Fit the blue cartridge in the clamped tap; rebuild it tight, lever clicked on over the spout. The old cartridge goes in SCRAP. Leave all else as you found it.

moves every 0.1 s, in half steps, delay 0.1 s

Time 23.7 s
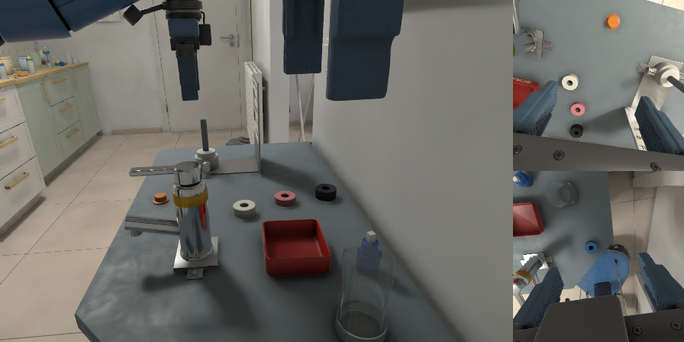C522 R508504307500600500512500401094e436470281 L466525418500600500488500599094e397489384

hold
B501503500
B503510501
L499500502 B506520503
B509530505
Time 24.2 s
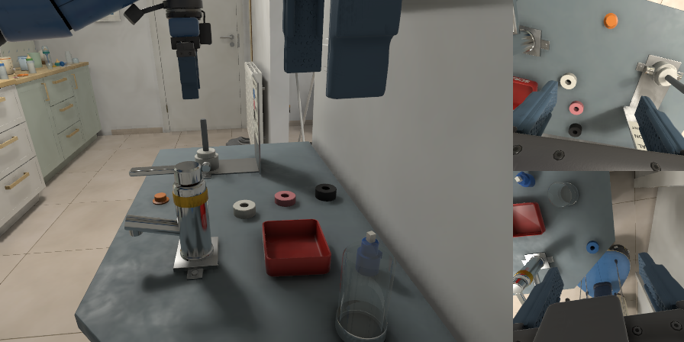C522 R508504309500600500512500401094e437470283 L466525420500600501488499599094e397489386

B511540506
B513548506
B515554507
R499498504 B517558508
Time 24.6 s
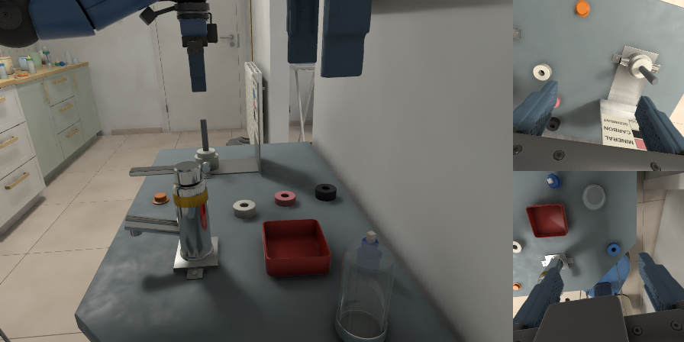C522 R511504332500600500514500401094e440470302 L467525442500600500486500599094e398489403

B518561509
B518563509
B518564509
B517563508
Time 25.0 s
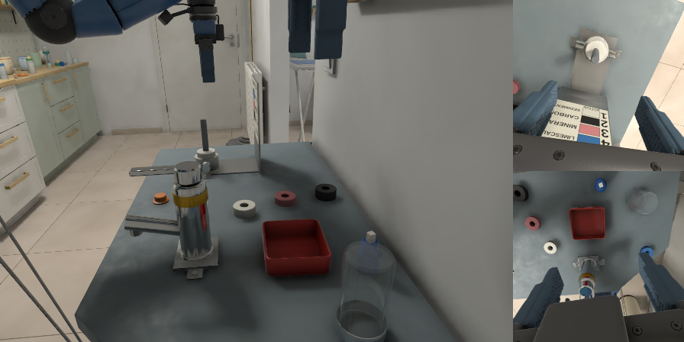C522 R515504364500600500517500401094e444470332 L468525473500600500483500599094e400489432

B517560508
B515555508
B514549507
B512542506
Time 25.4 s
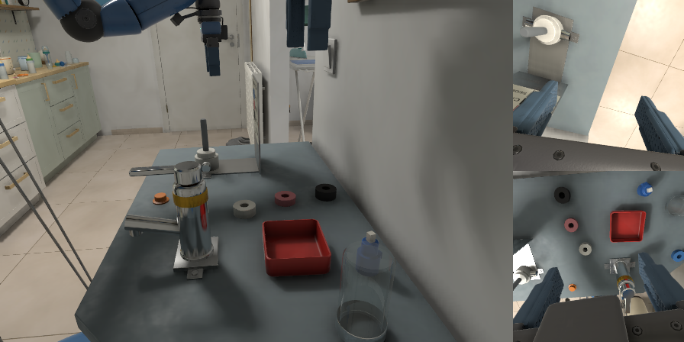C522 R517504396500600500519500402094e447470361 L467526504500600500481500598094e401489461

B510534505
B507525503
B504515502
hold
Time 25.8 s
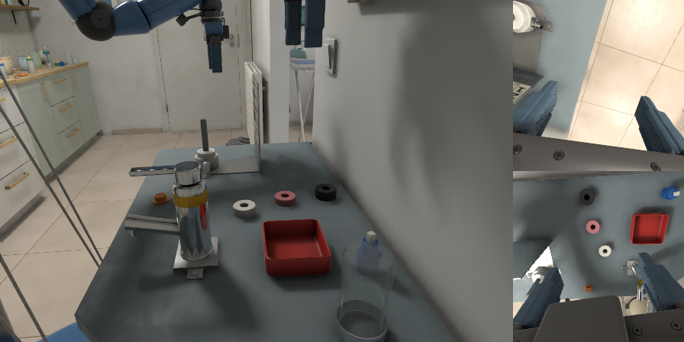C522 R518504413500600499521499402094e449470380 L467526520500600500479500598094e401489479

hold
hold
hold
hold
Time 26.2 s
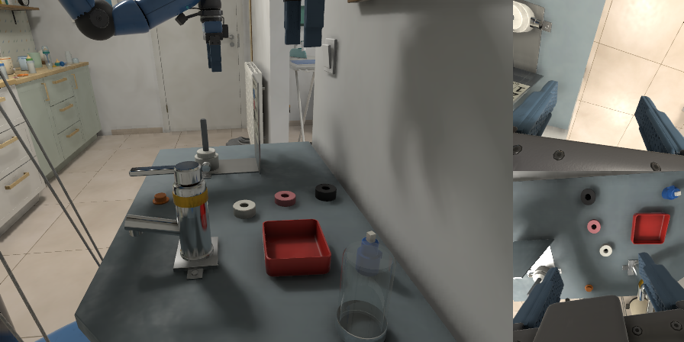C522 R518504411500600500521500402094e449470380 L467525519500600500479500598094e401489479

hold
hold
hold
hold
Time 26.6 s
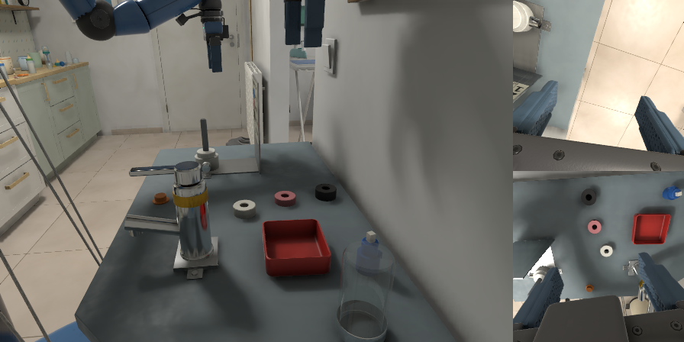C522 R518504413500600500521500402094e449470380 L467526520500600500479500598094e401489479

hold
R489518472500504500500 L499500470500500500472
R479538449500510500500 L500504442
R468552422500514500500 L499506412500502500500
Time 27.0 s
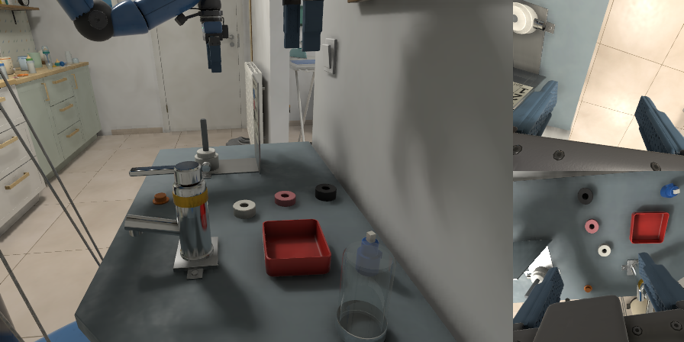C522 R517507409500600500518500402094e448472379 L467526515500600500479500598094e401489478

R460556402500516500500 L499506389
R455554391500518500500 L500508376500502500500
R454546389500520500500 L500508376
R455540391500520500500 L499508378498502499500
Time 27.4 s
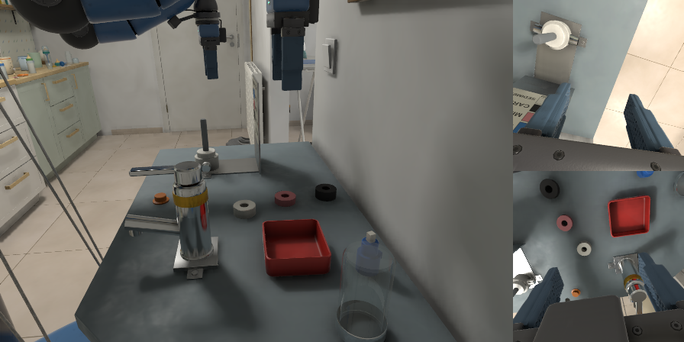C522 R508519387500600500506500400094e437484368 L467528491500600501481499598066e395493469

R457534394500520500500 L498510380498502499500
R457528394499520502500 L500508380
R455522393497520501500 L501506379500502500500
R455518391498518499500 L499508378
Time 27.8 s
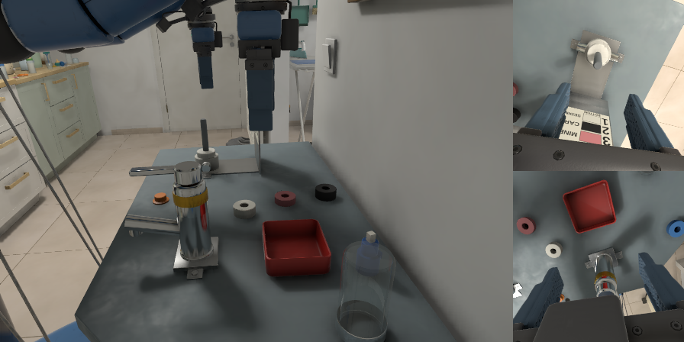C522 R498526364500600501490501400094e424491357 L466529464500600501482499598066e391495461

R455516391500518500500 L500508376497502501500
R457518392499520502500 L502508377497504501500
R457524392497520501500 L503508377
R457530392498518499500 L501508379498502499500
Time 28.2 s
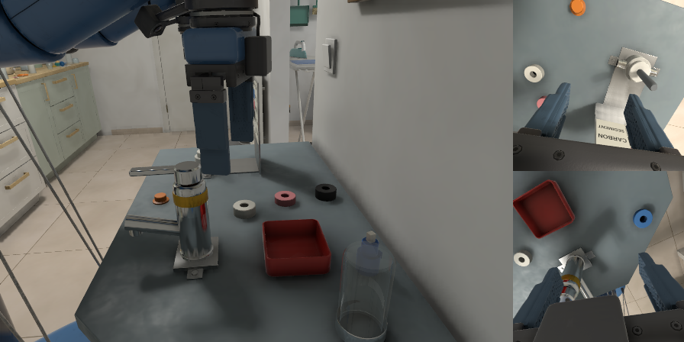C522 R488530340500600501476501403094e414495351 L466531437500600501484499599066e391495454

R458534396500518500500 L501508379
R466528415499516502500 L502508377498502499500
R475520437497512501500 L502508375
R487510467 L502508377498502499500
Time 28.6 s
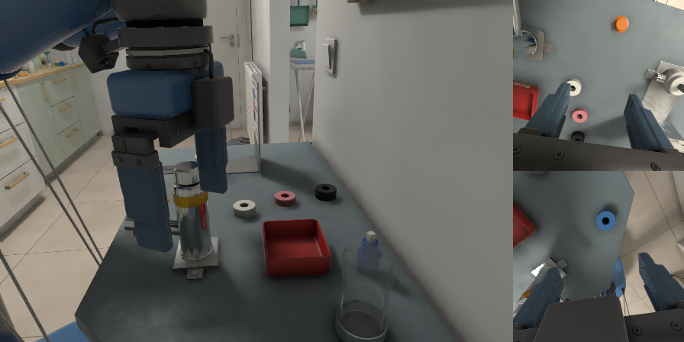C522 R480536319500600501464501407094e407496347 L466533411500600501485499599066e395493446

L503508377
L503506379498502499500
L502506381
R500500500 L502504403500502500500
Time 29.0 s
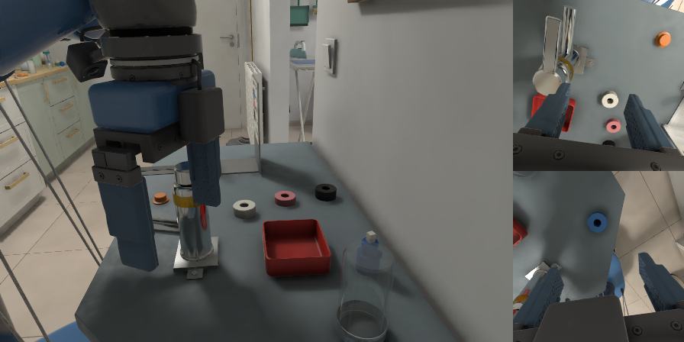C522 R479537317500600500463500407094e407496346 L466535384500600501487499599066e402488434

L501502428
L501500462
L502500488
hold
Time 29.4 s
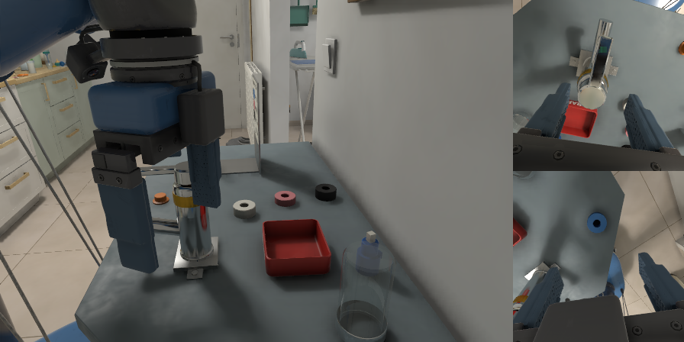C522 R479537317500600500463500407094e407496346 L466536371500600501487499599066e406482424

hold
L499498502
hold
L508512496500502500500
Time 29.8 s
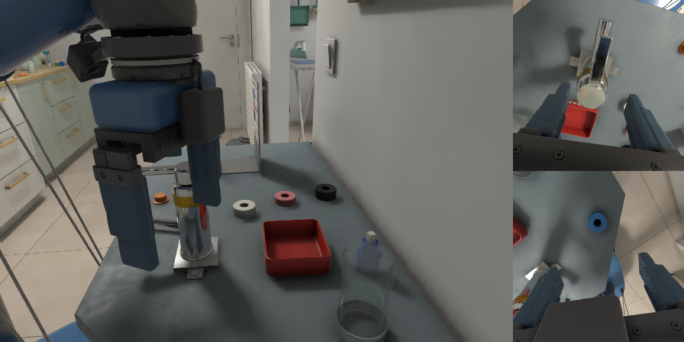C522 R479537317500600500463500407094e407496346 L466536371500600500487500599066e406482424

L519532494497506501500
L524548494497508501500
L518556496500506500500
L509546499
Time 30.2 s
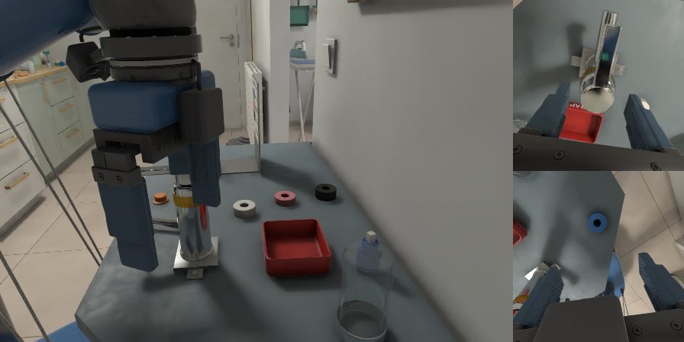C522 R479537317500600500463500407094e407496346 L470544370499600500492500600066e409479423

L503520499
L500502500
hold
hold
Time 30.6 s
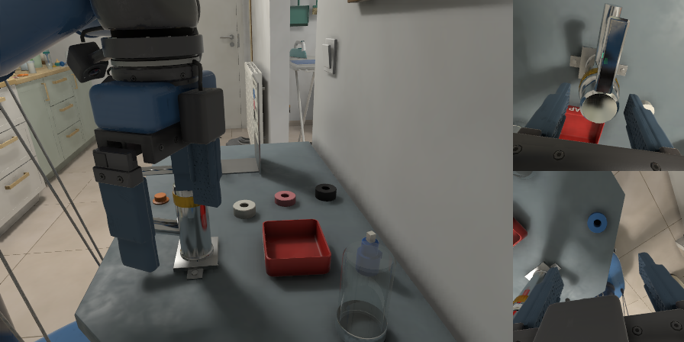C522 R479537317500600500463500407094e407496346 L470548370500600500492500600066e411478421

hold
L500500500500500500466
hold
hold
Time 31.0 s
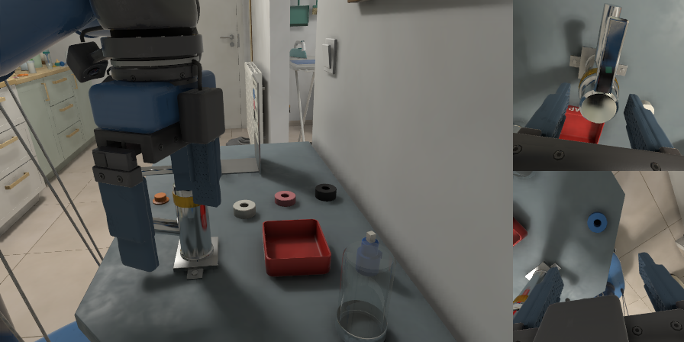C522 R479537317500600500463500407094e407496346 L470548370500600500492500600066e410478421

hold
hold
hold
hold
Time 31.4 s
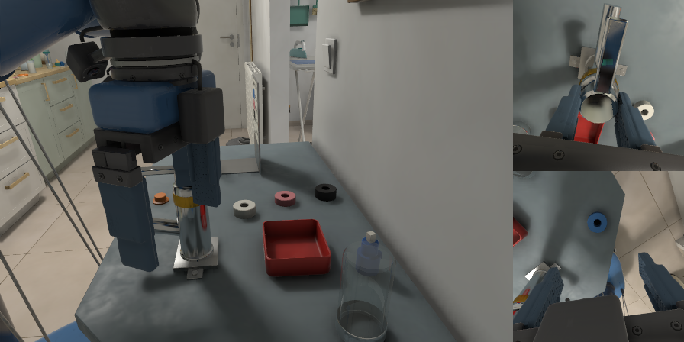C522 R479537317500600500463500407094e407496346 L470548370500600500492500600041e411478421

hold
L500498500
L500488500
L500474500
L500454500
L498454506
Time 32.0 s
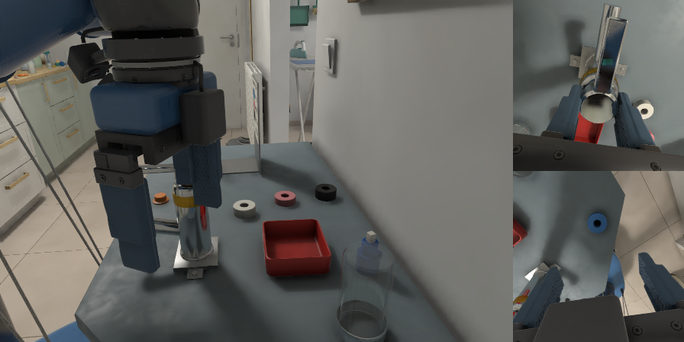C522 R479537317500600500463500407094e407496346 L471546370500600500492500600041e410478422

L498466540
L499482577
L499500604
L499512617
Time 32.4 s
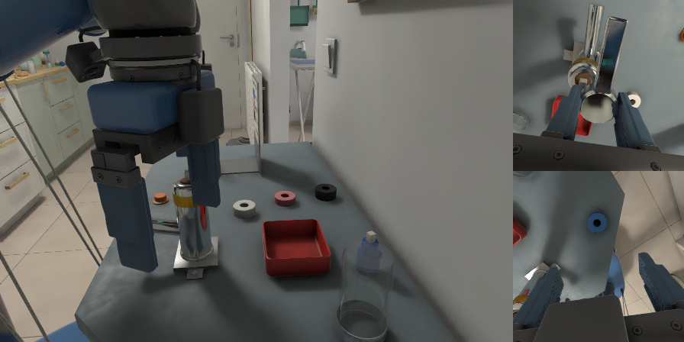C522 R479537317500600500463500407094e407496346 L470539378500600500492500600041e407483428

L497528616
L497546606
L498576580
L498600551
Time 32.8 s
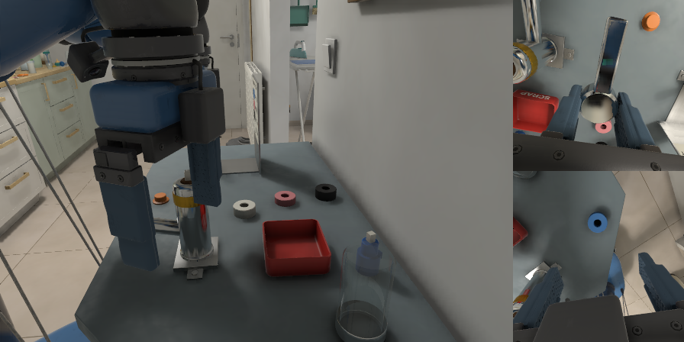C522 R479537317500600500463500407094e407496346 L470545403500600499492500600041e400490441

L500614523
L500616506
L500606500
L501588498
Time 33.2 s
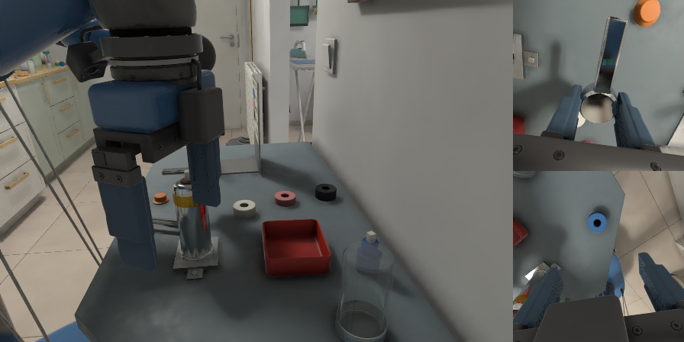C522 R479537317500600500463500407094e407496346 L470569410499600500492500600041e400491443

L499560497
L499534497
L499516497
hold
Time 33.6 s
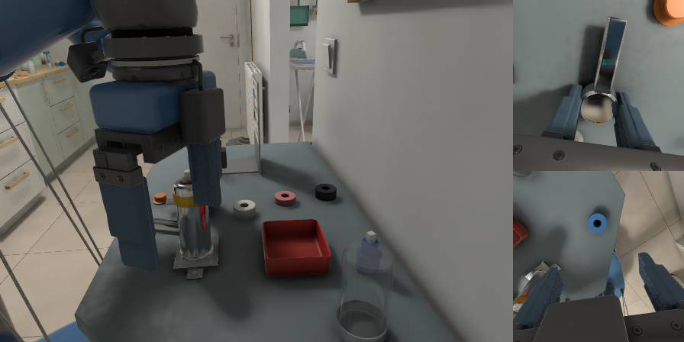C522 R479537317500600500463500407094e407496346 L470584410500600500492500600041e406487440

hold
hold
L500502500500500500525
hold
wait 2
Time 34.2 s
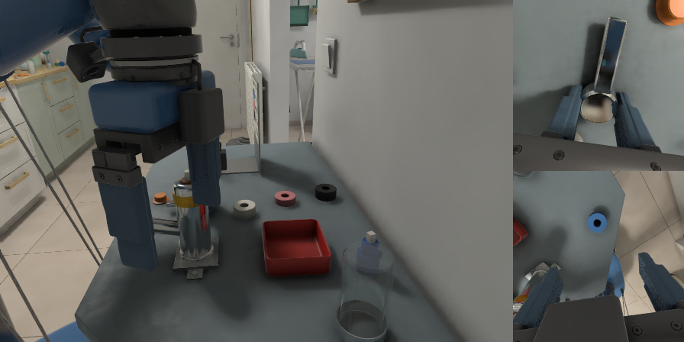C522 R479537317500600500463500407094e407496346 L470584410500600500492500600041e406487440

hold
hold
L500494500
L498474499
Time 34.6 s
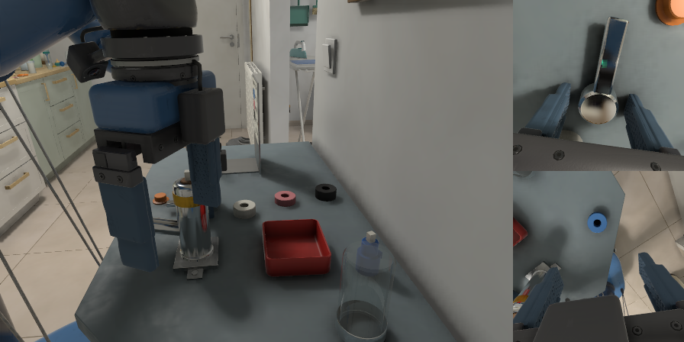C522 R479537317500600500463500407094e407496346 L470584410500600500492500600066e406487440

L498448499500504500500
L500422500500516500500
L500406500500534500500
L499404502500566500500
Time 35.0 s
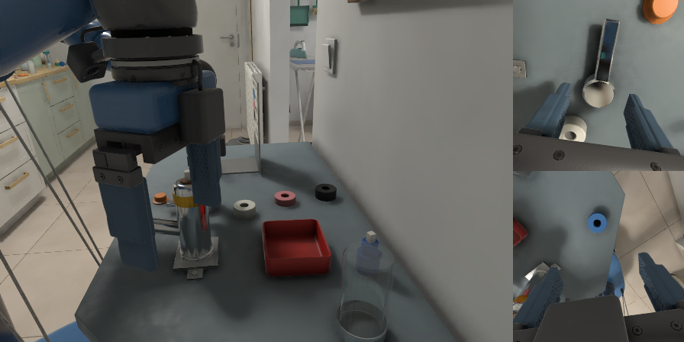C522 R479537317500600500463500407094e407496346 L470574410500600500497500600066e401490442

L498410499500592500500
L500416496500604500500
L501424492502606501500
L501434481502606501500
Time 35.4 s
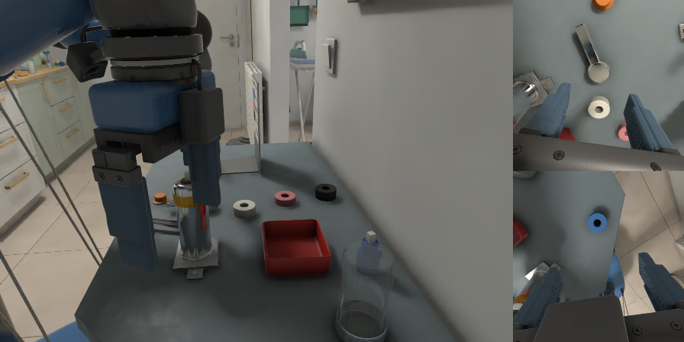C522 R479537317500600500463500407094e407496346 L470554410501600499555500583066e397492444

L501444468502606501500
L500458455499604502500
L500472442499604502500
L501486430500606500500
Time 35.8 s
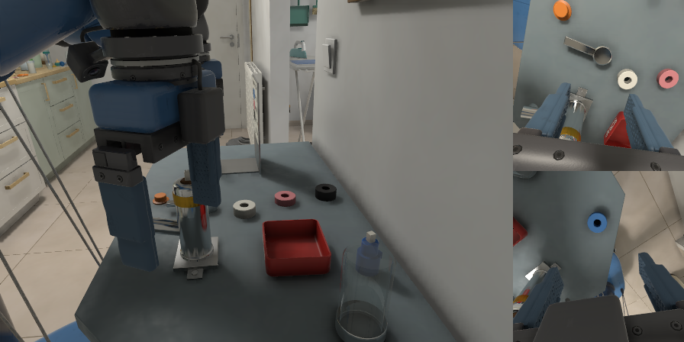C522 R479537317500600500463500407094e407496346 L470541403500600500598500518066e400490441

L502494420501606498500
L502498415500604500500
L500500415500604500500
L500506421498604499500
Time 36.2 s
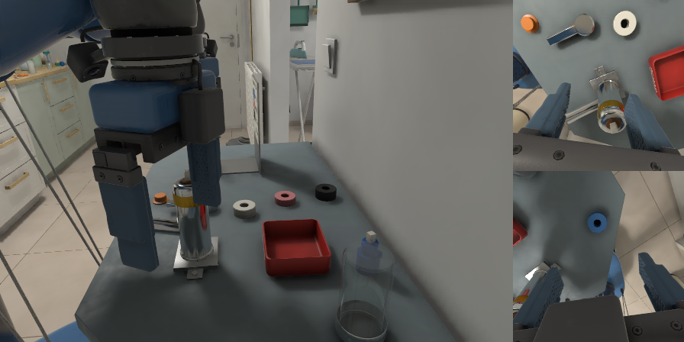C522 R479537317500600500463500407094e407496346 L470540386500600500582500442066e405485432

L502516432498604499500
L501536453500604500500
L500554472500602500500
L500560487498588499500
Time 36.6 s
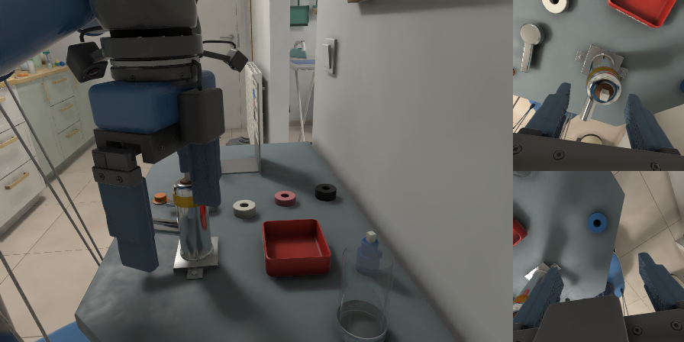C522 R479537317500600500463500407094e407496346 L470544371500600500516501401066e410479423

L501554498498572499500
L499540502498554499500
L500526500498536499500
L500514500500518500500
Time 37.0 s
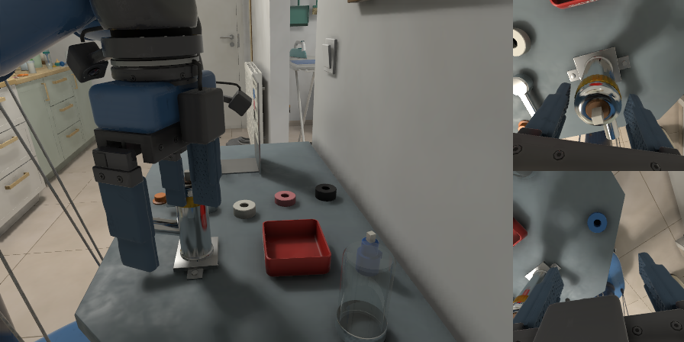C522 R479537317500600500463500407094e407496346 L470555370500600500461500408066e412477420

hold
hold
hold
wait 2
L499500502
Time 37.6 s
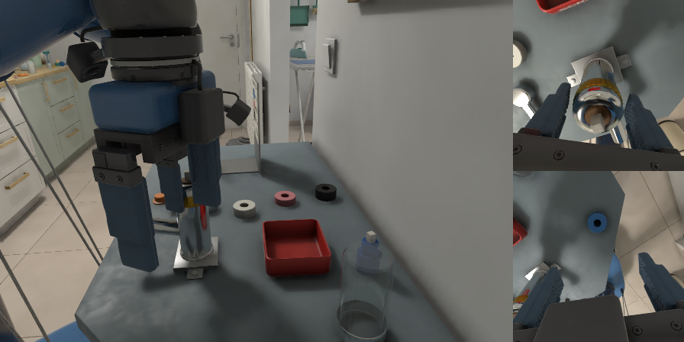C522 R479537317500600500463500407094e407496346 L470557370500600500454500411066e412476420

hold
hold
hold
L500498500500500500478
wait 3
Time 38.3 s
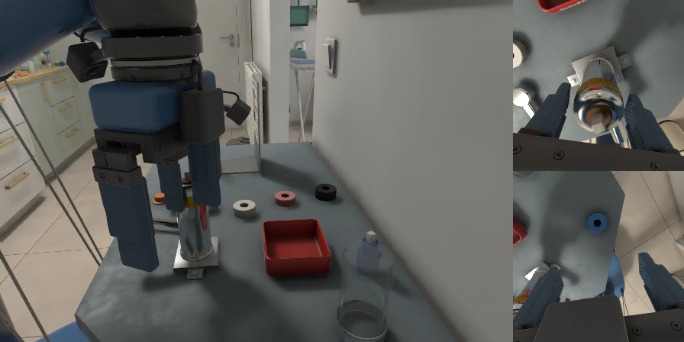C522 R479537317500600500463500407094e407496346 L470557370500600500454500411066e412476420

hold
hold
hold
hold
L499500502500472500500
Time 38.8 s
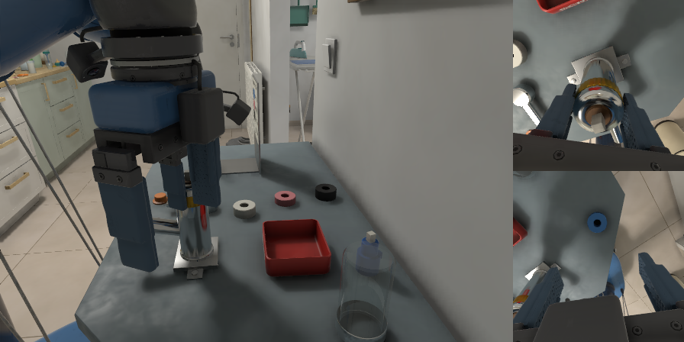C522 R479537317500600500463500407094e407496346 L470557370500600500454500411053e412476420

L499498502500426500500
L499498502500394500500
L500498500500384500500
L500498500500380500500
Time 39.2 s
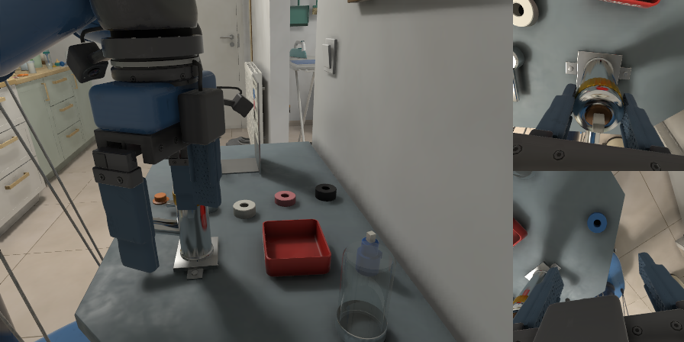C522 R479537317500600500463500407094e407496346 L470557370500600500511500401053e412476420

L500498500500382500500
L500498500500382500500
L500496500500382500500
L500496500500382500500
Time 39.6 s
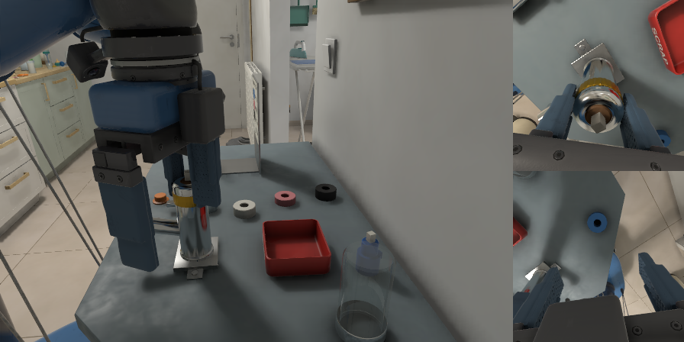C522 R479537317500600500463500407094e407496346 L470557370500600500584500446053e412476420

L500496500500382500500
L500496500500382500500
L500496500500380500500
L500494500500382500500
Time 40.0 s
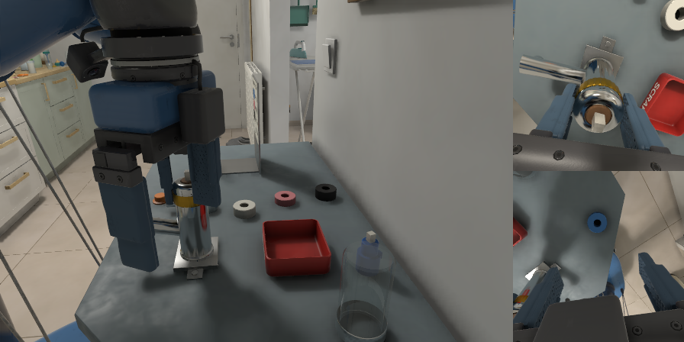C522 R479537317500600500463500407094e407496346 L470557370500600500595500532053e412477420

L502494501500382500500
L502494501500382500500
L502494501500382500500
L502494501500380500500
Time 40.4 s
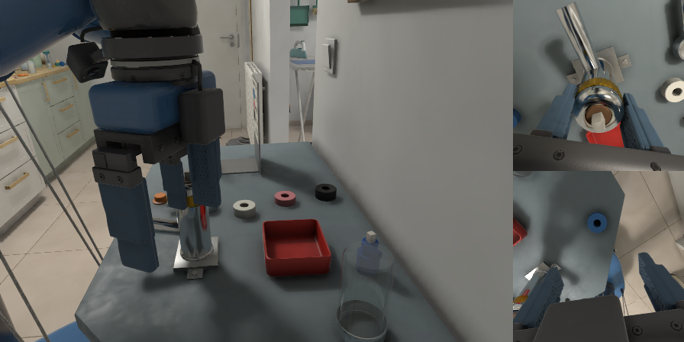C522 R479537317500600500463500407094e407496346 L470557370500600500534500594053e412477420

L502494501500382500500
L502492501500382500500
L502492501500382500500
L502492501500380500500
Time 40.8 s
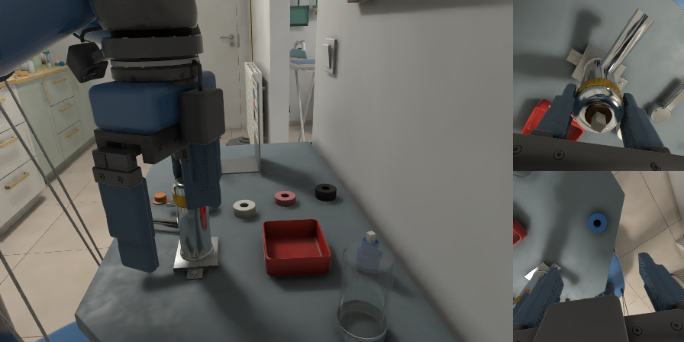C522 R479537317500600500463500407094e407496346 L470557370500600500439500579053e412477420

L502492501500380500500
L502492501500382500500
L501490503500382500500
L501490503500382500500
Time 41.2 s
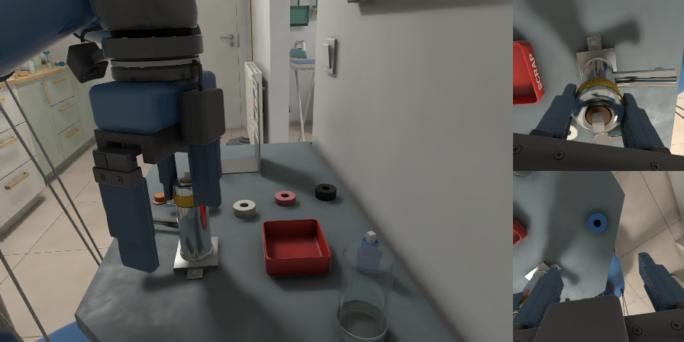C522 R479537317500600500463500407094e407496346 L470557370500600500401500513053e412477420

L501490503500382500500
L501490503500408500500
L501490503500456500500
L499490502500488500500
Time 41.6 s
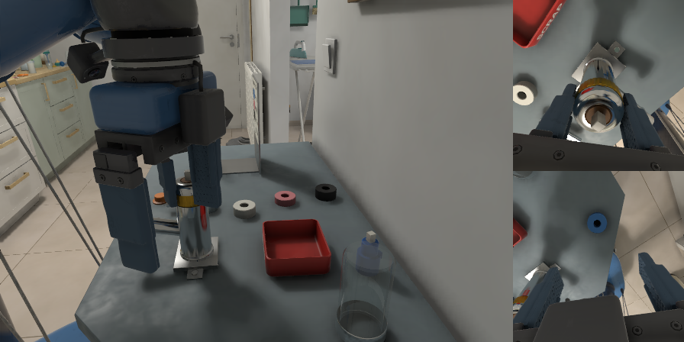C522 R479537317500600500463500407094e407496346 L470557370500600500419500442053e412477420

hold
hold
L499490502500504500510
L499490502500514500508
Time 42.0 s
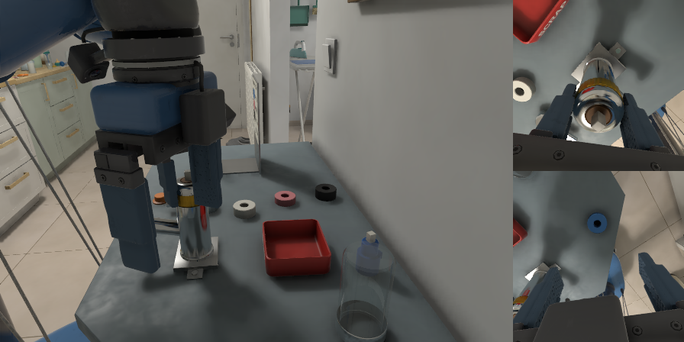C522 R479537317500600500463500407094e407496346 L470557370500600500419500441053e412477421

L499490502500554500500
L501490503500596500500
L501490503500616500500
L497498503500618500500
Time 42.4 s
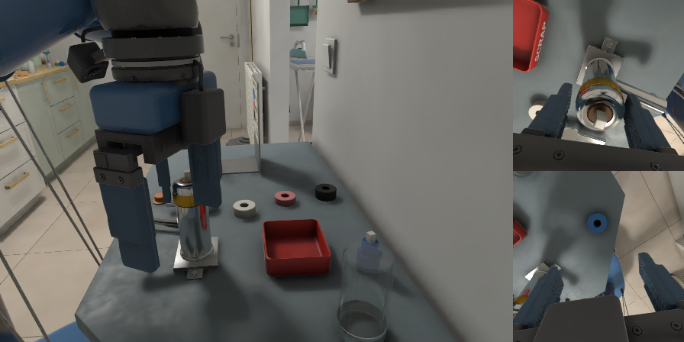C522 R479537317500600500463500407094e407496346 L471555370500600500401500486061e412477420

L497504501500618500500
L498502499500618500500
L501500498500618500500
L500500500500618500500
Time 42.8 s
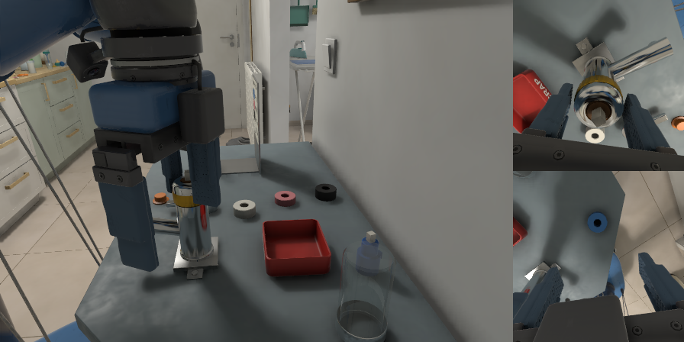C522 R479537317500600500463500407094e407496346 L471556370500600500428501569061e411477421

L499500502500618500500
L497500501500618500500
L498500499500618500500
L500500500501618498500
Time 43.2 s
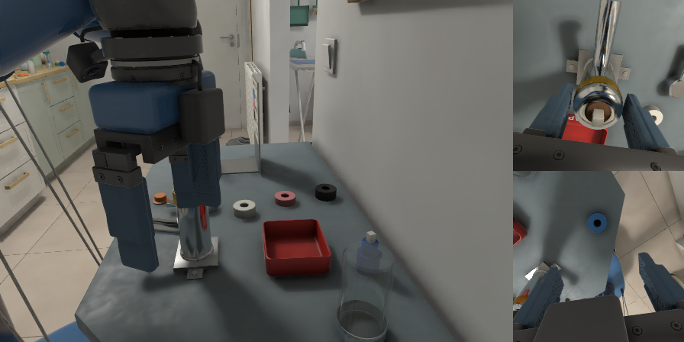C522 R479537317500600500463500407094e407496346 L470556370500600499508501600061e412477421

L500500500501618498500
L500500500500618500500
L500500500500616500500
L500500500500616500500
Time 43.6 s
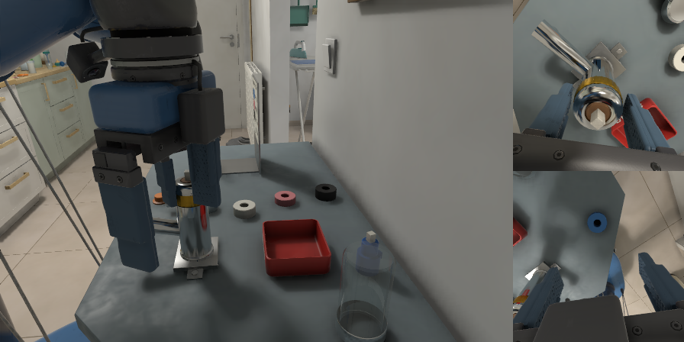C522 R479537317500600500463500407094e407496346 L471556370500600499583500556061e412477421

L500500500500618500500
L500498500501618498500
L499498502501618498500
L497500501500618500500
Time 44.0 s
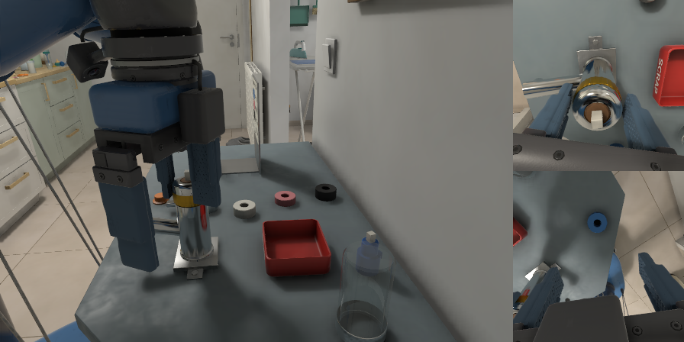C522 R479537317500600500463500407094e407496346 L471556370500600500596500471061e412477420

L500500500500618500500
L500500500500618500500
L500500500500616500500
L500500500500618500500
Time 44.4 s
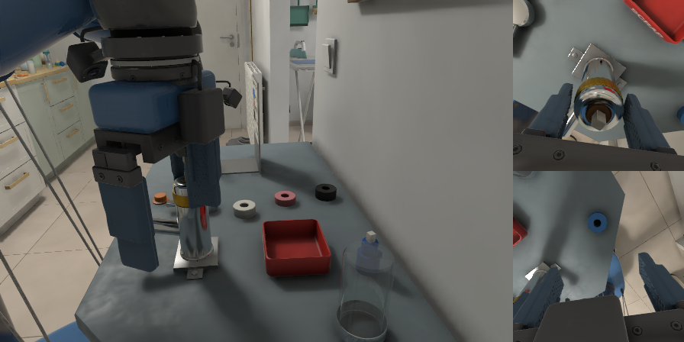C522 R479537317500600500463500407094e407496346 L470556370500600500537500407061e412477420

L500500500500618500500
L500500500500610500500
L500498500498568499500
L500498500498524499500
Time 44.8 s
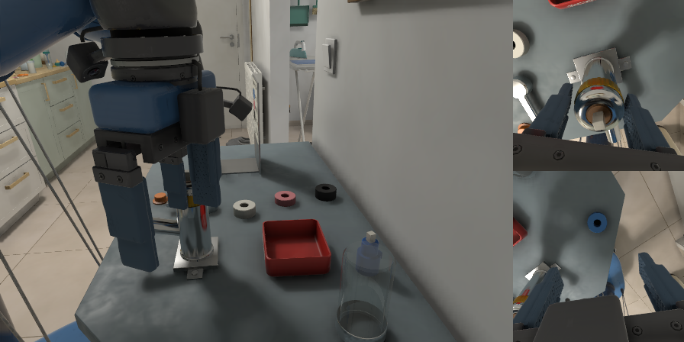C522 R479537317500600500463500407094e407496346 L471556370500600500458500409061e412476420

hold
hold
L500500500500500500483
hold
hold
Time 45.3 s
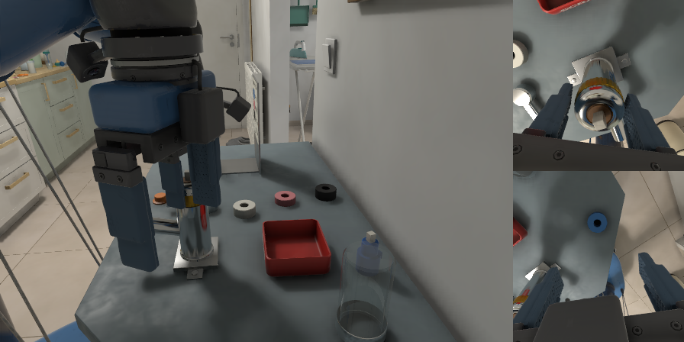C522 R479537317500600500463500407094e407496346 L471556370500600499453499411061e412477421

hold
hold
hold
L499498502501490498500
L499498502503450499500
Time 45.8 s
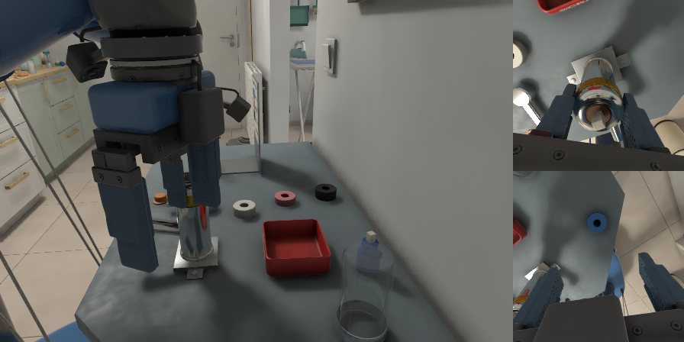C522 R479537317500600500463500407094e407496346 L470556370500600499453499411053e412477421

L499498502502406501500
L499498502502386501500
L499496502500382500500
L499496502500382500500
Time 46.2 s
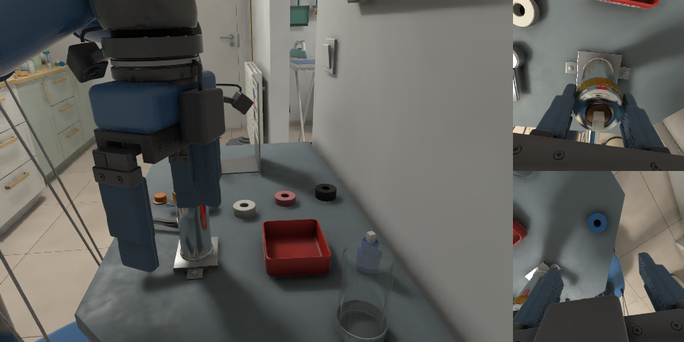C522 R479537317500600500463500407094e407496346 L470556370500600500522500402053e412477421

L500496500500382500500
L500496500500382500500
L500494500500380500500
L500494500500380500500
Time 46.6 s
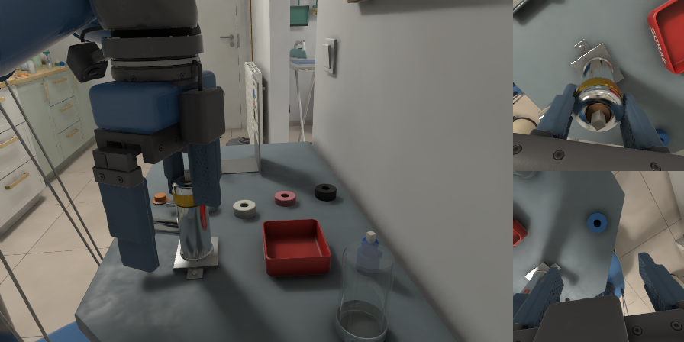C522 R479537317500600500463500407094e407496346 L470556370500600500590499456053e411477421

L500494500500382500500
L500494500500382500500
L500494500500382500500
L502492501500382500500
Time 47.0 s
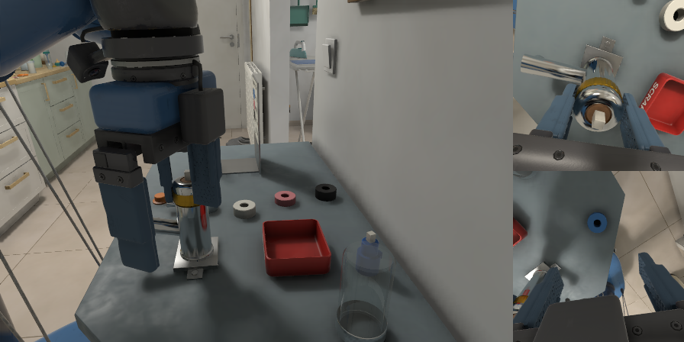C522 R479537317500600500463500407094e407496346 L470556370501600500595499533053e411477421

L502492501500382500500
L502492501500382500500
L502492501498382499500
L502490501498380499500
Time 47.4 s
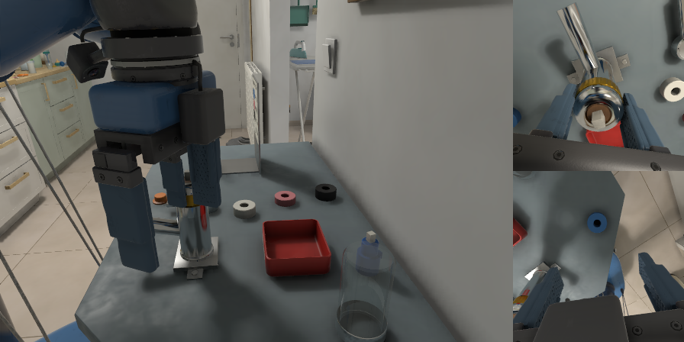C522 R479537317500600500463500407094e407496346 L470556370500600501534500594053e412477420

L502490501500380500500
L502490501500382500500
L502490501501382498500
L502490501501382498500
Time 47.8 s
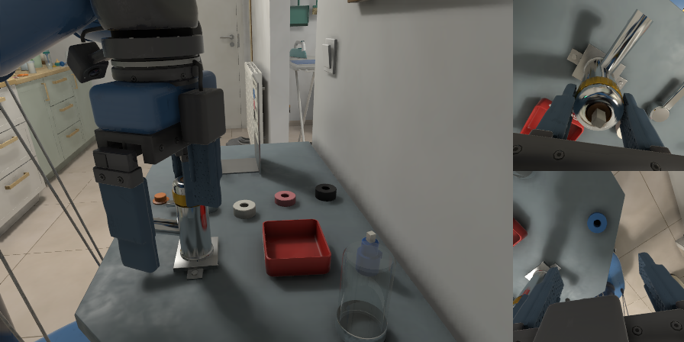C522 R479537317500600500463500407094e407496346 L470556370500600500448500585053e412477421

L502490501501382498500
L502490501500382500500
L502490501500380500500
L502490501500380500500
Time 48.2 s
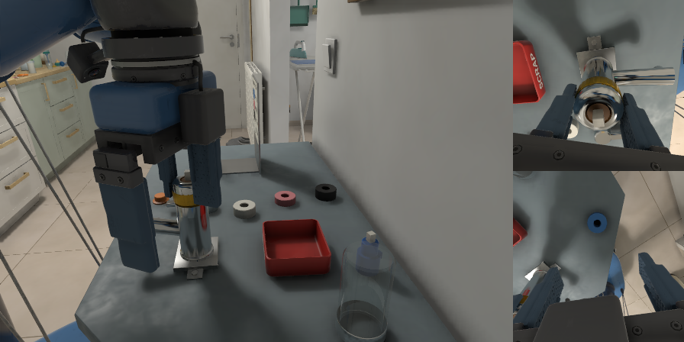C522 R479537317500600500463500407094e407496346 L470556370500600500401500513052e411477421

L502488501500390500500
L502488501500432500500
L502488501500476500500
hold
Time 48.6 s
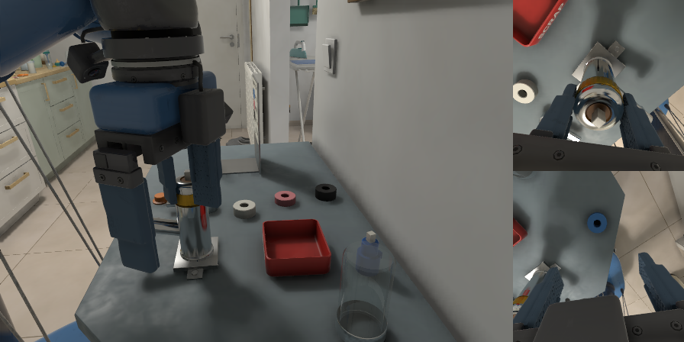C522 R479537317500600500463500407094e407496346 L470556370500600500419500441052e411477421

hold
L502488501500502500510
L502490501500512500508
L502490501500554500500
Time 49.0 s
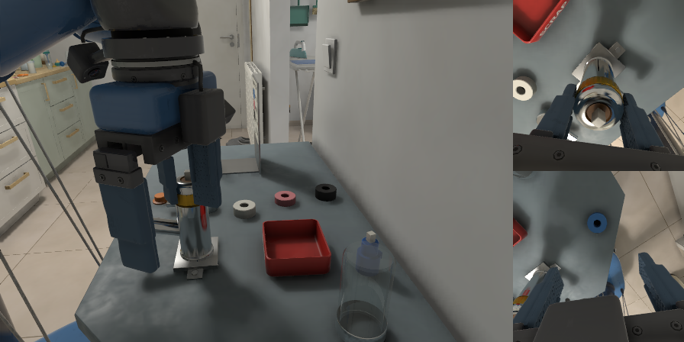C522 R479537317500600500463500407094e407496346 L470556370500600500419500442052e411477421

L502490501500598500500
L499494502500616500500
L497502503502618501500
L497502501502618501500
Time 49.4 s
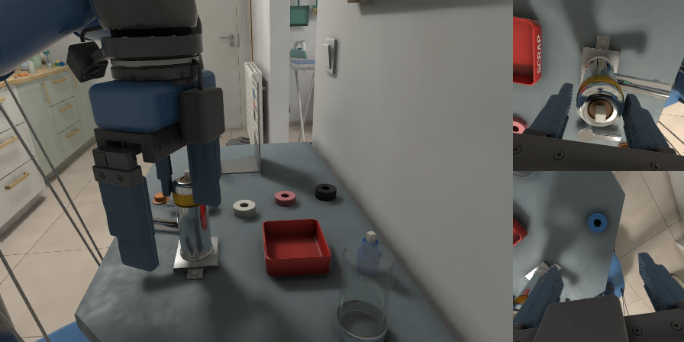C522 R479537317500600500463500407094e407496346 L471554370500600500400500509060e411477421

L498502499500618500500
L498502499500618500500
L500502500500618500500
L500500500500618500500
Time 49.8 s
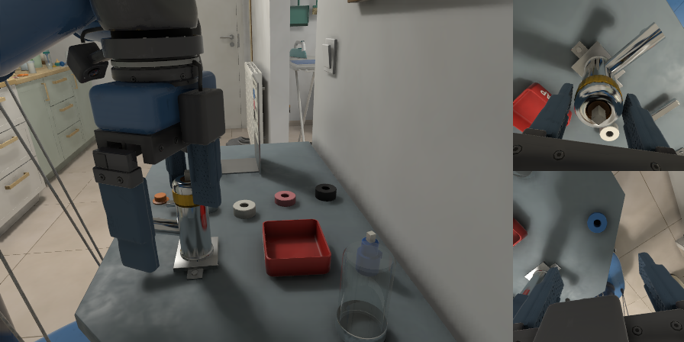C522 R479537317500600500463500407094e407496346 L471555370500600500445500583060e411477421

L499500502500616500500
L499500502500618500500
L500500500500618500500
L500500500500618500500
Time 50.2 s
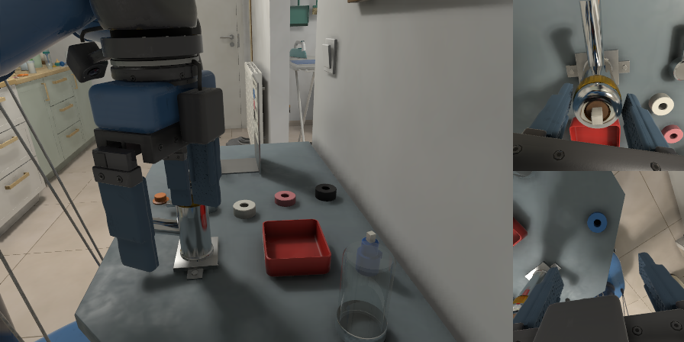C522 R479537317500600500463500407094e407496346 L471555370500600500530500595060e411477421

L500500500500618500500
L500500500500616500500
L498500499500618500500
L498500499500618500500
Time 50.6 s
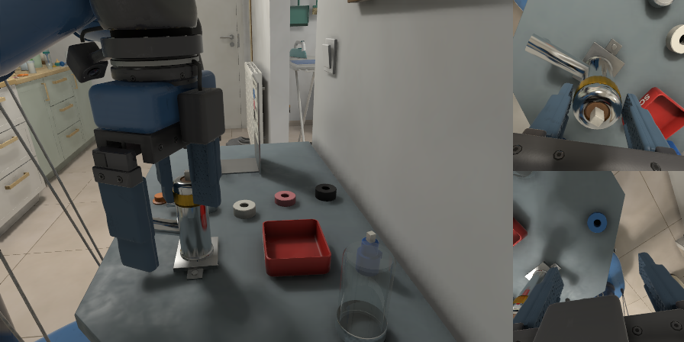C522 R479537317500600500463500407094e407496346 L471555370500600500593500537060e412477421

L500502500501618498500
L500500500501618498500
L497500501502618501500
L500500500500618500500
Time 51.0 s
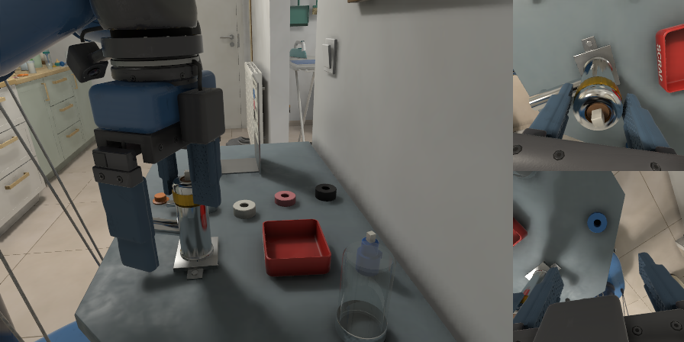C522 R479537317500600500463500407094e407496346 L470555370500600500587500450060e411477421

L500502500500616500500
L499502502500616500500
L500500500500618500500
L500500500500618500500
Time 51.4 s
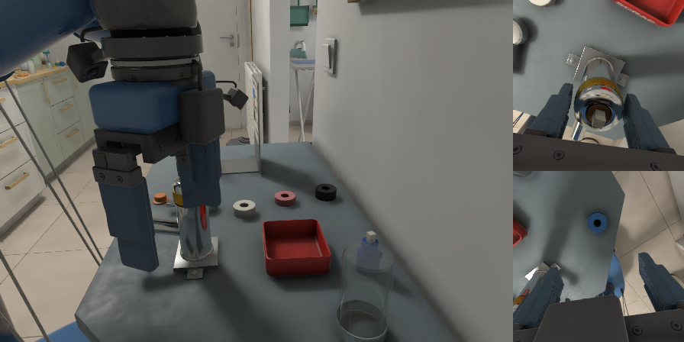C522 R479537317500600500463500407094e407496346 L471556370500600500517500401060e412477420

L500500500500610500500
L500500500500568500500
L500500500500524500500
hold
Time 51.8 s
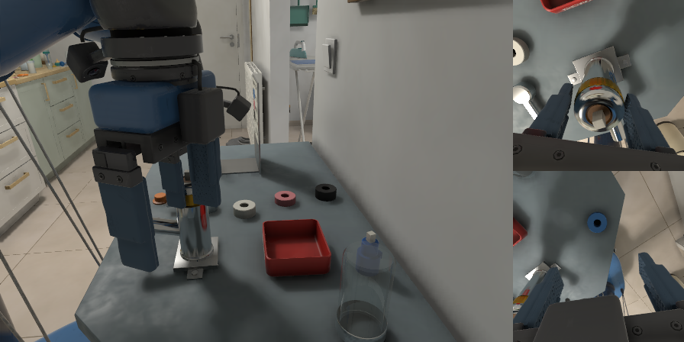C522 R479537317500600500463500407094e407496346 L471556370500600500454500411060e412477420

hold
L500498500500500500483
hold
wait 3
L499500502
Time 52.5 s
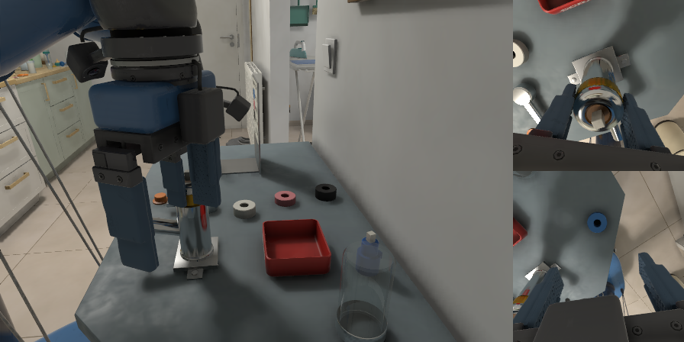C522 R479537317500600500463500407094e407496346 L471556370500600500454500411053e412476420

L499500502500490500500
L499500502500450500500
L499498502500406500500
L499498502500386500500
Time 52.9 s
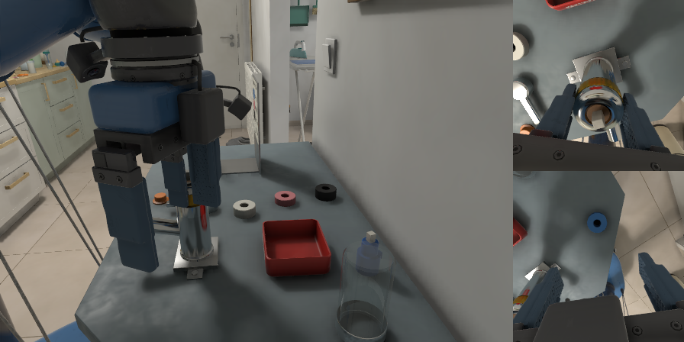C522 R479537317500600500463500407094e407496346 L471556370500600500469500405053e412477420

L499498502500382500500
L500498500500382500500
L500498500500382500500
L500496500500382500500
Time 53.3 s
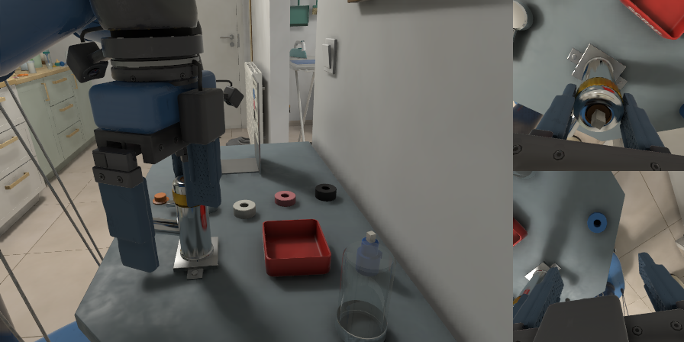C522 R479537317500600500463500407094e407496346 L471556370500600500553500415053e412477421

L500496500500382500500
L500496500500382500500
L500496500500382500500
L500496500500382500500
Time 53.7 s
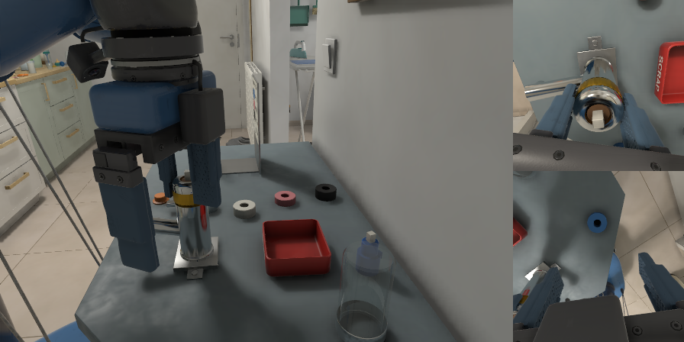C522 R479537317500600500463500407094e407496346 L470556370500600500600500499053e411477421

L500496500500382500500
L502494501500380500500
L502494501500380500500
L502494501500382500500
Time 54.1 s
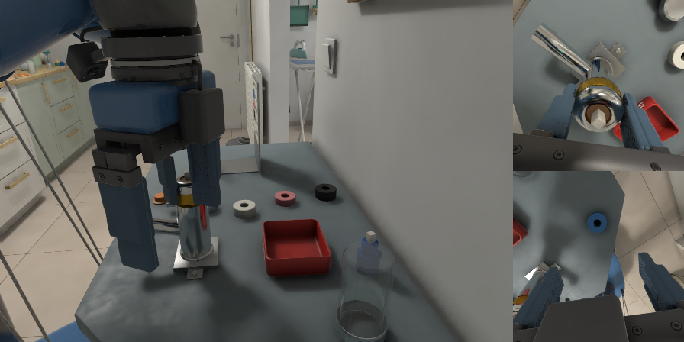C522 R479537317500600500463500407094e407496346 L470556370500600500563500578053e411477421

L502494501500382500500
L502494501500382500500
L502492501500382500500
L502492501500382500500
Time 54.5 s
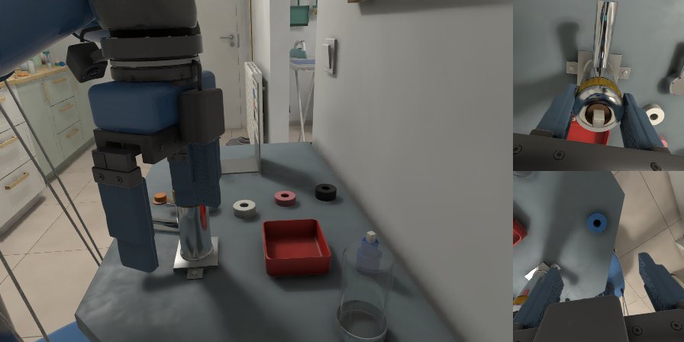C522 R479537317500600500463500407094e407496346 L470556370500600500490500599053e411477421

L502492501500382500500
L502492501500380500500
L501492503500380500500
L501492503500382500500
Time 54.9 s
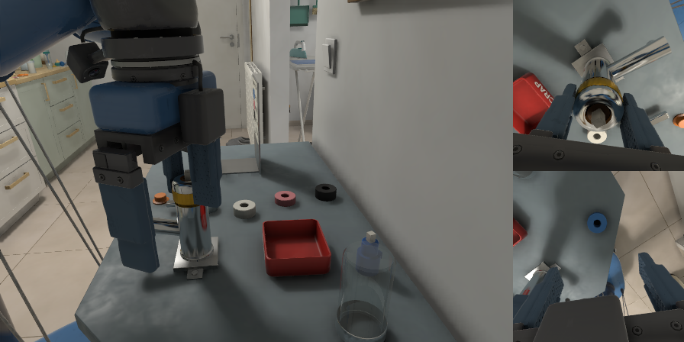C522 R479537317500600500463500407094e407496346 L470556370500600500416500554053e411477421

L501490503500382500500
L501490503500382500500
L501490503500390500500
L501490503500430500500
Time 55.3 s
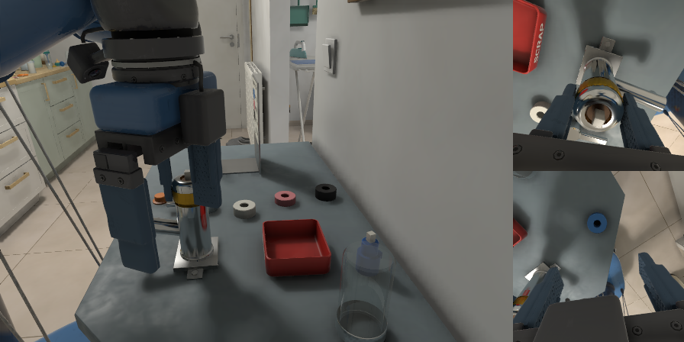C522 R479537317500600500463500407094e407496346 L470555370500600500405500468053e411477421

hold
hold
L499490502500500500500
hold
L499490502500500500510
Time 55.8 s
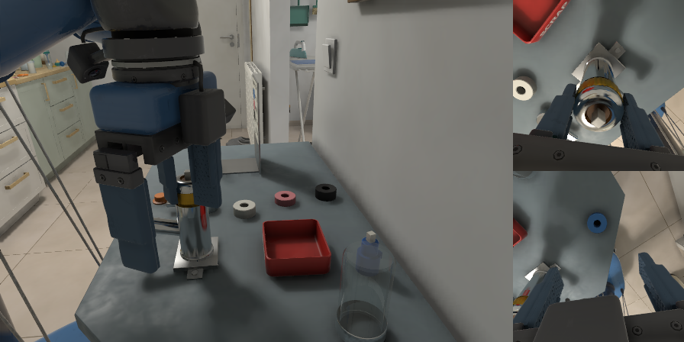C522 R479537317500600500463500407094e407496346 L470555370500600500420500441053e411477421

L499490502500502500508
L499490502500514500500
L499492502500552500500
L499498502500592500500
L499502502500612500500
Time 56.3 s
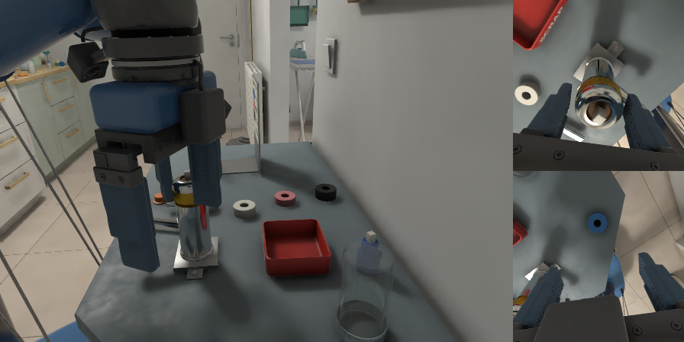C522 R479537317500600500463500407094e407496346 L471554370500600500411500455061e411477421

L500502500500614500500
L500504500500614500500
L498502499500616500500
L498500499500614500500
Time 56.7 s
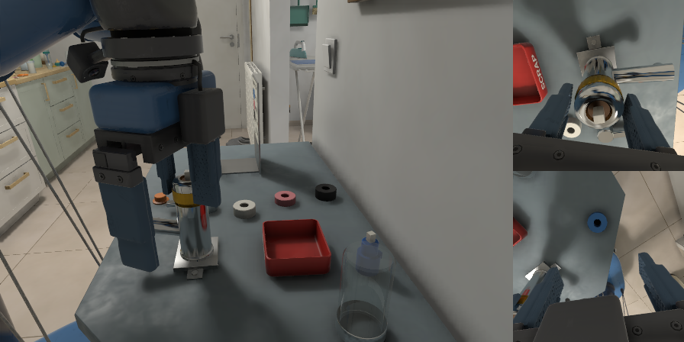C522 R479537317500600500463500407094e407496346 L471555370500600500407500538061e411477421

L498500499500614500500
L500502500501614498500
L500502500501606498500
L499500502500566500500
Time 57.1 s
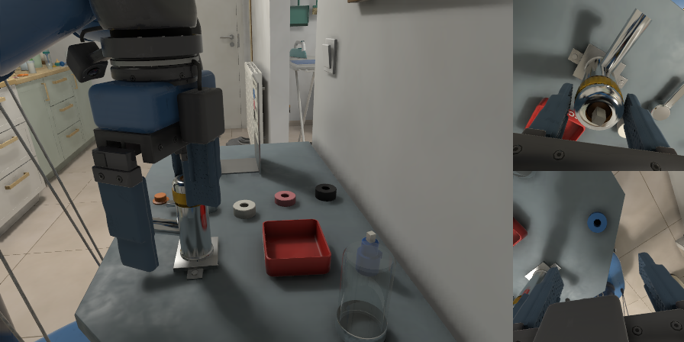C522 R479537317500600500463500407094e407496346 L470555370501600500479500598061e411477421

L500500500500524500500
L500500500
hold
L499498502500498500483
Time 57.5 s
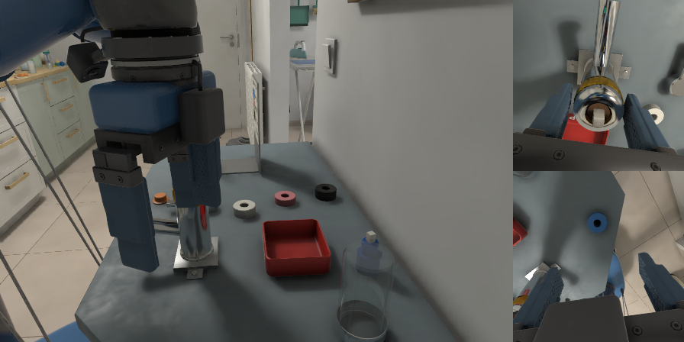C522 R479537317500600500463500407094e407496346 L470555370501600500499500600061e411477421

hold
L500500500
hold
hold
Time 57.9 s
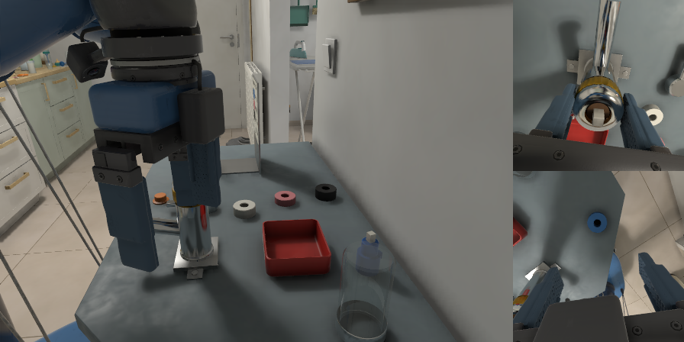C522 R479537317500600500463500407094e407496346 L470555370501600500498500600053e411477421

hold
L500498500502492501500
L500498500502452501500
L500496500500408500500
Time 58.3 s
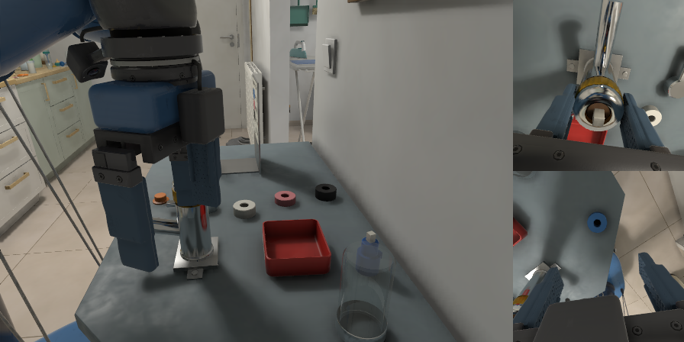C522 R479537317500600500463500407094e407496346 L470555370500600500482500598053e412477421

L500496500500390500500
L500494500500386500500
L500494500500384500500
L500494500500384500500
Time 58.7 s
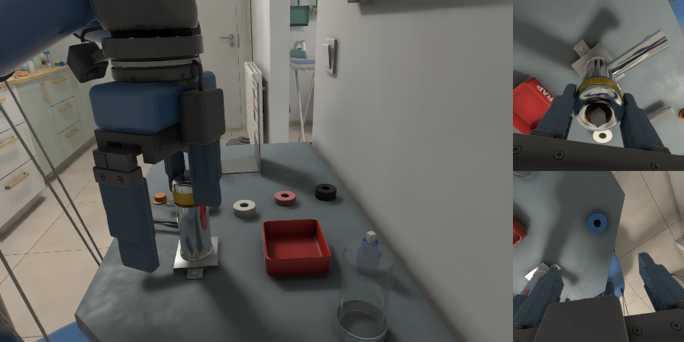C522 R479537317500600500463500407094e407496346 L470555370500600500420500561053e411477421

L500492500500384500500
L500492500500384500500
L500490500500384500500
L500490500500392500500
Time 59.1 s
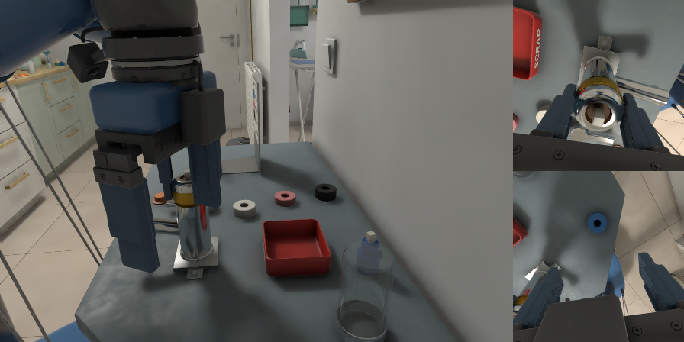C522 R479537317500600500463500407094e407496346 L470555370500600500402500478053e411477421

L500492500500432500500
hold
hold
hold
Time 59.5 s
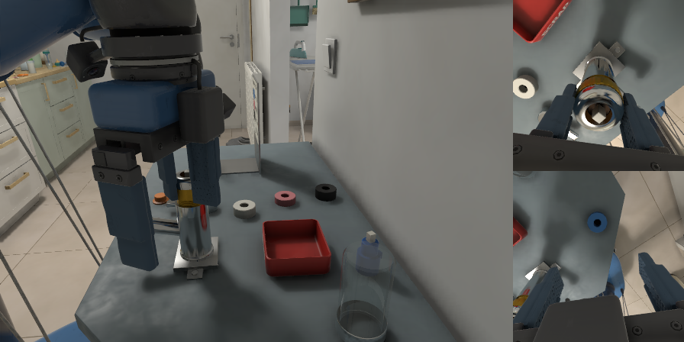C522 R479537317500600500463500407094e407496346 L471554370500600500419500441053e411477421

L499500502500500500500
R500500500500500500460 L499498502
R500498500500500500460 L497484501
R499498502500500500460 L498466499
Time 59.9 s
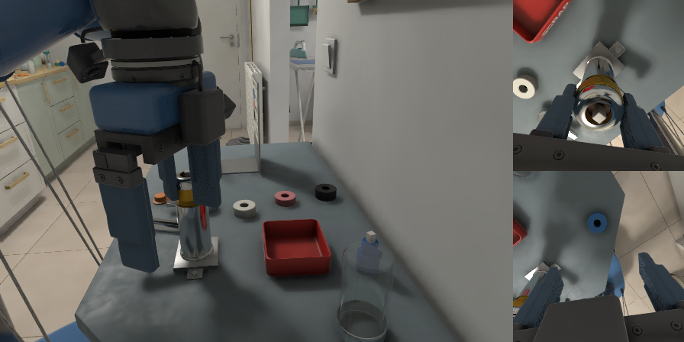C522 R479537317500600500463500407094e407496346 L470554370500600500419500441053e411477421

L500448500
R499500504500500500460 L500438506500498500500
R495500526501494498468 L499446532500492500500
R490500554501486498500 L498460561500486500500
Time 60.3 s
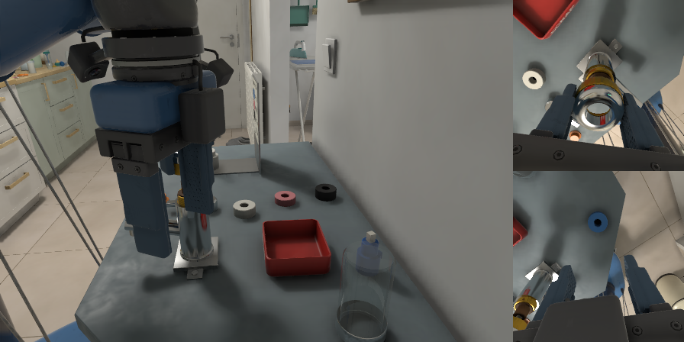C522 R479537318500600500463500407054e407496346 L470542371501600500420500440053e409479423

R487500587500478500500 L497480588501484503500
R481498613500472500500 L498496602502482501500
R479500623500470500500 L498502606500482500500
R479500623500468500500 L499502604500482500500
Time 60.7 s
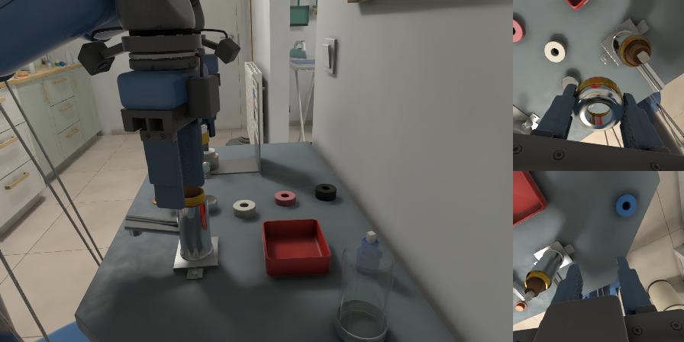C522 R475537338500600500480500402044e400498351 L470539391500600500429500430053e404486433

R480502621502468501500 L499502600502484501500
R480508616502470501500 L498502591502486501500
R484536592502476501500 L499502572500488500500
R491562565502484501500 L499500549500492500500
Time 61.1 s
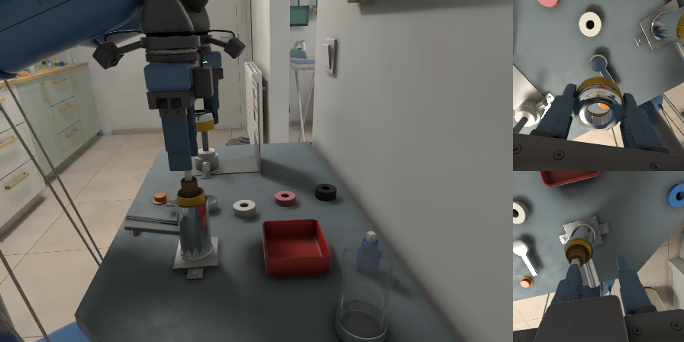C522 R471539364500600499503499400044e394498354 L470539412500600500438500422053e399491444

R494568534 L500500523502496501500
R498558510501498498500
R500532500
R501510498
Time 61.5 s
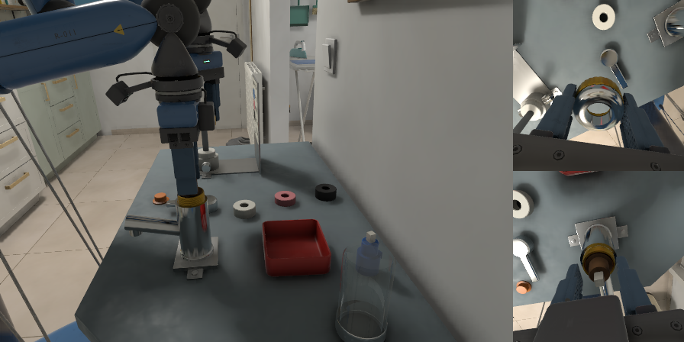C522 R470553370500600499508499400044e392498354 L470539416500600500440500420053e397492446

L500498500
L499498502
hold
hold
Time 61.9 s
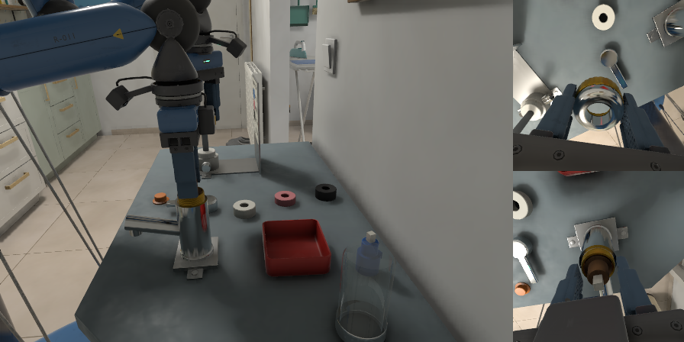C522 R470553370500600500508500400044e392498354 L470539416500600500440500420053e397492446

R500498500
hold
hold
hold
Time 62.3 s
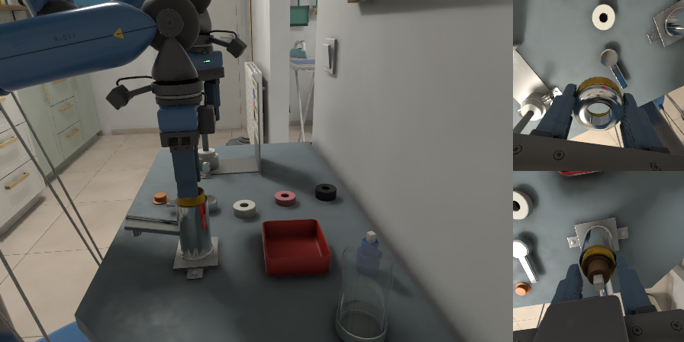C522 R470553370500600500508500400044e392498354 L470539416500600500440500420053e397492446

R499498502500500500469
hold
R500500500
hold
hold
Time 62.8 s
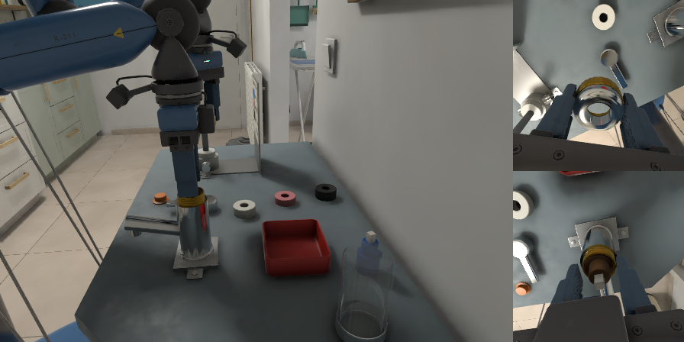C522 R470553370500600500508500400044e392498354 L470539416500600500440500420053e397492446

hold
hold
hold
R500496500
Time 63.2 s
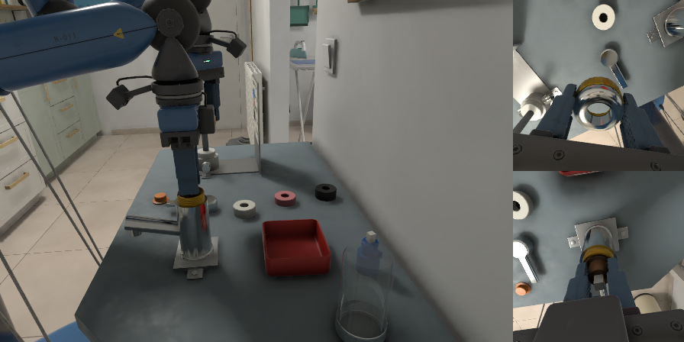C522 R471553370500600500508500400024e392498354 L470539416500600500440500420053e397492446

R500480500
R500462500
R498446499
R504442500
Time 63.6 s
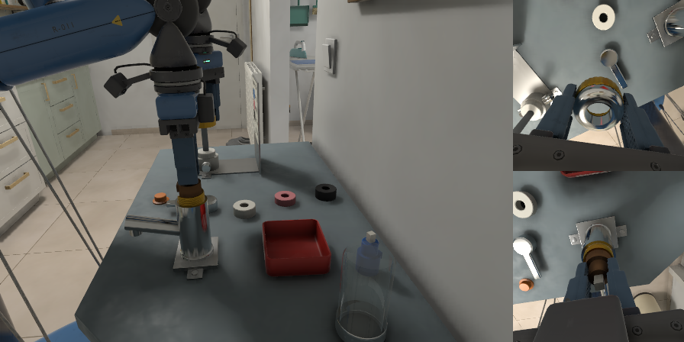C522 R471547370501600500508500400024e392498354 L470539416500600500440500420053e397492446

R542456497
R582480492501498503500
R608510491
R617538491500498500500
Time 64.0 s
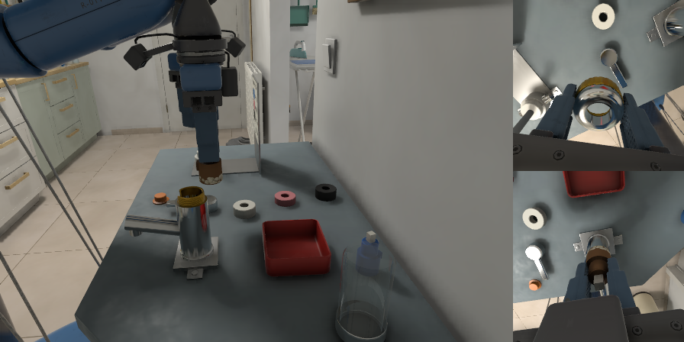C522 R486541369499600501509501400024e409496356 L470539416500600500440500420053e397492446

R609562490
R593578490499498497500
R565574492
R537560497
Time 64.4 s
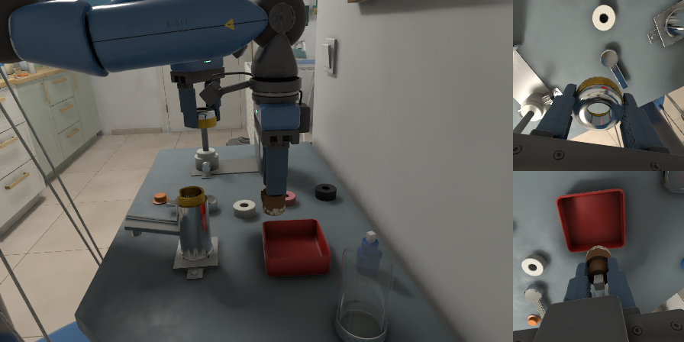C522 R505554367499600500510500401024e424491357 L470539416500600500440500420053e397492446

R515536499
hold
R500500500
hold
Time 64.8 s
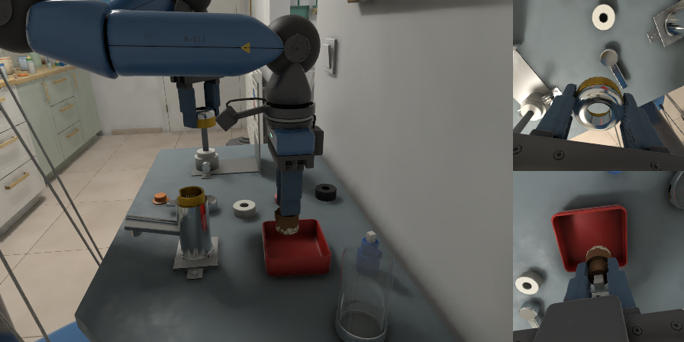C522 R508561366500600500510500401024e430489358 L470539416500600500440500420053e397492446

R500502500
R500516500
R500530500
R499542502
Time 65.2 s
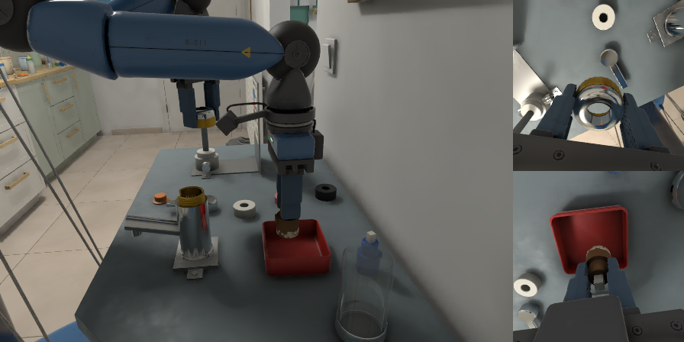C522 R508563366500600500510500401024e430488358 L470539416500600500440500420053e397492446

R499550502
R498542499
R498528499
R498514499
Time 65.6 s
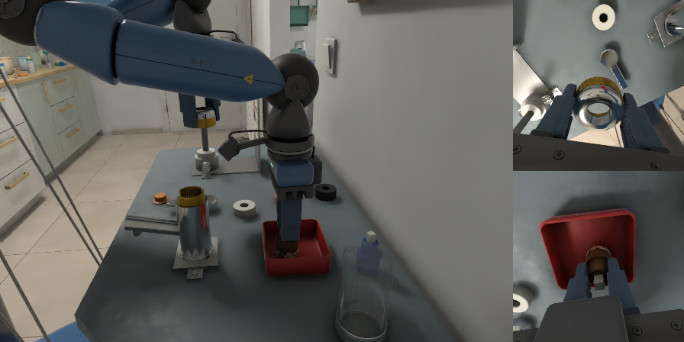C522 R508573366500600500510500401024e434486358 L470539416500600500440500420053e397492446

hold
hold
R500500500
hold
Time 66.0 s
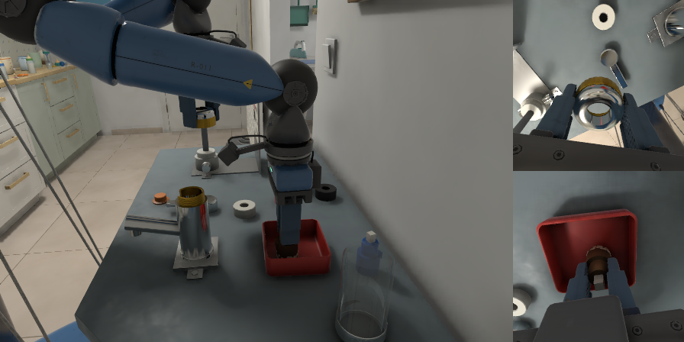C522 R508574366500600500510500401024e434486358 L470539416500600500440500420053e397492446

R500500500500498500514
hold
hold
hold
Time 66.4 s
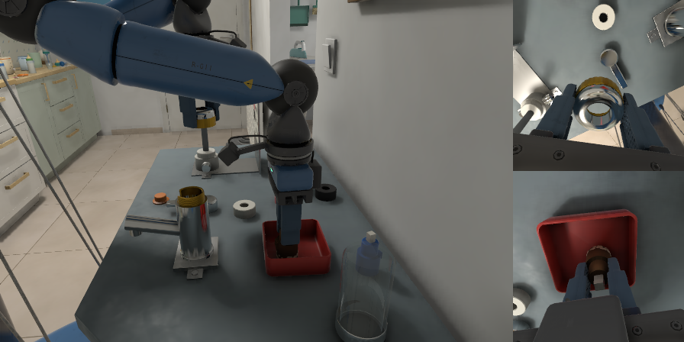C522 R508574366500600500511500401032e434486358 L470539416500600500440500420053e397492446

hold
hold
R500494500
R500472500
R500444500500508500500
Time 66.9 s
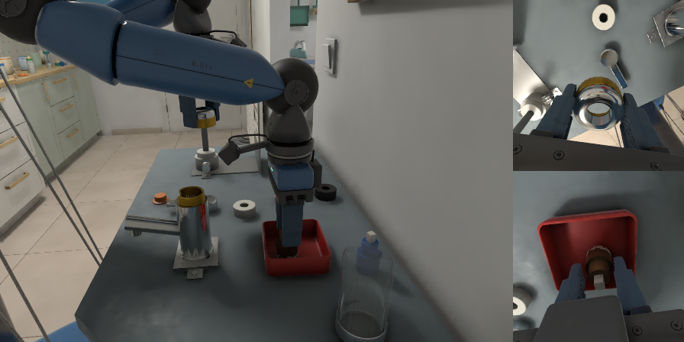C522 R508573366500600500511500401038e434486358 L470539416500600500440500420053e397492446

R509416499500538500500
R523396496500572500500
R549398489500594500500
R572406484500602500500
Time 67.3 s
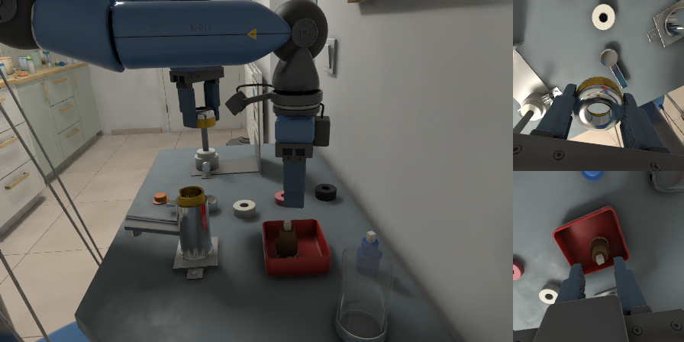C522 R512554366500600500474500403038e432488358 L470539416500600500440500420053e397492446

R585412483502602501500
R584422482502596501500
R565440486499574502500
R542458490500550500500
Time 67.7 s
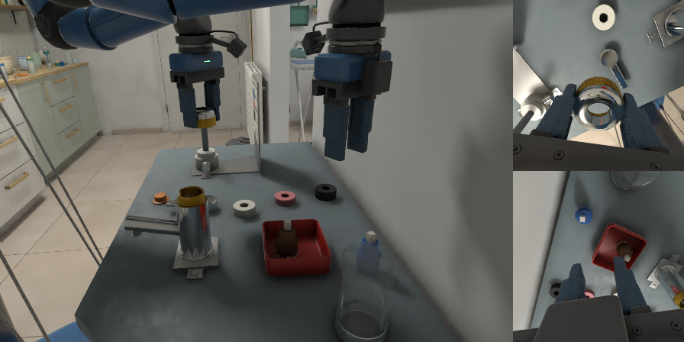C522 R530536362500600500416500445038e448477357 L470539416500600500440500420053e397492446

R518478496500526500500
R503492499
hold
hold
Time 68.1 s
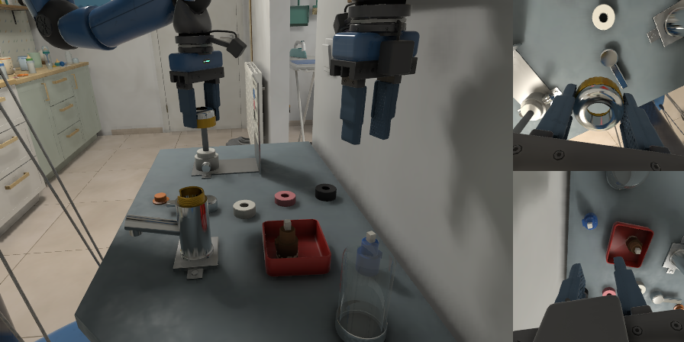C522 R533532361499600500408500460038e454471357 L470539416500600500440500420053e397492446

hold
hold
R500502500 L500502500
R500512500e498516499 L500512500e498514499
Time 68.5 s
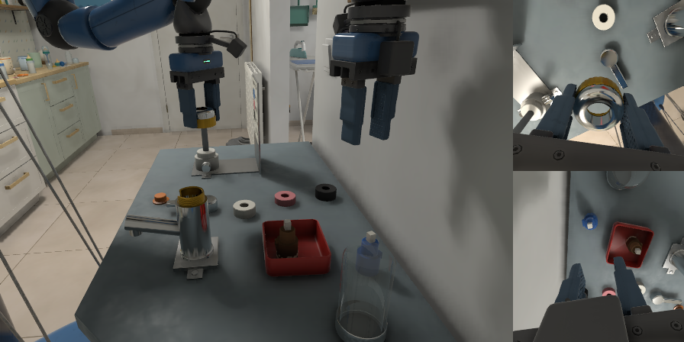C522 R533532361500600500408500460038e454472357 L470539416500600500440500420053e397492446

R500528500e497534501 L498528499e498532499
R499542502e497544501 L498542499e497544501
R500550500e498544499 L500550500e497544501
R500552500e498544499 L502552501e497542501
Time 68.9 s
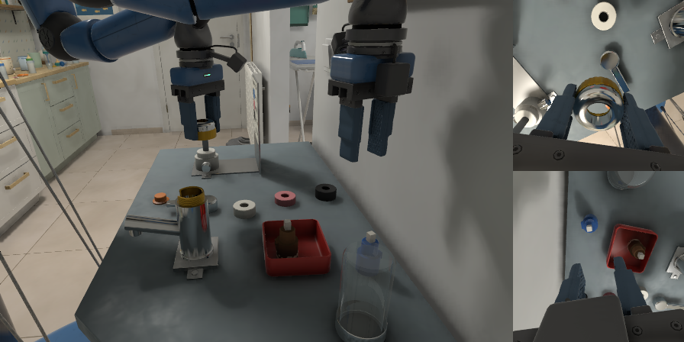C522 R533539361500600500408500460038e454477357 L470547416500600500440500420053e397498446

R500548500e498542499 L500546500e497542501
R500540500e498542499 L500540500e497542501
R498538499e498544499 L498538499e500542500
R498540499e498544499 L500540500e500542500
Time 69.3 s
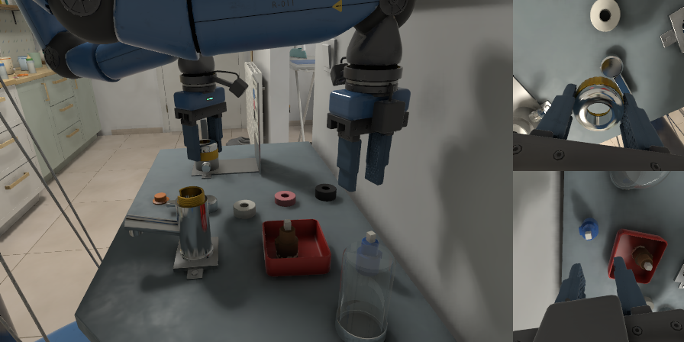C522 R534550361500600500408500460038e454487357 L470557416500600500440500420053e397507446

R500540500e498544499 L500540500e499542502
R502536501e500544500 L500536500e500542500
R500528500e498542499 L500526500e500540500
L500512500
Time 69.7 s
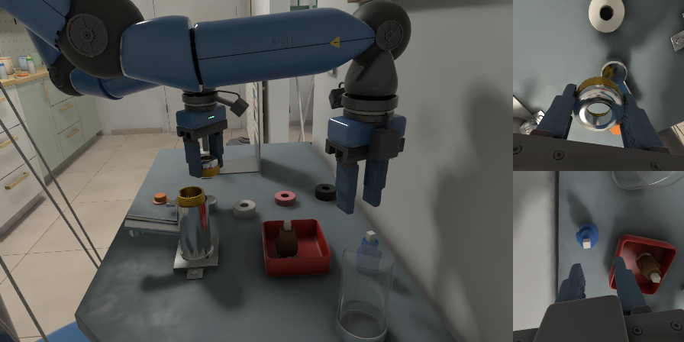C522 R533558361500600500408500460038e454496357 L470566416500600500440500420053e397517446

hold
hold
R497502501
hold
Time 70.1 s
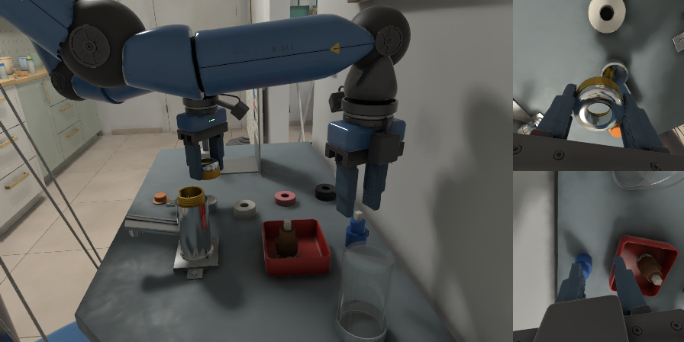C522 R533559361500600500408500460038e454499357 L470567416500600500440500420053e397520446

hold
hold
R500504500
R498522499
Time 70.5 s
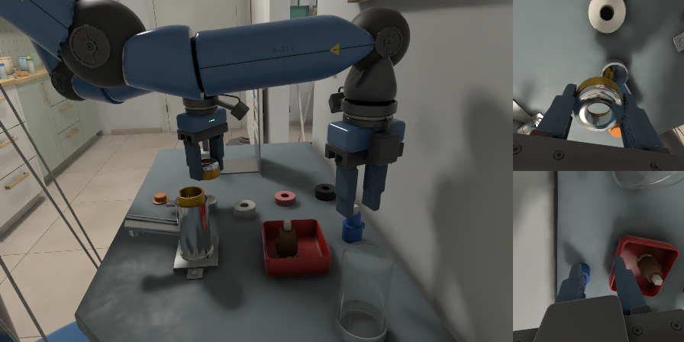C522 R533559361500600500408500460038e454499357 L470567416500600500440500420053e397520446

R500532500501494498500
R500506506501462498500
R501470513498426499500
R500462528498408499500
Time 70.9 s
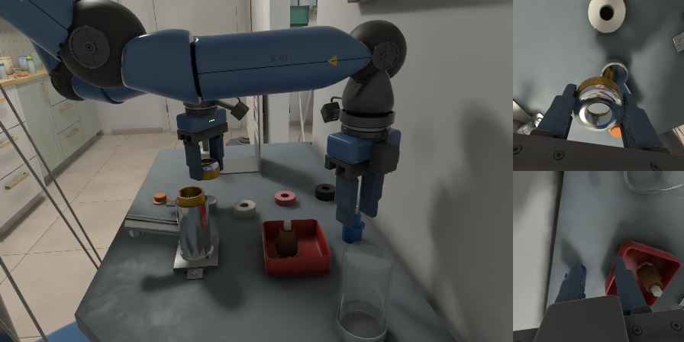C522 R534561362500600500424500435038e454499357 L470567416500600500440500420053e397520446

R502476541500404500500
R501494554500404500500
R503506561500410500500
R502510552500428500500
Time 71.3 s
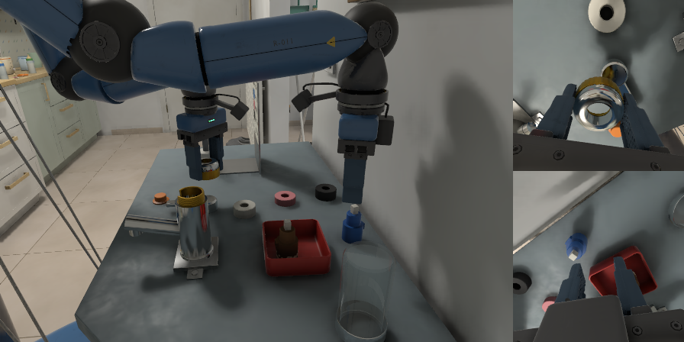C522 R534558372500600500476500403038e454498361 L470567416500600500440500420053e397520446

R502506535500452500500
R501504515500476500500
R500500504
hold
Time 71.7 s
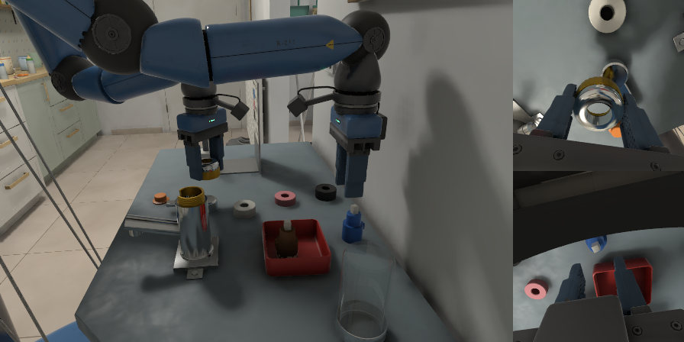C522 R534560378500600500507500400038e455496365 L470567416500600500440500420053e397520446

hold
R500504500500520500500
R500506500500542500500
R502506501500566500500
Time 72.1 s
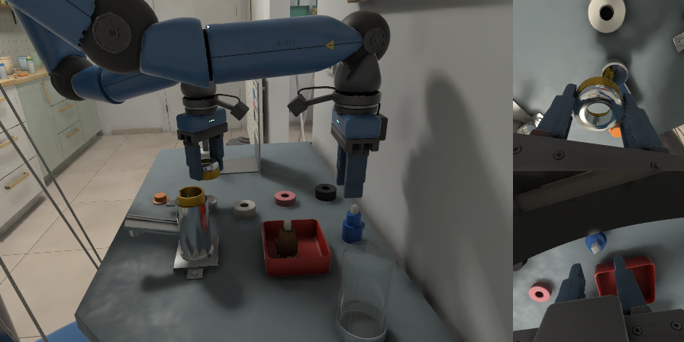C522 R535560378500600500497500400038e456496365 L470567416500600500440500420053e397520446

R502508501500584500500
R504510501500592500500
R504512501500594500500
R510516502500592500500
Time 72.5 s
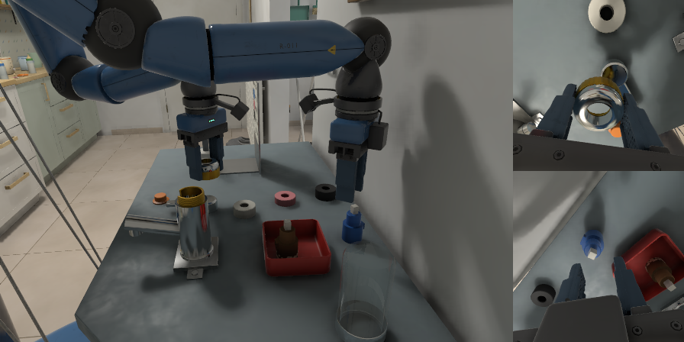C522 R535562378500600500438500421038e457495365 L470567416500600500440500420053e397520446

R515524501500584500500
R513530500501554498500
R506536500501524498500
R502524501
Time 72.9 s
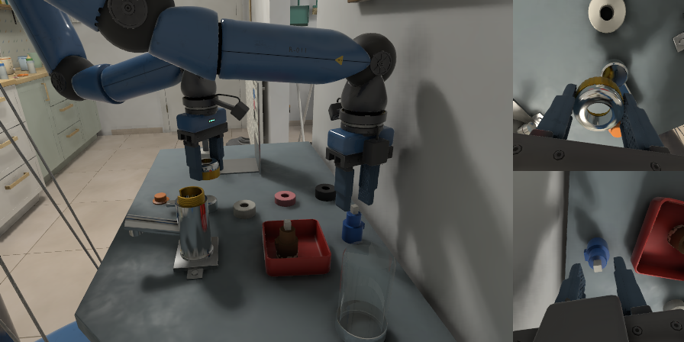C522 R538568379500600500408500461038e461490365 L470567416500600500440500420053e397520446

hold
hold
hold
R498500499500500500463
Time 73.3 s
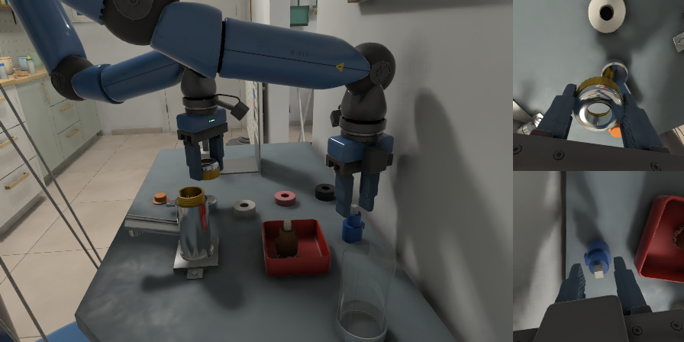C522 R538570379500600500407500463038e462488366 L470567416500600500440500420053e397520446

hold
hold
R500498500
hold
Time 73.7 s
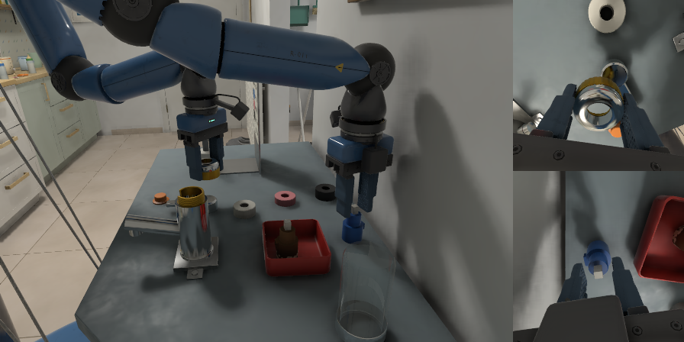C522 R538570379500600500407500463027e462488366 L470567416500600500440500420053e397520446

hold
hold
hold
R500496500
R494480498
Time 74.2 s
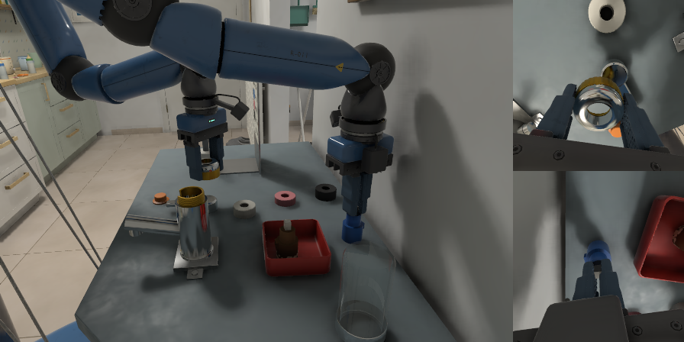C522 R538570379500600500407500463009e462488366 L470567416500600500440500420053e397520446

R488462498
R478458496
R472462496
R480478497
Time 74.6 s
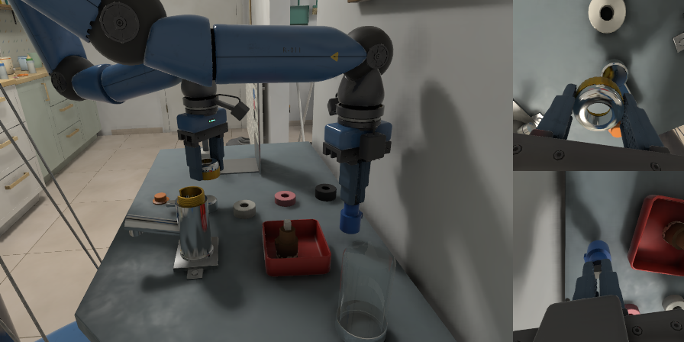C522 R536564378501600500407501463009e457495365 L470567416500600500440500420053e397520446

hold
hold
R500500500
hold
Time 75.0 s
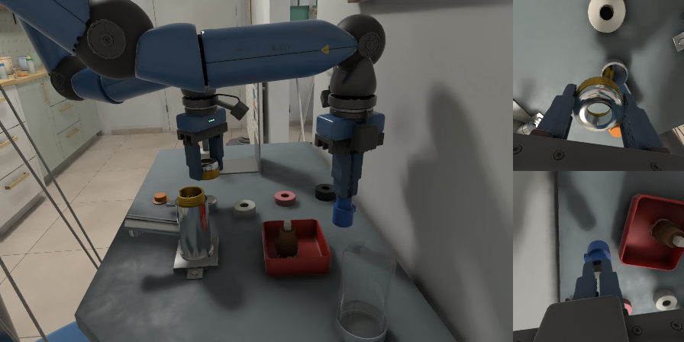C522 R533561378500600500407500463009e454498364 L470567416500600500440500420053e397520446

hold
hold
hold
R500494500 L500494500
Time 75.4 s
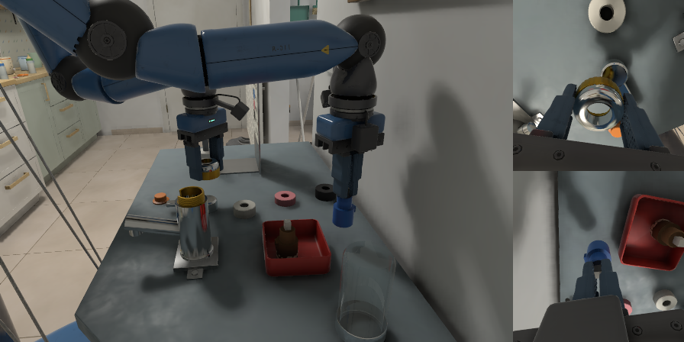C522 R533561378500600500407500463009e454498364 L470567416500600500440500420053e397520446

R500484500e502482501 L500484500e497486501
R500468500e502464501 L500468500e497468501
R500452500e502456501 L498454499e497458501
R497444501e500458500 L497444501e500458500
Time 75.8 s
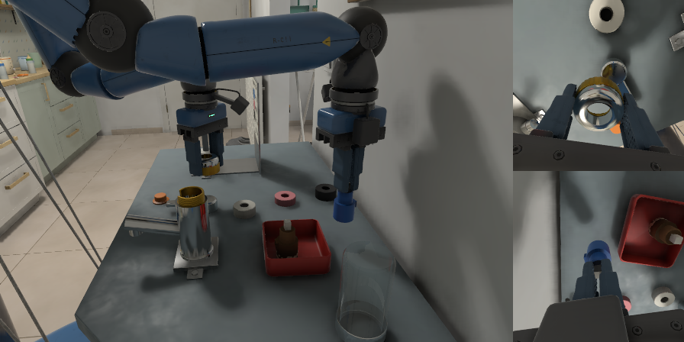C522 R533557378500600500407500463009e454494364 L470563416500600500440500420053e397516446

R497448501e500458500 L498448499e500458500
R498456499e502456501 L500456500e500458500
R500460500e502456501 L500458500e500458500
R500460500e502458501 L500460500e500460500
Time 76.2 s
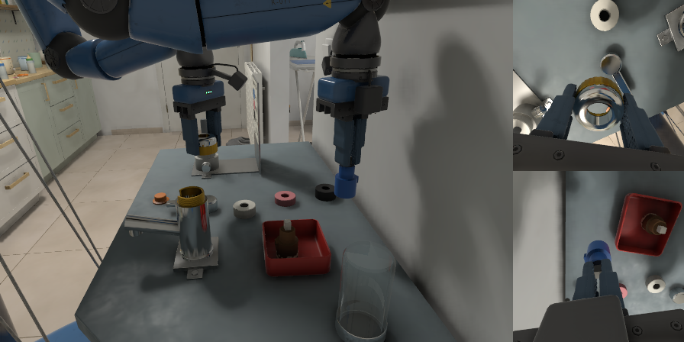C522 R533545378500600500407500463009e454483364 L470551416500600500440500420053e397504446

R500462500e500458500 L500462500e497460501
R498470499e502458501 L500470500e497460501
hold
R500496500
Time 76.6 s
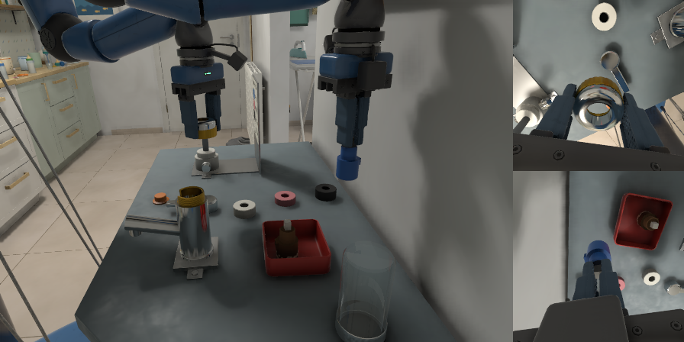C522 R533538378500600500407500463009e454476364 L470544416500600500440500420053e397498446

hold
L500496500
hold
R496498500500498500500
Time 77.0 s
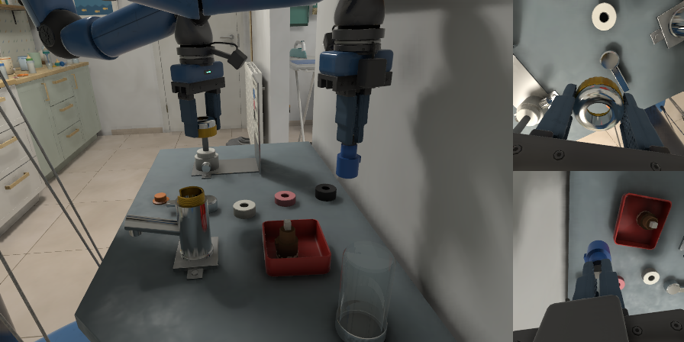C522 R533538378500600500407500463009e454475364 L470544416500600500440500420053e397497446

R484496498500482500500
R467494496500460500500
R443492493500432500500
R423492490500408500500
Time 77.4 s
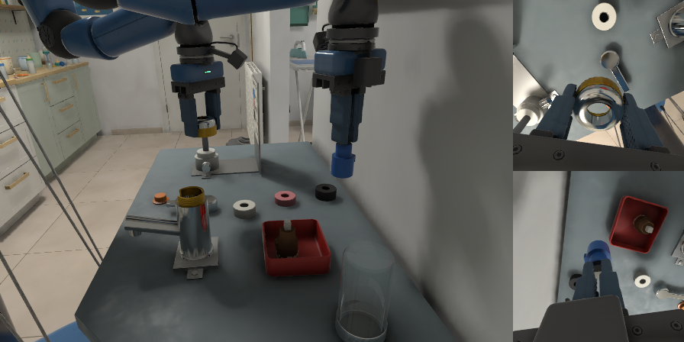C522 R530538377500600500414500449009e451479364 L470544416500600500440500420053e397497446

R412492488499396502500
R409490487499392502500
R409490487499392502500
R411494488499392502500
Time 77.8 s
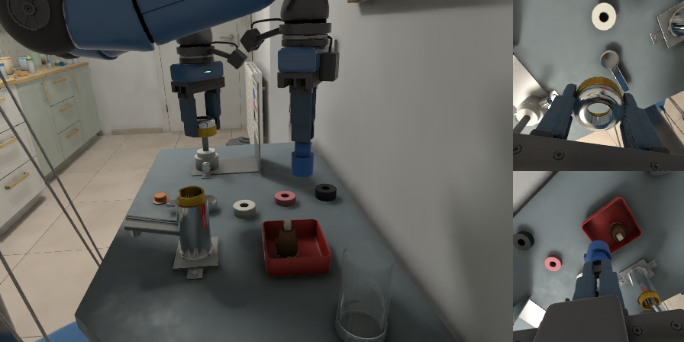C522 R512536375501600500471500404009e434491361 L470544416500600500440500420053e397497446

R412494488499390502500
R411494488500390500500
R410500490500392500500
R410506490499392502500
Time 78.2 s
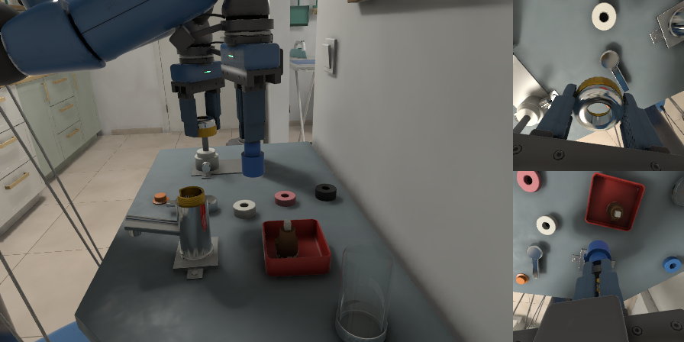C522 R492534373501600500551500414009e417499358 L470544416500600500440500420053e397497446

R414508489499392502500
R423510490500394500500
R447510493500414500500
R474508496500438500500
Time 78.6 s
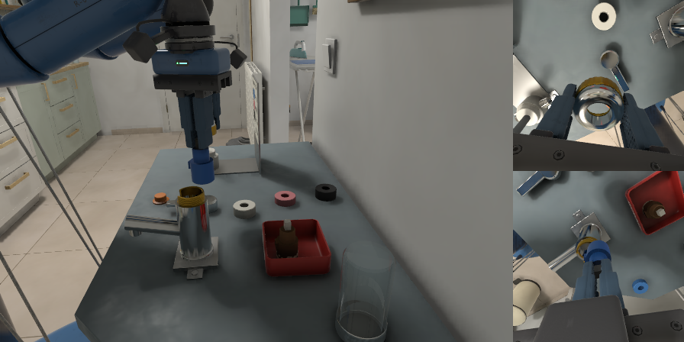C522 R472536370500600500599500486009e397503355 L470544416500600500440500420053e397497446

R492506499500466500500
R498502499499488502500
R500500500
hold
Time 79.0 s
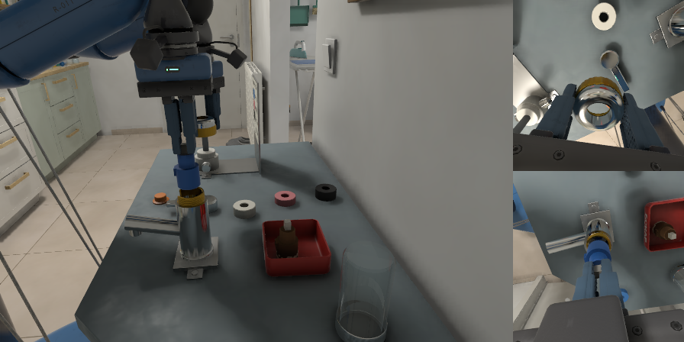C522 R470537370500600500600500508009e396503354 L470544416500600500440500420053e397497446

hold
hold
hold
R498500499
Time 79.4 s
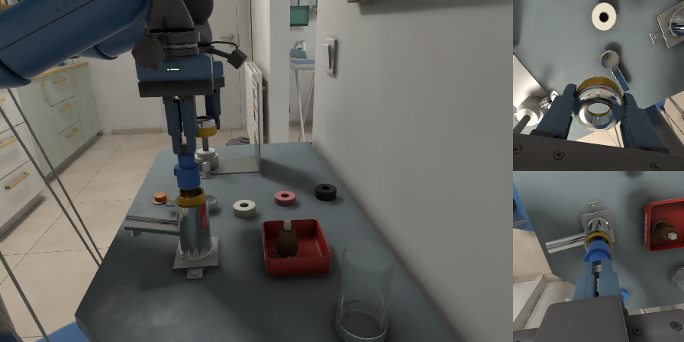C522 R470537370499600500600500508009e396503354 L470544416500600500440500420053e397497446

hold
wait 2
R500504500
R500512500
R500526500501500498500
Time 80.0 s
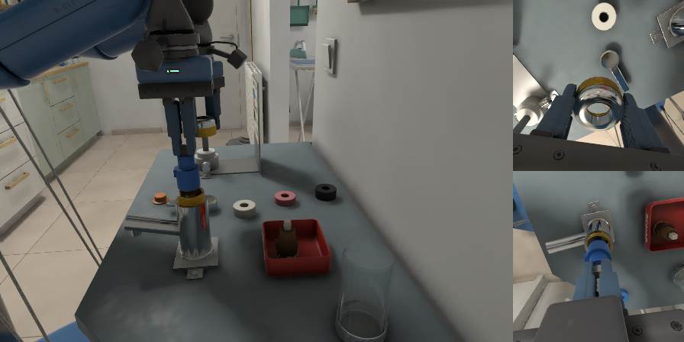C522 R470539370499600500600501508009e395503354 L470544416500600500440500420053e397497446

R500538500
R498542499
R500536500
R500522500
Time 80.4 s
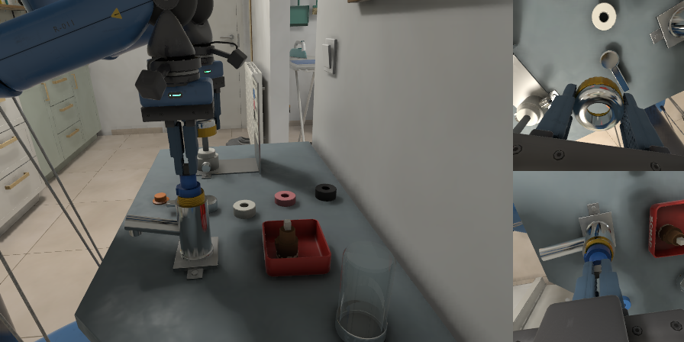C522 R470547370500600500600500508009e393503354 L470544416500600500440500420053e397497446

hold
hold
R499502502500500500527
hold
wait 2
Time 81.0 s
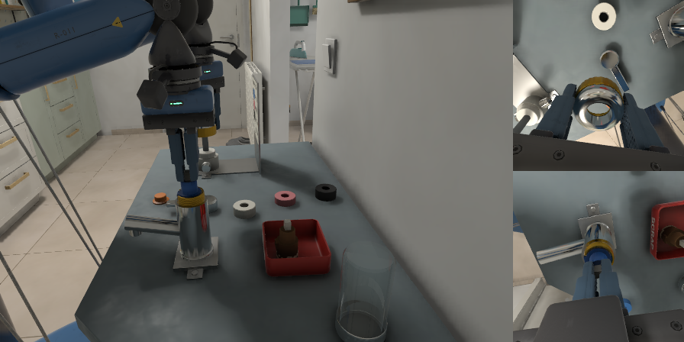C522 R470548370500600500600500508013e393503354 L470544416500600500440500420053e397497446

R500500500
hold
R498494499
R498472499
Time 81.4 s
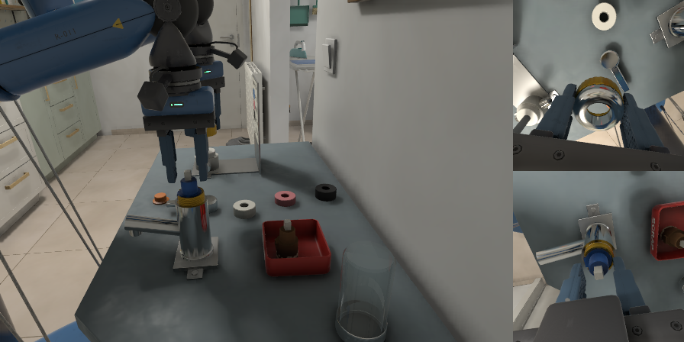C522 R470548370500600500600500508036e393503354 L470544416500600500440500420053e397497446

R500452494 L500498496
R506446462 L500498478500504500500
R509454424 L501496458500508500500
R512472400 L501492428500512500500
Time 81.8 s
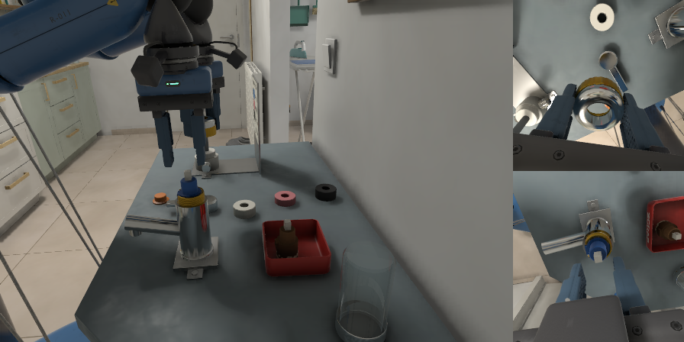C522 R471540367500600500600500508036e394503354 L470544415500600500439500421053e397497446

R515490386 L501488402498516499500
R515498380 L501486389498520499500
R515500382 L502488387500520500500
R515500382 L502488387500520500500
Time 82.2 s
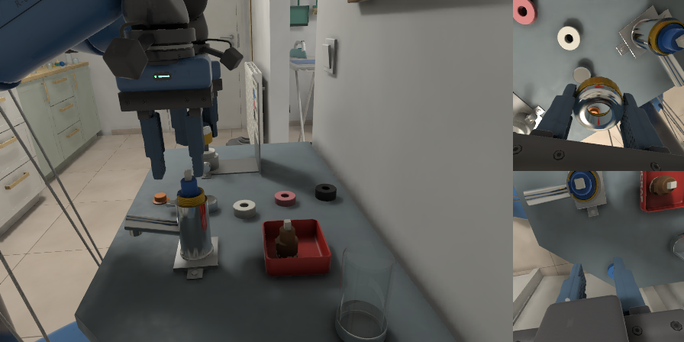C522 R473536343500600501600500508036e398502352 L470542395500600500430500429053e403493437

R513502385 L501492396498520499500
R512500406 L501514419498516499500
R508500433 L501536447498510499500
R504500465 L500542477
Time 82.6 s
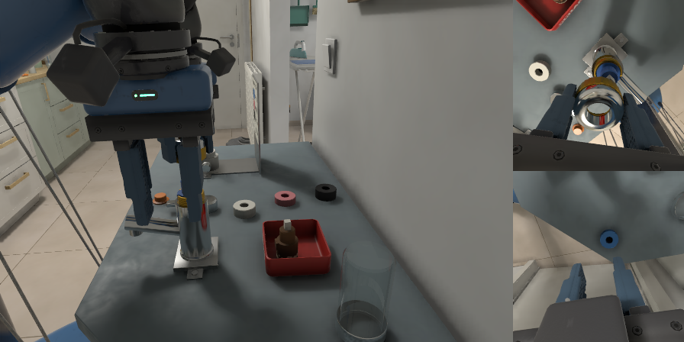C522 R476536319500600501600500508036e405501347 L470542373500600500420500439053e409485424

L500536496
L500532504
L500530504
L499530502
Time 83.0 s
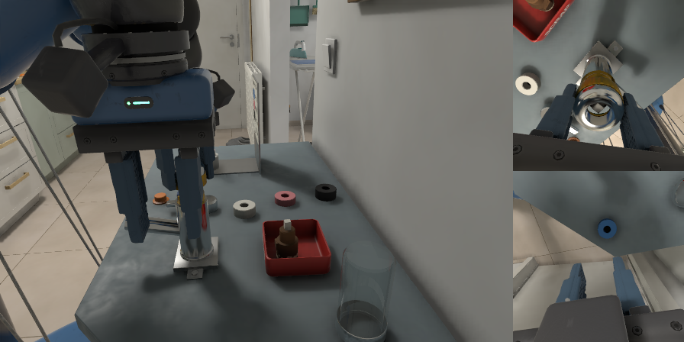C522 R477536315500600501600500508036e407501346 L470551370500600500419500441053e410483422

L500526500
L500516500
hold
hold
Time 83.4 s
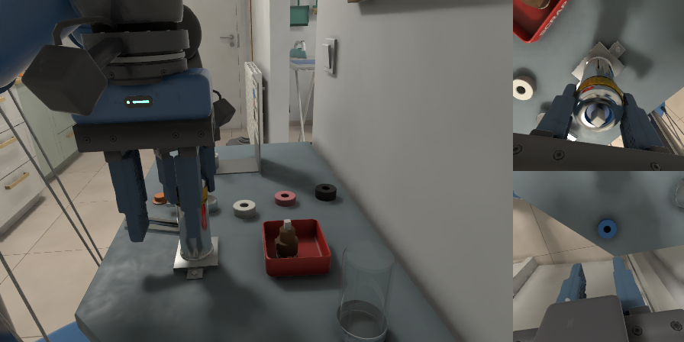C522 R477536315500600500600500508036e407501346 L470555370500600500419500441053e411483421

hold
hold
hold
R503500499
R504500500
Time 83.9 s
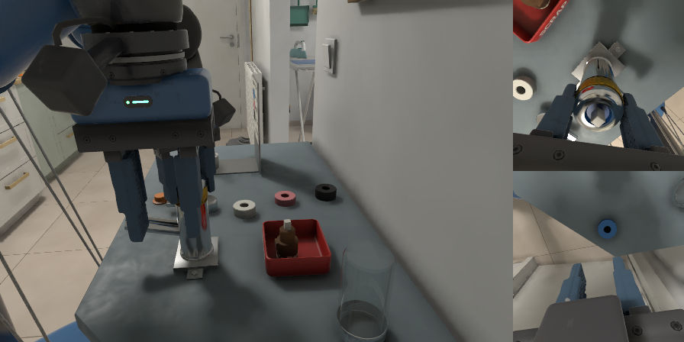C522 R477536315500600500600500508036e407501346 L470555370500600500419500441052e411483421

hold
hold
hold
L502504501501550498500
L502504501501600498500
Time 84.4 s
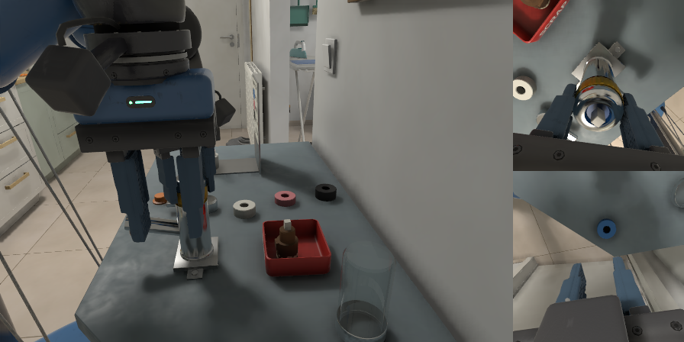C522 R477536315500600500600500508036e407501345 L470555370500600500419500441052e411483421

L502504501501618498500
L502504501501618498500
L502504501501618498500
L500504500500620500500
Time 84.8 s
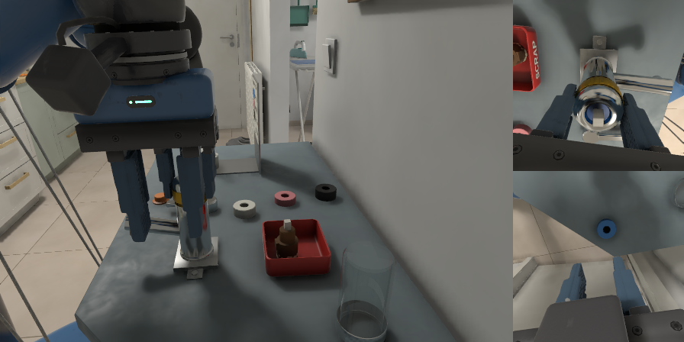C522 R477536315500600500600500508036e407501346 L470555370500600500402500517052e411482421

L500504500500620500500
L500504500498620499500
L500504500498620499500
L500504500498620499500
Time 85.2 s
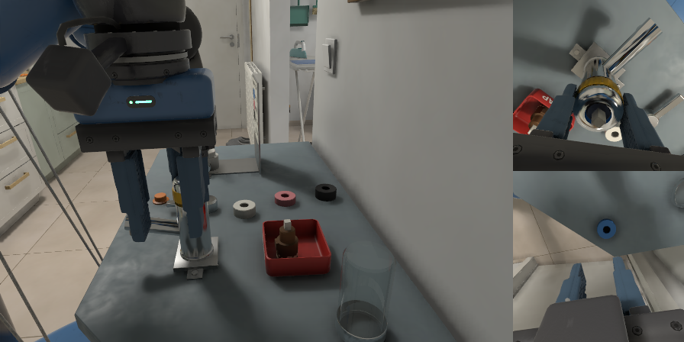C522 R477536315500600500600500508036e407501346 L470556370500600500452500588052e411482421

L500504500498620499500
L500504500498620499500
L500504500498620499500
L500504500500620500500
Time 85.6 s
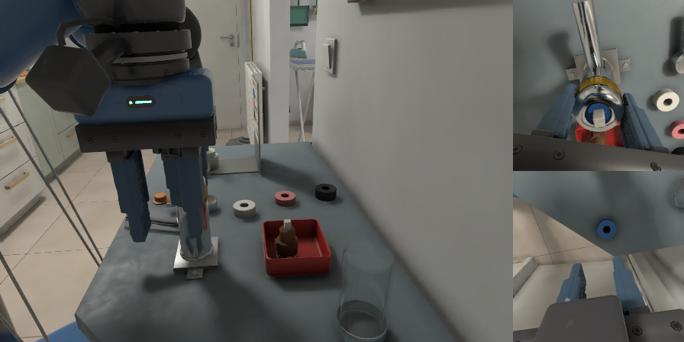C522 R477536315500600500600500508036e407501345 L470556370500600500538500592052e411482421

L499504502500620500500
L499504502500620500500
L499504502500620500500
L499504502500618500500
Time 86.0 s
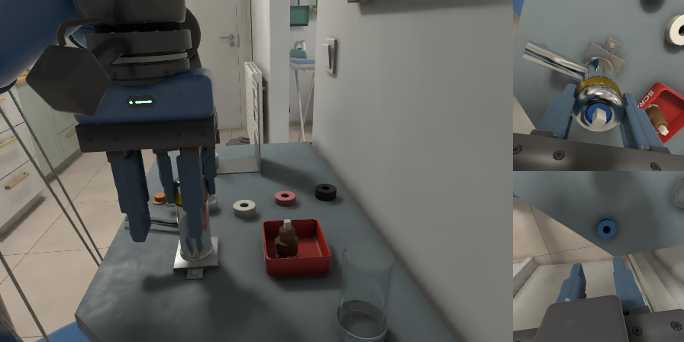C522 R477536315500600500600500508036e407501345 L470556370500600500596500528052e411483421

L501504503500620500500
L501504503500620500500
L501504503500620500500
L501504503500620500500
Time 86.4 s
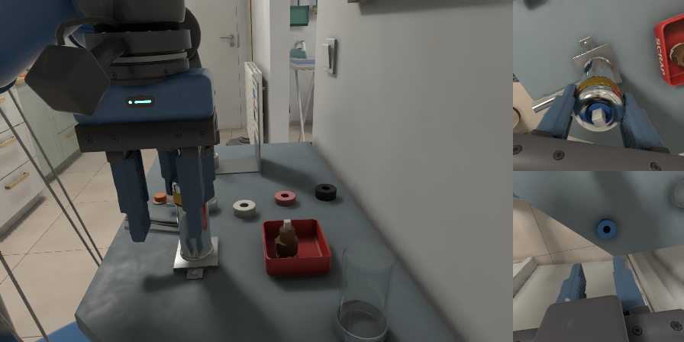C522 R477536315500600500600500508036e407501345 L470556370500600500575500434052e411483421

L502504501500620500500
L502504501500620500500
L502504501500620500500
L502502501500612500500
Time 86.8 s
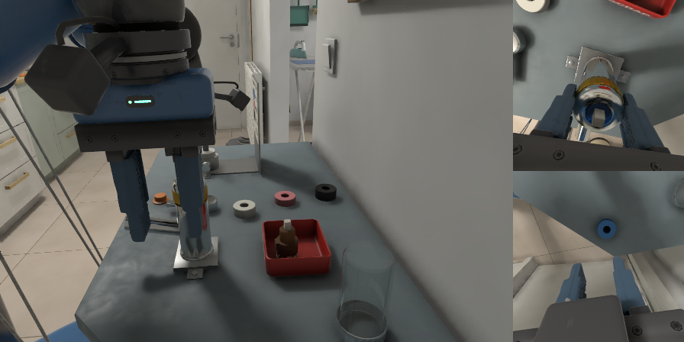C522 R477536315500600500600500508036e407501345 L470556370500600500506500400052e411482421

L502502501500570500500
hold
hold
hold
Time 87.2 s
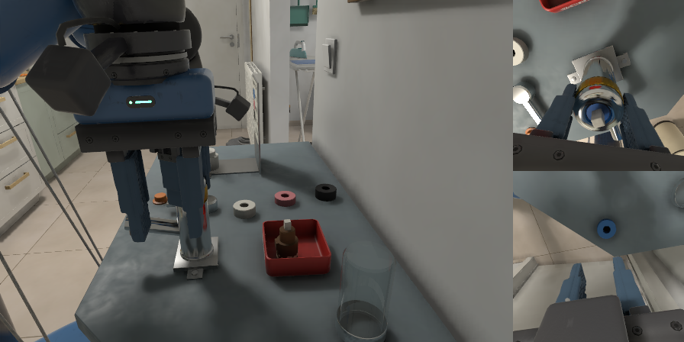C522 R477536315500600500600500508036e407501346 L470556370500600500455500411052e411482421

L502504501500500500510
L502504501500500500508
L502504501500496500500
L502504501500486500500
L502502501500446500500
L500498500500404500500
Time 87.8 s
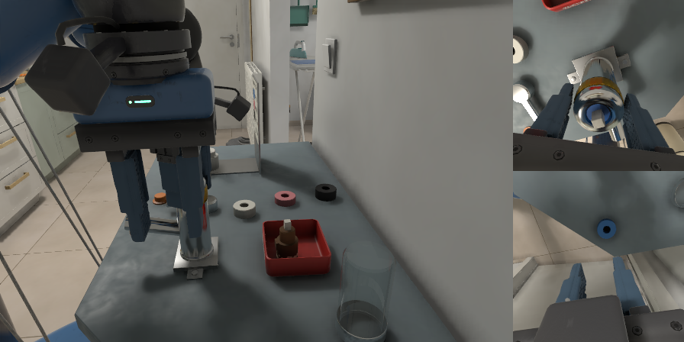C522 R477536315500600500600500508036e407501345 L470556370500600500459500409062e411482421

L497498501500386500500
L497498501500384500500
L500498500500384500500
L500498500500382500500
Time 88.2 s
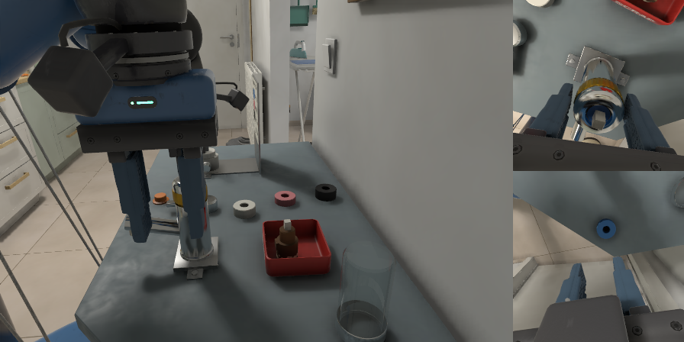C522 R477536315500600500600500508036e407501345 L470556370500600500546500411060e411483421

L500500500500382500500
L500500500502382501500
L500500500502384501500
L500498500500382500500
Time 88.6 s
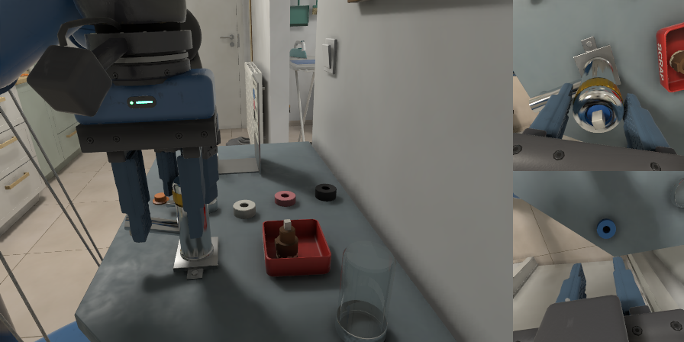C522 R477537315500600500600500508036e407501345 L470556370500600500595500469060e411483421

L500498500498382499500
L500498500500382500500
L500498500500382500500
L500498500500384500500
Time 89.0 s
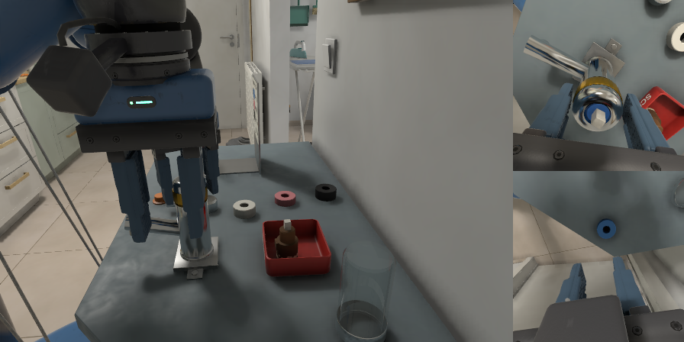C522 R477536315500600500600500508036e407501345 L471556370500600500584500555060e411483421

L500500500500384500500
L500500500500382500500
L498498499500382500500
L497498501500382500500
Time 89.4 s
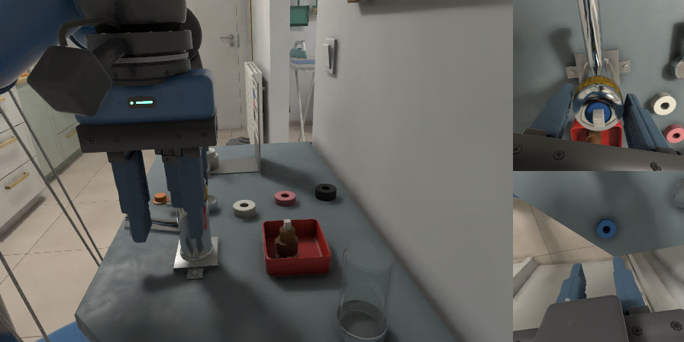C522 R477537315500600500600500508036e407501345 L471556370500600500510500599060e411482421

L499498502500382500500
L500500500500384500500
L500500500498384499500
L500498500498382499500
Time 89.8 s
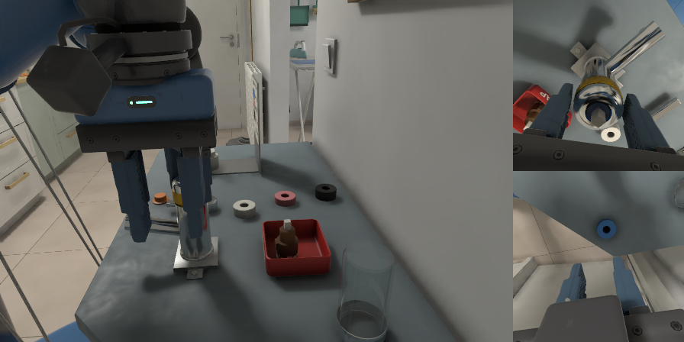C522 R477536315500600500600500508036e407501345 L470556370500600500429500571060e411482421

L500498500500382500500
L500500500500384500500
L500500500500384500500
L500498500500390500500
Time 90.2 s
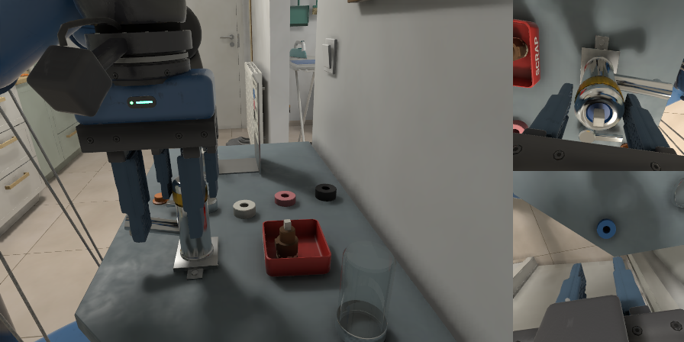C522 R477537315500600500600500508036e407501345 L471555370500600500401500489060e411483421

L500498500500432500500
L500500500500476500500
hold
hold
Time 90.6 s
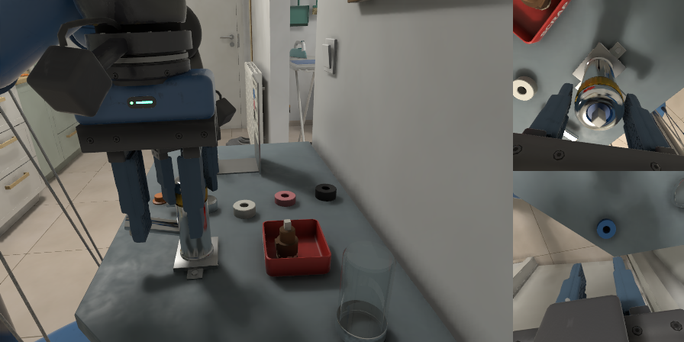C522 R477537315500600500600500508036e407501345 L471555370500600500420500441060e411483421

L498498499500502500483
hold
L499500502500500500500
hold
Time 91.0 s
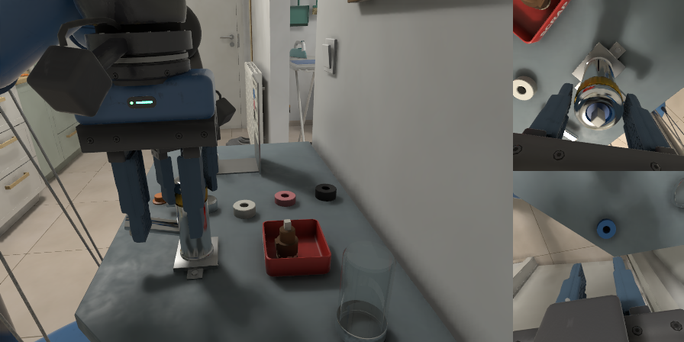C522 R477537315500600500600500508036e407501345 L470555370500600500419500441060e411483421

hold
hold
L499500502500508500500
L499500502500550500500
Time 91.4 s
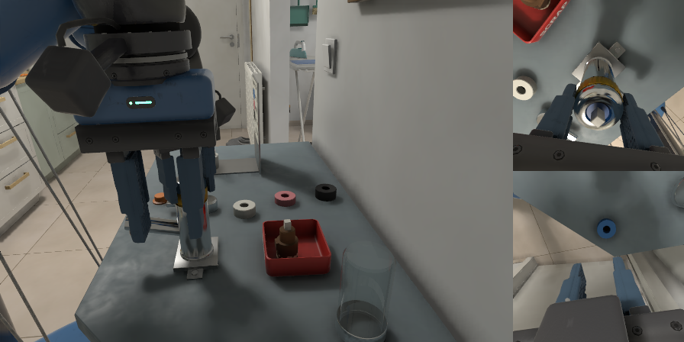C522 R477537315500600500600500508036e407501345 L470555370500600500418500443053e411483421

L499500502500594500500
L499500502500614500500
L499500502500618500500
L501500503500618500500
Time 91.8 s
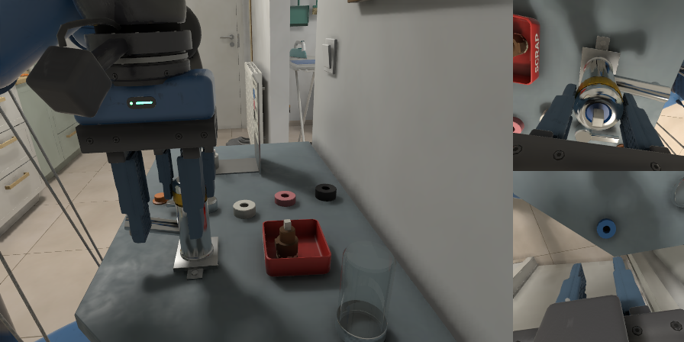C522 R477537315500600500600500508036e407501345 L470555370500600500402500518053e411483421

L501500503500618500500
L501500503500618500500
L501500503500618500500
L502500501500618500500
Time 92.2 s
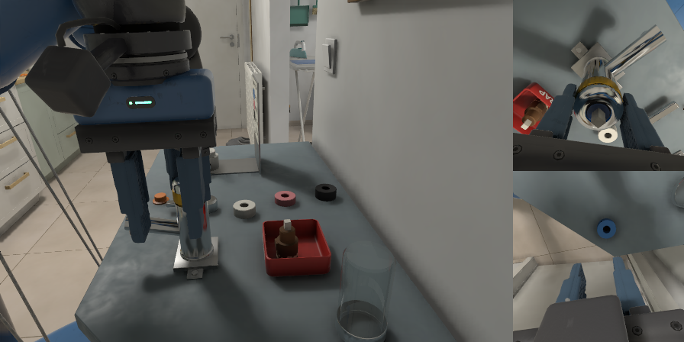C522 R477537315500600500600500508036e407501345 L470555370500600500442500582053e411483421

L502500501500620500500
L502500501500618500500
L502500501500618500500
L502500501500618500500
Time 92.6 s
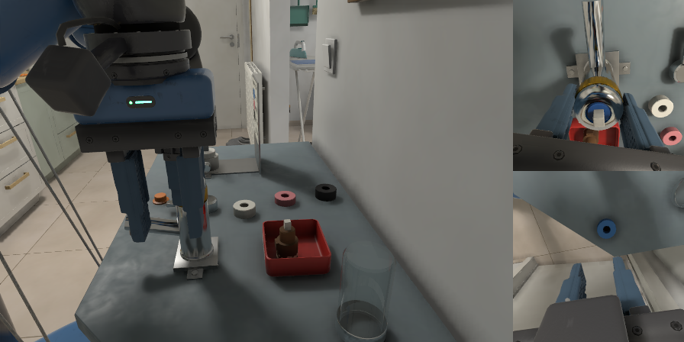C522 R477536315500600500600500508036e407501346 L470555370500600500528500596053e411482421

L502500501500618500500
L502500501500618500500
L502500501500618500500
L502500501500618500500
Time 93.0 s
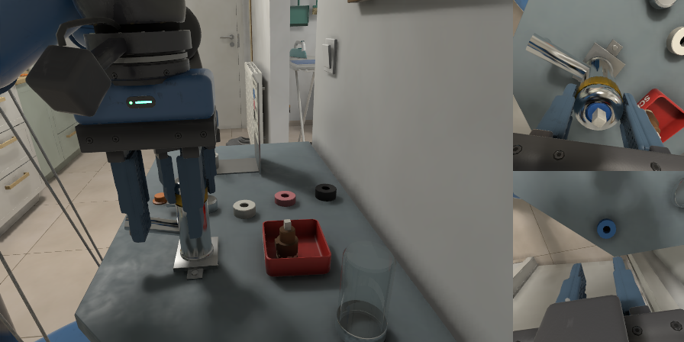C522 R477536315500600500600500508036e407501346 L470556370500600500592500538053e411483421

L500500500500618500500
L500500500500618500500
L500500500500620500500
L500500500500618500500
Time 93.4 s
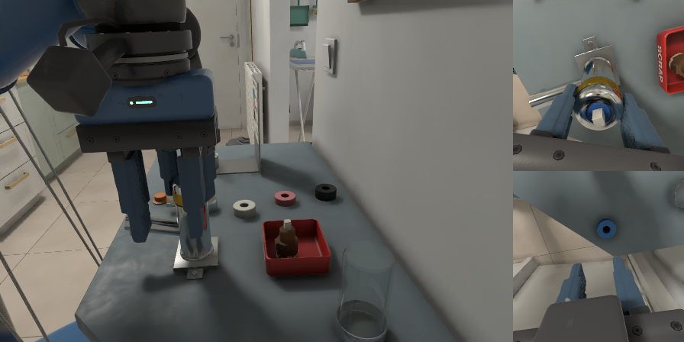C522 R477537315500600500600500508036e407501346 L470556370500600500588500452053e411483421

L500500500500618500500
L500500500500618500500
L500500500500618500500
L500500500500618500500
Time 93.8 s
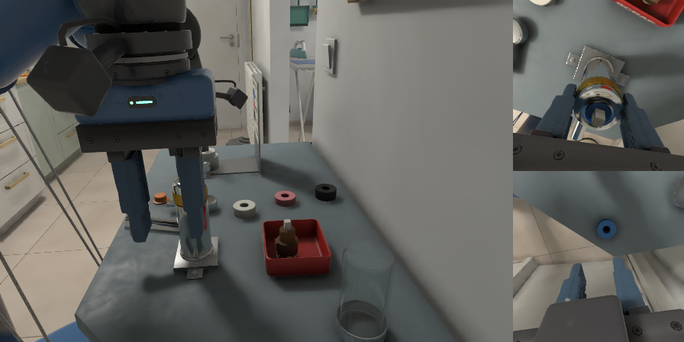C522 R477536315500600500600500508036e407501345 L470556370500600500506500400053e411483421

L499500502500610500500
L499500502500570500500
hold
L499500502500504500500
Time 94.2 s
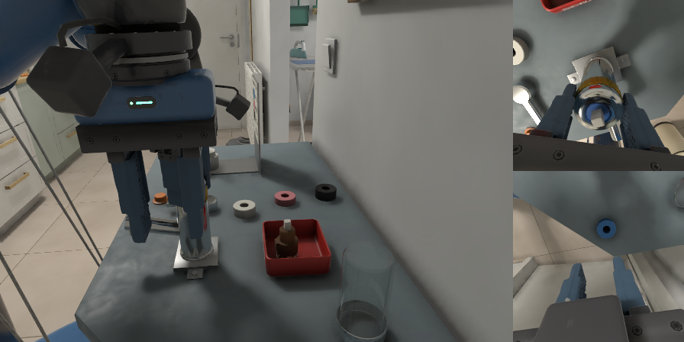C522 R477537315500600500600500508036e407501345 L470556370500600500455500411053e410483421

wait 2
L499500502500500500510
L499500502500498500508
L499500502500496500500
L499500502500486500500
L499500502500446500500
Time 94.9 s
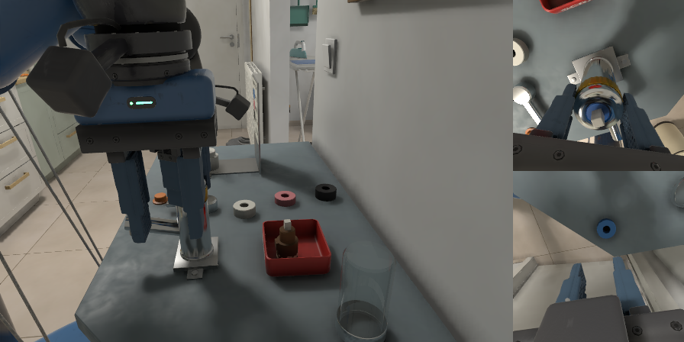C522 R477537315500600500600500508036e407501345 L470556370500600500455500410053e410483421

L500498500500404500500
L501498498500386500500
L501500498500382500500
L500500500500382500500
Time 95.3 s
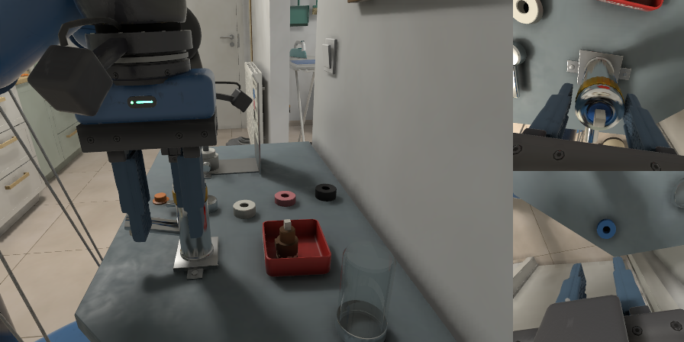C522 R477536315500600500600500508036e407501346 L470556370500600500515500401061e411483421

L500498500500384500500
L500498500500384500500
L500500500500382500500
L500500500500382500500
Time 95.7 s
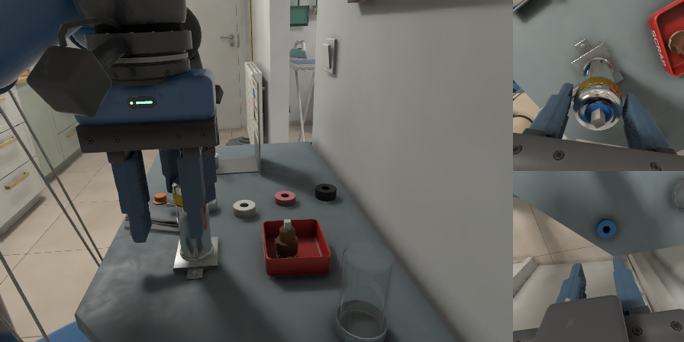C522 R477537315500600500600500508036e407501345 L471556370500600500586500449061e411483421

L500500500500382500500
L500500500500382500500
L500500500500384500500
L500498500500384500500
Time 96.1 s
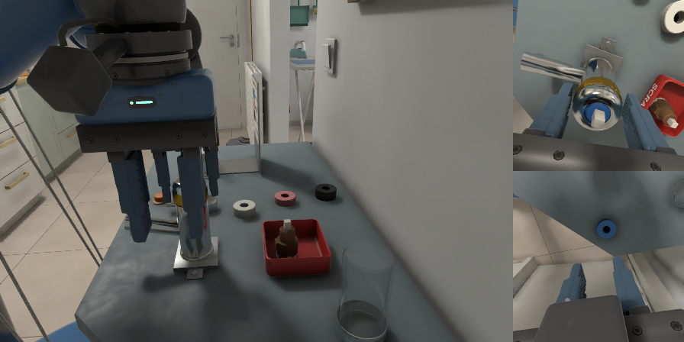C522 R477537315500600500600500508036e407501345 L471556370500600500594500535061e411483421

L500498500500382500500
L500500500500382500500
L498500499500382500500
L498500499500382500500
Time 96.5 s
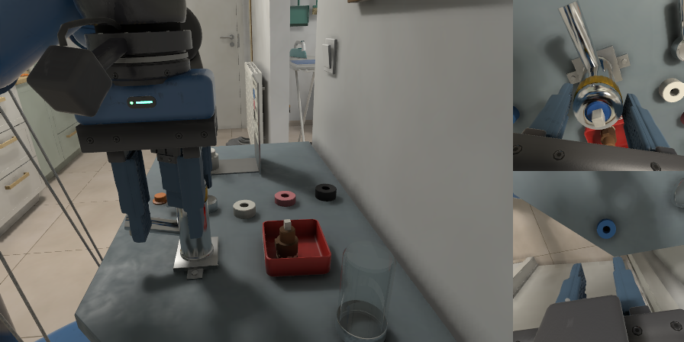C522 R477537315500600500600500508036e407501345 L471556370500600500532500595061e411482421

L500500500500384500500
L500500500498384499500
L499498502500382500500
L499500502500382500500
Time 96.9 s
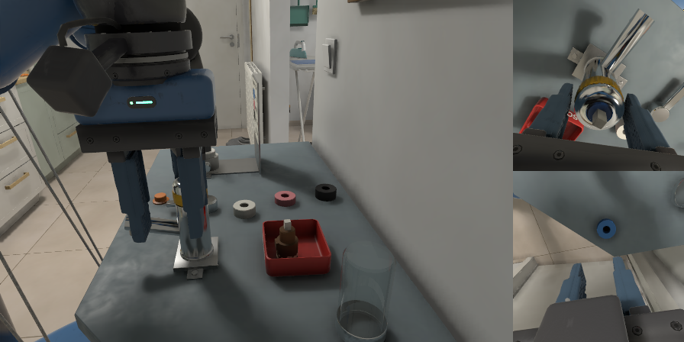C522 R477537315500600500600500508036e407501345 L471556370500600500447500585061e411482421

L500500500500382500500
L500500500500382500500
L500498500500384500500
L500500500500384500500
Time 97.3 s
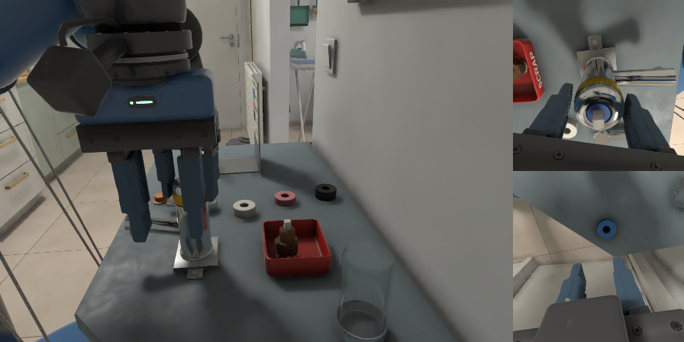C522 R477537315500600500600500508036e407501345 L471556370500600500400500500061e411482421

L500500500500392500500
L500500500500432500500
L500498500500476500500
hold
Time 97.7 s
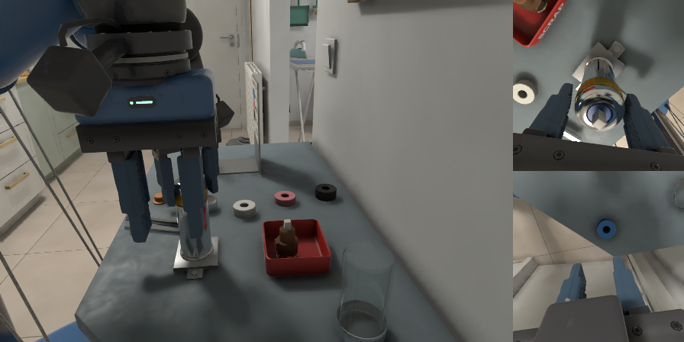C522 R477537315500600500600500508036e407501345 L471556370500600500418500442061e411482421

hold
L498500499501500498483
hold
hold
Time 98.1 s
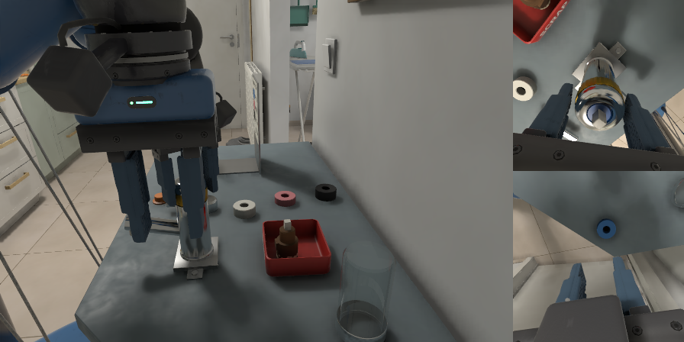C522 R477537315500600500600500508036e407501345 L471556370500600500419500441061e411483421

hold
hold
hold
L499500502500508500500
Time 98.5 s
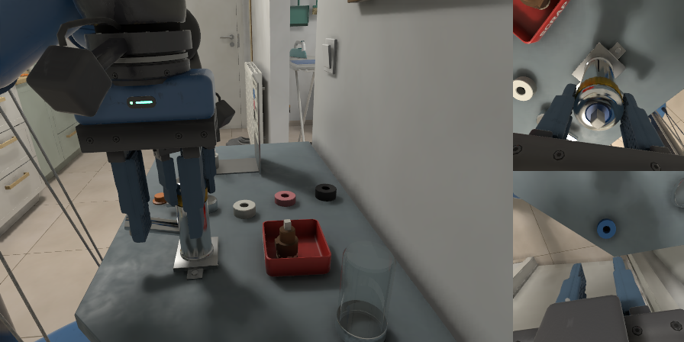C522 R477537315500600500600500508036e407501345 L470556370501600500419500441053e410483421

L499500502500550500500
L499500502502594501500
L499500502502614501500
L499500502500618500500
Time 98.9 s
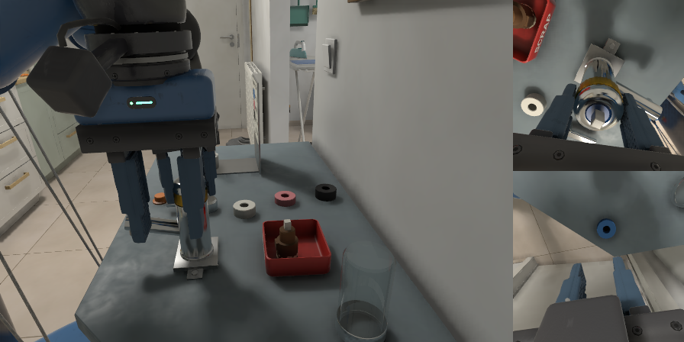C522 R477537315500600500600500508036e407501345 L470556370500600500404500474053e411483421

L501500503500618500500
L501500503500618500500
L502500501500618500500
L502500501500618500500
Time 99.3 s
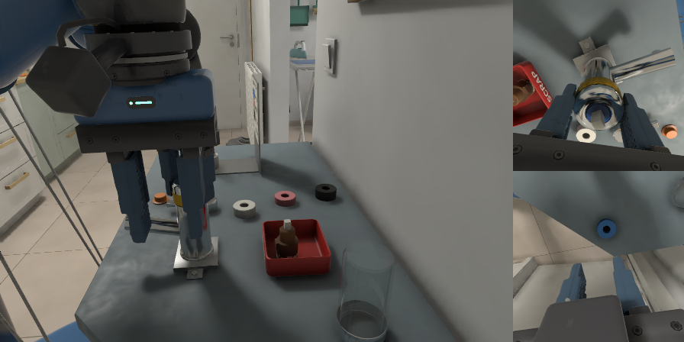C522 R477537315500600500600500508036e407501345 L470556370500600500419500559053e411483421

L502500501500618500500
L502500501500618500500
L502500501500618500500
L502500501500618500500
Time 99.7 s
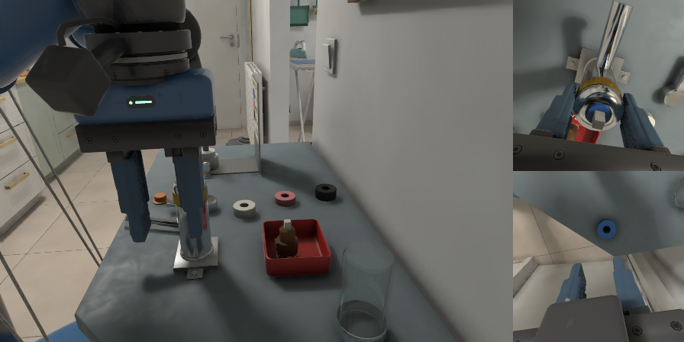C522 R477536315500600500600500508036e407501346 L470556370500600500506500600053e411483421

L502500501500618500500
L502500501500620500500
L502500501500620500500
L502500501501618498500
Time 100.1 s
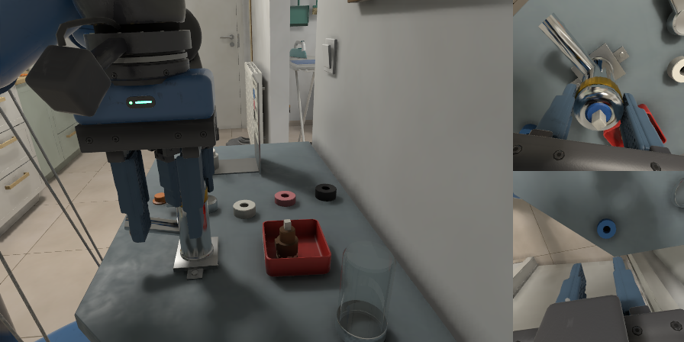C522 R477536315500600500600500508036e407501345 L470556370500600500582500557053e411482421

L502500501501618498500
L502500501500618500500
L502500501500618500500
L500500500500618500500
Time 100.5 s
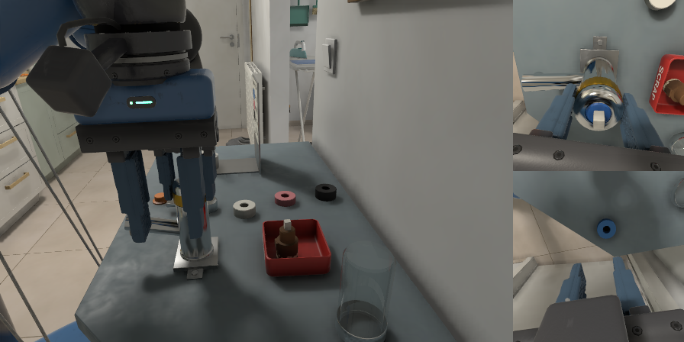C522 R477536315500600500600500508036e407501345 L470556370500600500596500472053e411482421

L500500500500618500500
L500500500500618500500
L500500500500618500500
L500500500500618500500
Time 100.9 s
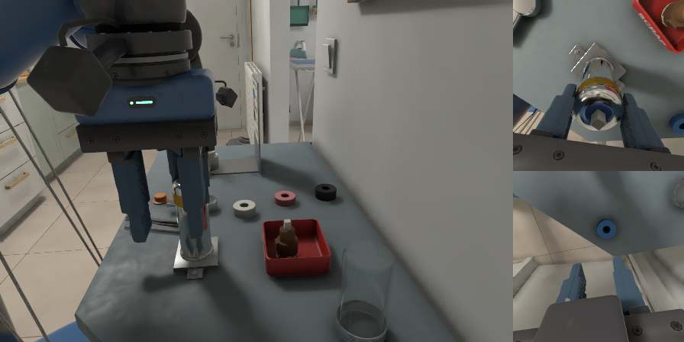C522 R477537315500600500600500508036e407501345 L470556370500600500538500408053e411482421

L500500500500620500500
L499500502500610500500
L499498502500568500500
L499498502500524500500
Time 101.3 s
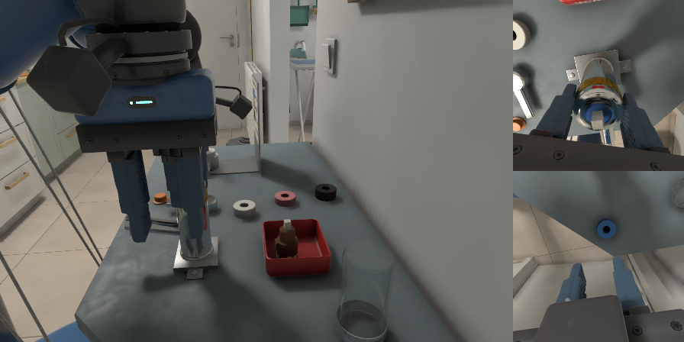C522 R477537315500600500600500508036e407501345 L470556370500600500458500409053e411483421

hold
hold
L500498500500500500510
L500498500500498500508
L500498500500496500500
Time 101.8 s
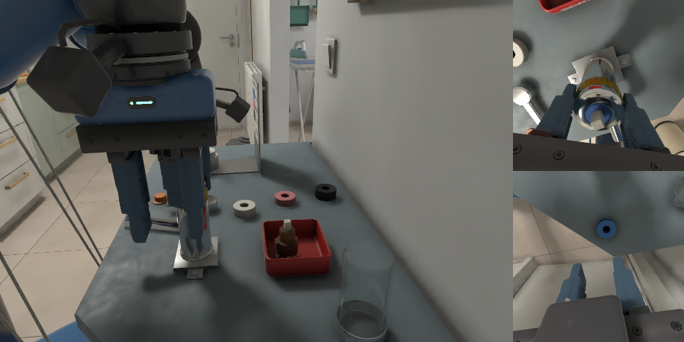C522 R477537315500600500600500508036e407501345 L470556370500600500454500411053e411482421

L499500502500486500500
L500500500500446500500
L500500500500406500500
L500500500500388500500
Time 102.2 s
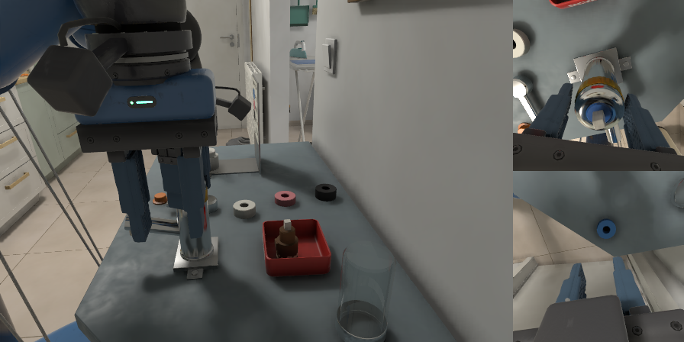C522 R477537315500600500600500508036e407501346 L470556370500600500472500404061e411482421

L500500500500384500500
L500500500500382500500
L498500499500382500500
L498500499500384500500
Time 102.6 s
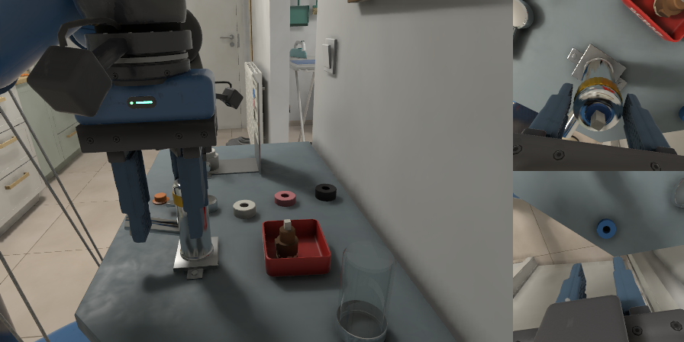C522 R477537315500600500600500508036e407501345 L471556370500600500555500417061e411482421

L500498500500384500500
L500498500500382500500
L499500502500382500500
L499500502500384500500
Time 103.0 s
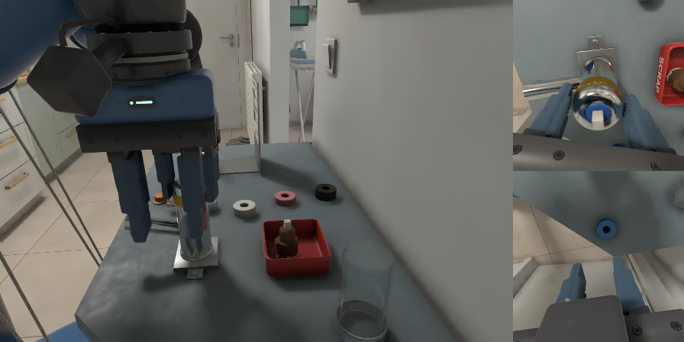C522 R477537315500600500600500508036e407501345 L471556370500600500600500490061e411482421

L500500500500384500500
L498500499500382500500
L498500499500392500500
L500500500500432500500
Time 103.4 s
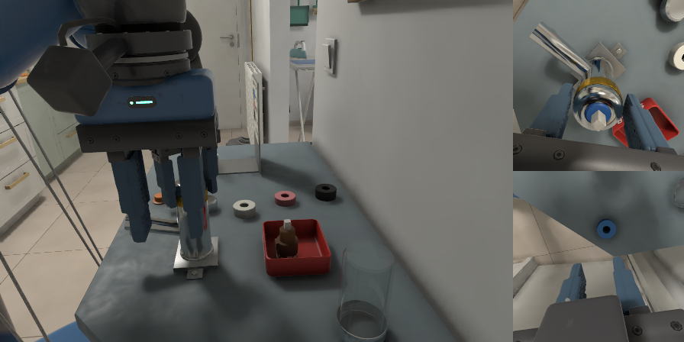C522 R477537315500600500600500508036e407501345 L470556370500600500570500571061e411482421

hold
hold
L500498500500500500500
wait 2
L500500500500500500483
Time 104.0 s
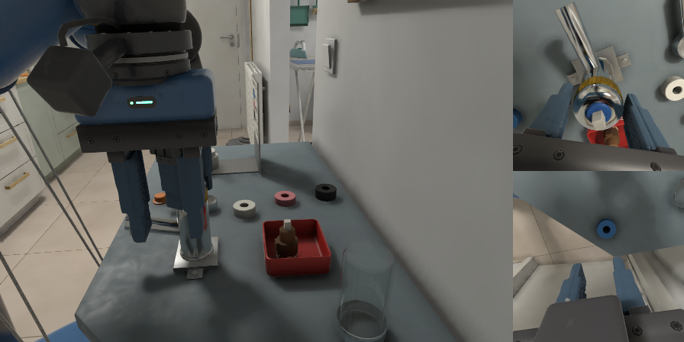C522 R477537315500600500600500508036e407501345 L470556370500600500546500589061e411482421

hold
hold
hold
L499500502500508500500
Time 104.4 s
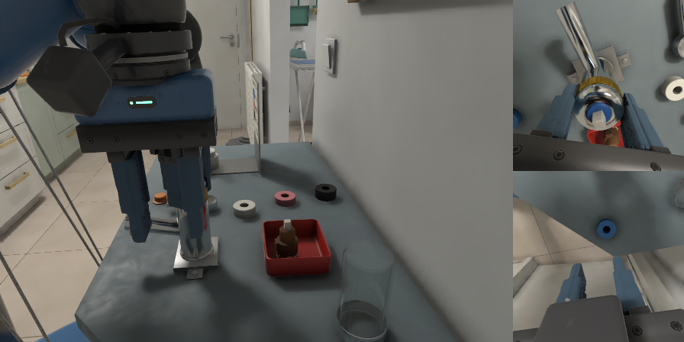C522 R477537315500600500600500508036e407501345 L470556370500600500546500589053e411482421

L499500502500548500500
L499500502500590500500
L499500502500610500500
L499500502500612500500
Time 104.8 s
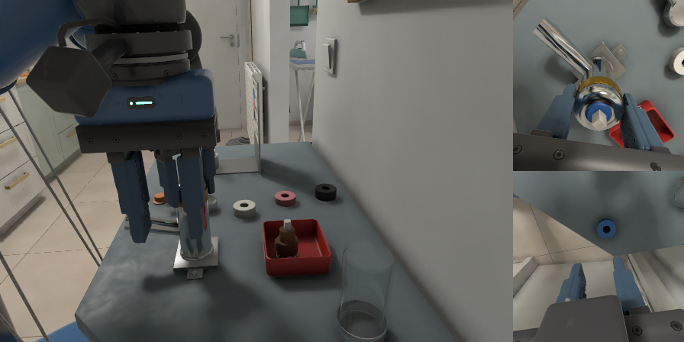C522 R477537315500600500600500508036e407501345 L470557370500600500586500550053e411482421

L499500502500612500500
L499500502500614500500
L499500502500614500500
L499500502500612500500
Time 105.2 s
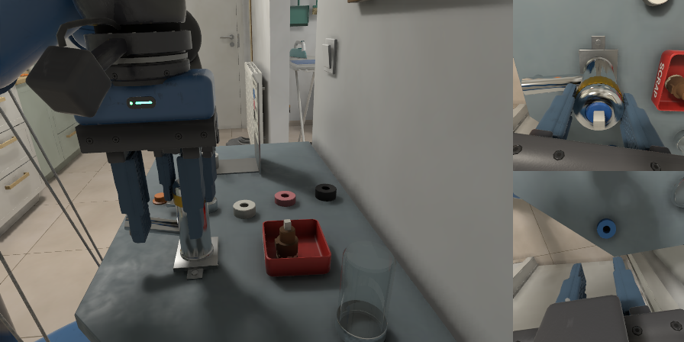C522 R477537315500600500600500508036e407501345 L470557370500600500595500468053e411482421

L499500502500614500500
L500500500500608500500
L498500499500570500500
hold
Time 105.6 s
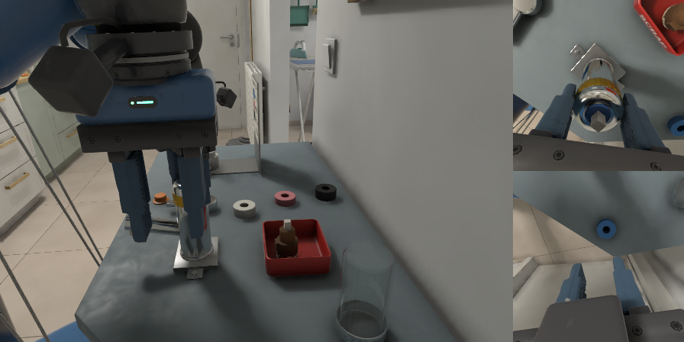C522 R477537315500600500600500508036e407501346 L471557370500600500555500416053e411482421

L498498499500506500500
hold
hold
L500500500500548500500
L500500500500586500500
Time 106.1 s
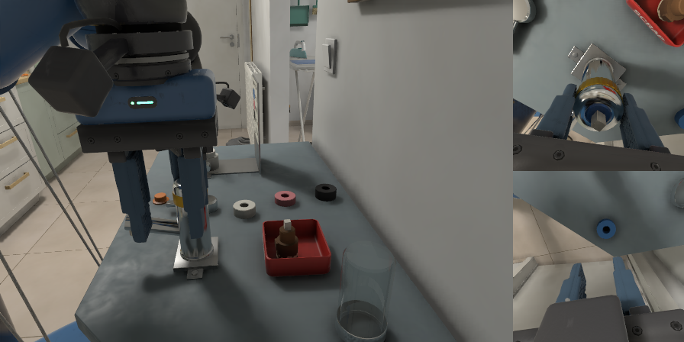C522 R477537315500600500600500508036e407501346 L470557370500600500548500412053e411483421

L500500500500568500500
L500500500500528500500
hold
hold
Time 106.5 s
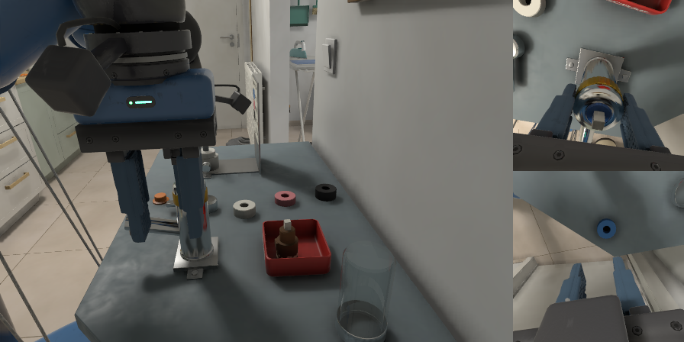C522 R477536315500600500600500508036e407501345 L470557370500600500511500401053e411482421

L500500500500500500511
hold
hold
hold
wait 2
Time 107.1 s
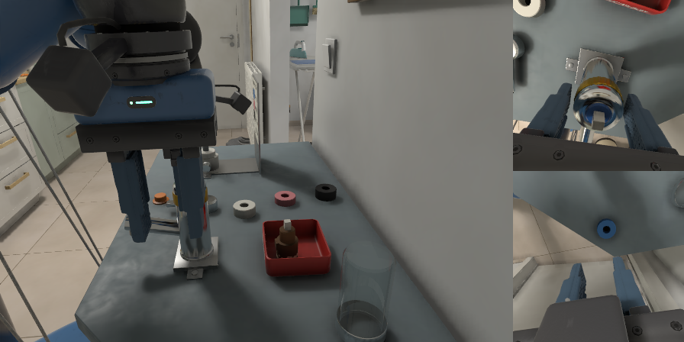C522 R477537315500600500600500508036e407501345 L470557370500600500511500401064e411482421

L500498500500498500500
L500488500500486500500
L500472500500470500500
L499452502500450500500
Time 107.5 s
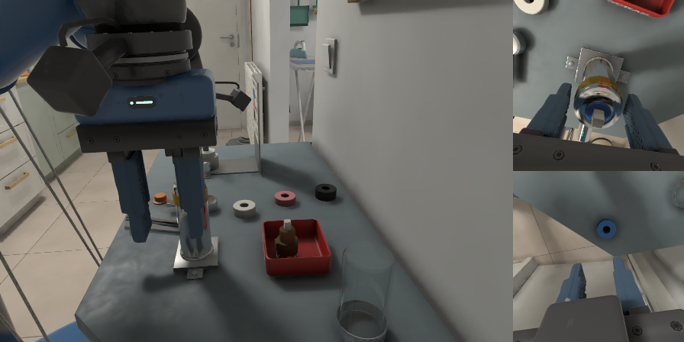C522 R477537315500600500600500508036e407501345 L470555370500600500519500402064e411482421

L499438504500430500500
L497436514500412500500
L495446530500402500500
L493468557500396500500
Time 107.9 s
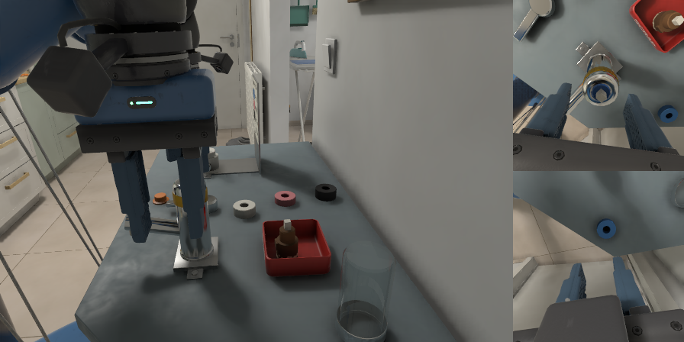C522 R477537315500600500600500508036e407501345 L470542372501600500569499427064e409485423

L492492578502396501500
L490504590501396503500
L490506590499398502500
L491512586500398500500
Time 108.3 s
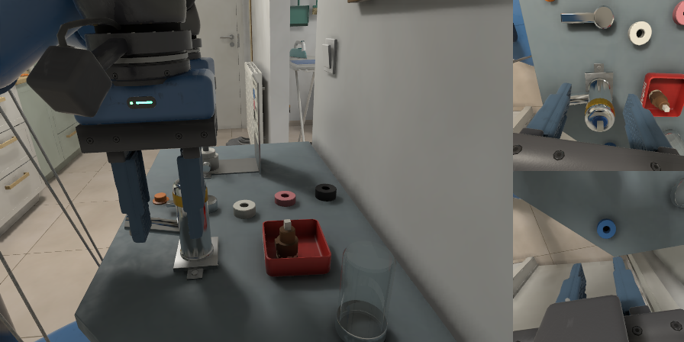C522 R477537315500600500600500508036e407501345 L468540389500600500600500498064e404491433

L491520576502396501500
L491532563502396501500
L494544551500398500500
L497556537500398500500
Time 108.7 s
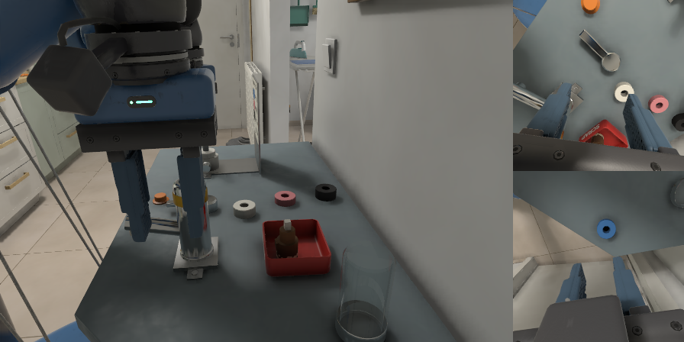C522 R477536315500600500600500508036e407501345 L467545405500600500573500569064e398496442

L498568527500398500500
L499578515500404500500
L498584506500416500500
L500576500501448498500
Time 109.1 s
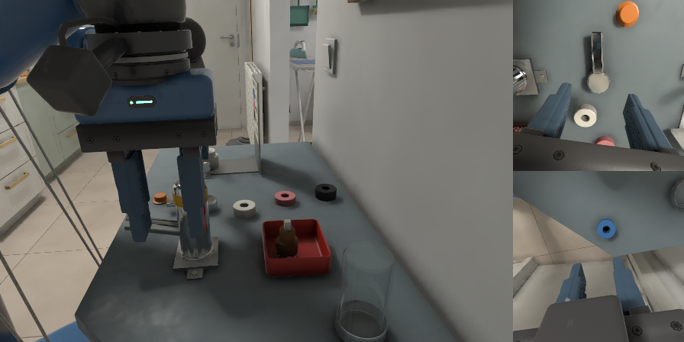C522 R477536315500600500600500508036e407501345 L466561410500600500507500600064e395498445

L500558500
L500532500
hold
hold
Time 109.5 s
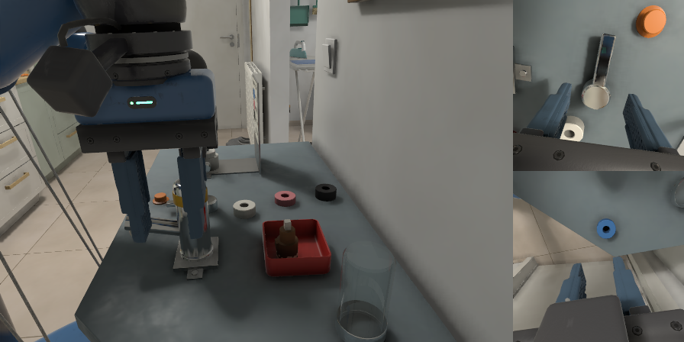C522 R477537315500600500600500508036e407501345 L466572410500600500492500600064e396497444

hold
L513520500
L525542501499500502500
L521550501
L508546501
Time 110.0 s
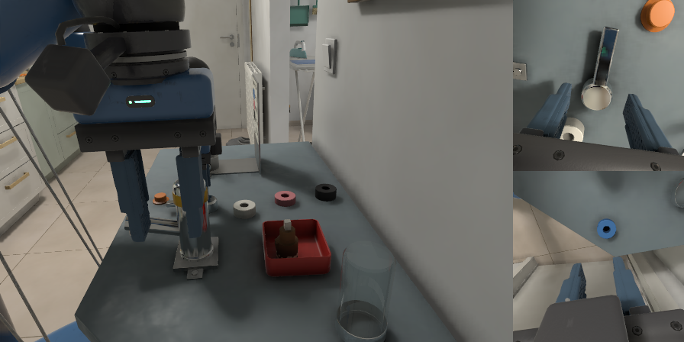C522 R477536315500600500600500508036e407501346 L469577410500600500492500600064e400495443

L500528500
L498508499
hold
hold
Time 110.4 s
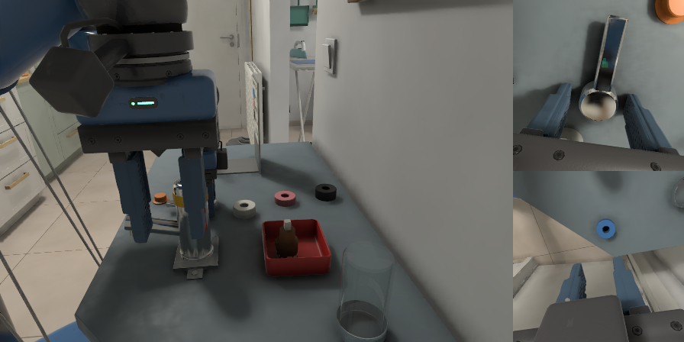C522 R477537315500600500600500508036e407501345 L470583410500600500492500600064e403494442

L500500500500500500468
L500500500
hold
hold
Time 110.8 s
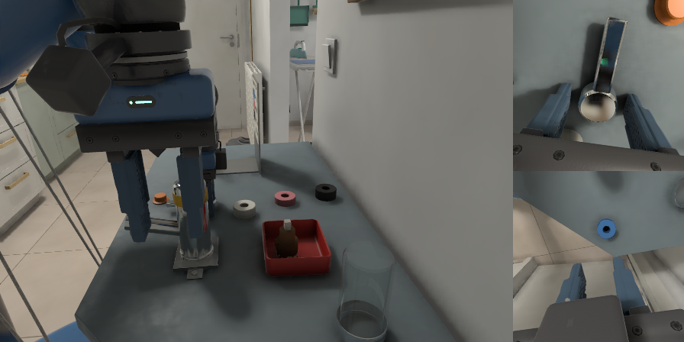C522 R477537315500600500600500508036e407501346 L470583410500600500492500600064e403494442

hold
hold
hold
hold
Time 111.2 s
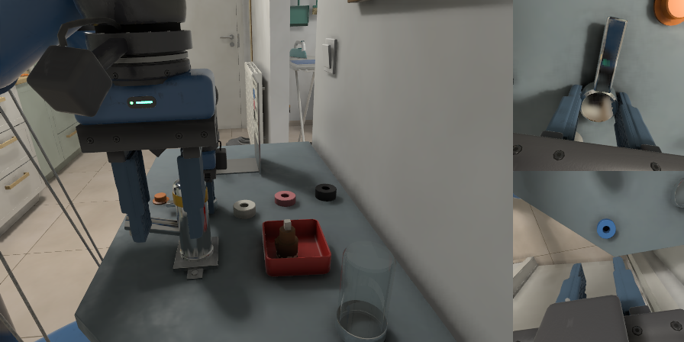C522 R477536315500600500600500508036e407501345 L470583410500600500492500600041e403494442

L500494500
L500472500
L500444500
L500412500
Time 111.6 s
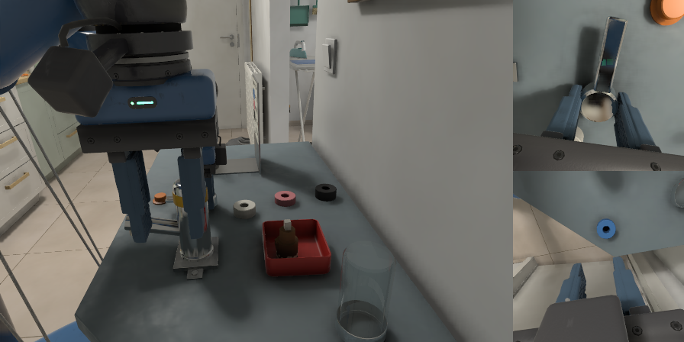C522 R477537315500600500600500508036e407501345 L470579410500600500492500600041e402494442

L500386500
L499376497
L500378489
R500500500 L501390464
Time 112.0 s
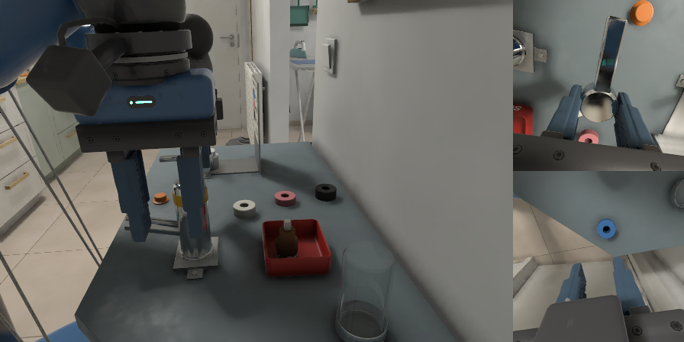C522 R477536315500600500600500508036e407501345 L470552409500600500492500600041e398496444

L503406435
L504440405
L502472386500500500500
L502492377
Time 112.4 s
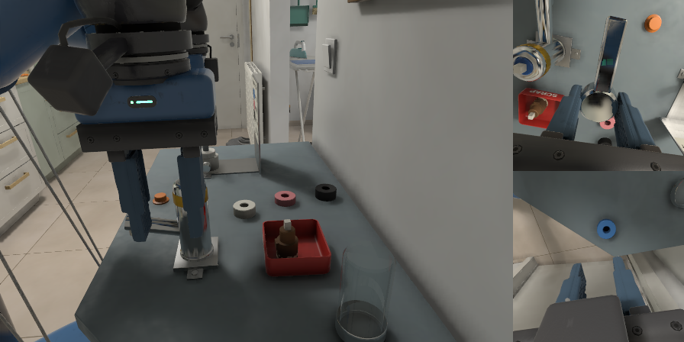C522 R477537315500600500600500508036e407501346 L470538393500600500492500600041e403493437

L502500381
L501516413
L502530449
L501524479
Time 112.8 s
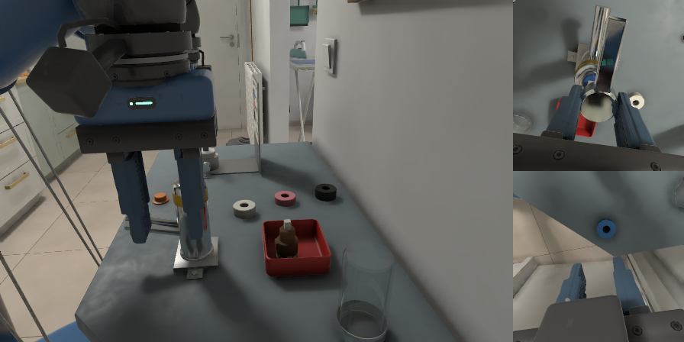C522 R477537315500600500600500508036e407501346 L470540371500600501492499600041e409485424

L500508496
hold
hold
L500504500
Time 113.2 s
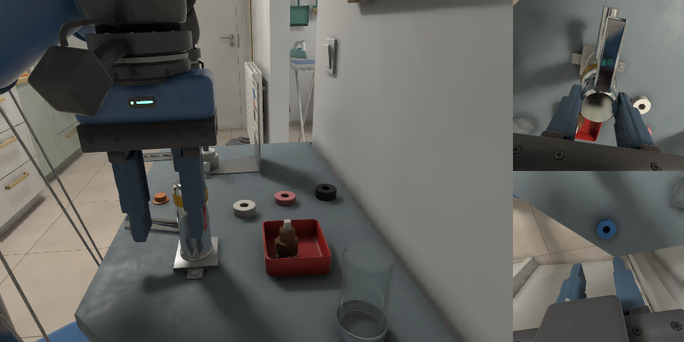C522 R477537315500600500600500508036e407501346 L470542370500600500492500600041e410484422

L502512501
L502524501
L500532500
L500522500
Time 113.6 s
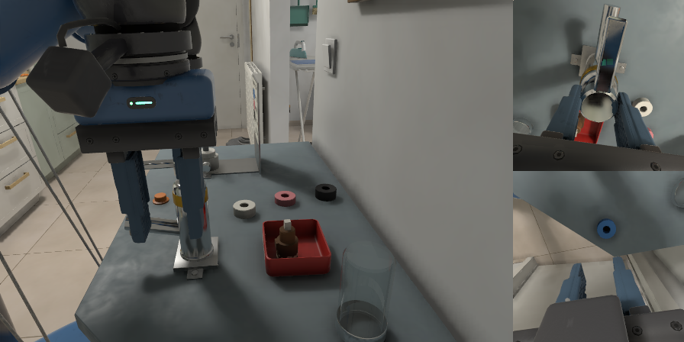C522 R477537315500600500600500508036e407501346 L471546370500600500492500600041e410483422

L500508500
L500504500
hold
L500504500
L500512500
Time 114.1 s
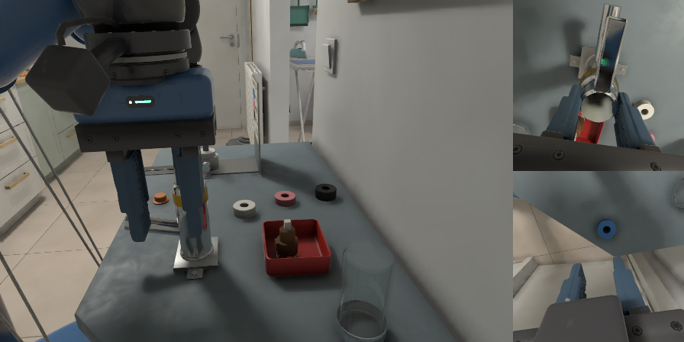C522 R477536315500600500600500508036e407501346 L470548370500600500492500600041e410483422

L500520500
L500528500
L500534500
L500534500
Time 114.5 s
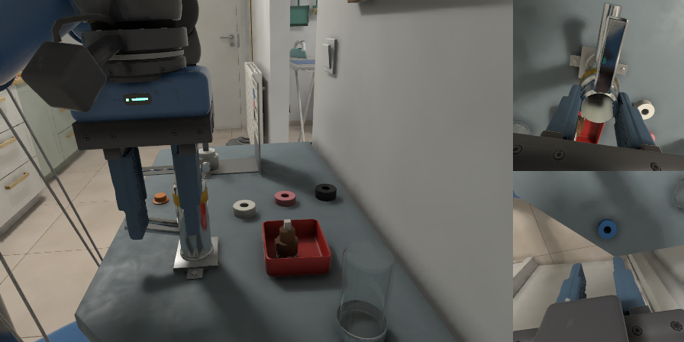C522 R476536316501600500600499508036e407501346 L471548370501600500492500600041e411483422

hold
hold
hold
L499516502
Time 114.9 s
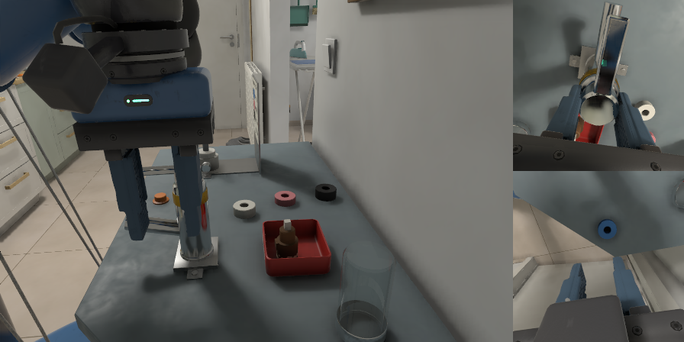C522 R477536315500600500600500508036e407501346 L471549370501600500492500600041e411483421

L500508500
L500502500
L500496500
hold
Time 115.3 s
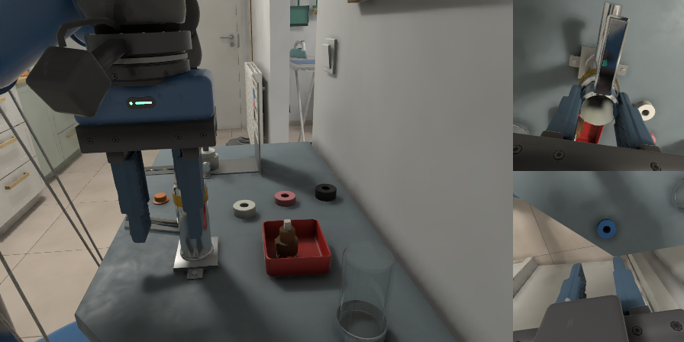C522 R477537315500600500600500508036e407501345 L471549370500600500492500600041e410483422

L500494500
hold
hold
L500496500500500500534
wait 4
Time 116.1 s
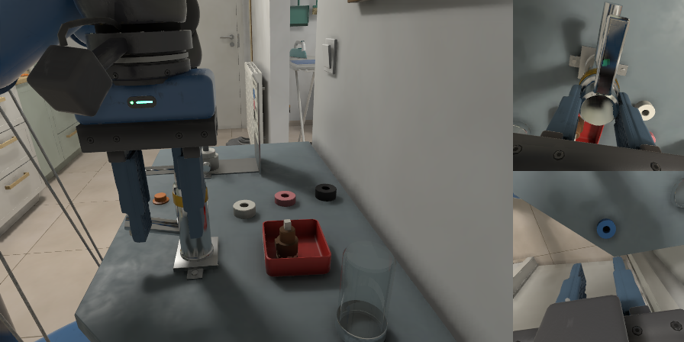C522 R477536315500600500600500508036e407501346 L471549370501600500492500600046e410483422

L497500501
hold
hold
L500490500
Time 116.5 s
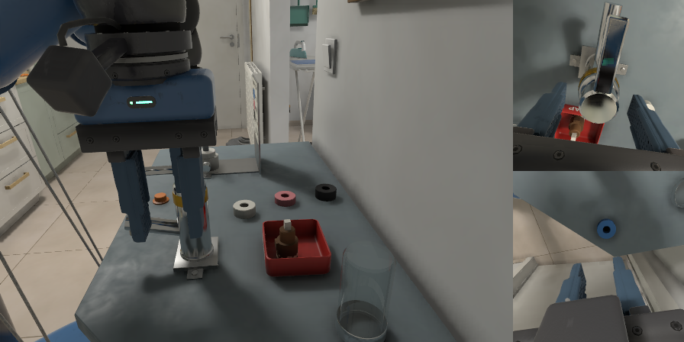C522 R477537315500600500600500508036e407501346 L471549370500600500492500600075e410483422

L500474500
L492452499
L477432500
L470432499
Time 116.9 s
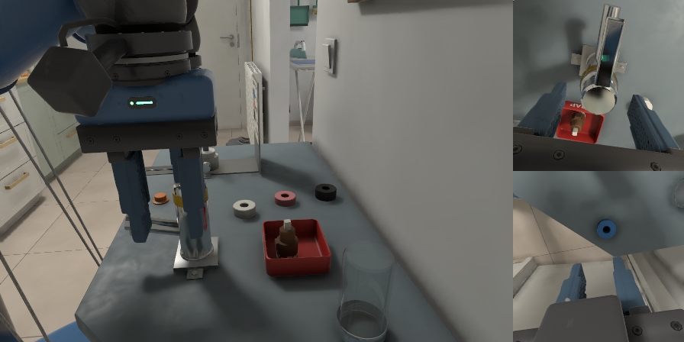C522 R477537315500600500600500508036e407501346 L470543370500600500492500600075e409484422

L471450498
L479472499
L492488499
hold
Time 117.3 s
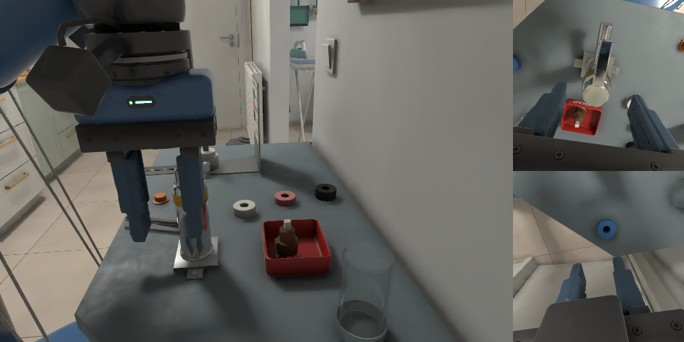C522 R477536315500600500600500508036e407501346 L464532370501600500492500600075e406486423

hold
hold
hold
hold
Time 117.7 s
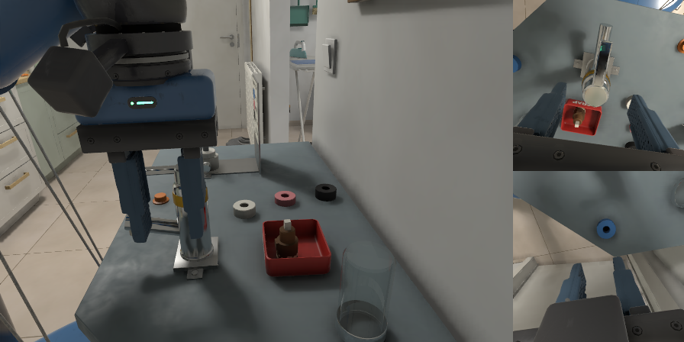C522 R477537315500600500600500508036e407501346 L464531370500600500492500600075e406486423

hold
hold
hold
hold
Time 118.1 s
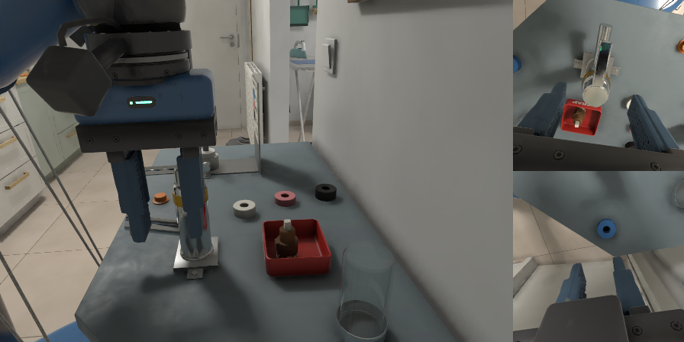C522 R477537315500600500600500508036e407501346 L464531370500600500492500600075e406486423

hold
hold
hold
hold
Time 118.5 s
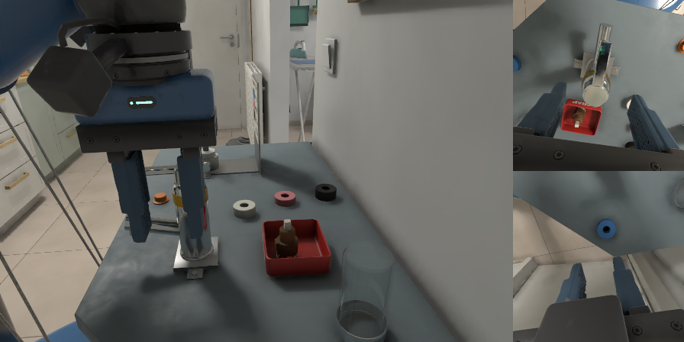C522 R477537315500600500600500508036e407501346 L464531370500600500492500600075e406486423

done
